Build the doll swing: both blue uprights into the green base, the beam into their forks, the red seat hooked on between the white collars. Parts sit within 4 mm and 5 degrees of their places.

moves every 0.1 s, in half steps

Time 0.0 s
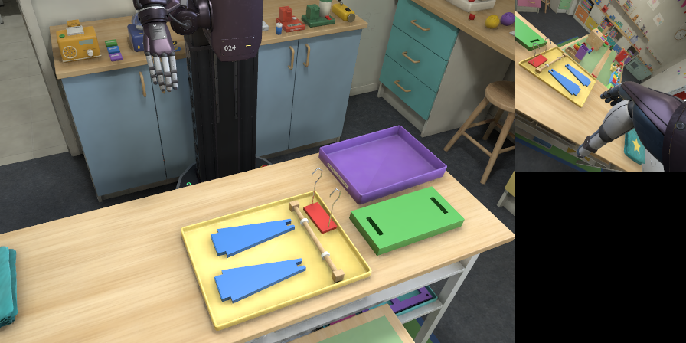C542 R452629469500600500531500405081t513490603i518589604m503590605r489590602l476588586e400586542

R503500501
Rm500499500
Ri498500500m500484499r500491501l500498501
Ri496500500m500463488r500464495l502480506
Ri496500500m501453468r502446473l505455497
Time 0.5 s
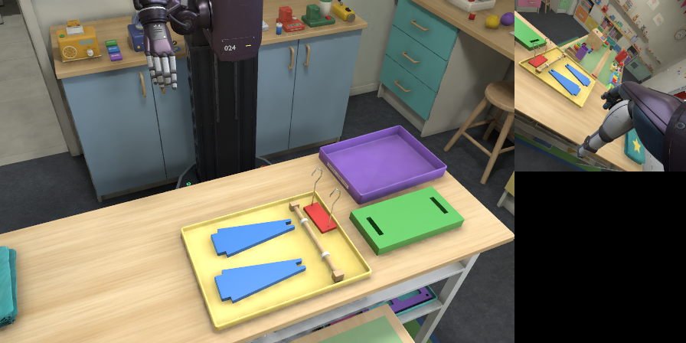C542 R452630469500600500531500405073t513490603i515589604m503562599r489565601l477575591e400586542

Ri497500500m502465463r502457456l506449473
Rl503468461
Rl502490471
Rm500499494l501499488
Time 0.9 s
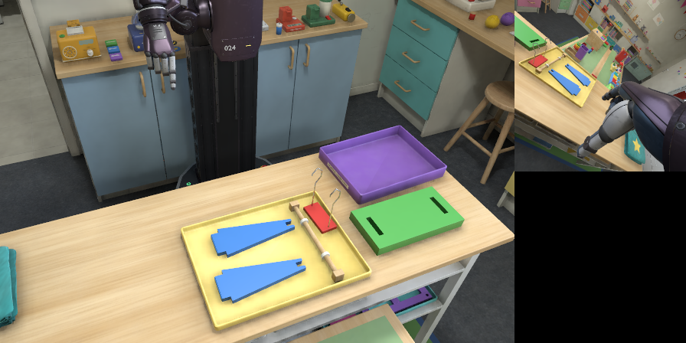C542 R452630469500600500531500405060t513489603i513589604m505537566r491533559l482533554e400586542

Rr500500496l501500495
R498498501m500500497r500500498l500500498
R490496497497502499500r500500498l500500498
R474492494495506498500r500500499l500500499
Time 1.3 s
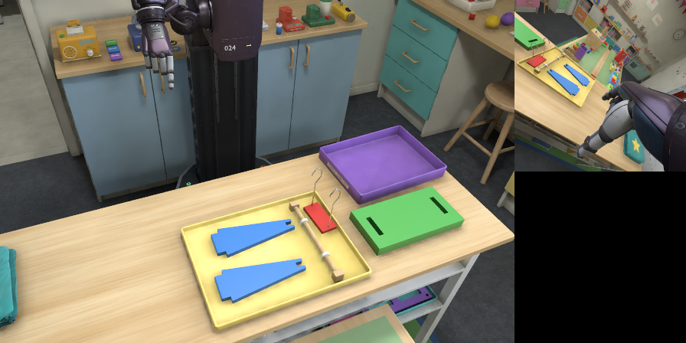C542 R451629469501600499530499405061t513489603i513589604m505537563r491533557l482532551e399586542

R453488487492508497500
R433488484489510494500
R416490480488514492500r500501499
R403496479488516492500e450544527
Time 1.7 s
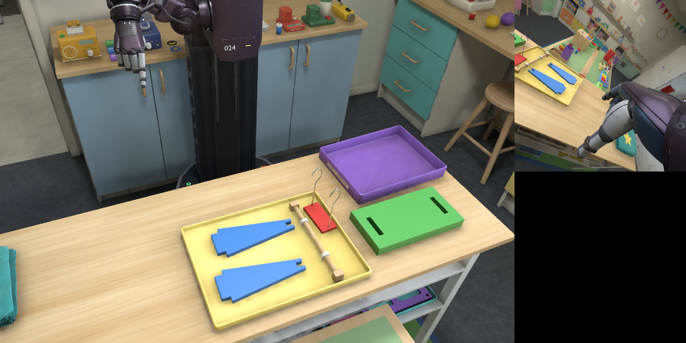C542 R435627465506599491522490403061t513489603i513589604m505537563r491534556l482533550e391592546

R394506479485516491500e449556528
R390520478485516491500
R389538476487516490500
R398556473491514489500
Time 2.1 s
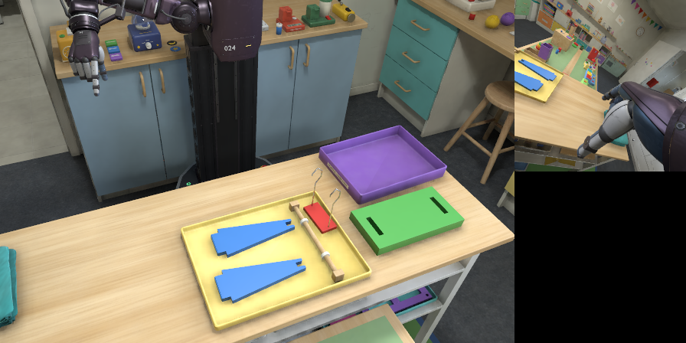C542 R412632459512597481509479403061t513489603i513589604m505536563r491534555l482532550e380607551

R420574468491512489500e463610494
R447592459494506492500e476616479
R482600451496498495500e493616457
R521604440497492497500e511616443
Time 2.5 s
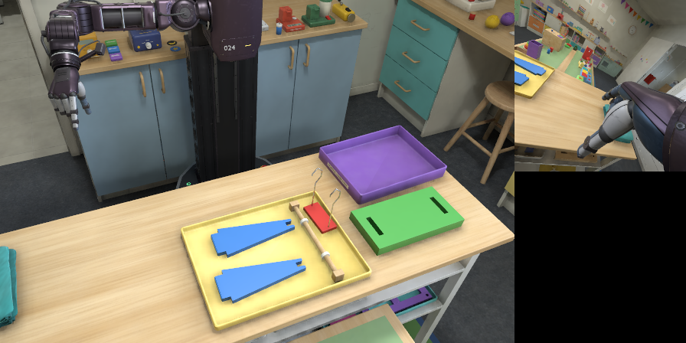C542 R403652450518595476506475403061t513489603i513589604m505536563r491534555l482532550e375630547

R562596429494486502500e532606426
R603580423492478507500e553588413
R640554419488472513500e572566401
R663532423487468521500e586538398
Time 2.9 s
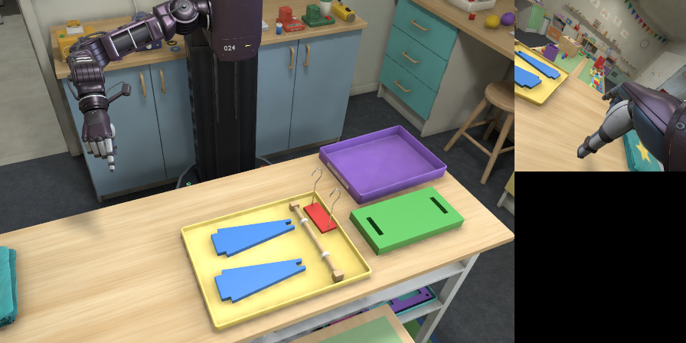C542 R421666436518595475521471406061t513489603i513589604m505536563r491534555l482532550e386649529

R668512436486468529500e592512404
R651502451490474534500e592484413
R616498468496482538500e579464433
R577494477500492541500e566452449
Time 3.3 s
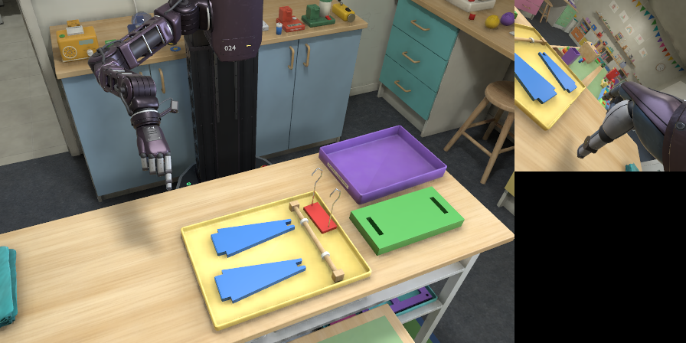C542 R453668424497596472546477414061t513489603i513589604m505536563r491534555l482532550e404648511

R539494484502502542500e552444464
R506492489505510539500e540446475
R484488492504514537500
R471482492502516536500e528454489
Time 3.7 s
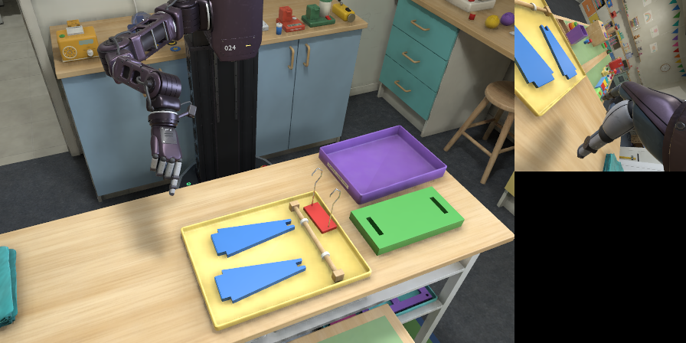C542 R452667421468592476544492411061t513489603i513589604m505536563r491534555l482532550e414637504

R463476494500518532500e519448494
R461468494499520529500e518452497
R462466496498518527500e518462497
R466468497496516523500e513466501
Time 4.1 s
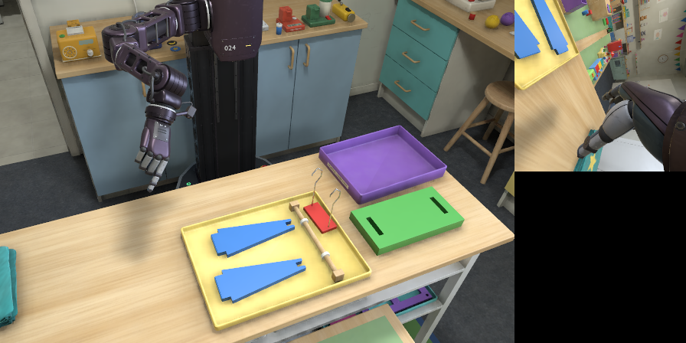C542 R444661419449584481534499406061t513489603i513589604m505536563r491534555l482532550e418628503

R470470499496514517500e511470500
R477474501496510512500e505478502
R484482502497506510500e503488501
R492490501e501494502
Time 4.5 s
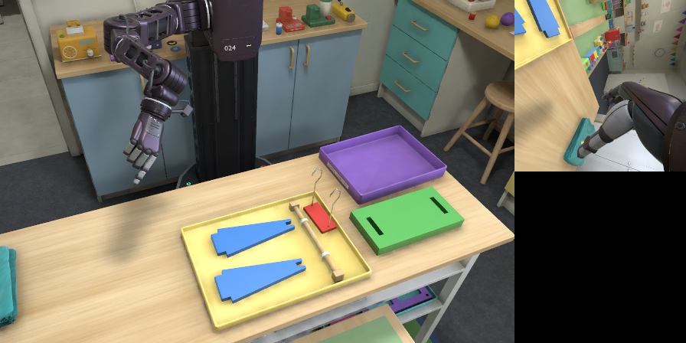C542 R438656419439578483527500404061t513489603i513589604m505536563r491534555l482532550e419623504

R499496503499502503500
hold
hold
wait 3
R502496504
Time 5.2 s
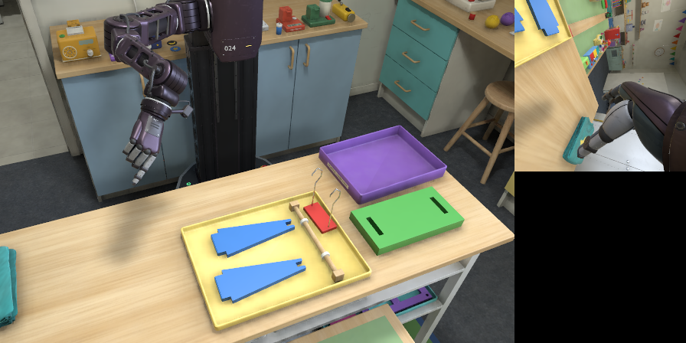C542 R438656419439577483526500403061t513489603i513589604m505536563r491534555l482532550e420622504

R502496506
hold
hold
hold
B501501500
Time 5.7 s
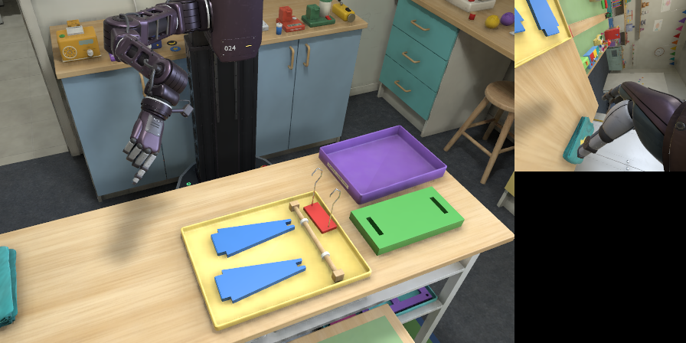C542 R438655419439577483526500403061t513489603i513589604m505536563r491534555l482532550e419622504

B505507501
B511516503
B518525504
B523533506
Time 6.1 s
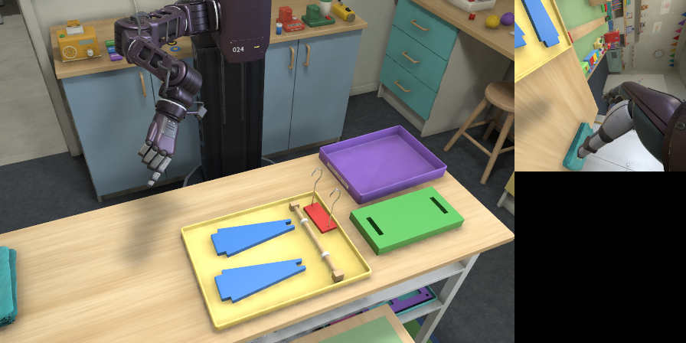C542 R449655416439577483527500404061t513489603i513589604m505536563r491534555l482532550e427622501

B528541507
B532546508
B536551508
B538554509
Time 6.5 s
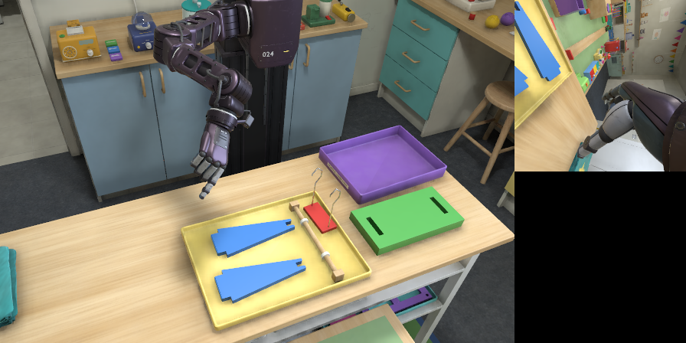C542 R478655408439577481529500404061t513489603i513589604m505536563r491534555l482532550e452622493

B538555510
B537554510
B536551509
B533547507
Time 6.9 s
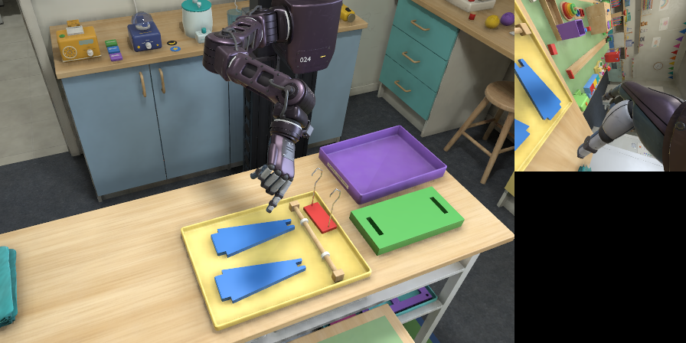C542 R507655401440577480532500405061t513489603i513589604m505536563r491534555l482532550e483622484

B529541507
B524534506
B519526505
R499498503 B512517503
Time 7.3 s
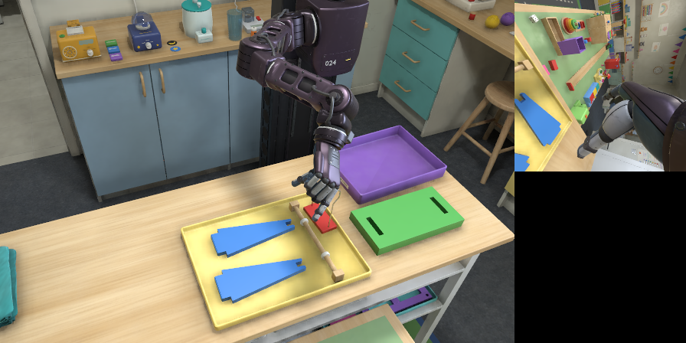C542 R530655396440577479534500406061t513489603i513589604m505536563r491534555l482532550e502622479

B506508501
hold
hold
hold
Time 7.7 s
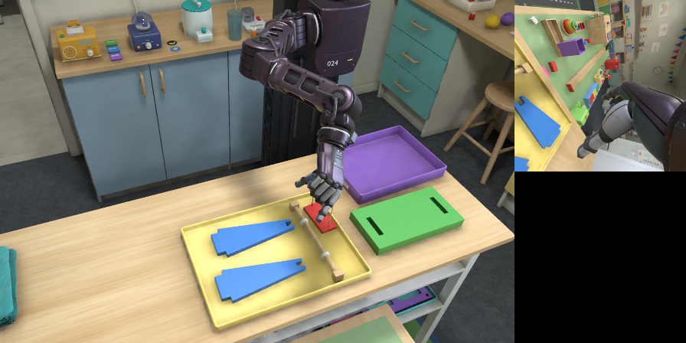C542 R530655396440577479534500406061t513489603i513589604m505536563r491534555l482532550e505622478

hold
R495506515t500503501i500497501
R478514531t500505501i500496501
R458526550
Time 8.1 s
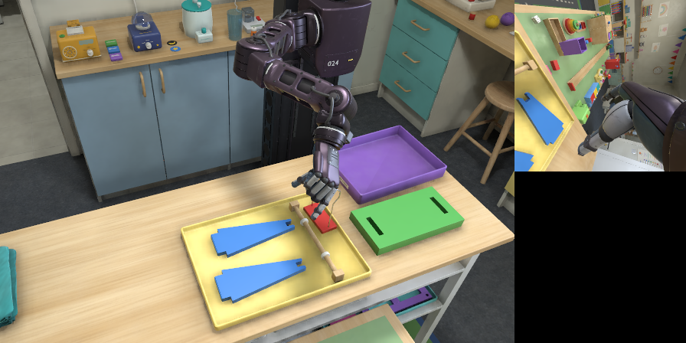C542 R528658399440577478534500406055t513493604i513585605m505536563r491534555l482532550e501623479

R445538557t500506501i500495501e425502533
R442556528t500511502i500488502m500500499r500500499l500500499e445510525
R448572489t500503500i500497500r500499500e475526508
R469592461t500512501i500488501m500500499r500500499e508546488
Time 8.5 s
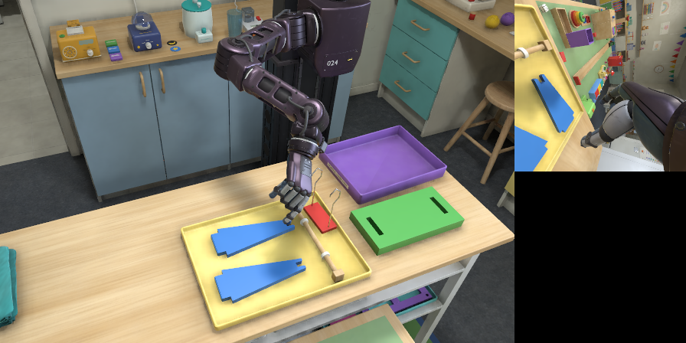C542 R516671402440577479533500406044t513501605i513578606m505537562r492533555l482533550e490626484

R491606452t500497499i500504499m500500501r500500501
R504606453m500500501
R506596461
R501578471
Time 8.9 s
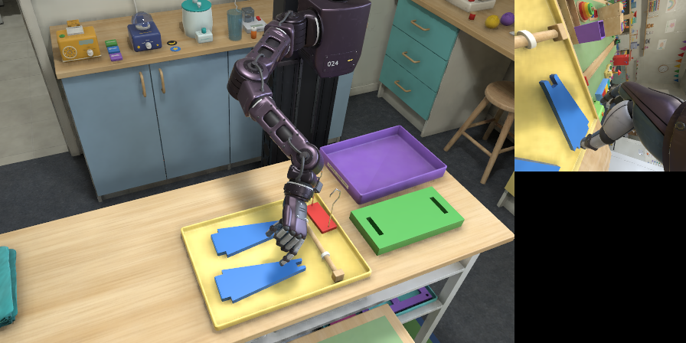C542 R516692393440577479533501406047t513499605i513580605m505537563r492534556l482533550e498637479

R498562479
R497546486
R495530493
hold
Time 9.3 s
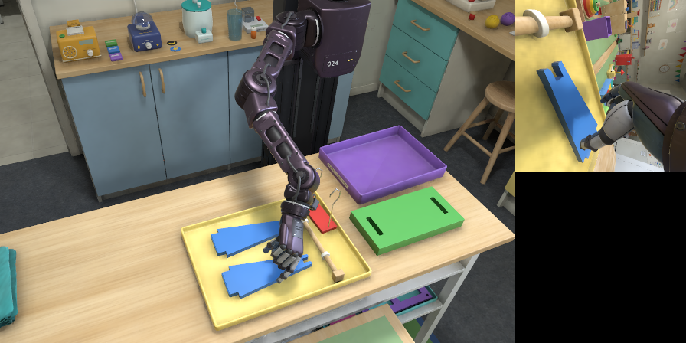C542 R515701390440577479533500406048t513498605i513581605m505537563r492534556l482533550e503644477

R499502503
hold
hold
R507496508500500496500
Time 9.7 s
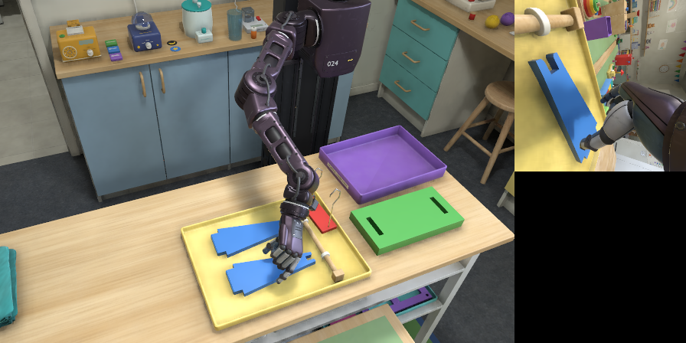C542 R515701390441578479534500406048t513498605i513581605m505537563r492534556l482533550e503644477

R512494513504498490500
R516492517507498484500
R516492519506500482500e484486504
R513492516505500485500
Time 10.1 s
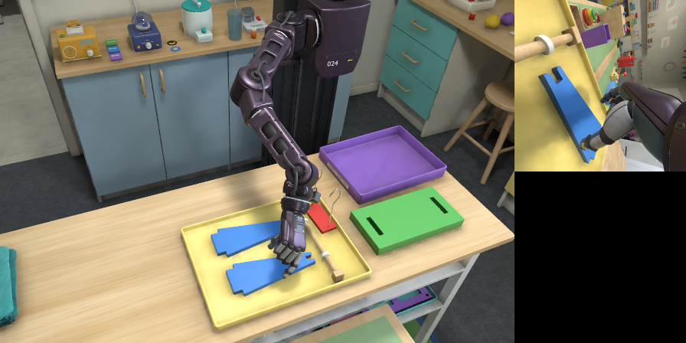C542 R518700393450584481534500406048t513498605i513581605m505537563r492534556l482533550e500642478

R511494511503500490500
R507496506502500495500
hold
hold
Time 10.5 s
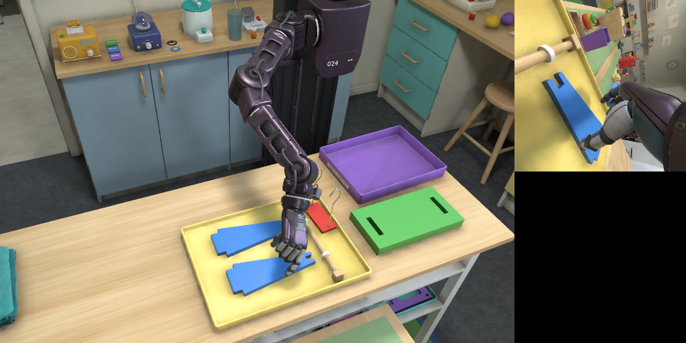C542 R519700394452586483534500406048t513498605i513581605m505537563r492534556l482533550e499641479

R492512501
R484524498
R481532495
R483532496
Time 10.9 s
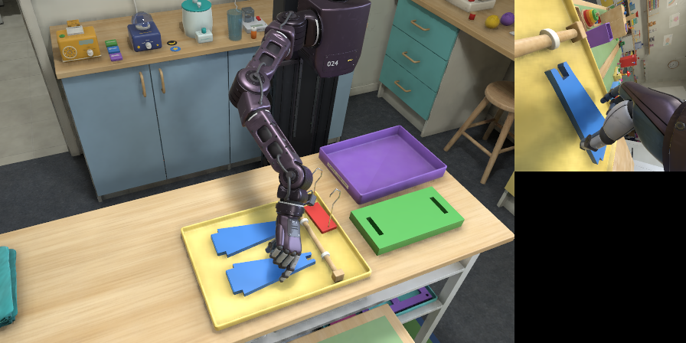C542 R516706393452586483534500406048t513498605i513581605m505537563r492534556l482533550e499644479

R486526497
R488518498
R496510500
hold
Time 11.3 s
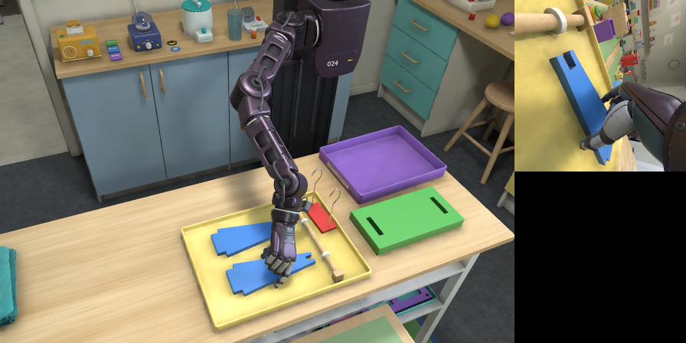C542 R514709392452586483534500406048t513498605i513581605m505537563r492534556l482533550e500646479

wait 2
Rt500512500i500488500
hold
Rt500511500i500489500
Rt500501500i500499500m500500499r500500499
Rt501509500i501491500m500500498r500500498l500501499
Rt501516500i501484500m500500497r500500497l501500498
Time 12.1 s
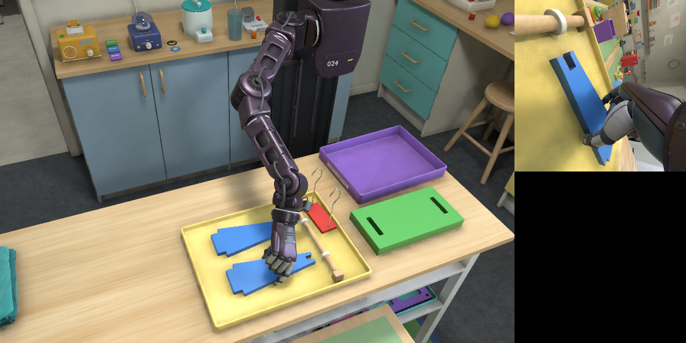C542 R514709392452586483534500406038t512504605i512574605m505537562r492534555l482533549e500646479

R502490504499500498500t501517499i501483499m500500497l501501498
R504472505t501519498i501481498m500500497r500500498l501501498
R513446510497498493500m500500497r500500498l501500498
R527422519494494481500r500500498l500500498
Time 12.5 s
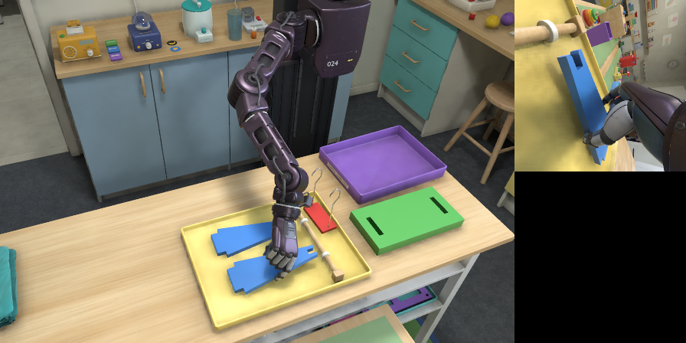C542 R515704393455587482535498406037t512505605i512572605m505537558r492534552l483534547e497644480

R540404525492492469500m500500497r500500498l500500498e445456525
R549392530490490459500
R555388534487490453500m500500498r500500498l500500498
R558390537487488451500m500500498r500501498
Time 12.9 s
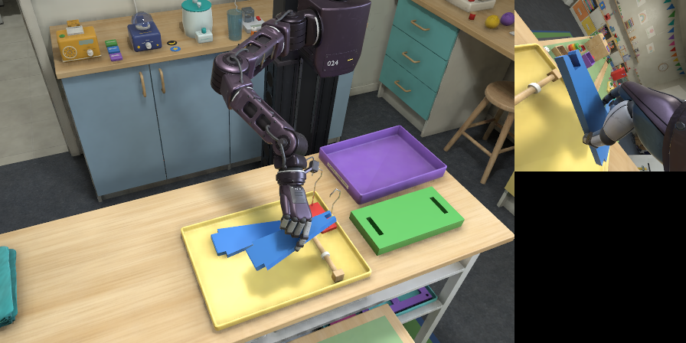C542 R525683398481594472538481409037t512505604i512572605m505537555r492534550l482534545e486636485

R565396538486488450500
R573406541488488451500
R585420545492488454500m500501499r500501499l500501499
R595432548499486455500e497488503
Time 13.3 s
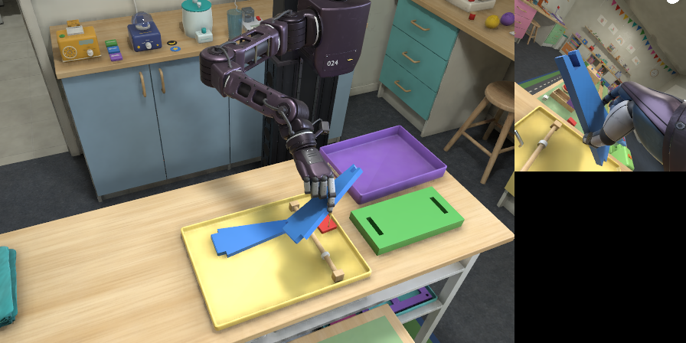C542 R541664406517592464535460415037t512505604i512572605m505537553r492535548l482534543e479634490

R602448549505482459500
R607464551510480461500
R608480553512480465500r500501499l500501500
R606492552512482467500
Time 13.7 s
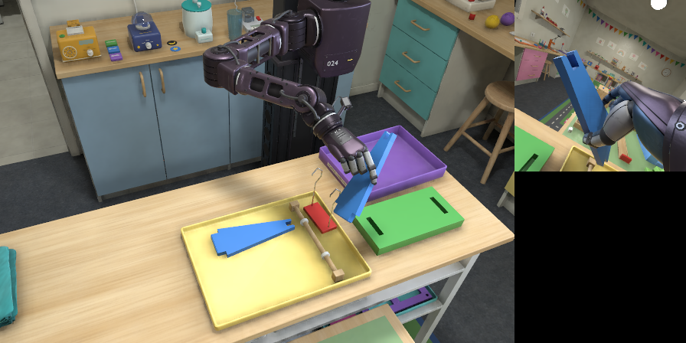C542 R564655416546585473534455417037t512505604i512572605m505538553r492535548l482535543e483634488

R605502550512482467500
R608508553514480466500
R611514554517482467500e544528476
R613522553525484470500
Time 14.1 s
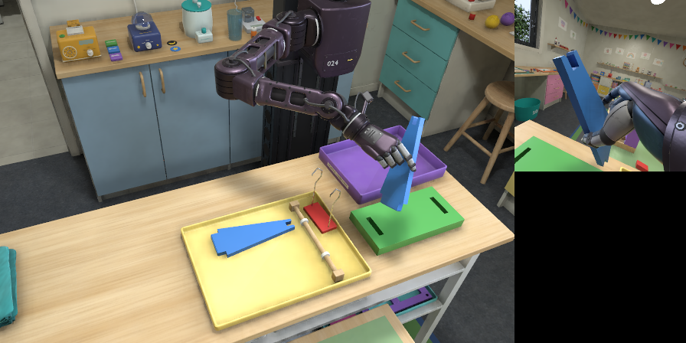C542 R585656426565575487535456417037t512505604i512572605m505538553r492536547l482535543e491639483

R611532550534486473500
R608542547543488478500
R598548544544490482500
R588554542541492483500
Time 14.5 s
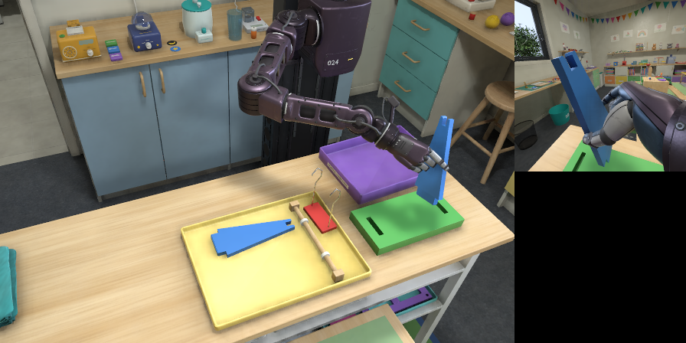C542 R610665438578560515536475410037t512505604i512572605m505538553r492536547l482535543e505646477

R573556535533494486500t500519499i503482499e556534490
R554550526522496491500
R533542517511498495500
R517534510
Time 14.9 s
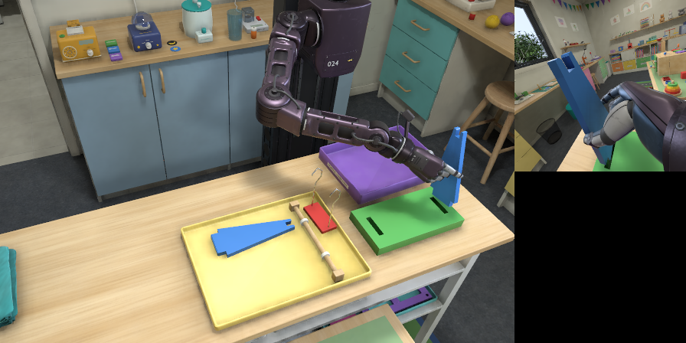C542 R623675443582550528538489408037t511505604i514572606m505538553r492536547l482535543e515654476

R506520504
R502508504
hold
Rt503519499i500482498
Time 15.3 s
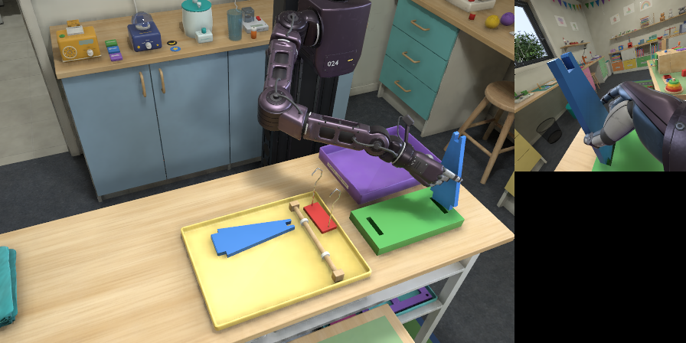C542 R623678444582550528538489408037t510505604i514572606m505538553r492536547l482535543e516656476

hold
R501500502
R501500502503502501500
R501500502505504502500
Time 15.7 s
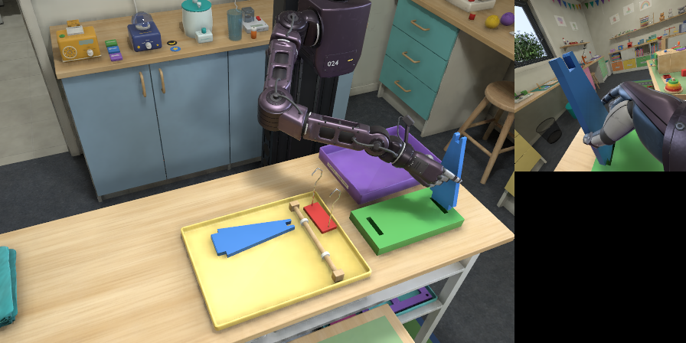C542 R623678444582550528538490408037t512505605i513572606m505538553r492536547l482535543e516656476

R501500502505506502500
R501500502503506503500
Rt503519498
R502502504503502501500
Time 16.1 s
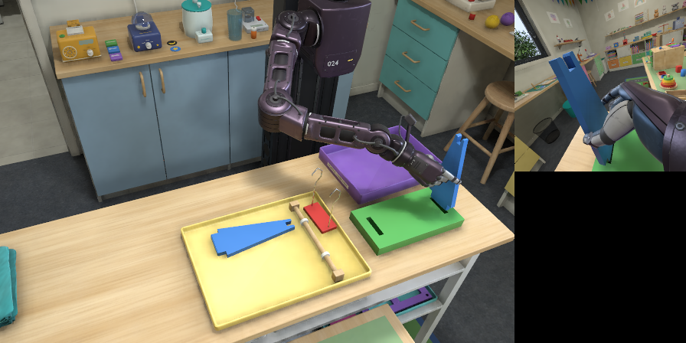C542 R623679443582551526534493406037t512505605i513572606m505538553r492536547l482535543e516657477

R502506504
R502510504500500500500
R500508504
R498506505
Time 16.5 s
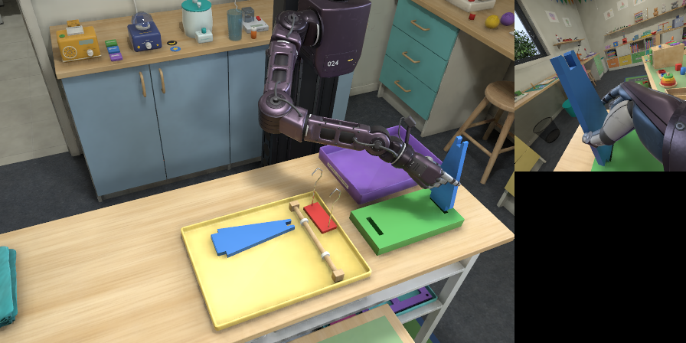C542 R623680444582550527534494406037t513505605i513573606m505538553r492536547l482535543e516659477

R499506503503500501500
R501498502500500500500
R502500504t499517499
hold
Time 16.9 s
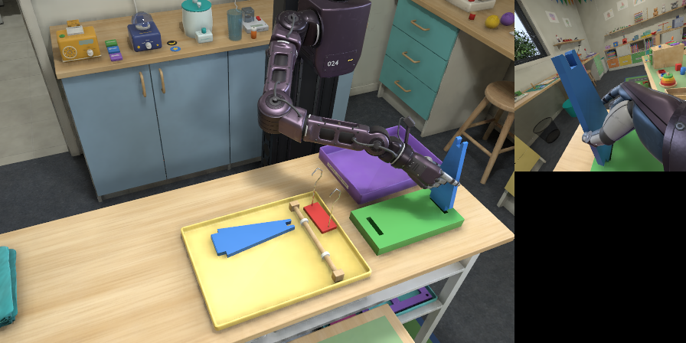C542 R623680444582550527534494406037t514506604i513573605m505538553r492536547l482535543e516659477

hold
hold
R502500504
hold
R502498504498498501500
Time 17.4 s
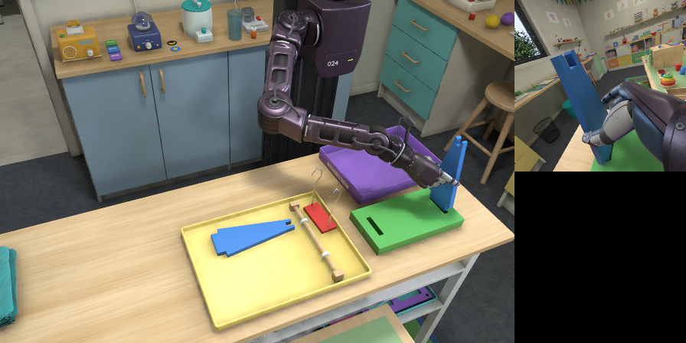C542 R623680444582550527534494406037t514506605i513573605m505538553r492536547l482535543e516659477

R502490504494496500500
R501488502491494499500
R501490502491494499500
hold
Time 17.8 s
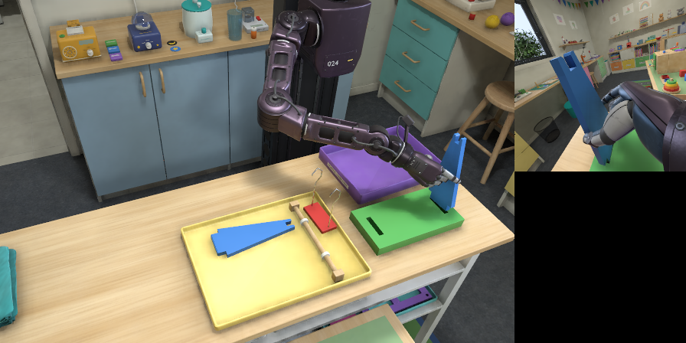C542 R623679444581552527538489408037t512505605i513573605m505538553r492536547l482535543e516657477

R501496502498498501500
hold
hold
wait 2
R503500503502502499500
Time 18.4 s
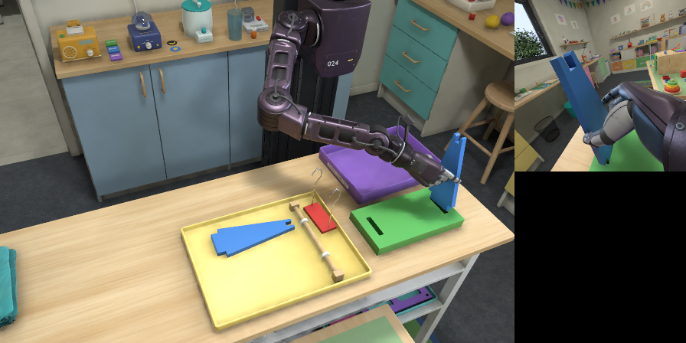C542 R623679444581552527538489408037t512505605i513573605m505538553r492536547l482535543e516656476

hold
R503498503502502499500
R503500501
R503506501
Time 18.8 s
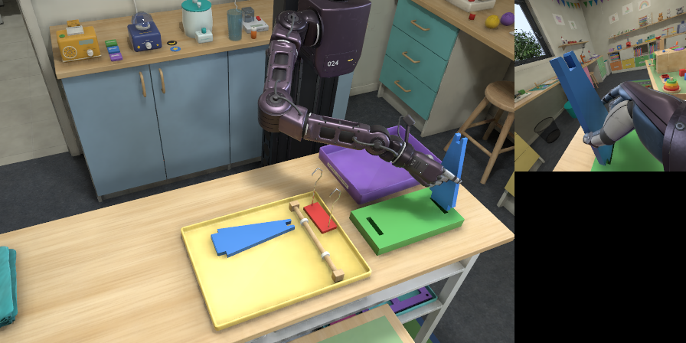C542 R623679444582551527537490408037t512505605i513573605m505538553r492536547l482535543e516657477

R501510502
R500508504
R499506507
R500506504504500500500
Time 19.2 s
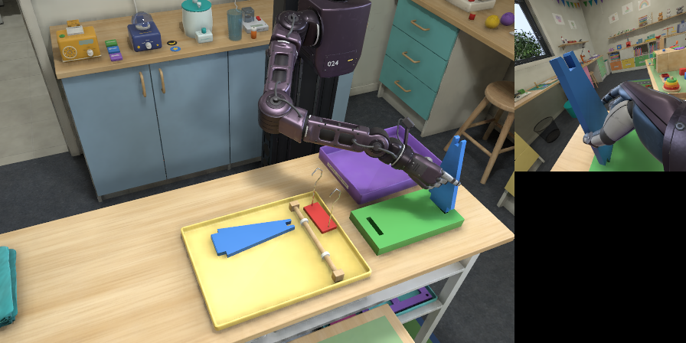C542 R623681444582551527537490408037t512505605i513573605m505538553r492536547l482535543e516659477

R504506498508500503500t502518498
R504506494508500503500
R504508494508498503500
R504506494508500503500
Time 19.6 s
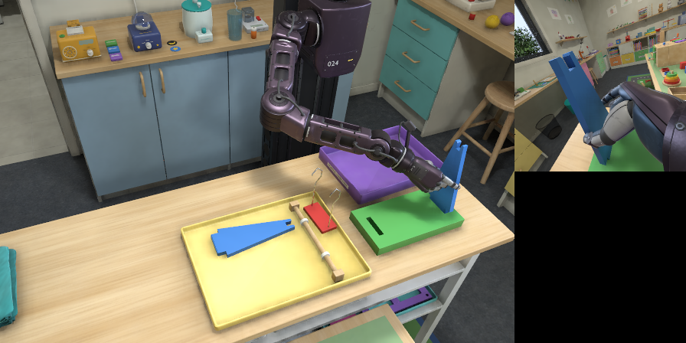C542 R624683443581551530538496407037t512506604i513573605m505538553r492536547l482535543e518656476

R505506496506500504500
R503508497505500502500
R501508497
R502508499501500502500
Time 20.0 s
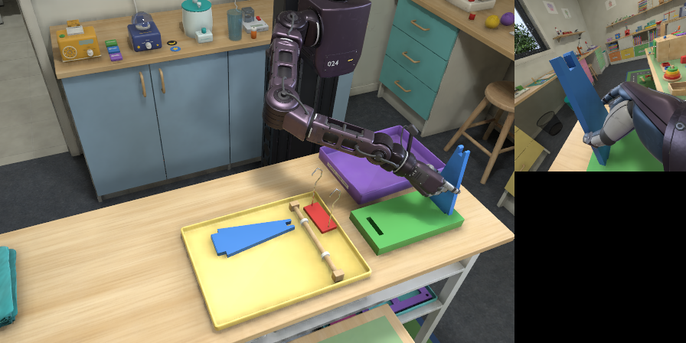C542 R624685442580551532538500407037t512506604i513573605m505538553r492536547l482535543e519654475

R501508502
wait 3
Rt501516499i500483499
Rt500507500i500492500
Rt500499500i500501500
Rt500497500i500503500
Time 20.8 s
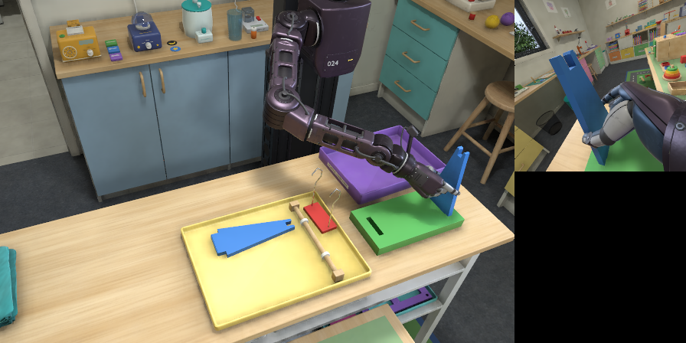C542 R624686442579551532538500407039t513504604i513574605m505538553r492536547l482535543e520654475

Rt500496500i500504500
Rt500493500i500507500m500499503r500500501l500500501
R502498504t500495500i500505500m500500505r500498505l501498504
Ri500502500m500500505r500499504l500499503
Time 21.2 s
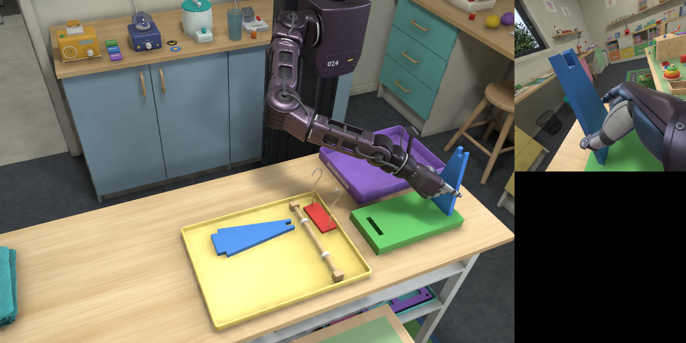C542 R624686442579551532538500407047t513499604i513580606m505537554r492536548l481535543e520654475

Rt499500500m500500505l500498504
Rm500499504r500498503l500500503
Rm500499504r500498503
Rt500501500m500500502l500500501
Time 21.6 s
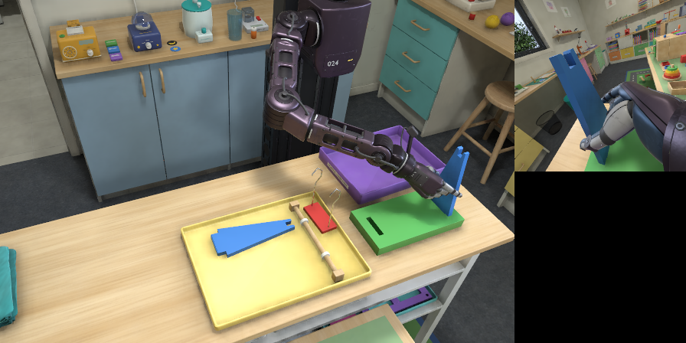C542 R624686442579551532538500407048t512498604i513580606m505536562r492533554l482534548e520654475

Rr500501502l501499502
hold
R491492499
R477482492t500499500e480474498
R455466486496502502500
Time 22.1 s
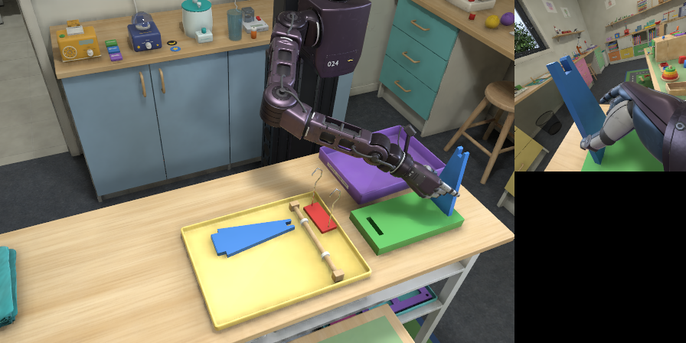C542 R621684440579552532537500407048t513498604i513580606m505537562r492534555l483533550e518652475

R436452481491502504500
R422442484476504510500
R418438490462506518500
R415436494451508522500
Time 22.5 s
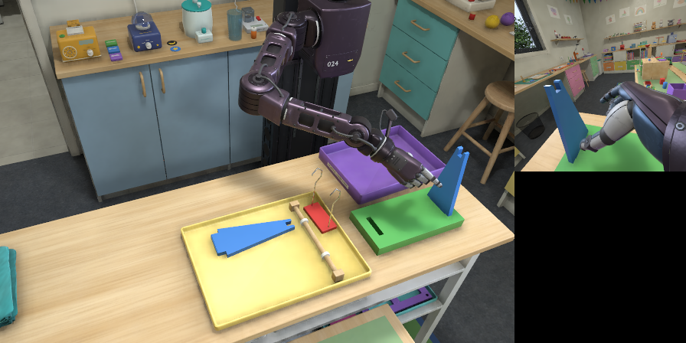C542 R604672436575564517534484407048t512497604i513580606m505537562r492534555l483533550e504645477

R413442494449508523500
R409452494452510526500
R405464494459512532500
R397472490466514538500e435466535
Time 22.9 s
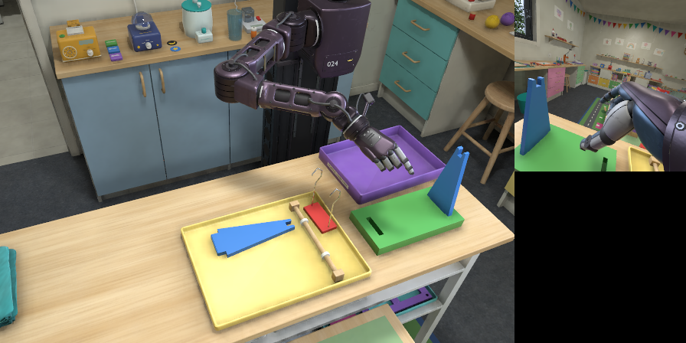C542 R583663433560579488533461414048t512497604i513580606m505537562r492534555l483533550e489641484

R391480488475518545500
R394490489482522546500
R396498489484522545500
R398508488484522545500
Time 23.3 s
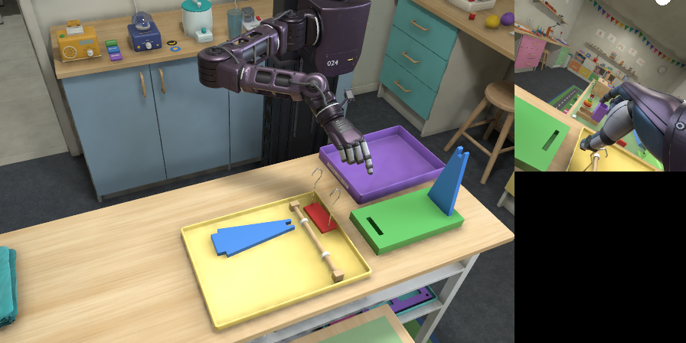C542 R560662430530590468532459415048t512497604i513580606m505537562r492534555l483533550e478635491

R398520488483522548500
R401532486489520552500
R410544487498516553500
R421556487505514554500e501498502
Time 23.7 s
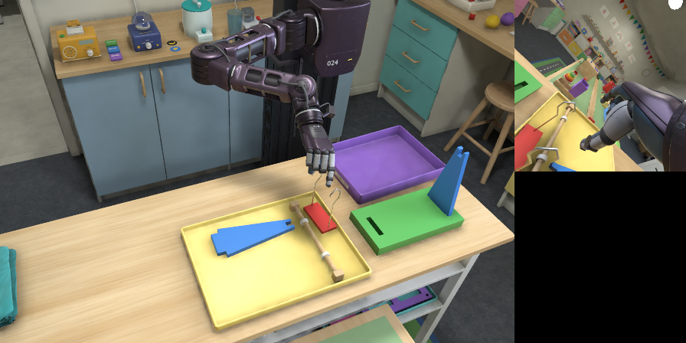C542 R538669427491592461535466413048t512497604i513580606m505537562r492534555l483533550e473636496

R430564488510512556500
R441570487512510556500
R446580490512510556500
R451580492510510550500
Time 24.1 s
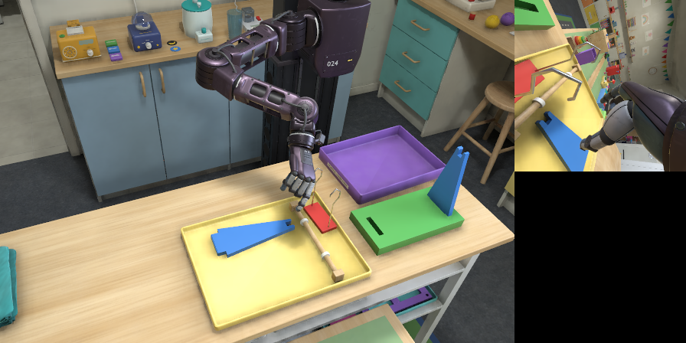C542 R524685424453583471537488408048t512497604i513580606m505537562r492534555l483533550e477637492

R456576492510510546500
R460566493507506534500
R467558494503502518500e508516494
R475546497e502510499
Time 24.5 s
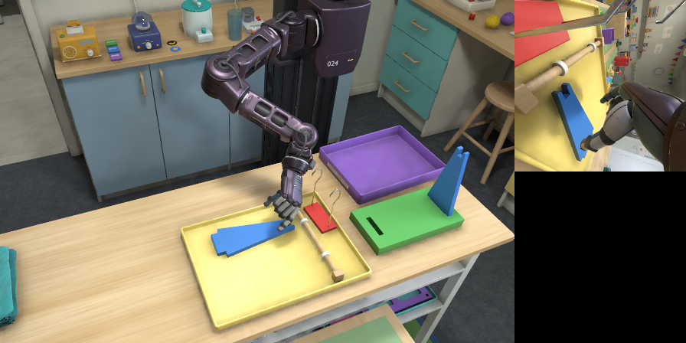C542 R515698423436573476535500406048t512497604i513580606m505537562r492534555l483533550e481641489

R484532498
R494516500500500500500
hold
hold
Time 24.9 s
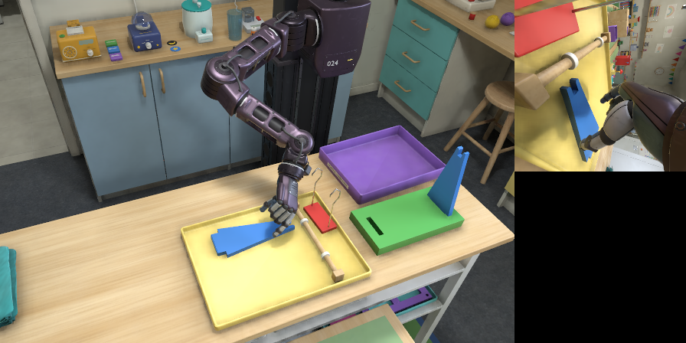C542 R513702422436573476535500406048t512497604i513580606m505537562r492534555l483533550e481642489

R492510497
R481522490
R476528488
R477526490
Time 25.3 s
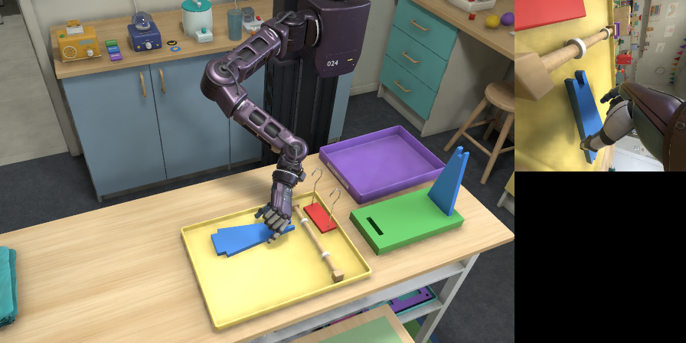C542 R509706420436573476535500406048t512497604i513580606m505537562r492534555l483533550e480644489

R480520493
R486516497
R493508499
hold
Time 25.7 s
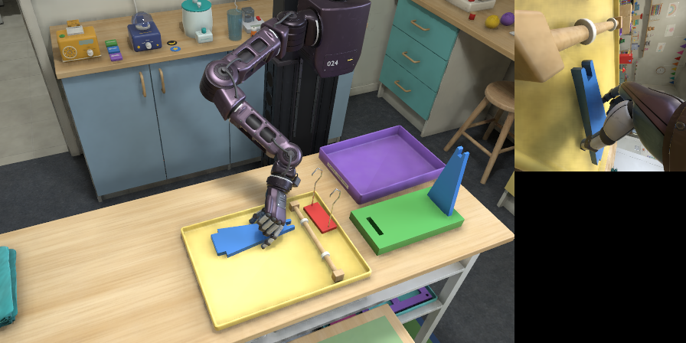C542 R507709419436573476535500406048t512497604i513580606m505537562r492534555l483533550e480645490

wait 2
Rt500513500i499489500
hold
Rt500511500i500490500
Rt500503500i500497500l500500499
Rt501510500i501490500m500500497r500500498l500500498
Rt501516499i501484499
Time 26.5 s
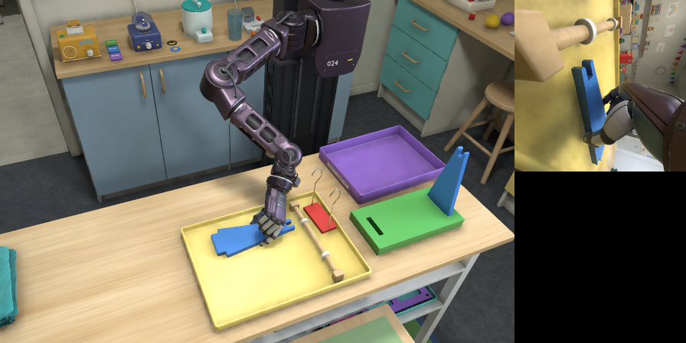C542 R507709419436573476535500406035t512506605i512572606m505537561r492534555l482533549e480645490

R503490501r500500497l500500498
R504472500t502519498i502482498m500500497l501500498
R513448495498498490500t501519498r500500498
R524426490496494474500m500500497r500500498l500500498
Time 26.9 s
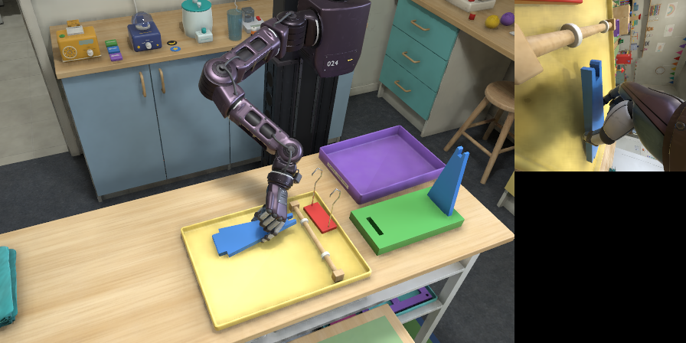C542 R508704419438575476535499406034t513508605i513571606m505537557r492534552l483533547e479643491

R533412485493490462500m500500497r499500498l500500498
R538408482491488452500
R541408479491488447500m500500498r500500498l500501498
R543410478491486445500
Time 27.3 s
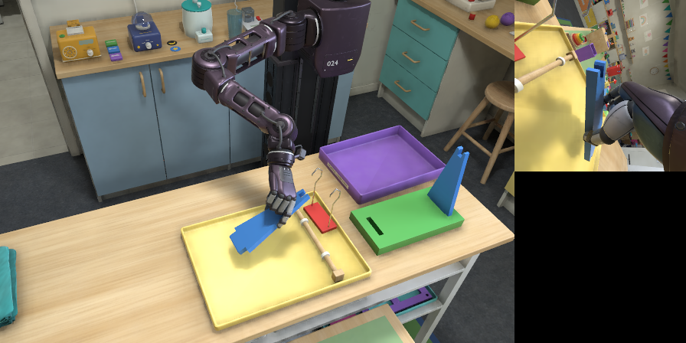C542 R516686414467589467539481410034t513508605i513571606m505537555r492534550l482533545e473639496

R546412481491486445500m500501498r500501498
R551416481491486445500
R562422483493486447500
R576430486500484448500e516482487
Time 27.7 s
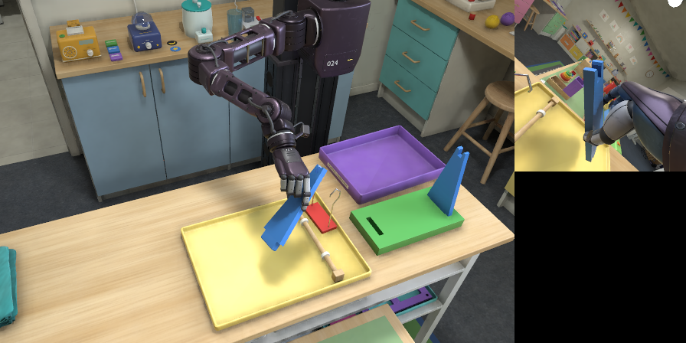C542 R528669410507592461537461416034t513508605i513571606m505538553r492534548l482534544e472637497

R589444490510482451500e527478476
R597464495516480455500
R606484504519478458500
R612500515523476456500
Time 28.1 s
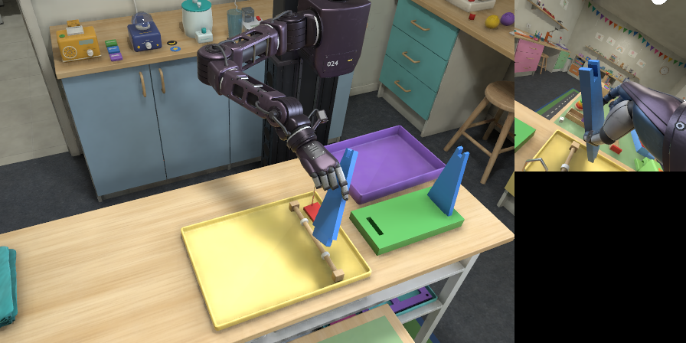C542 R549661409543587474535458416034t513508605i513571606m505538553r492535548l482534544e479634491

R608512527529480460500
R592520536539486469500
R574524543546488475500
R554528547544492480500
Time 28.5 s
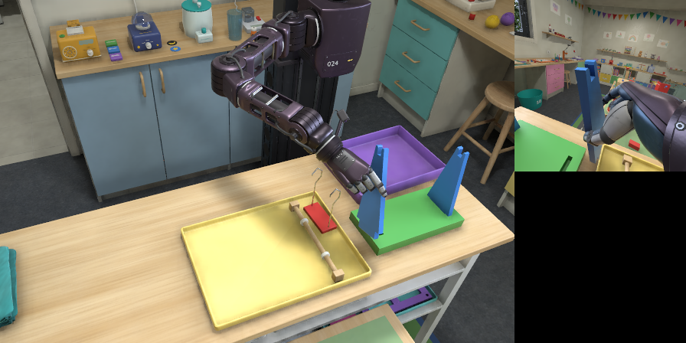C542 R570664416565576502536473411034t512508605i513571606m505538553r492535548l482534544e487638485

R539534547537494485500
R530538542529494490500t503519498r500501499l500501499
R523538530517496495500e506512498
R513532516
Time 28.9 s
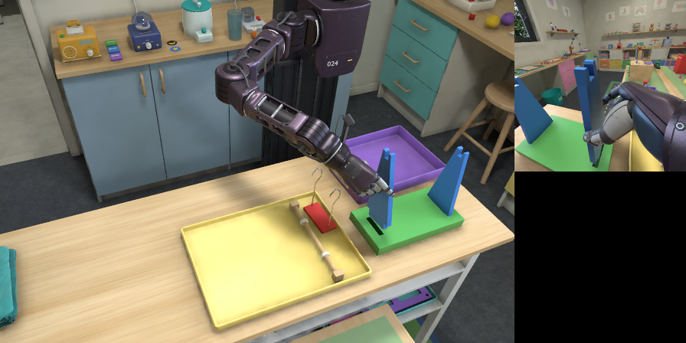C542 R577672424570568520537489408034t513508605i513571606m505538553r492535547l482535543e489642483

R505520507
hold
hold
hold
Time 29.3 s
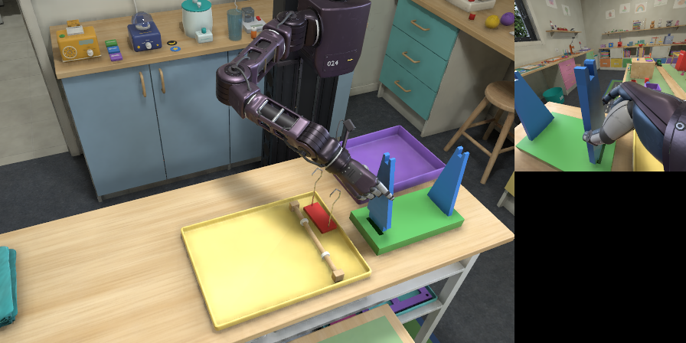C542 R577675425570568521537490408034t514508605i513571606m505538553r492535547l482535543e490643483

R502498504
R500500504498500501500
R500500504497500503500
R500500504497500503500
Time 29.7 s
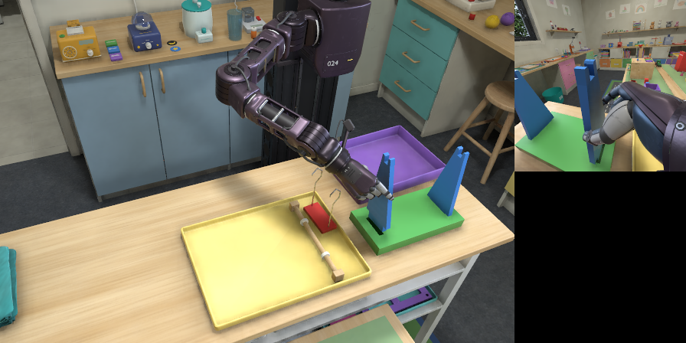C542 R577675425570569520538489408034t514508605i513571606m505538553r492535547l482535543e489642484

R502502504
R502506504498500501500
R502508504
R500508504
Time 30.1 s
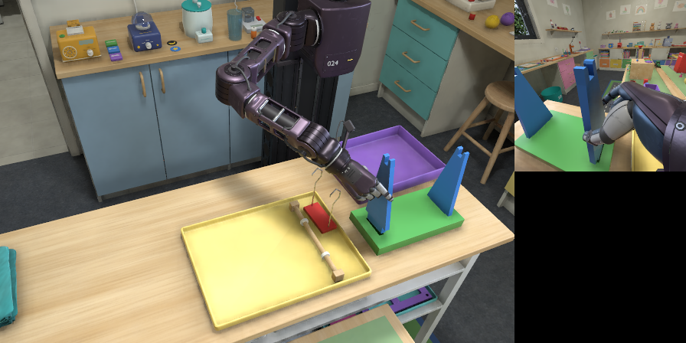C542 R577677425569570519538488408034t514508605i513571606m505538553r492535547l482535543e489643484

R499506507
R502504504503500501500
R504504498505500502500
R506506493508500503500
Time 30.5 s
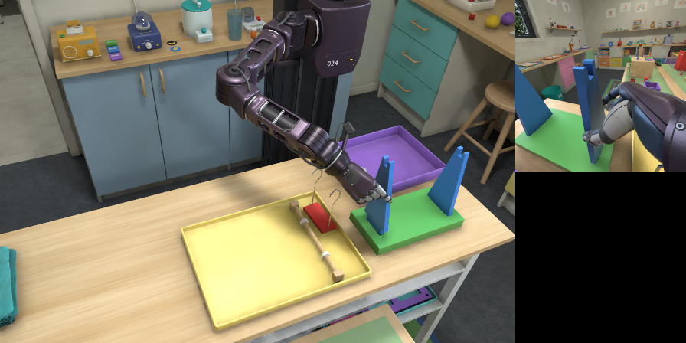C542 R577678425569570521538490408034t514508605i513571606m505538553r492535547l482535543e490643483

R504506494508500503500
R504506494508500503500
R504506494506500504500
R505506496506500504500t501519498r500501500
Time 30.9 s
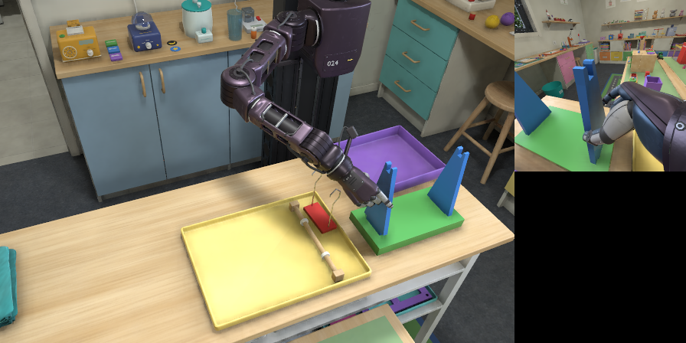C542 R578680423567570525538497408034t514508605i513571606m505538553r492535547l482535543e493644482

R503508497
R502508499
R501508502
R501504502
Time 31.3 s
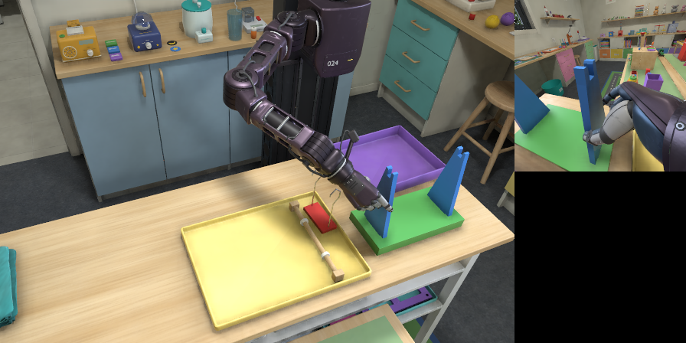C542 R578682423566570526538499408034t514508605i513571606m505538553r492536547l482535543e494645481

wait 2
Rt500511499i500489499
R502500504t500502500i500498500
Rt500498500i500502500
Rt500496500i500503500
Rt500492500i500507500m500500501r500499501l500500501
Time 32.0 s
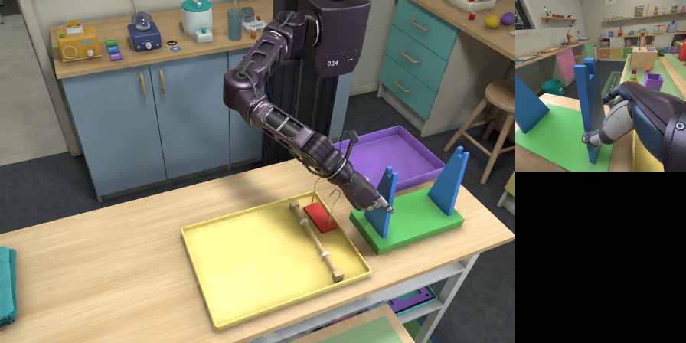C542 R578682423566570526538498408039t514504605i513574606m505538553r492536547l482535543e494645481

Rt499489500i500511500m500499505r500500503l501498502
Rt499492500i500508500m500498506r500499504l500498504
Rm500499506l500499503
Rm500500505r500498503l500500502
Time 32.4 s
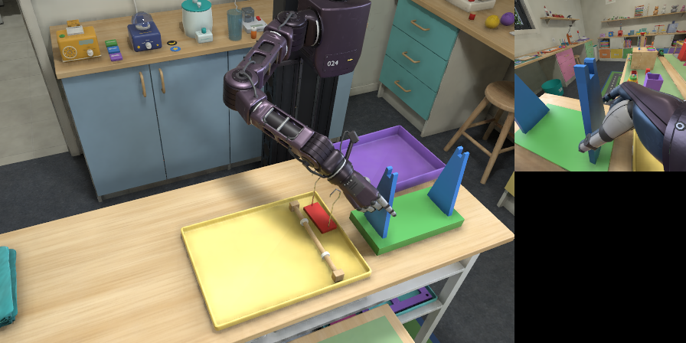C542 R578682423566570526538498408052t513495605i513584606m505536559r492535551l482533546e494645481

Rr500499504l500500501
Rl500500501
Rm500500501l500500501
Rl500500501
R497494499t500509500i500493500r500500501l501500503
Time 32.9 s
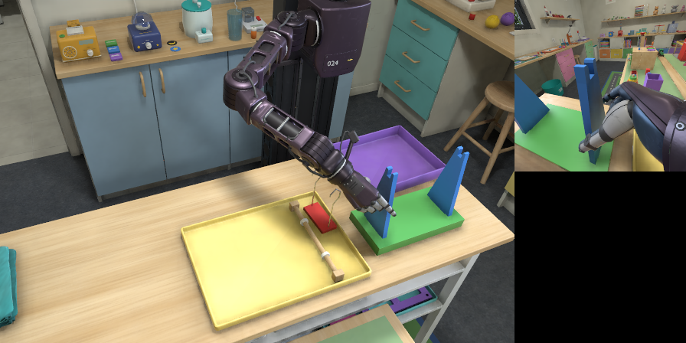C542 R578682423566570526538498408052t513495605i513583606m505536562r492534555l482533548e494645481

R485482495t500511500i500490500
R475470486498498501500i500491499
R473458470491492504500t499508499i499492499
R482460456479484506500t499509500i499490500
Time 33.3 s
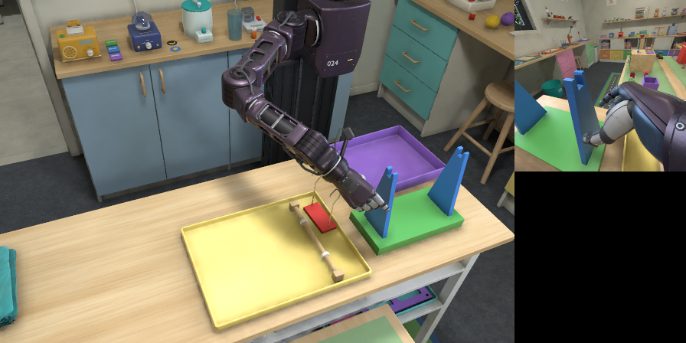C542 R573677419565572526540496408035t513507605i513572605m505536562r492534556l483533550e494644481

R498474449467474509500t500510500i500488500
R504494453461468511500t500510500i500488500
R496510463458466513500t500509500i500494500
R479520474456466514500t500499500
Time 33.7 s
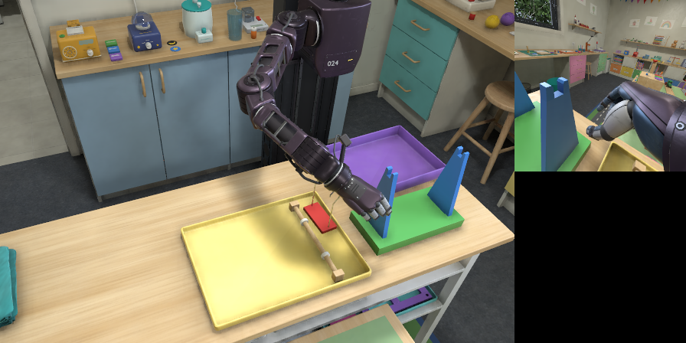C542 R572675409554582518560478423017t512518605i513559606m505536562r492534556l483533550e505646477

R466522486456466514500t501505499i501492499m500500499r500500499l500500499
R459524495456464514500t500501499i500498499m500500501r499500500
R457524500456464514500t501509498i501492498m500500499r500500499
R456526503456464514500t500501500i500501500m500500501r500500501
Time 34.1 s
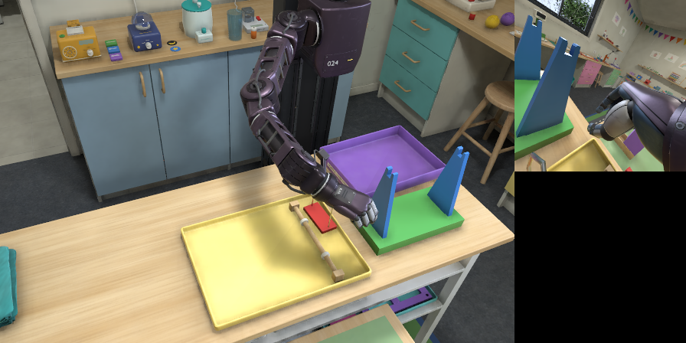C542 R563681406543590503579464450011t513522604i513554604m505536562r492534555l482533550e506650477

R461522505458466513500t500506499i500494499m500500499r500500499
R464520506456466514500t500510497i501489497m500500497r500500497l500500498e484502504
R461520510457466516500t499498501i499504501m500500501r499500500l500500501e480502504
R457522511457464516500i499508502r500500501l500500501
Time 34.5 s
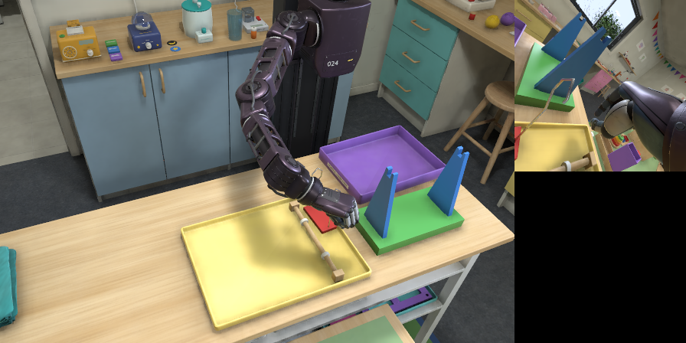C542 R555686406535592484591462483000t513529602i514547603m505536560r492534554l482533549e503651479

R459522515458464513500m500500502
R456522520458466513500
R455520527458466513500
R458516534458466513500
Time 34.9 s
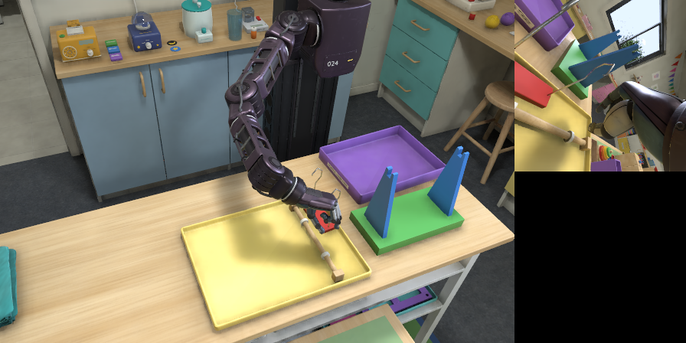C542 R545691409533588464594472517012t512522605i513556605m505536562r492534555l482533550e495654482

R468512543461468511500
R478510546468472511500
R483516544475478508500
R489524532483484505500
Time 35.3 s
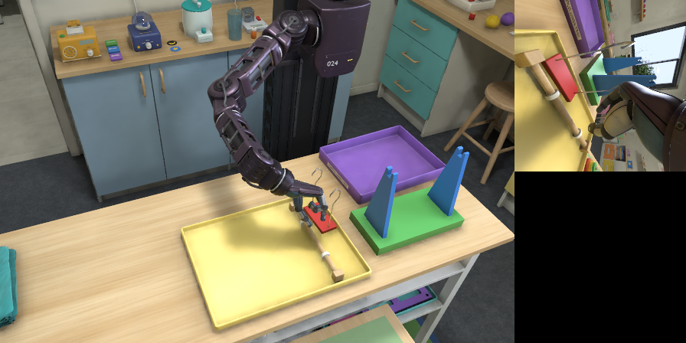C542 R540693416535580451591485540012t512522605i513556606m505536562r492534555l482533550e484656489

R496528517
R502522504498498501500
R504512500
hold
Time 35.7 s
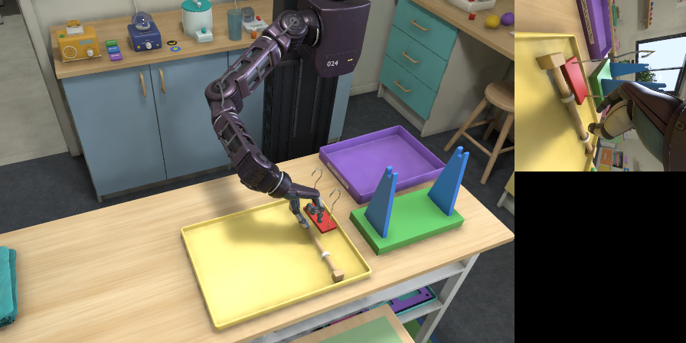C542 R539698419536578449589489545012t512522605i513556606m505536562r492534555l482533550e483658491

hold
hold
R505512496
R507526491
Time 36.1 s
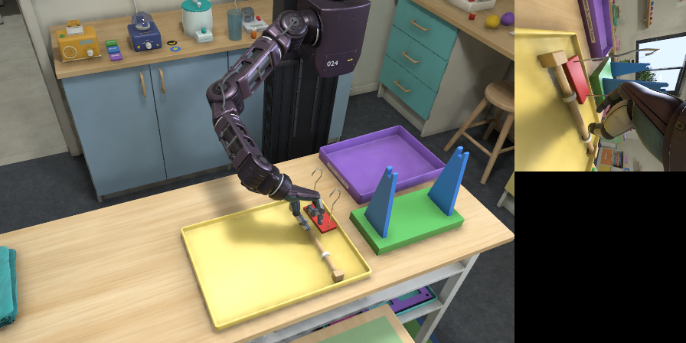C542 R539700418536578449589489545012t512522605i513556606m505536562r492534555l482533550e484659490

R508534488e521510489
R507536491498500501500
R505530496
R503522501
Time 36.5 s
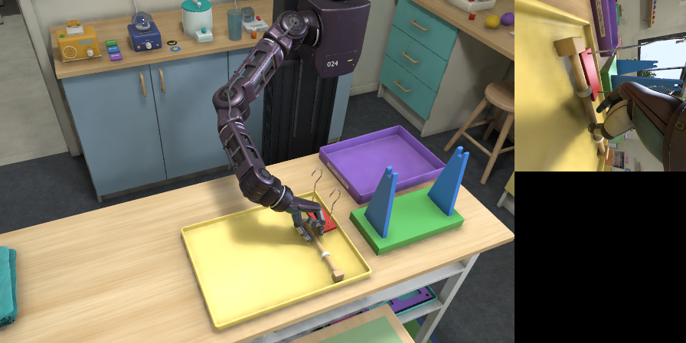C542 R540707416536578449589489545012t512522605i513556606m505536562r492534555l482533550e488661488

R501510502
hold
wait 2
Rt500507500i500494500
hold
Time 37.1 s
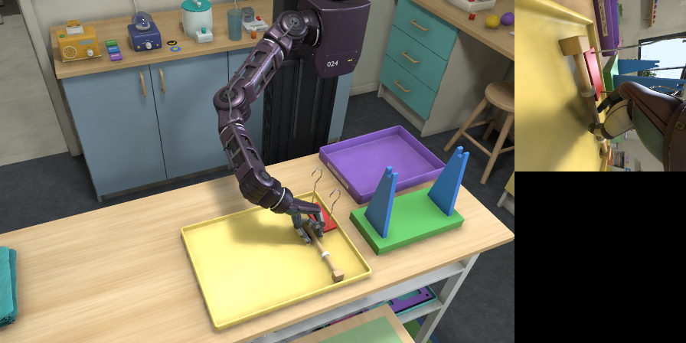C542 R540708416536578448589489545010t512523605i513555606m505536562r492534555l482533550e488662488

Ri501494500
Rt501506500i501494500
Rt501504500i501494500
Rt501504498i501495498
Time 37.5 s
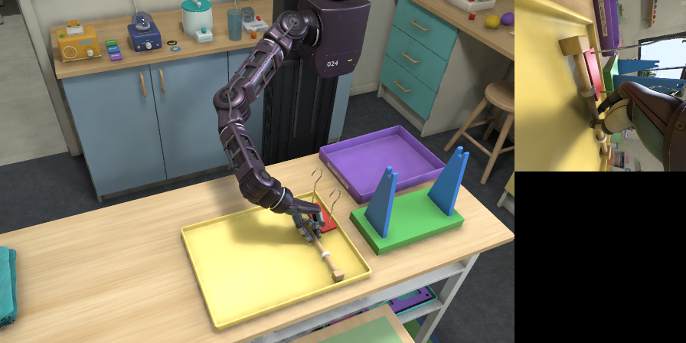C542 R540708416536578448589489545002t512528605i513550607m505536562r492534555l482533550e488662488

Rt501508497i501492496m500500498r500500498l500500498
Rm500500497
R500490500t500510497i501491497r500500497l501500498
R497472499m500500497l501500498
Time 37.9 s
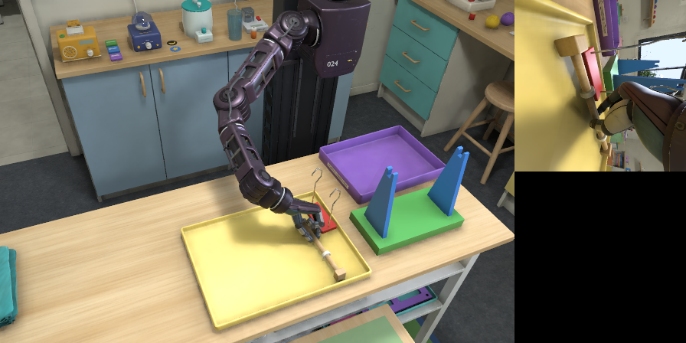C542 R540707416536578448589489545001t512529605i513549605m505536560r492534553l482533548e488662488

R489448494500510500500r500500498
R477426486502526499500
R465414478503542501500t502509498m500500497r500500498l500500498
R459412474503552501500
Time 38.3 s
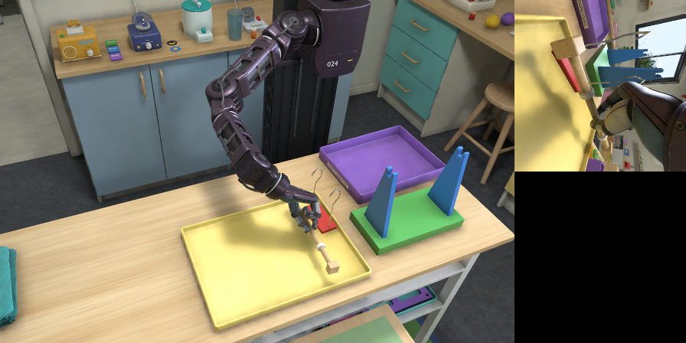C542 R535694412526579444595489529001t512529604i513549605m505536557r492534551l482533546e482656490

R457412470503556501500
R457412470503556501500m500501498r500501498l500501499e474448511
R457410468504558500500
R457410468504558498500
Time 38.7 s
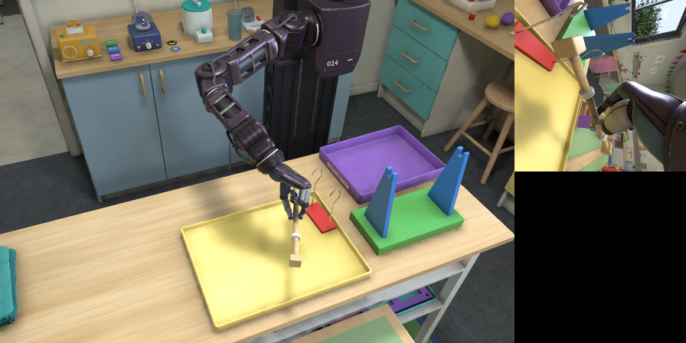C542 R525676405501580440599490488002t512529605i513549605m505537554r492534549l482534545e476645493

R459410467503558501500
R459412467503558501500
R459414469503556501500
R462420470503552501500
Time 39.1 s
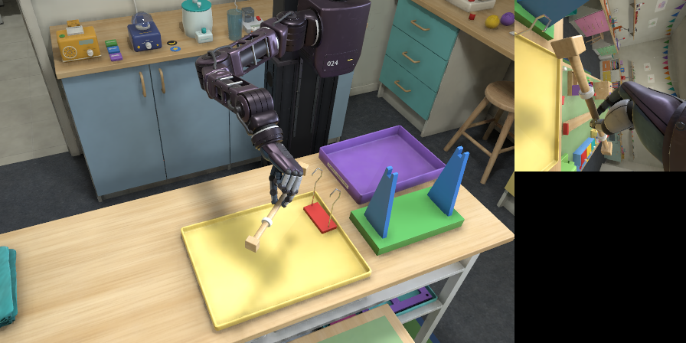C542 R515657398478582447586491450002t512529605i513549605m505538554r492535549l482534544e478638491

R465428473503546501500
R474442478503538501500
R481456486503528501500
R488470492503520501500
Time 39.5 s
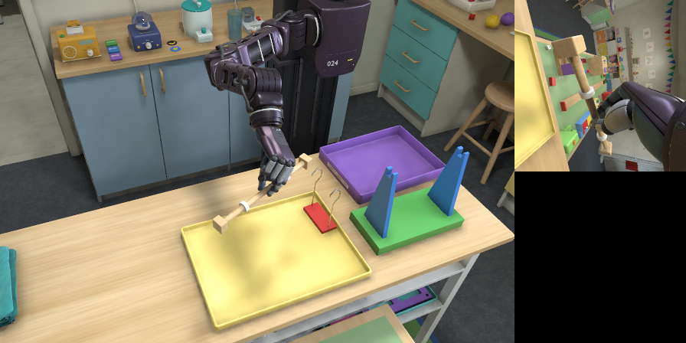C542 R508645394464582456569492428002t512529605i513549605m505538554r492535549l482534544e485632487

R494484496501512502500
R497492499
hold
hold
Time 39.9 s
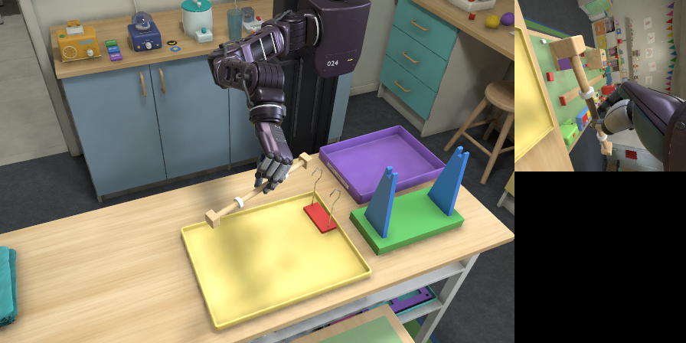C542 R507643393461582459565493424002t512529605i513549605m505538554r492535549l482534544e486631486

hold
B500502500
B500508500
B500517500
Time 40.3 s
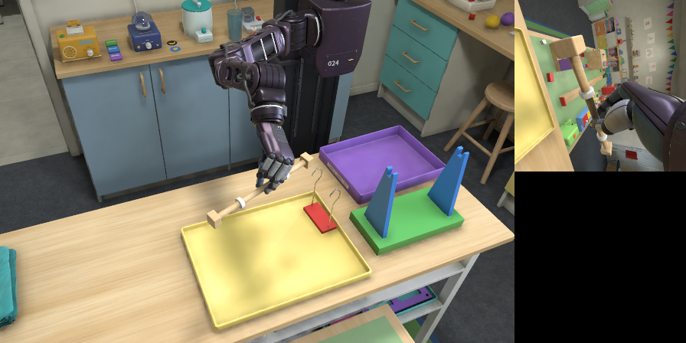C542 R508643393461582459565493424002t512529605i513549605m505538554r492535549l482534544e488631486

B500527500
B500536500
B499544500
B499551500
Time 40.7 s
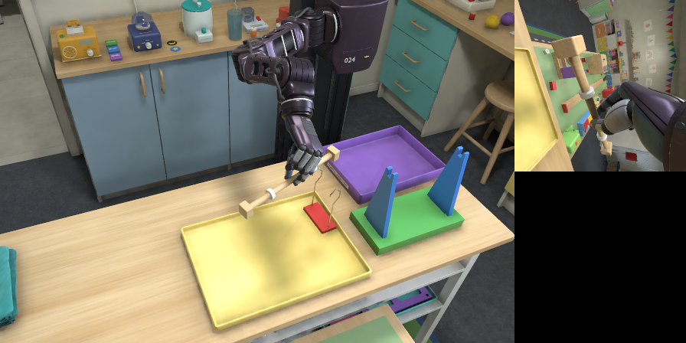C542 R524643400461582459565493424002t512529605i513549605m505538554r492535549l482534544e501631492

B499557500
B500562500
B500566500
B500568500
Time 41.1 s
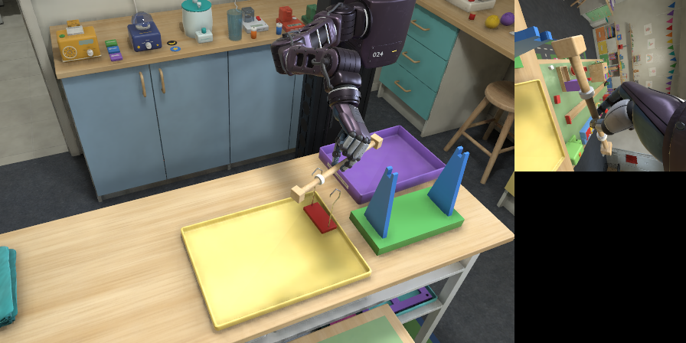C542 R549643411461582459565493424002t512529605i513549605m505538554r492535549l482534544e525631502

B499570500
R502498504 B499569500
B499567500
B499566500
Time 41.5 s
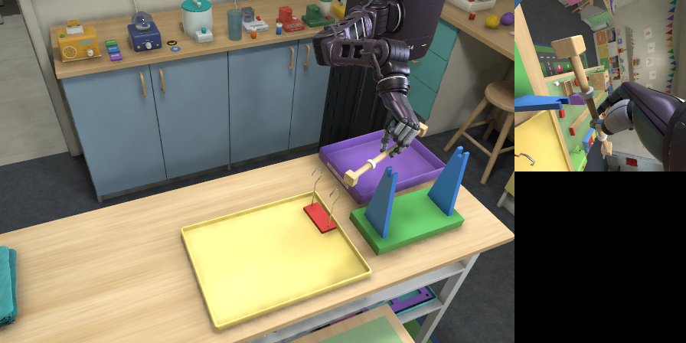C542 R576643423461582459565493424002t512529605i513549605m505538554r492535549l482534544e553631514

B499563500
B500556500
B500551500
B500545500
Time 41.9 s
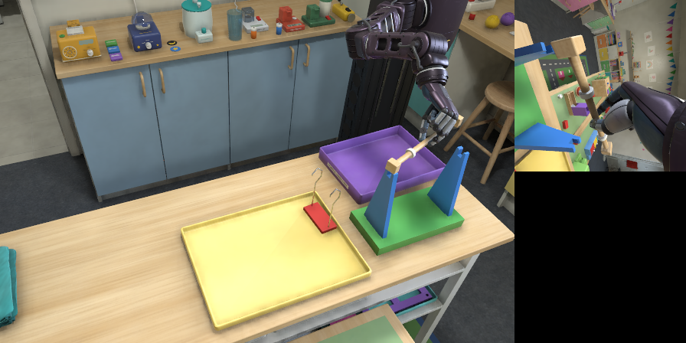C542 R599643432461582459565493424002t512529605i513549605m505538554r492535549l482534544e576631524

B500537500
Rt502510497i501492498r499501499l500500499 B500527500
B499518500
B500509500
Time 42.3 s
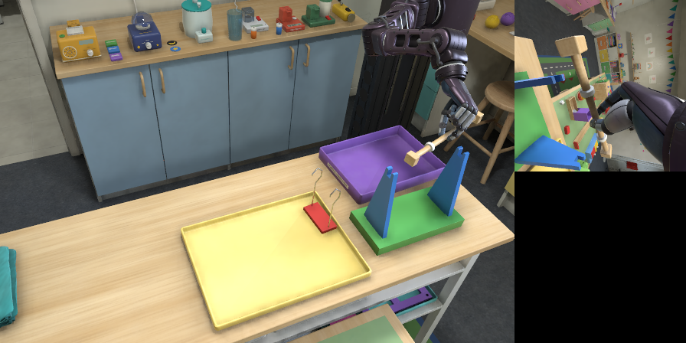C542 R609643436461582459565493424002t513529605i513549606m505538554r491535548l482534544e588631529

hold
hold
hold
hold
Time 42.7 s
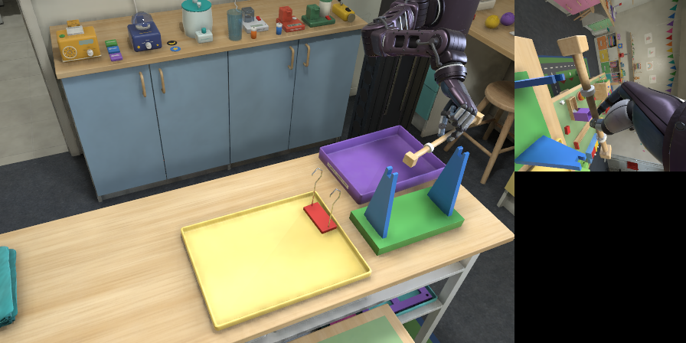C542 R608643436461582459565493424001t513529605i513549606m505538554r491535548l482534544e588631529

hold
hold
hold
R496504500500506500500
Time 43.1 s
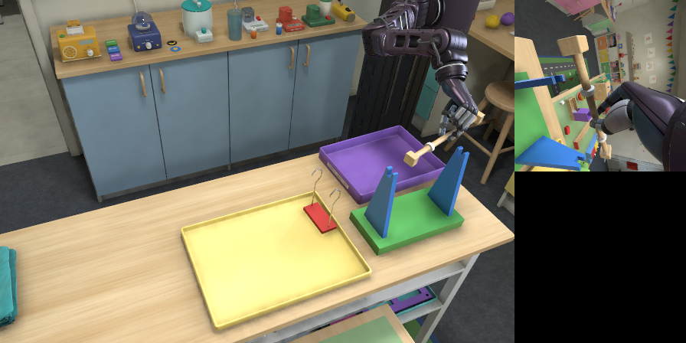C542 R609643436461582459564493424001t513529605i513549606m505538554r491535548l482534544e588631529

R490510497499512498500
R484518493497518497500
R480522489497524497500
R480522489497524499500
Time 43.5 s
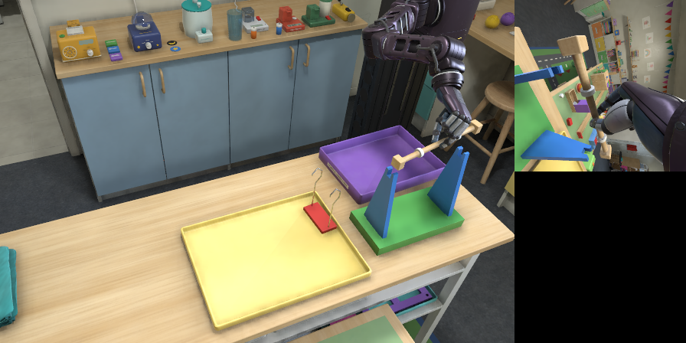C542 R605647434457583464553490415001t513529605i513549606m505538554r491535548l482534544e589632529

R484518492499520498500
R487514495499516498500
R492508497497510499500
R498502501498504501500
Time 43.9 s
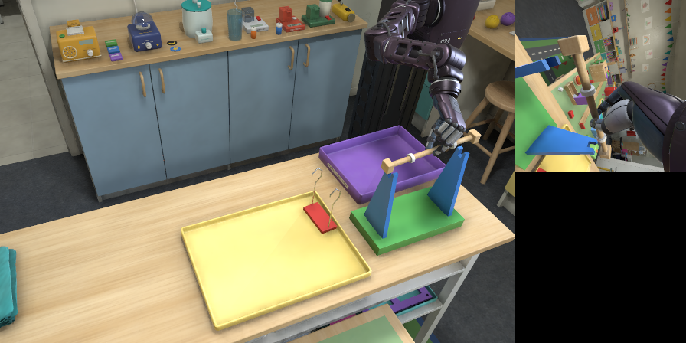C542 R602650432454583467544489411001t513529605i513549606m505538554r491535548l482534544e590633528

hold
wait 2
R502498504
R502500504503500501500
R502502504
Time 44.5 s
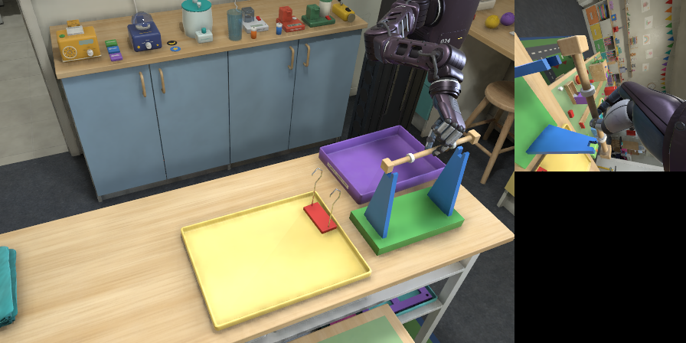C542 R602651433454583468544490411001t513529605i513549606m505538554r491535548l482534544e590633527

R503502503503500501500
R502504504
R502508504
R502512504
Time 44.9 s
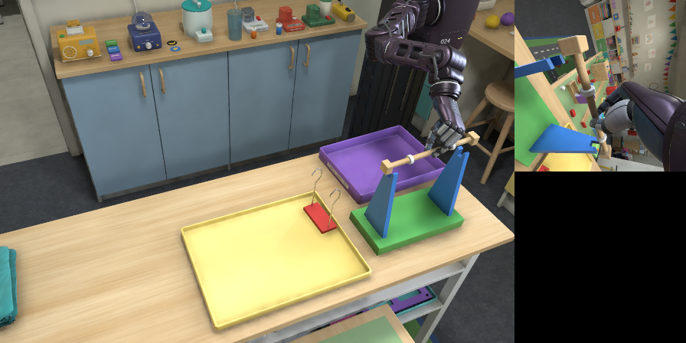C542 R602652433453583469544491411001t513529605i513549606m505538554r491535548l482534544e590634527

R503512503
R506510504
R509508507
R509510507498498505500t500509497i501490497
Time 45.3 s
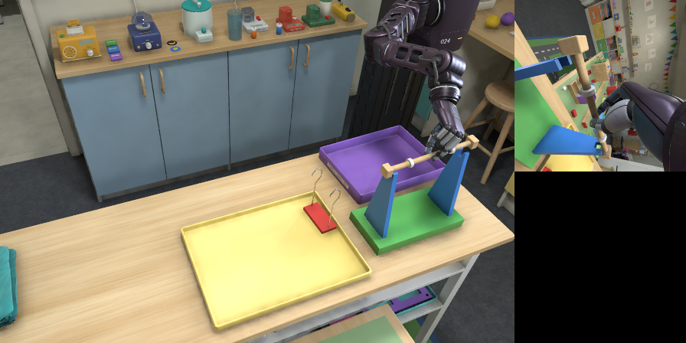C542 R603655433453583469544491411001t513529605i513549606m505538554r491535548l482534544e590635528

R504514505497498508500
R501518502495500509500
R499520503497500508500
R501516502
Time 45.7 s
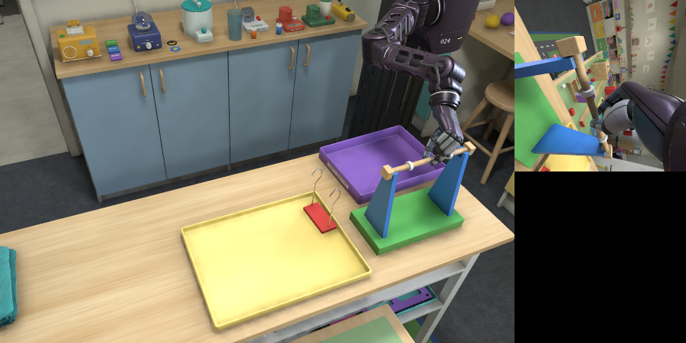C542 R603658433449579467545492411001t512529605i513549606m505537554r491535548l482534544e588637528

R501510502
R503506501
R503504501
hold
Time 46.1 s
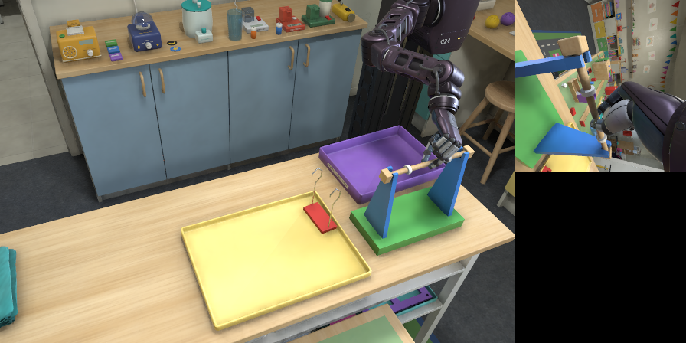C542 R603661433448579467545492411001t512529605i513549606m505537554r491535548l482534544e589638528

hold
R501498502
hold
Rt501507498i501493497
Rt500502499i500498499
Rt500499500i500501500
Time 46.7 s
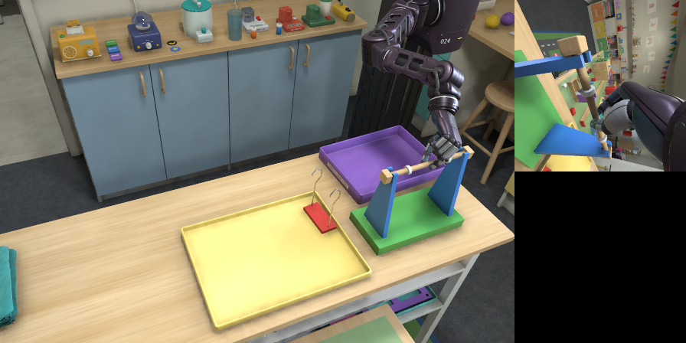C542 R603661433449579467545492411002t512529605i513549606m505538554r491535548l482534544e589638528

Rt500497500i500503500
Rt500495500i499505500
Rt500491500i499509500m500500502r500499503l500499502
Rt501494500i500506500m500498504l500499505
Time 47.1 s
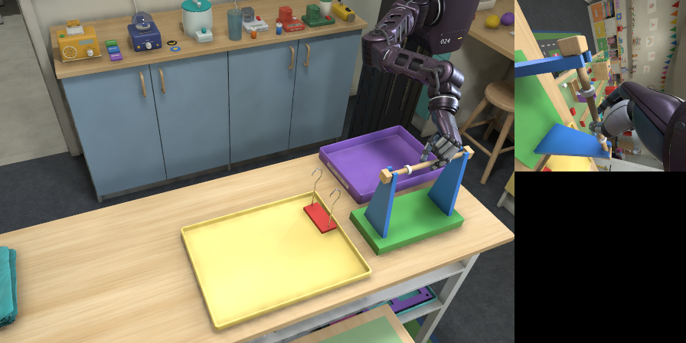C542 R603661433449579467545492411010t512523605i512555606m506537554r491535548l482534544e589638528

Rt501497500m500498504
Rt501500500m500499504r501498503l501500502
Rm500500502r501498503l501500501
Rm500500502l500500501
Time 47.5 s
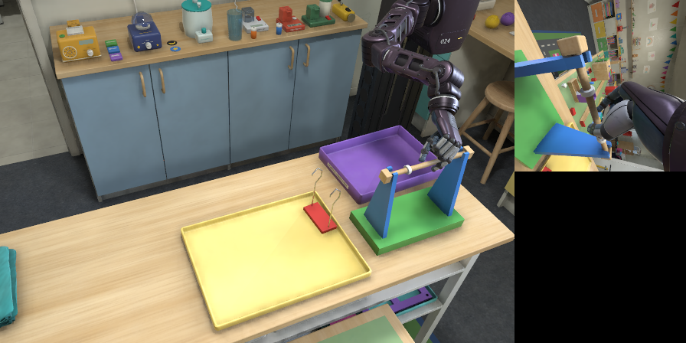C542 R603661433449579467545492411014t513521605i513558606m506536559r492533553l482533548e589638528

Rm500500502
Rr500501501l500500501
Rr499501502l501500501
Rm500501501
R502496504t500501500i500498500
R503480503m500501501
R505462507499502498500t500501500
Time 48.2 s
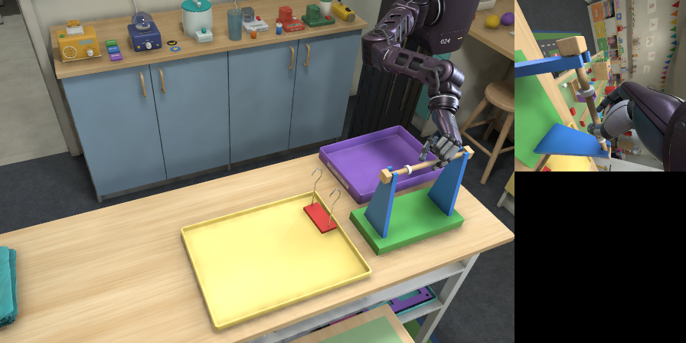C542 R603659433449579467545492411013t513521605i513557606m506536562r491533555l482533550e589638528

R506452521496502491500
R508456536494502479500
R498482544491504463500
R493512546488506449500
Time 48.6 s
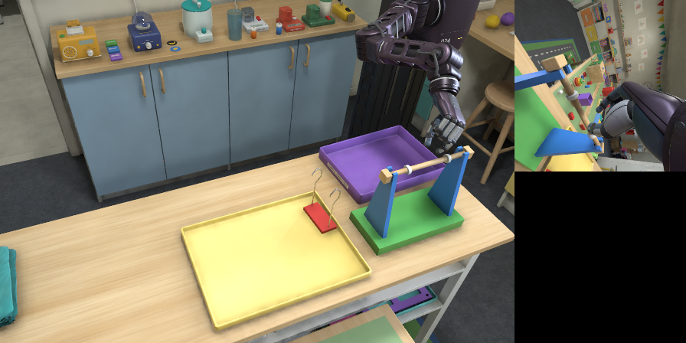C542 R605652439460584464542482411012t513522605i513556606m506537562r491533555l482533550e583637532

R488528544485506443500
R487528542485506443500
R488526539486506445500
R491528536488504449500
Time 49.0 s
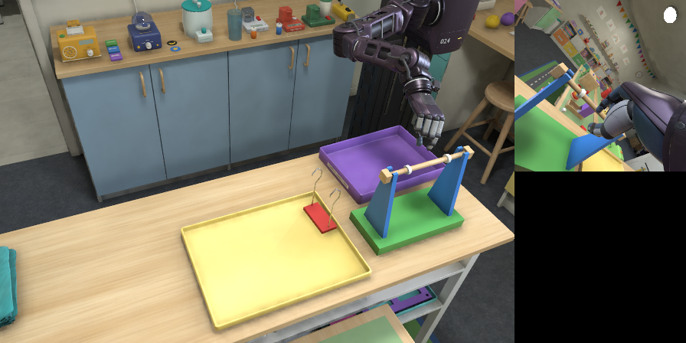C542 R603658447493589456525459412012t513522605i513556606m506537562r491533555l482533550e569640545

R493524531491504456500
R493518525493502466500
R497514519495502476500
R499510513496502484500
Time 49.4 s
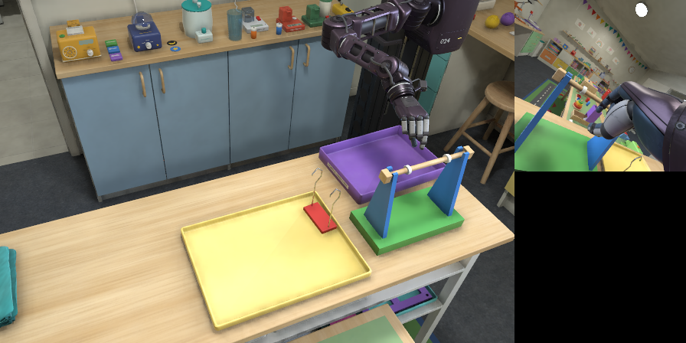C542 R602662452515585450511448415012t513522605i513556606m506537562r491533555l482533550e563640554

R500504506499500492500
hold
hold
hold
hold
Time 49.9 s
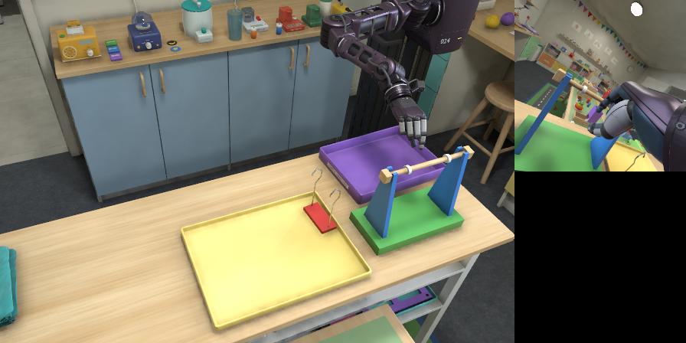C542 R602663452518585450509448415012t513522605i513556606m506537562r491533555l482533550e563639555

hold
hold
R502500499
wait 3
B500498500
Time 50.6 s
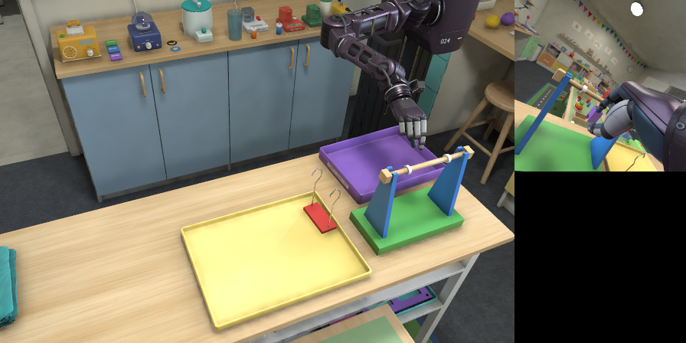C542 R602663452518585450509448415012t513522605i513556606m506537562r491533555l482533550e563639554

B500491500
B500481500
B500472500
B500463500
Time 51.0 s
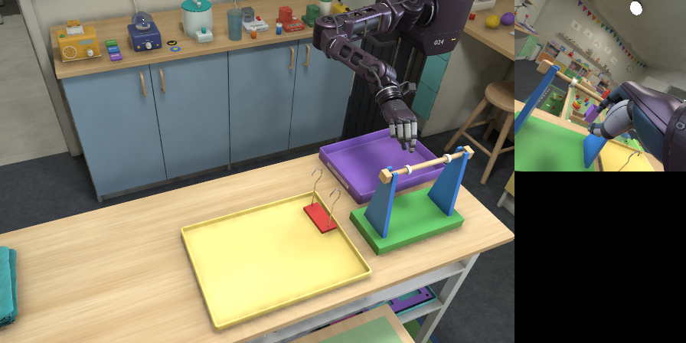C542 R593663448518585450509448415012t513522605i513556606m506537562r491533555l482533550e556639552

B500456500
R503498501 B500450500
B500447500
B500445500
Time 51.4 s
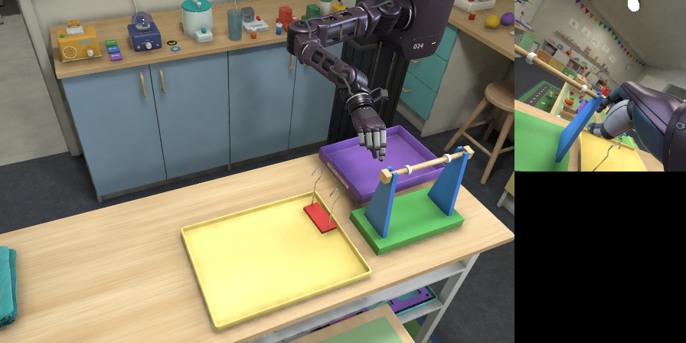C542 R573663440518585450509448415012t513522605i513556606m506537562r491533555l482533550e537639544

B500444499
B500445499
B500448500
B500453500
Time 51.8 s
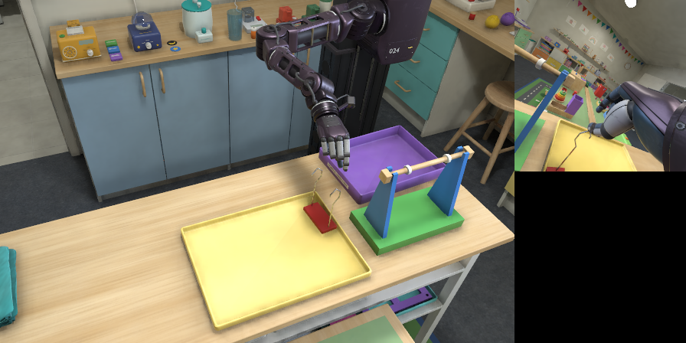C542 R551663431518585450509448415012t513522605i513556606m506537562r491533555l482533550e515639535

B500459500
B500468500
B500477500
B500486500
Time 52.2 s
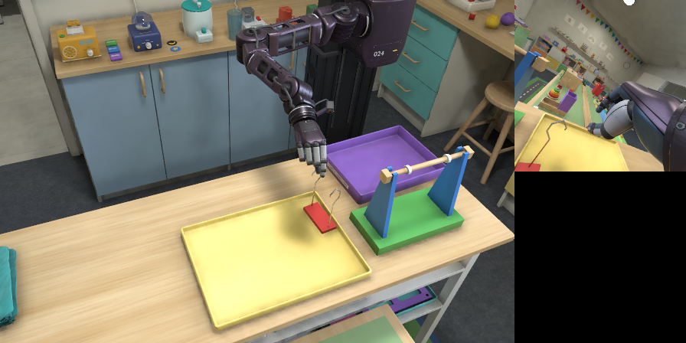C542 R539663426518585450509448415012t513522605i513556606m506537562r491533555l482533550e501639529

hold
hold
hold
hold
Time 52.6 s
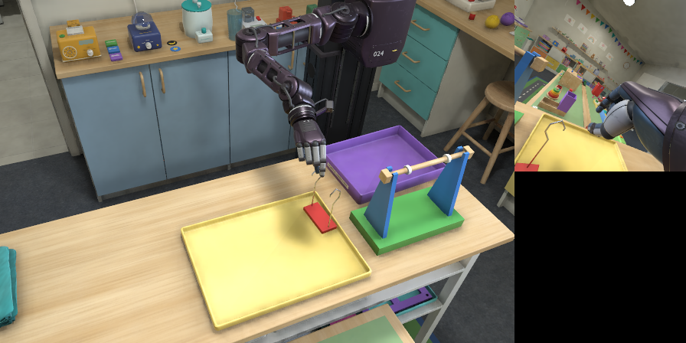C542 R539663426518585450509448415012t513522605i513556606m506537562r491533555l482533550e500639528

hold
hold
hold
R495500519505500496500
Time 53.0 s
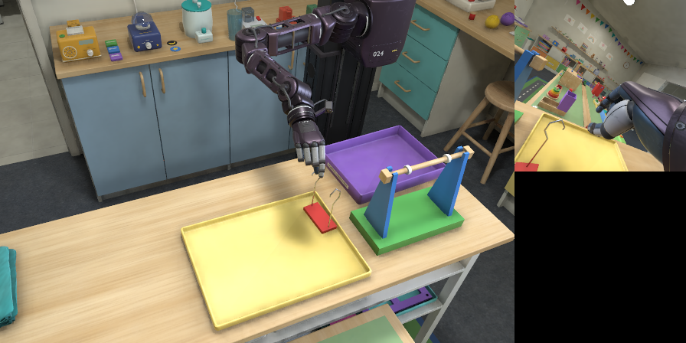C542 R539663426518585450509448415012t513522605i513556606m506537562r491533555l482533550e500639529

R485506538513502488500
R474518563521504478500
R469536577529506471500
R475562575533506465500
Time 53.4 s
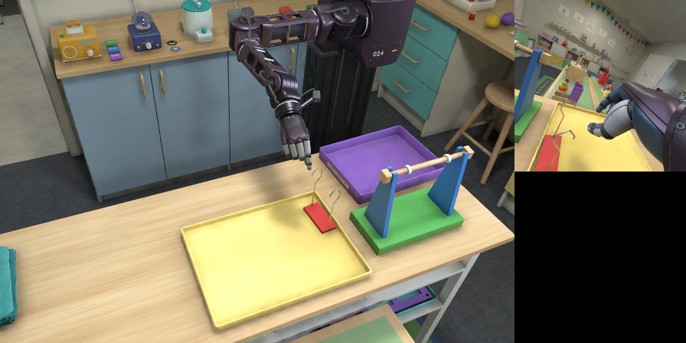C542 R534669440532588464498462407012t513522605i513556606m506537562r491533555l482533550e495635538

R484586561537506463500
R498598533535506464500
R509600507534506467500
R517584484528504473500
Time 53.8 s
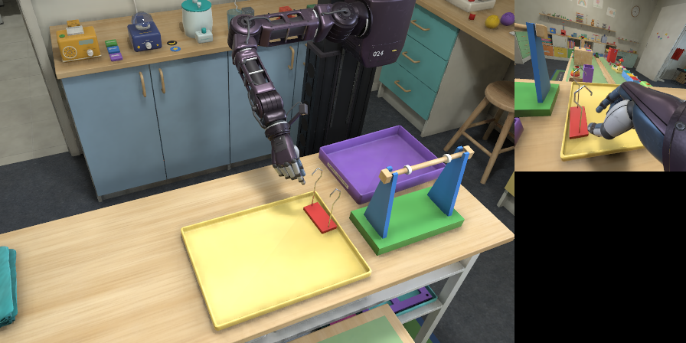C542 R534689446552584483488488401012t513522605i513556606m506537562r491533555l482533550e495636539

R519562473522502480500
R517538473515502485500
R514520481511502489500
R508508493
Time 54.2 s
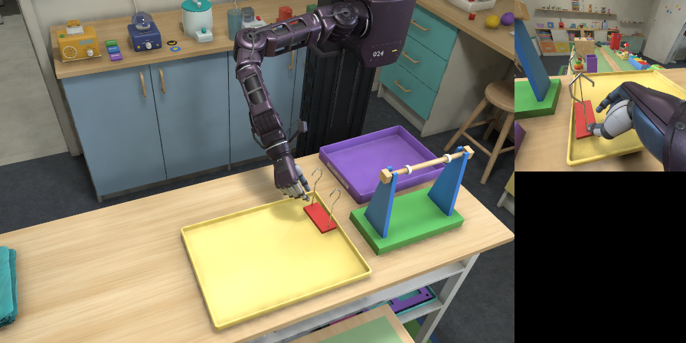C542 R537696441560579491486499401012t513522605i513556606m506537562r491533555l482533550e499641531

hold
hold
R503498501
hold
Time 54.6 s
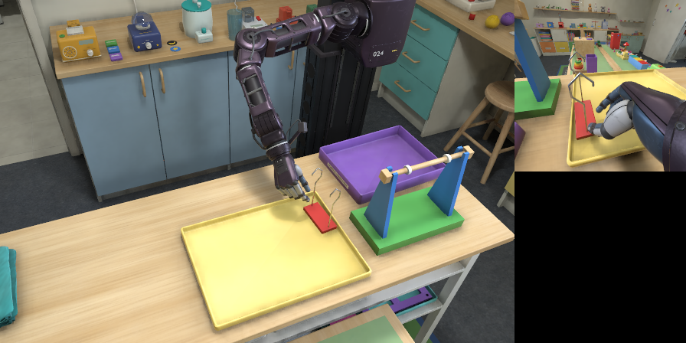C542 R537696441561579491486500401012t513522605i513556606m506537562r491533555l482533550e499642530

R507504501
R512514504
R519522503
R521524504
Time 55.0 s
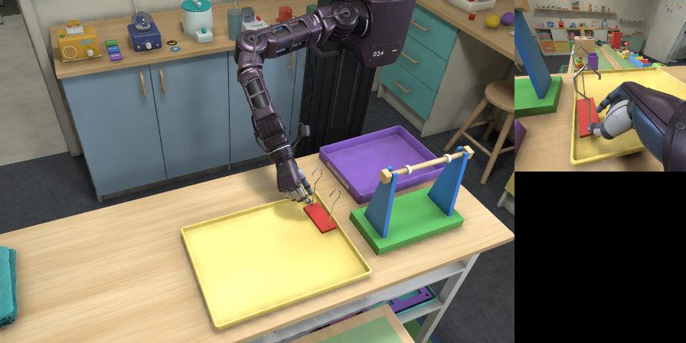C542 R539700441561579491486499401012t513522605i513556606m506537562r491533555l482533550e500643530

R521524504
R520522502
R517518499
R515516500
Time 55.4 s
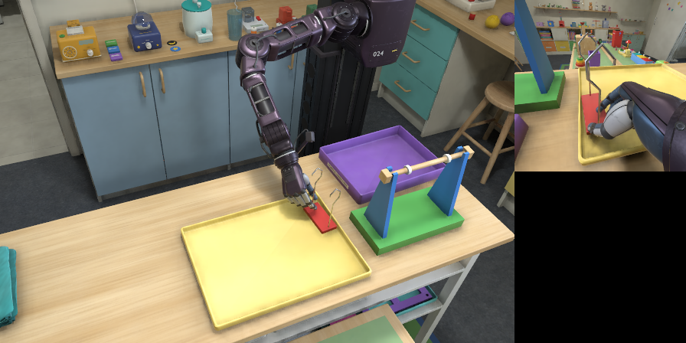C542 R543704441561579491486500401012t513522605i513556606m506537562r491533555l482533550e501645528

R511510500
hold
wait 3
Rt500505500i500493500
hold
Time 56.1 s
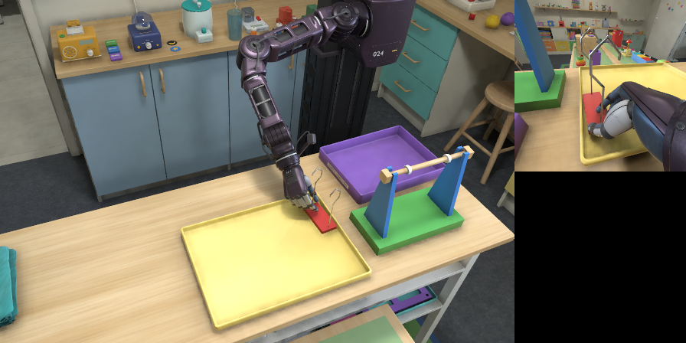C542 R543706441561579491486500401011t513523605i513555606m506537562r491533555l482533550e501645527

Rt500505500i500492500
Rt500505500i501492500
Rt500505500i501493499
Rt500505500i501494499
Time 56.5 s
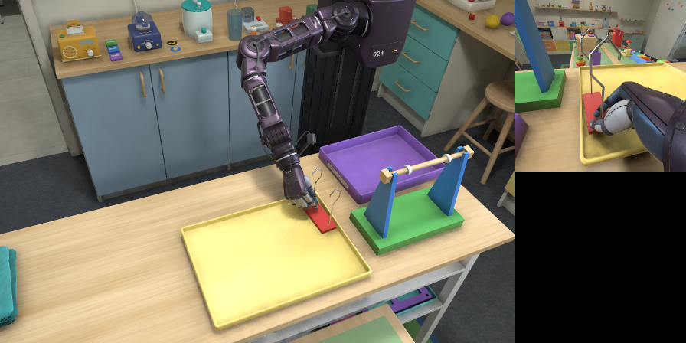C542 R543706441561579491486500401000t513529605i514545606m506537562r491533555l482533550e501645527

Rt500505500
R497500499500502500500t500505500
R490500497
R485500495t500506498i501493498m500500499r500501499
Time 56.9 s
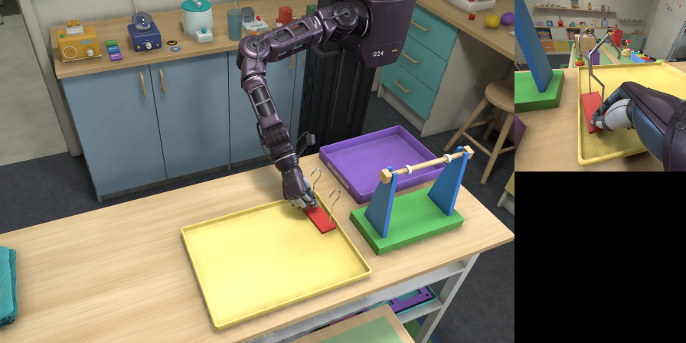C542 R542706441561579491485500401000t513533605i514543606m506537562r491533555l482533550e501645527

R482498494503500501500i501494498m500500497r500500498l500500498
R481498490r500500497
R473498487m500500497l500500498
R471498486r500501498l500500498
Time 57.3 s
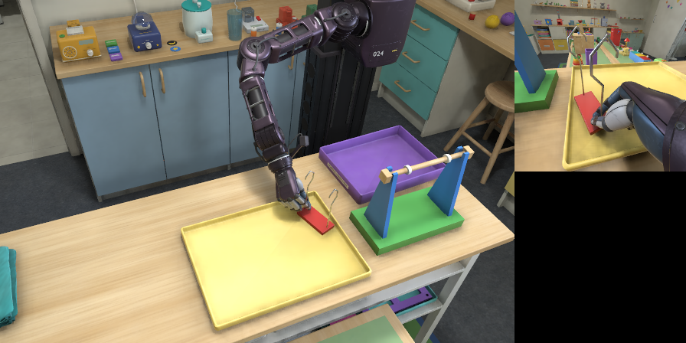C542 R537706439560579492485501401000t513533605i514542605m506537559r491533553l482533548e502646526

R470498484
R471500486t501509497i501492497m500500498r500501498l500501498
R471498486m500500498
R468498485t501506498i501494498m500500498r500501498
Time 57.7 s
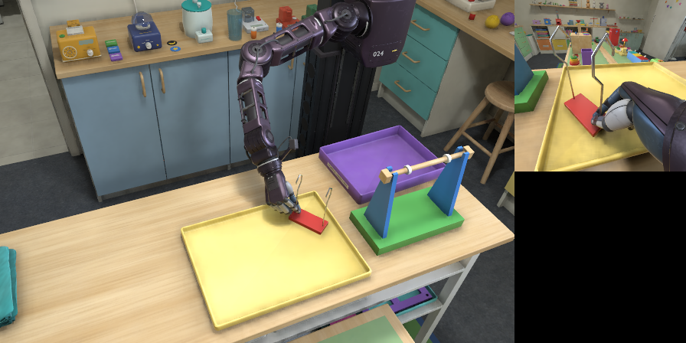C542 R530706435560579492485501401000t513534605i514542605m506537557r492534551l482534546e503648525

R468498485i501495498
R468498485
R470498484i501494498m500500501r500500501
R475498486t500504499i500499500m500500502r500499502l501499502
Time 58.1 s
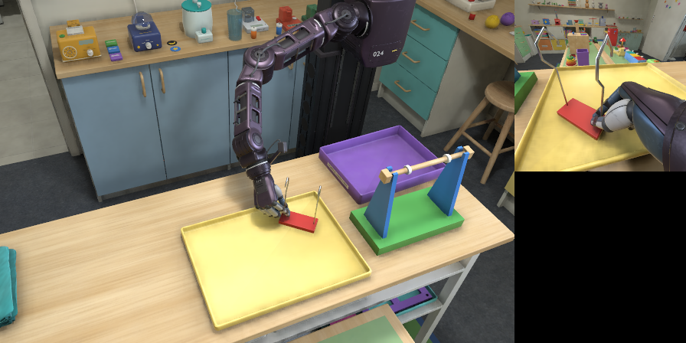C542 R523706432560579492485501401000t513532605i515540605m506537556r492535550l482534545e506651522

R478498489m500500503r500499503
Rt501507498i501496499m500500503
R497500499t501507498m500500501
Rm500500499r500500499
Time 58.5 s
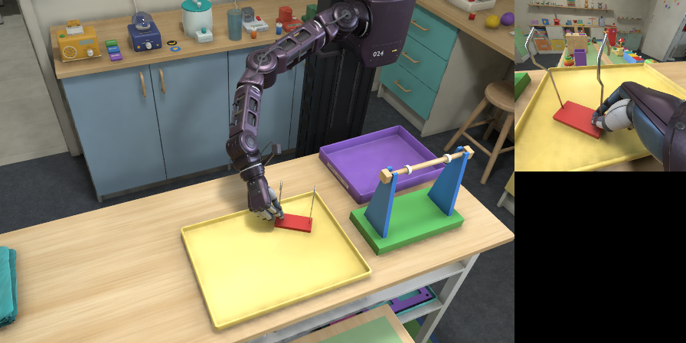C542 R520706430560579492485501401000t512533605i515542605m506537559r492534553l482533547e508652520

Rl500500499
hold
Rt500502499i499500499m500500501r500500501l500501500
Rt500494500i498508501m500500503l500500501
Rt500489500i498513500m500500504r500499503l500499502
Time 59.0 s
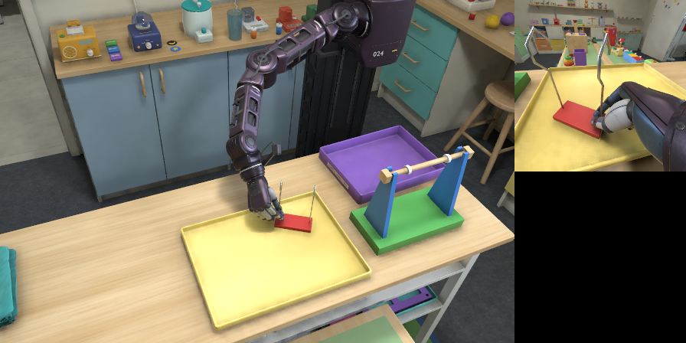C542 R520706430560579492485501401000t512531604i514546606m506537560r492534553l482533547e508652520

Rt500489500i499512500l500499502
Rr500500502l501499502
Ri500504500
Rl500500501
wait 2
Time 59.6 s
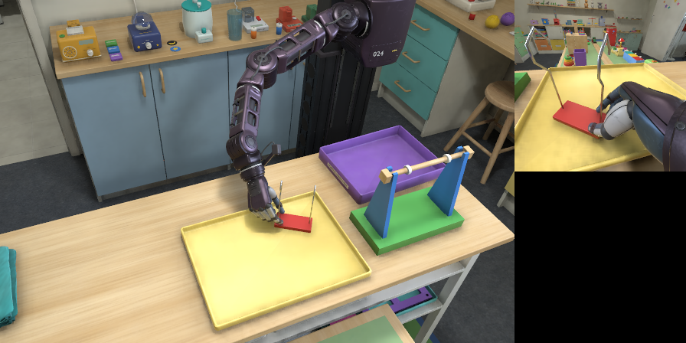C542 R520706430560579492485501401012t512522604i513556605m506537562r492534555l482532550e508652520

R491484504t500489500i499511500
R480468508t500484500i499516500
R474448526499502509500i500514500
R476436547503502518500
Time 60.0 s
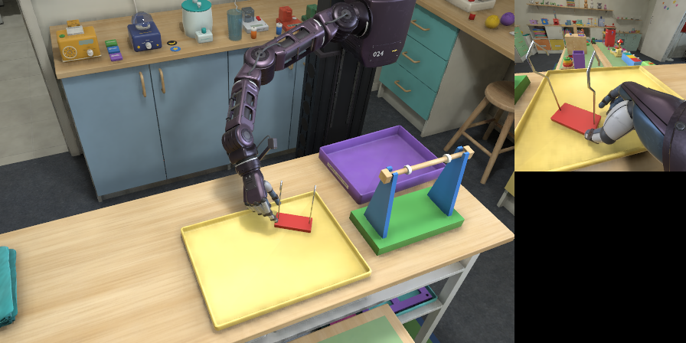C542 R517700432558581491485500401032t512509605i512570606m506537562r492534555l482532550e505649523

R492436575506502530500
R514446592508500540500
R546466587508500546500
R577488568508502546500
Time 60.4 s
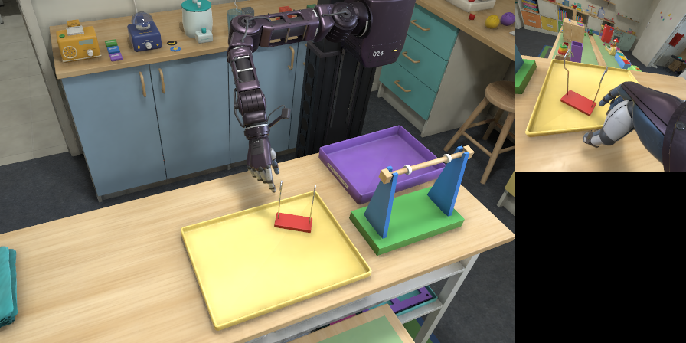C542 R518690449534594495483501401036t512506604i513573606m506537562r492534555l482532550e495634539

R583516522507502545500
R573538479507502543500
R554544457506502536500
R537538459504502531500
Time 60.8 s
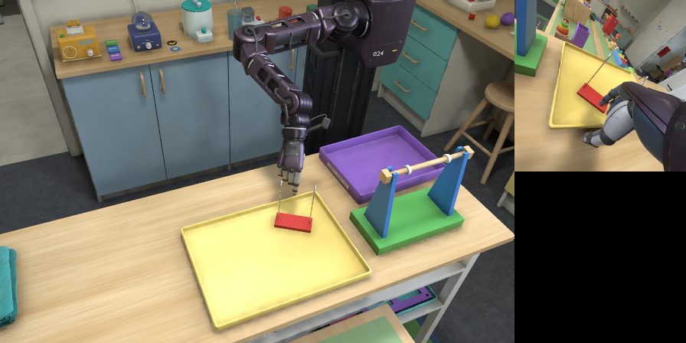C542 R531696449505600499481500402036t512506604i513573606m506537562r492534555l482532550e499641530

R524526473502500521500
R517518482502500514500
R509510490501500508500
hold
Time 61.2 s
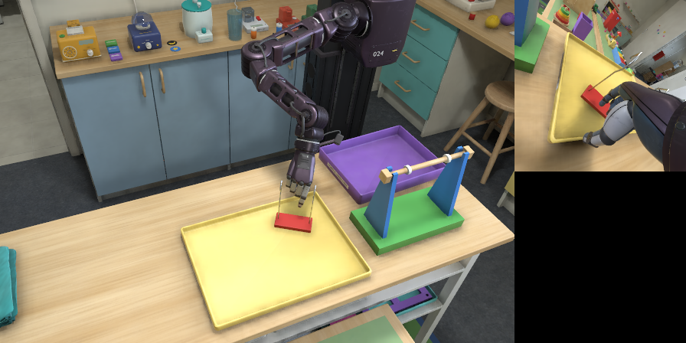C542 R535700444493600501481500402036t512506604i513573606m506537562r492534555l482532550e504647523

hold
hold
R499500492
R496504480501500502500
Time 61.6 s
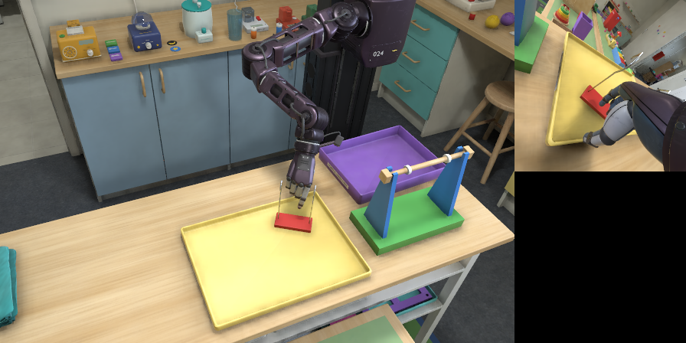C542 R534701443493600501481500402036t512506604i513573606m506537562r492534555l482532550e505648523

R494506470
R493506462
R492508454
R490510450e530510468
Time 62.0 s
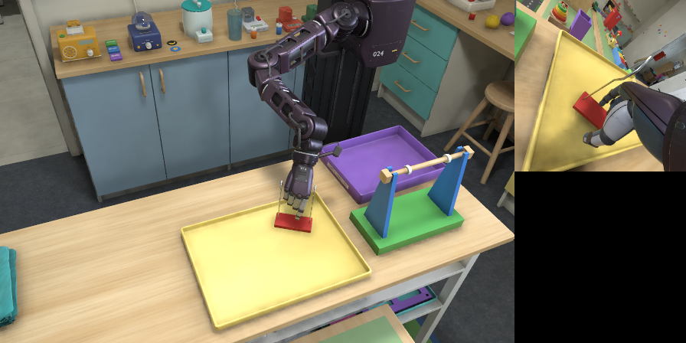C542 R532703434493600502481500402036t512506604i513573606m506537562r492534555l482532550e509651518

R494518459e528510473
R496524474
R498526490
R500522500
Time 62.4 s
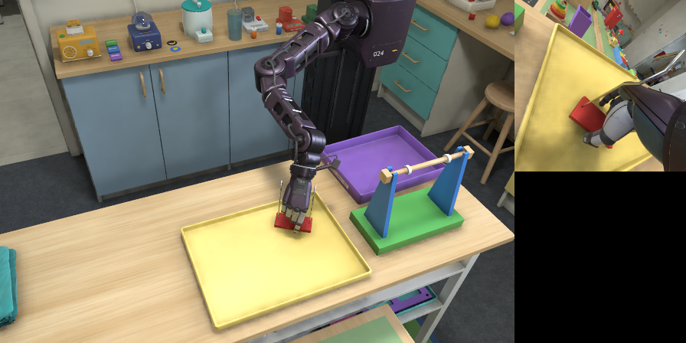C542 R531708429493600502481500402036t512506604i513573606m506537562r492534555l482532550e514653514

R501514502
hold
hold
hold
Rt500512500i500489500
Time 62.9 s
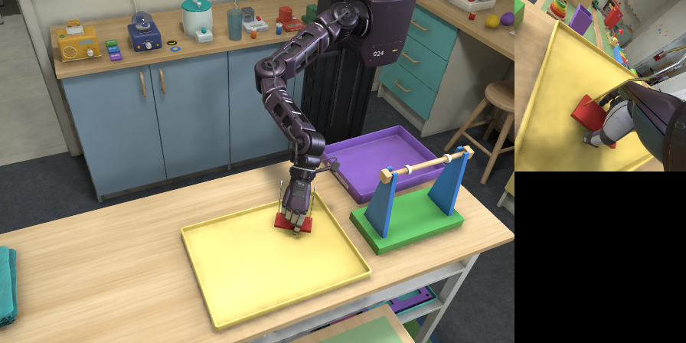C542 R531709429493600501481500402036t512506604i513573606m506537562r492534555l482532550e514654514

hold
Rt500502500i500496500
Rt501505499i501496499
Rt501512498i501489498m500500497r500500498l501500498
Rt502518497i502484497
R503488503t501516498r500500497
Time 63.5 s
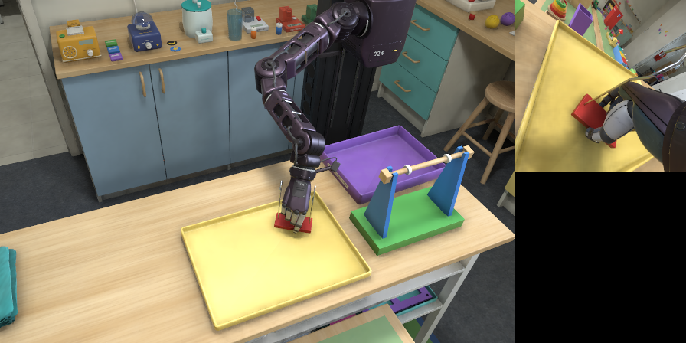C542 R531709429493600501481500402025t513514604i513566605m506537560r492534554l482532549e514654514

R503472503t501519497i502481497m500500497l501500498
R514446507r500500498
R529422514m500500497r500500498l501500498
R548408523m500500497r500500498l500500498
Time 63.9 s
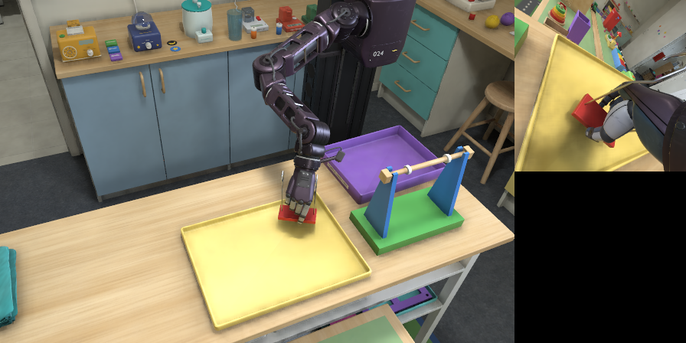C542 R534699430493600501481500402025t513514605i513566605m506537557r492534551l483532546e513651514

R567404531
R581410538500496500500m500500498r500500498l500500498e504470490
R596422545502492499500e512462482
R605442550504484500500e514456481
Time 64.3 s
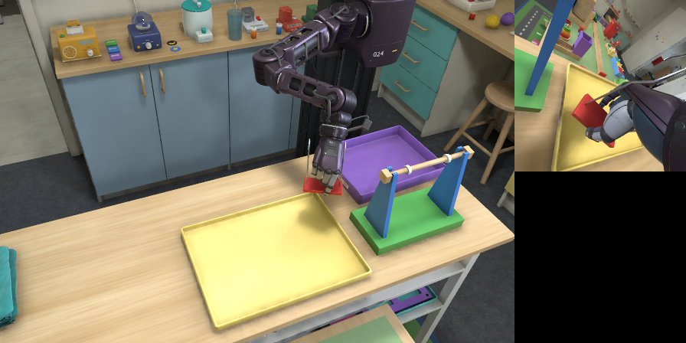C542 R550681437493600501484499401025t513514605i513566605m506537554r492533549l483532544e514645512

R612462552504468500500m500501499r500501499l500501499e517468482
R614478553504458500500e518474482
R610492552504456500500
R611502550504458500500
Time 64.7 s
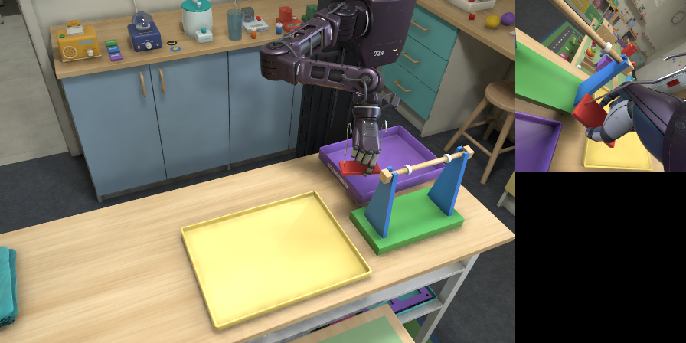C542 R573676448492600501510502401025t513514605i513566605m506538553r492534548l482533543e518639508

R614512551506458500500r499501499l500501500
R601526541504462500500
R574544517503474501500
R553548487502484499500e532474478
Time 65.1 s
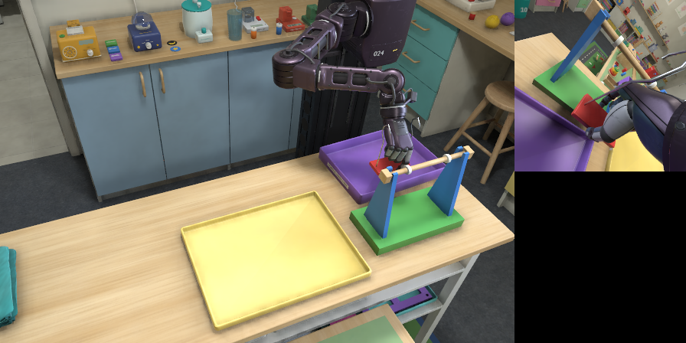C542 R593681455490600501535505406025t513514605i513566605m506538553r491535548l482534543e526642502

R537536463501492497500
R525518455
R516510465
R509502479
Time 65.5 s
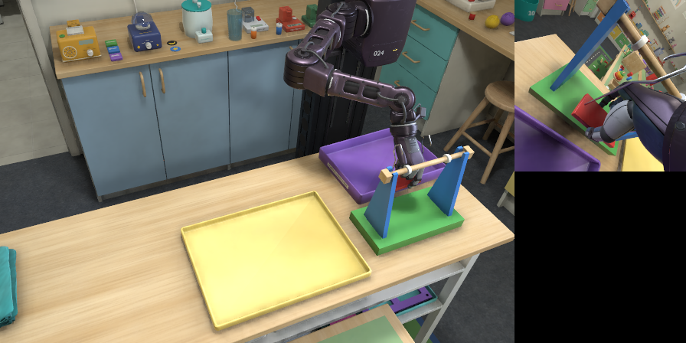C542 R599687447491600502538505408025t513514605i513566605m506538553r491535548l482534543e533639498

R504500494
Re503482497
R501498502
hold
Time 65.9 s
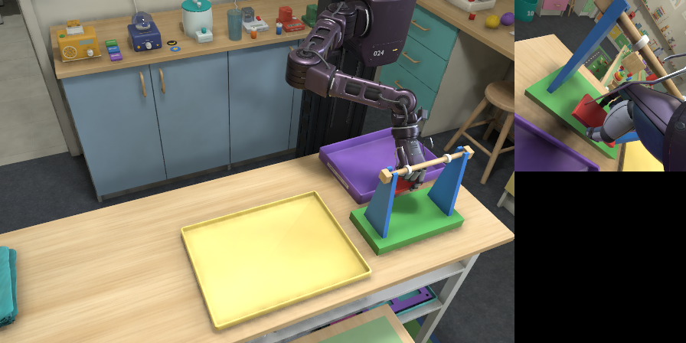C542 R600687446491600502538505408025t513514605i513566605m506538553r491535548l482534543e534639498

hold
R504498494499500503500
R507498484500500504500
R510498481500498506500
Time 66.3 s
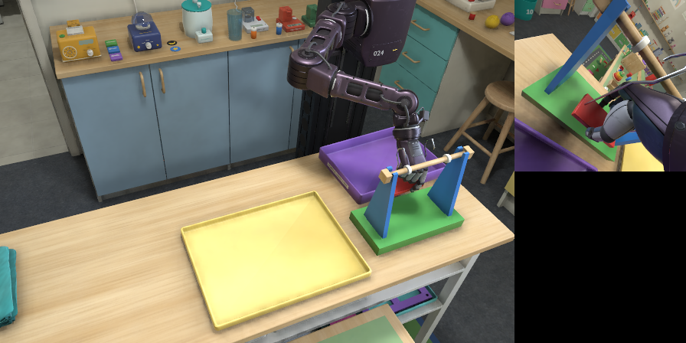C542 R600687444490599502538506408025t513514605i513566605m506538553r491535548l482534543e536639497

R511500480500498506500
R511500478
R511500478
R511504480498500501500
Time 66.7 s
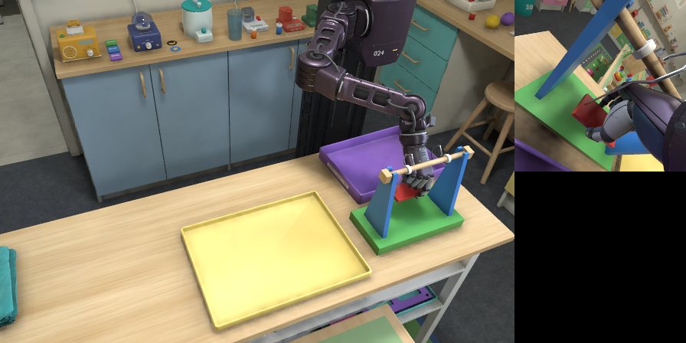C542 R602688439487599502539507408025t513514605i513566605m506538553r491535548l482534543e541639495

R510508481e517490493
R507510486e515492494
R504510490t502519496r500501499l500501499e509498496
R503514497
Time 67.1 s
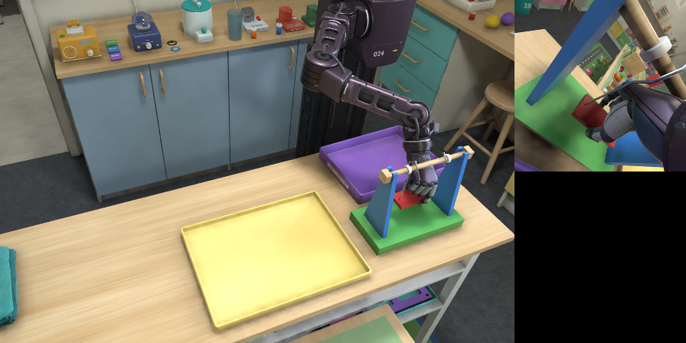C542 R603690435487599502539507408025t513514605i513566605m506538553r491535547l482535543e544638494

R502512499
R501508502
hold
hold
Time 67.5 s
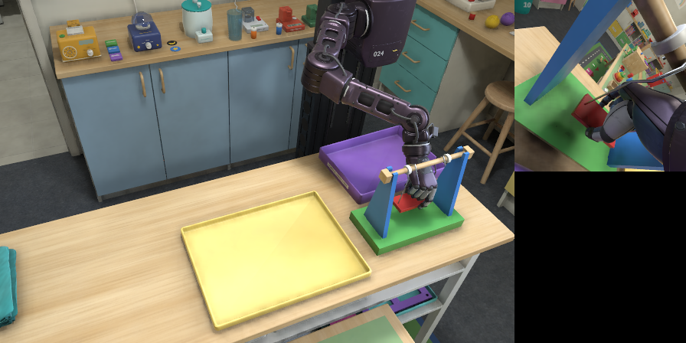C542 R603692435487599502539507408025t513514605i513566605m506538553r491536547l482535542e544639494

hold
hold
hold
R502498504
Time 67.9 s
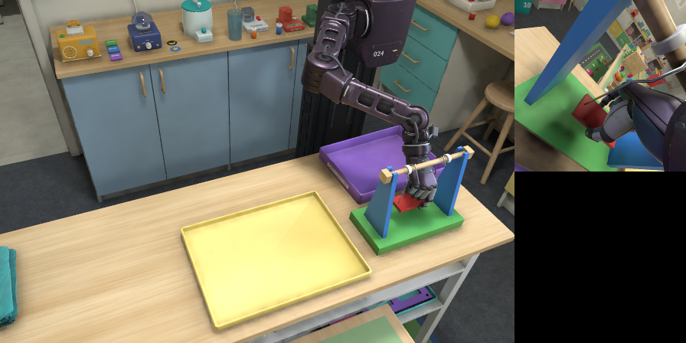C542 R603692435487599502539507408025t513514605i513566605m506538553r491536547l482535542e544639494

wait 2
Rt501514498i501486498
Rt500505500i500495500
Rt500499500i500501500
Rt500497500i500503500
Rt500495500i500505500
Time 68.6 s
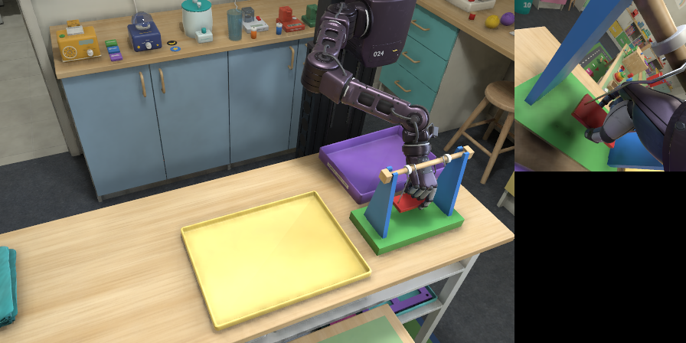C542 R603692435487599502539507408029t513511605i513569606m506538553r491536547l482535542e544639494

Rt500492500i500507500m500499504r500499504l500499503
Rt500494500i500504500m500499506r500499503l500499502
Rt500497500m500499506r500498506l501498505
Ri500499500m500500505r500500503l500499502
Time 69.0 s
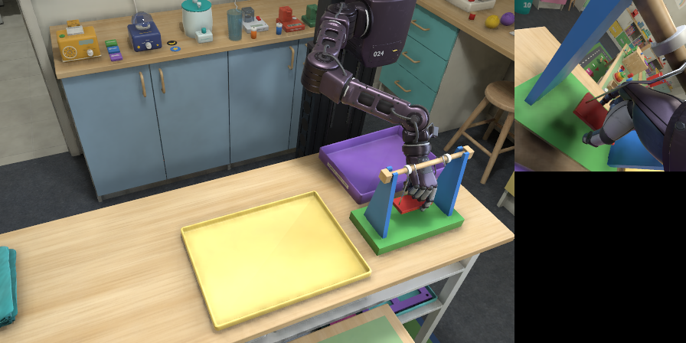C542 R604692435487599502539507408037t513505605i513574606m506537558r491534550l482534545e544639494

R500492506495500498500r500500503l501498503
R498486512490498496500m500500502r500500502l501499502
R488478529482498492500r500499503
R478472548474498489500r500500502l500500501
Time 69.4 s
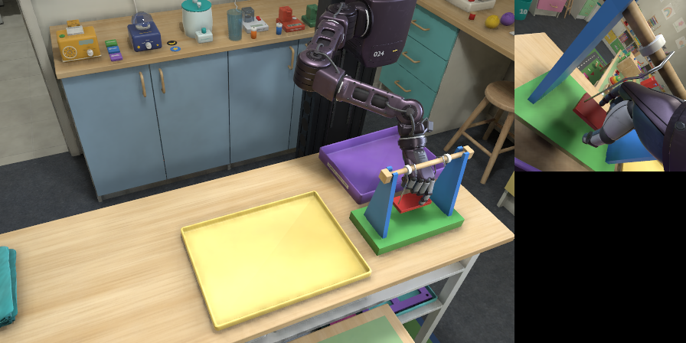C542 R603690437490599494539499408037t513505605i513573606m506537562r492534554l482532548e539638496

R473472567469496487500r500500501l500500501
R471476577469496487500
R473478572471496486500
R477478559471496488500l500501501
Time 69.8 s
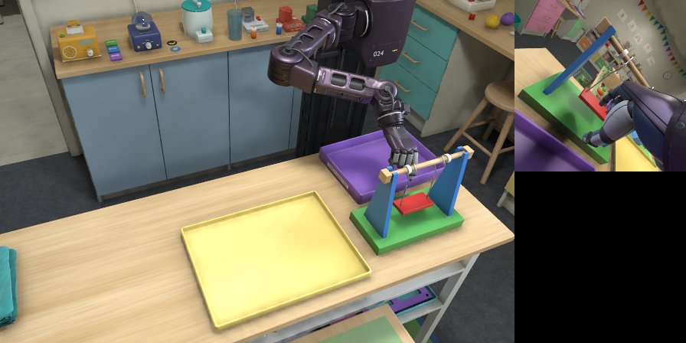C542 R596683452501595469540471413037t513505605i513573606m506536562r492534555l482532549e523640504

R482480546476496488500
R488484535481496490500
R492490523487498495500
R497494514490500497500
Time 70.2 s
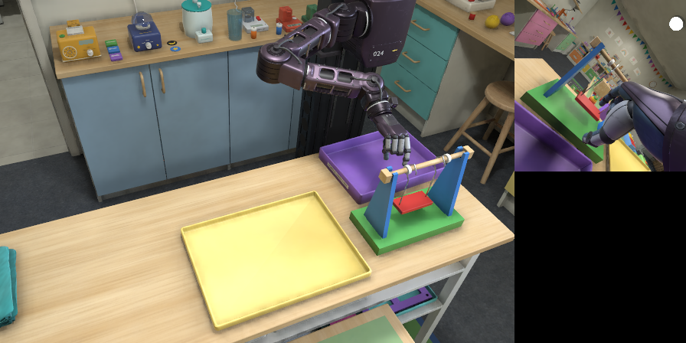C542 R594680458507590457540458419037t513505605i513573606m506536562r492534555l482533550e515642510

R499496507495500498500
hold
hold
hold
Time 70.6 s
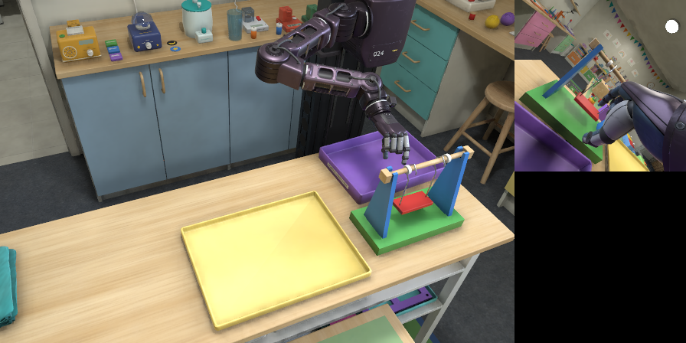C542 R594680459508589455540456419037t513505605i513573606m506536562r492534555l482533550e515643511

hold
R503500501
hold
R502500499
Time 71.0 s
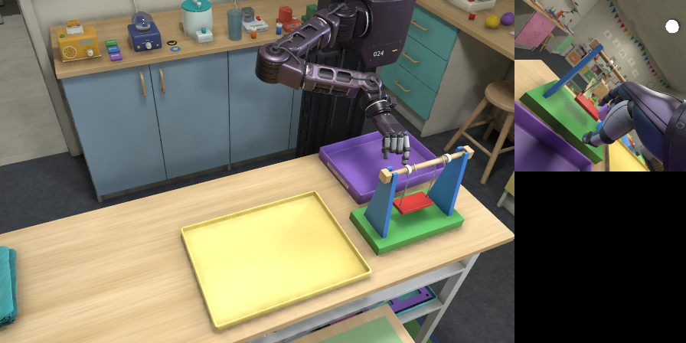C542 R594680459508589456540456419037t513505605i513573606m506536562r492534555l482533550e515643511

hold
hold
hold
hold
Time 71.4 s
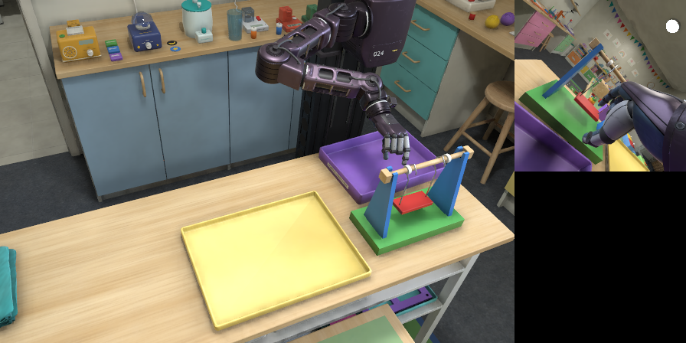C542 R594680458508589456540456419037t513505605i513573606m506536562r492534555l482533550e515643511

hold
hold
hold
hold
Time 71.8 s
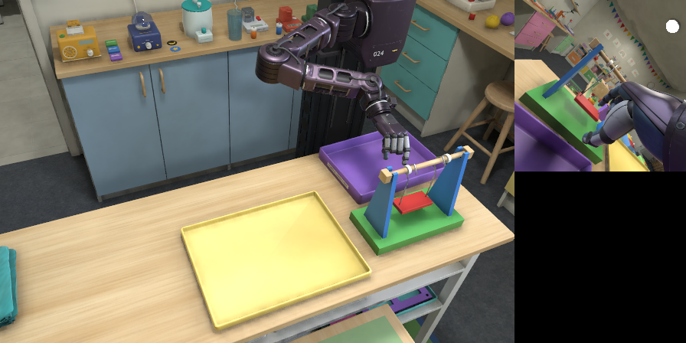C542 R594680458508589456540456419037t513505605i513573606m506536562r492534555l482533550e515643511

hold
hold
hold
hold
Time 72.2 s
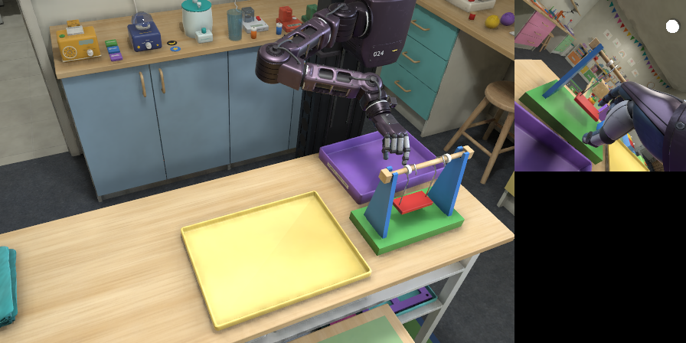C542 R594680458508589456540456419037t513505605i513573606m506536562r492534555l482533550e515643511

done
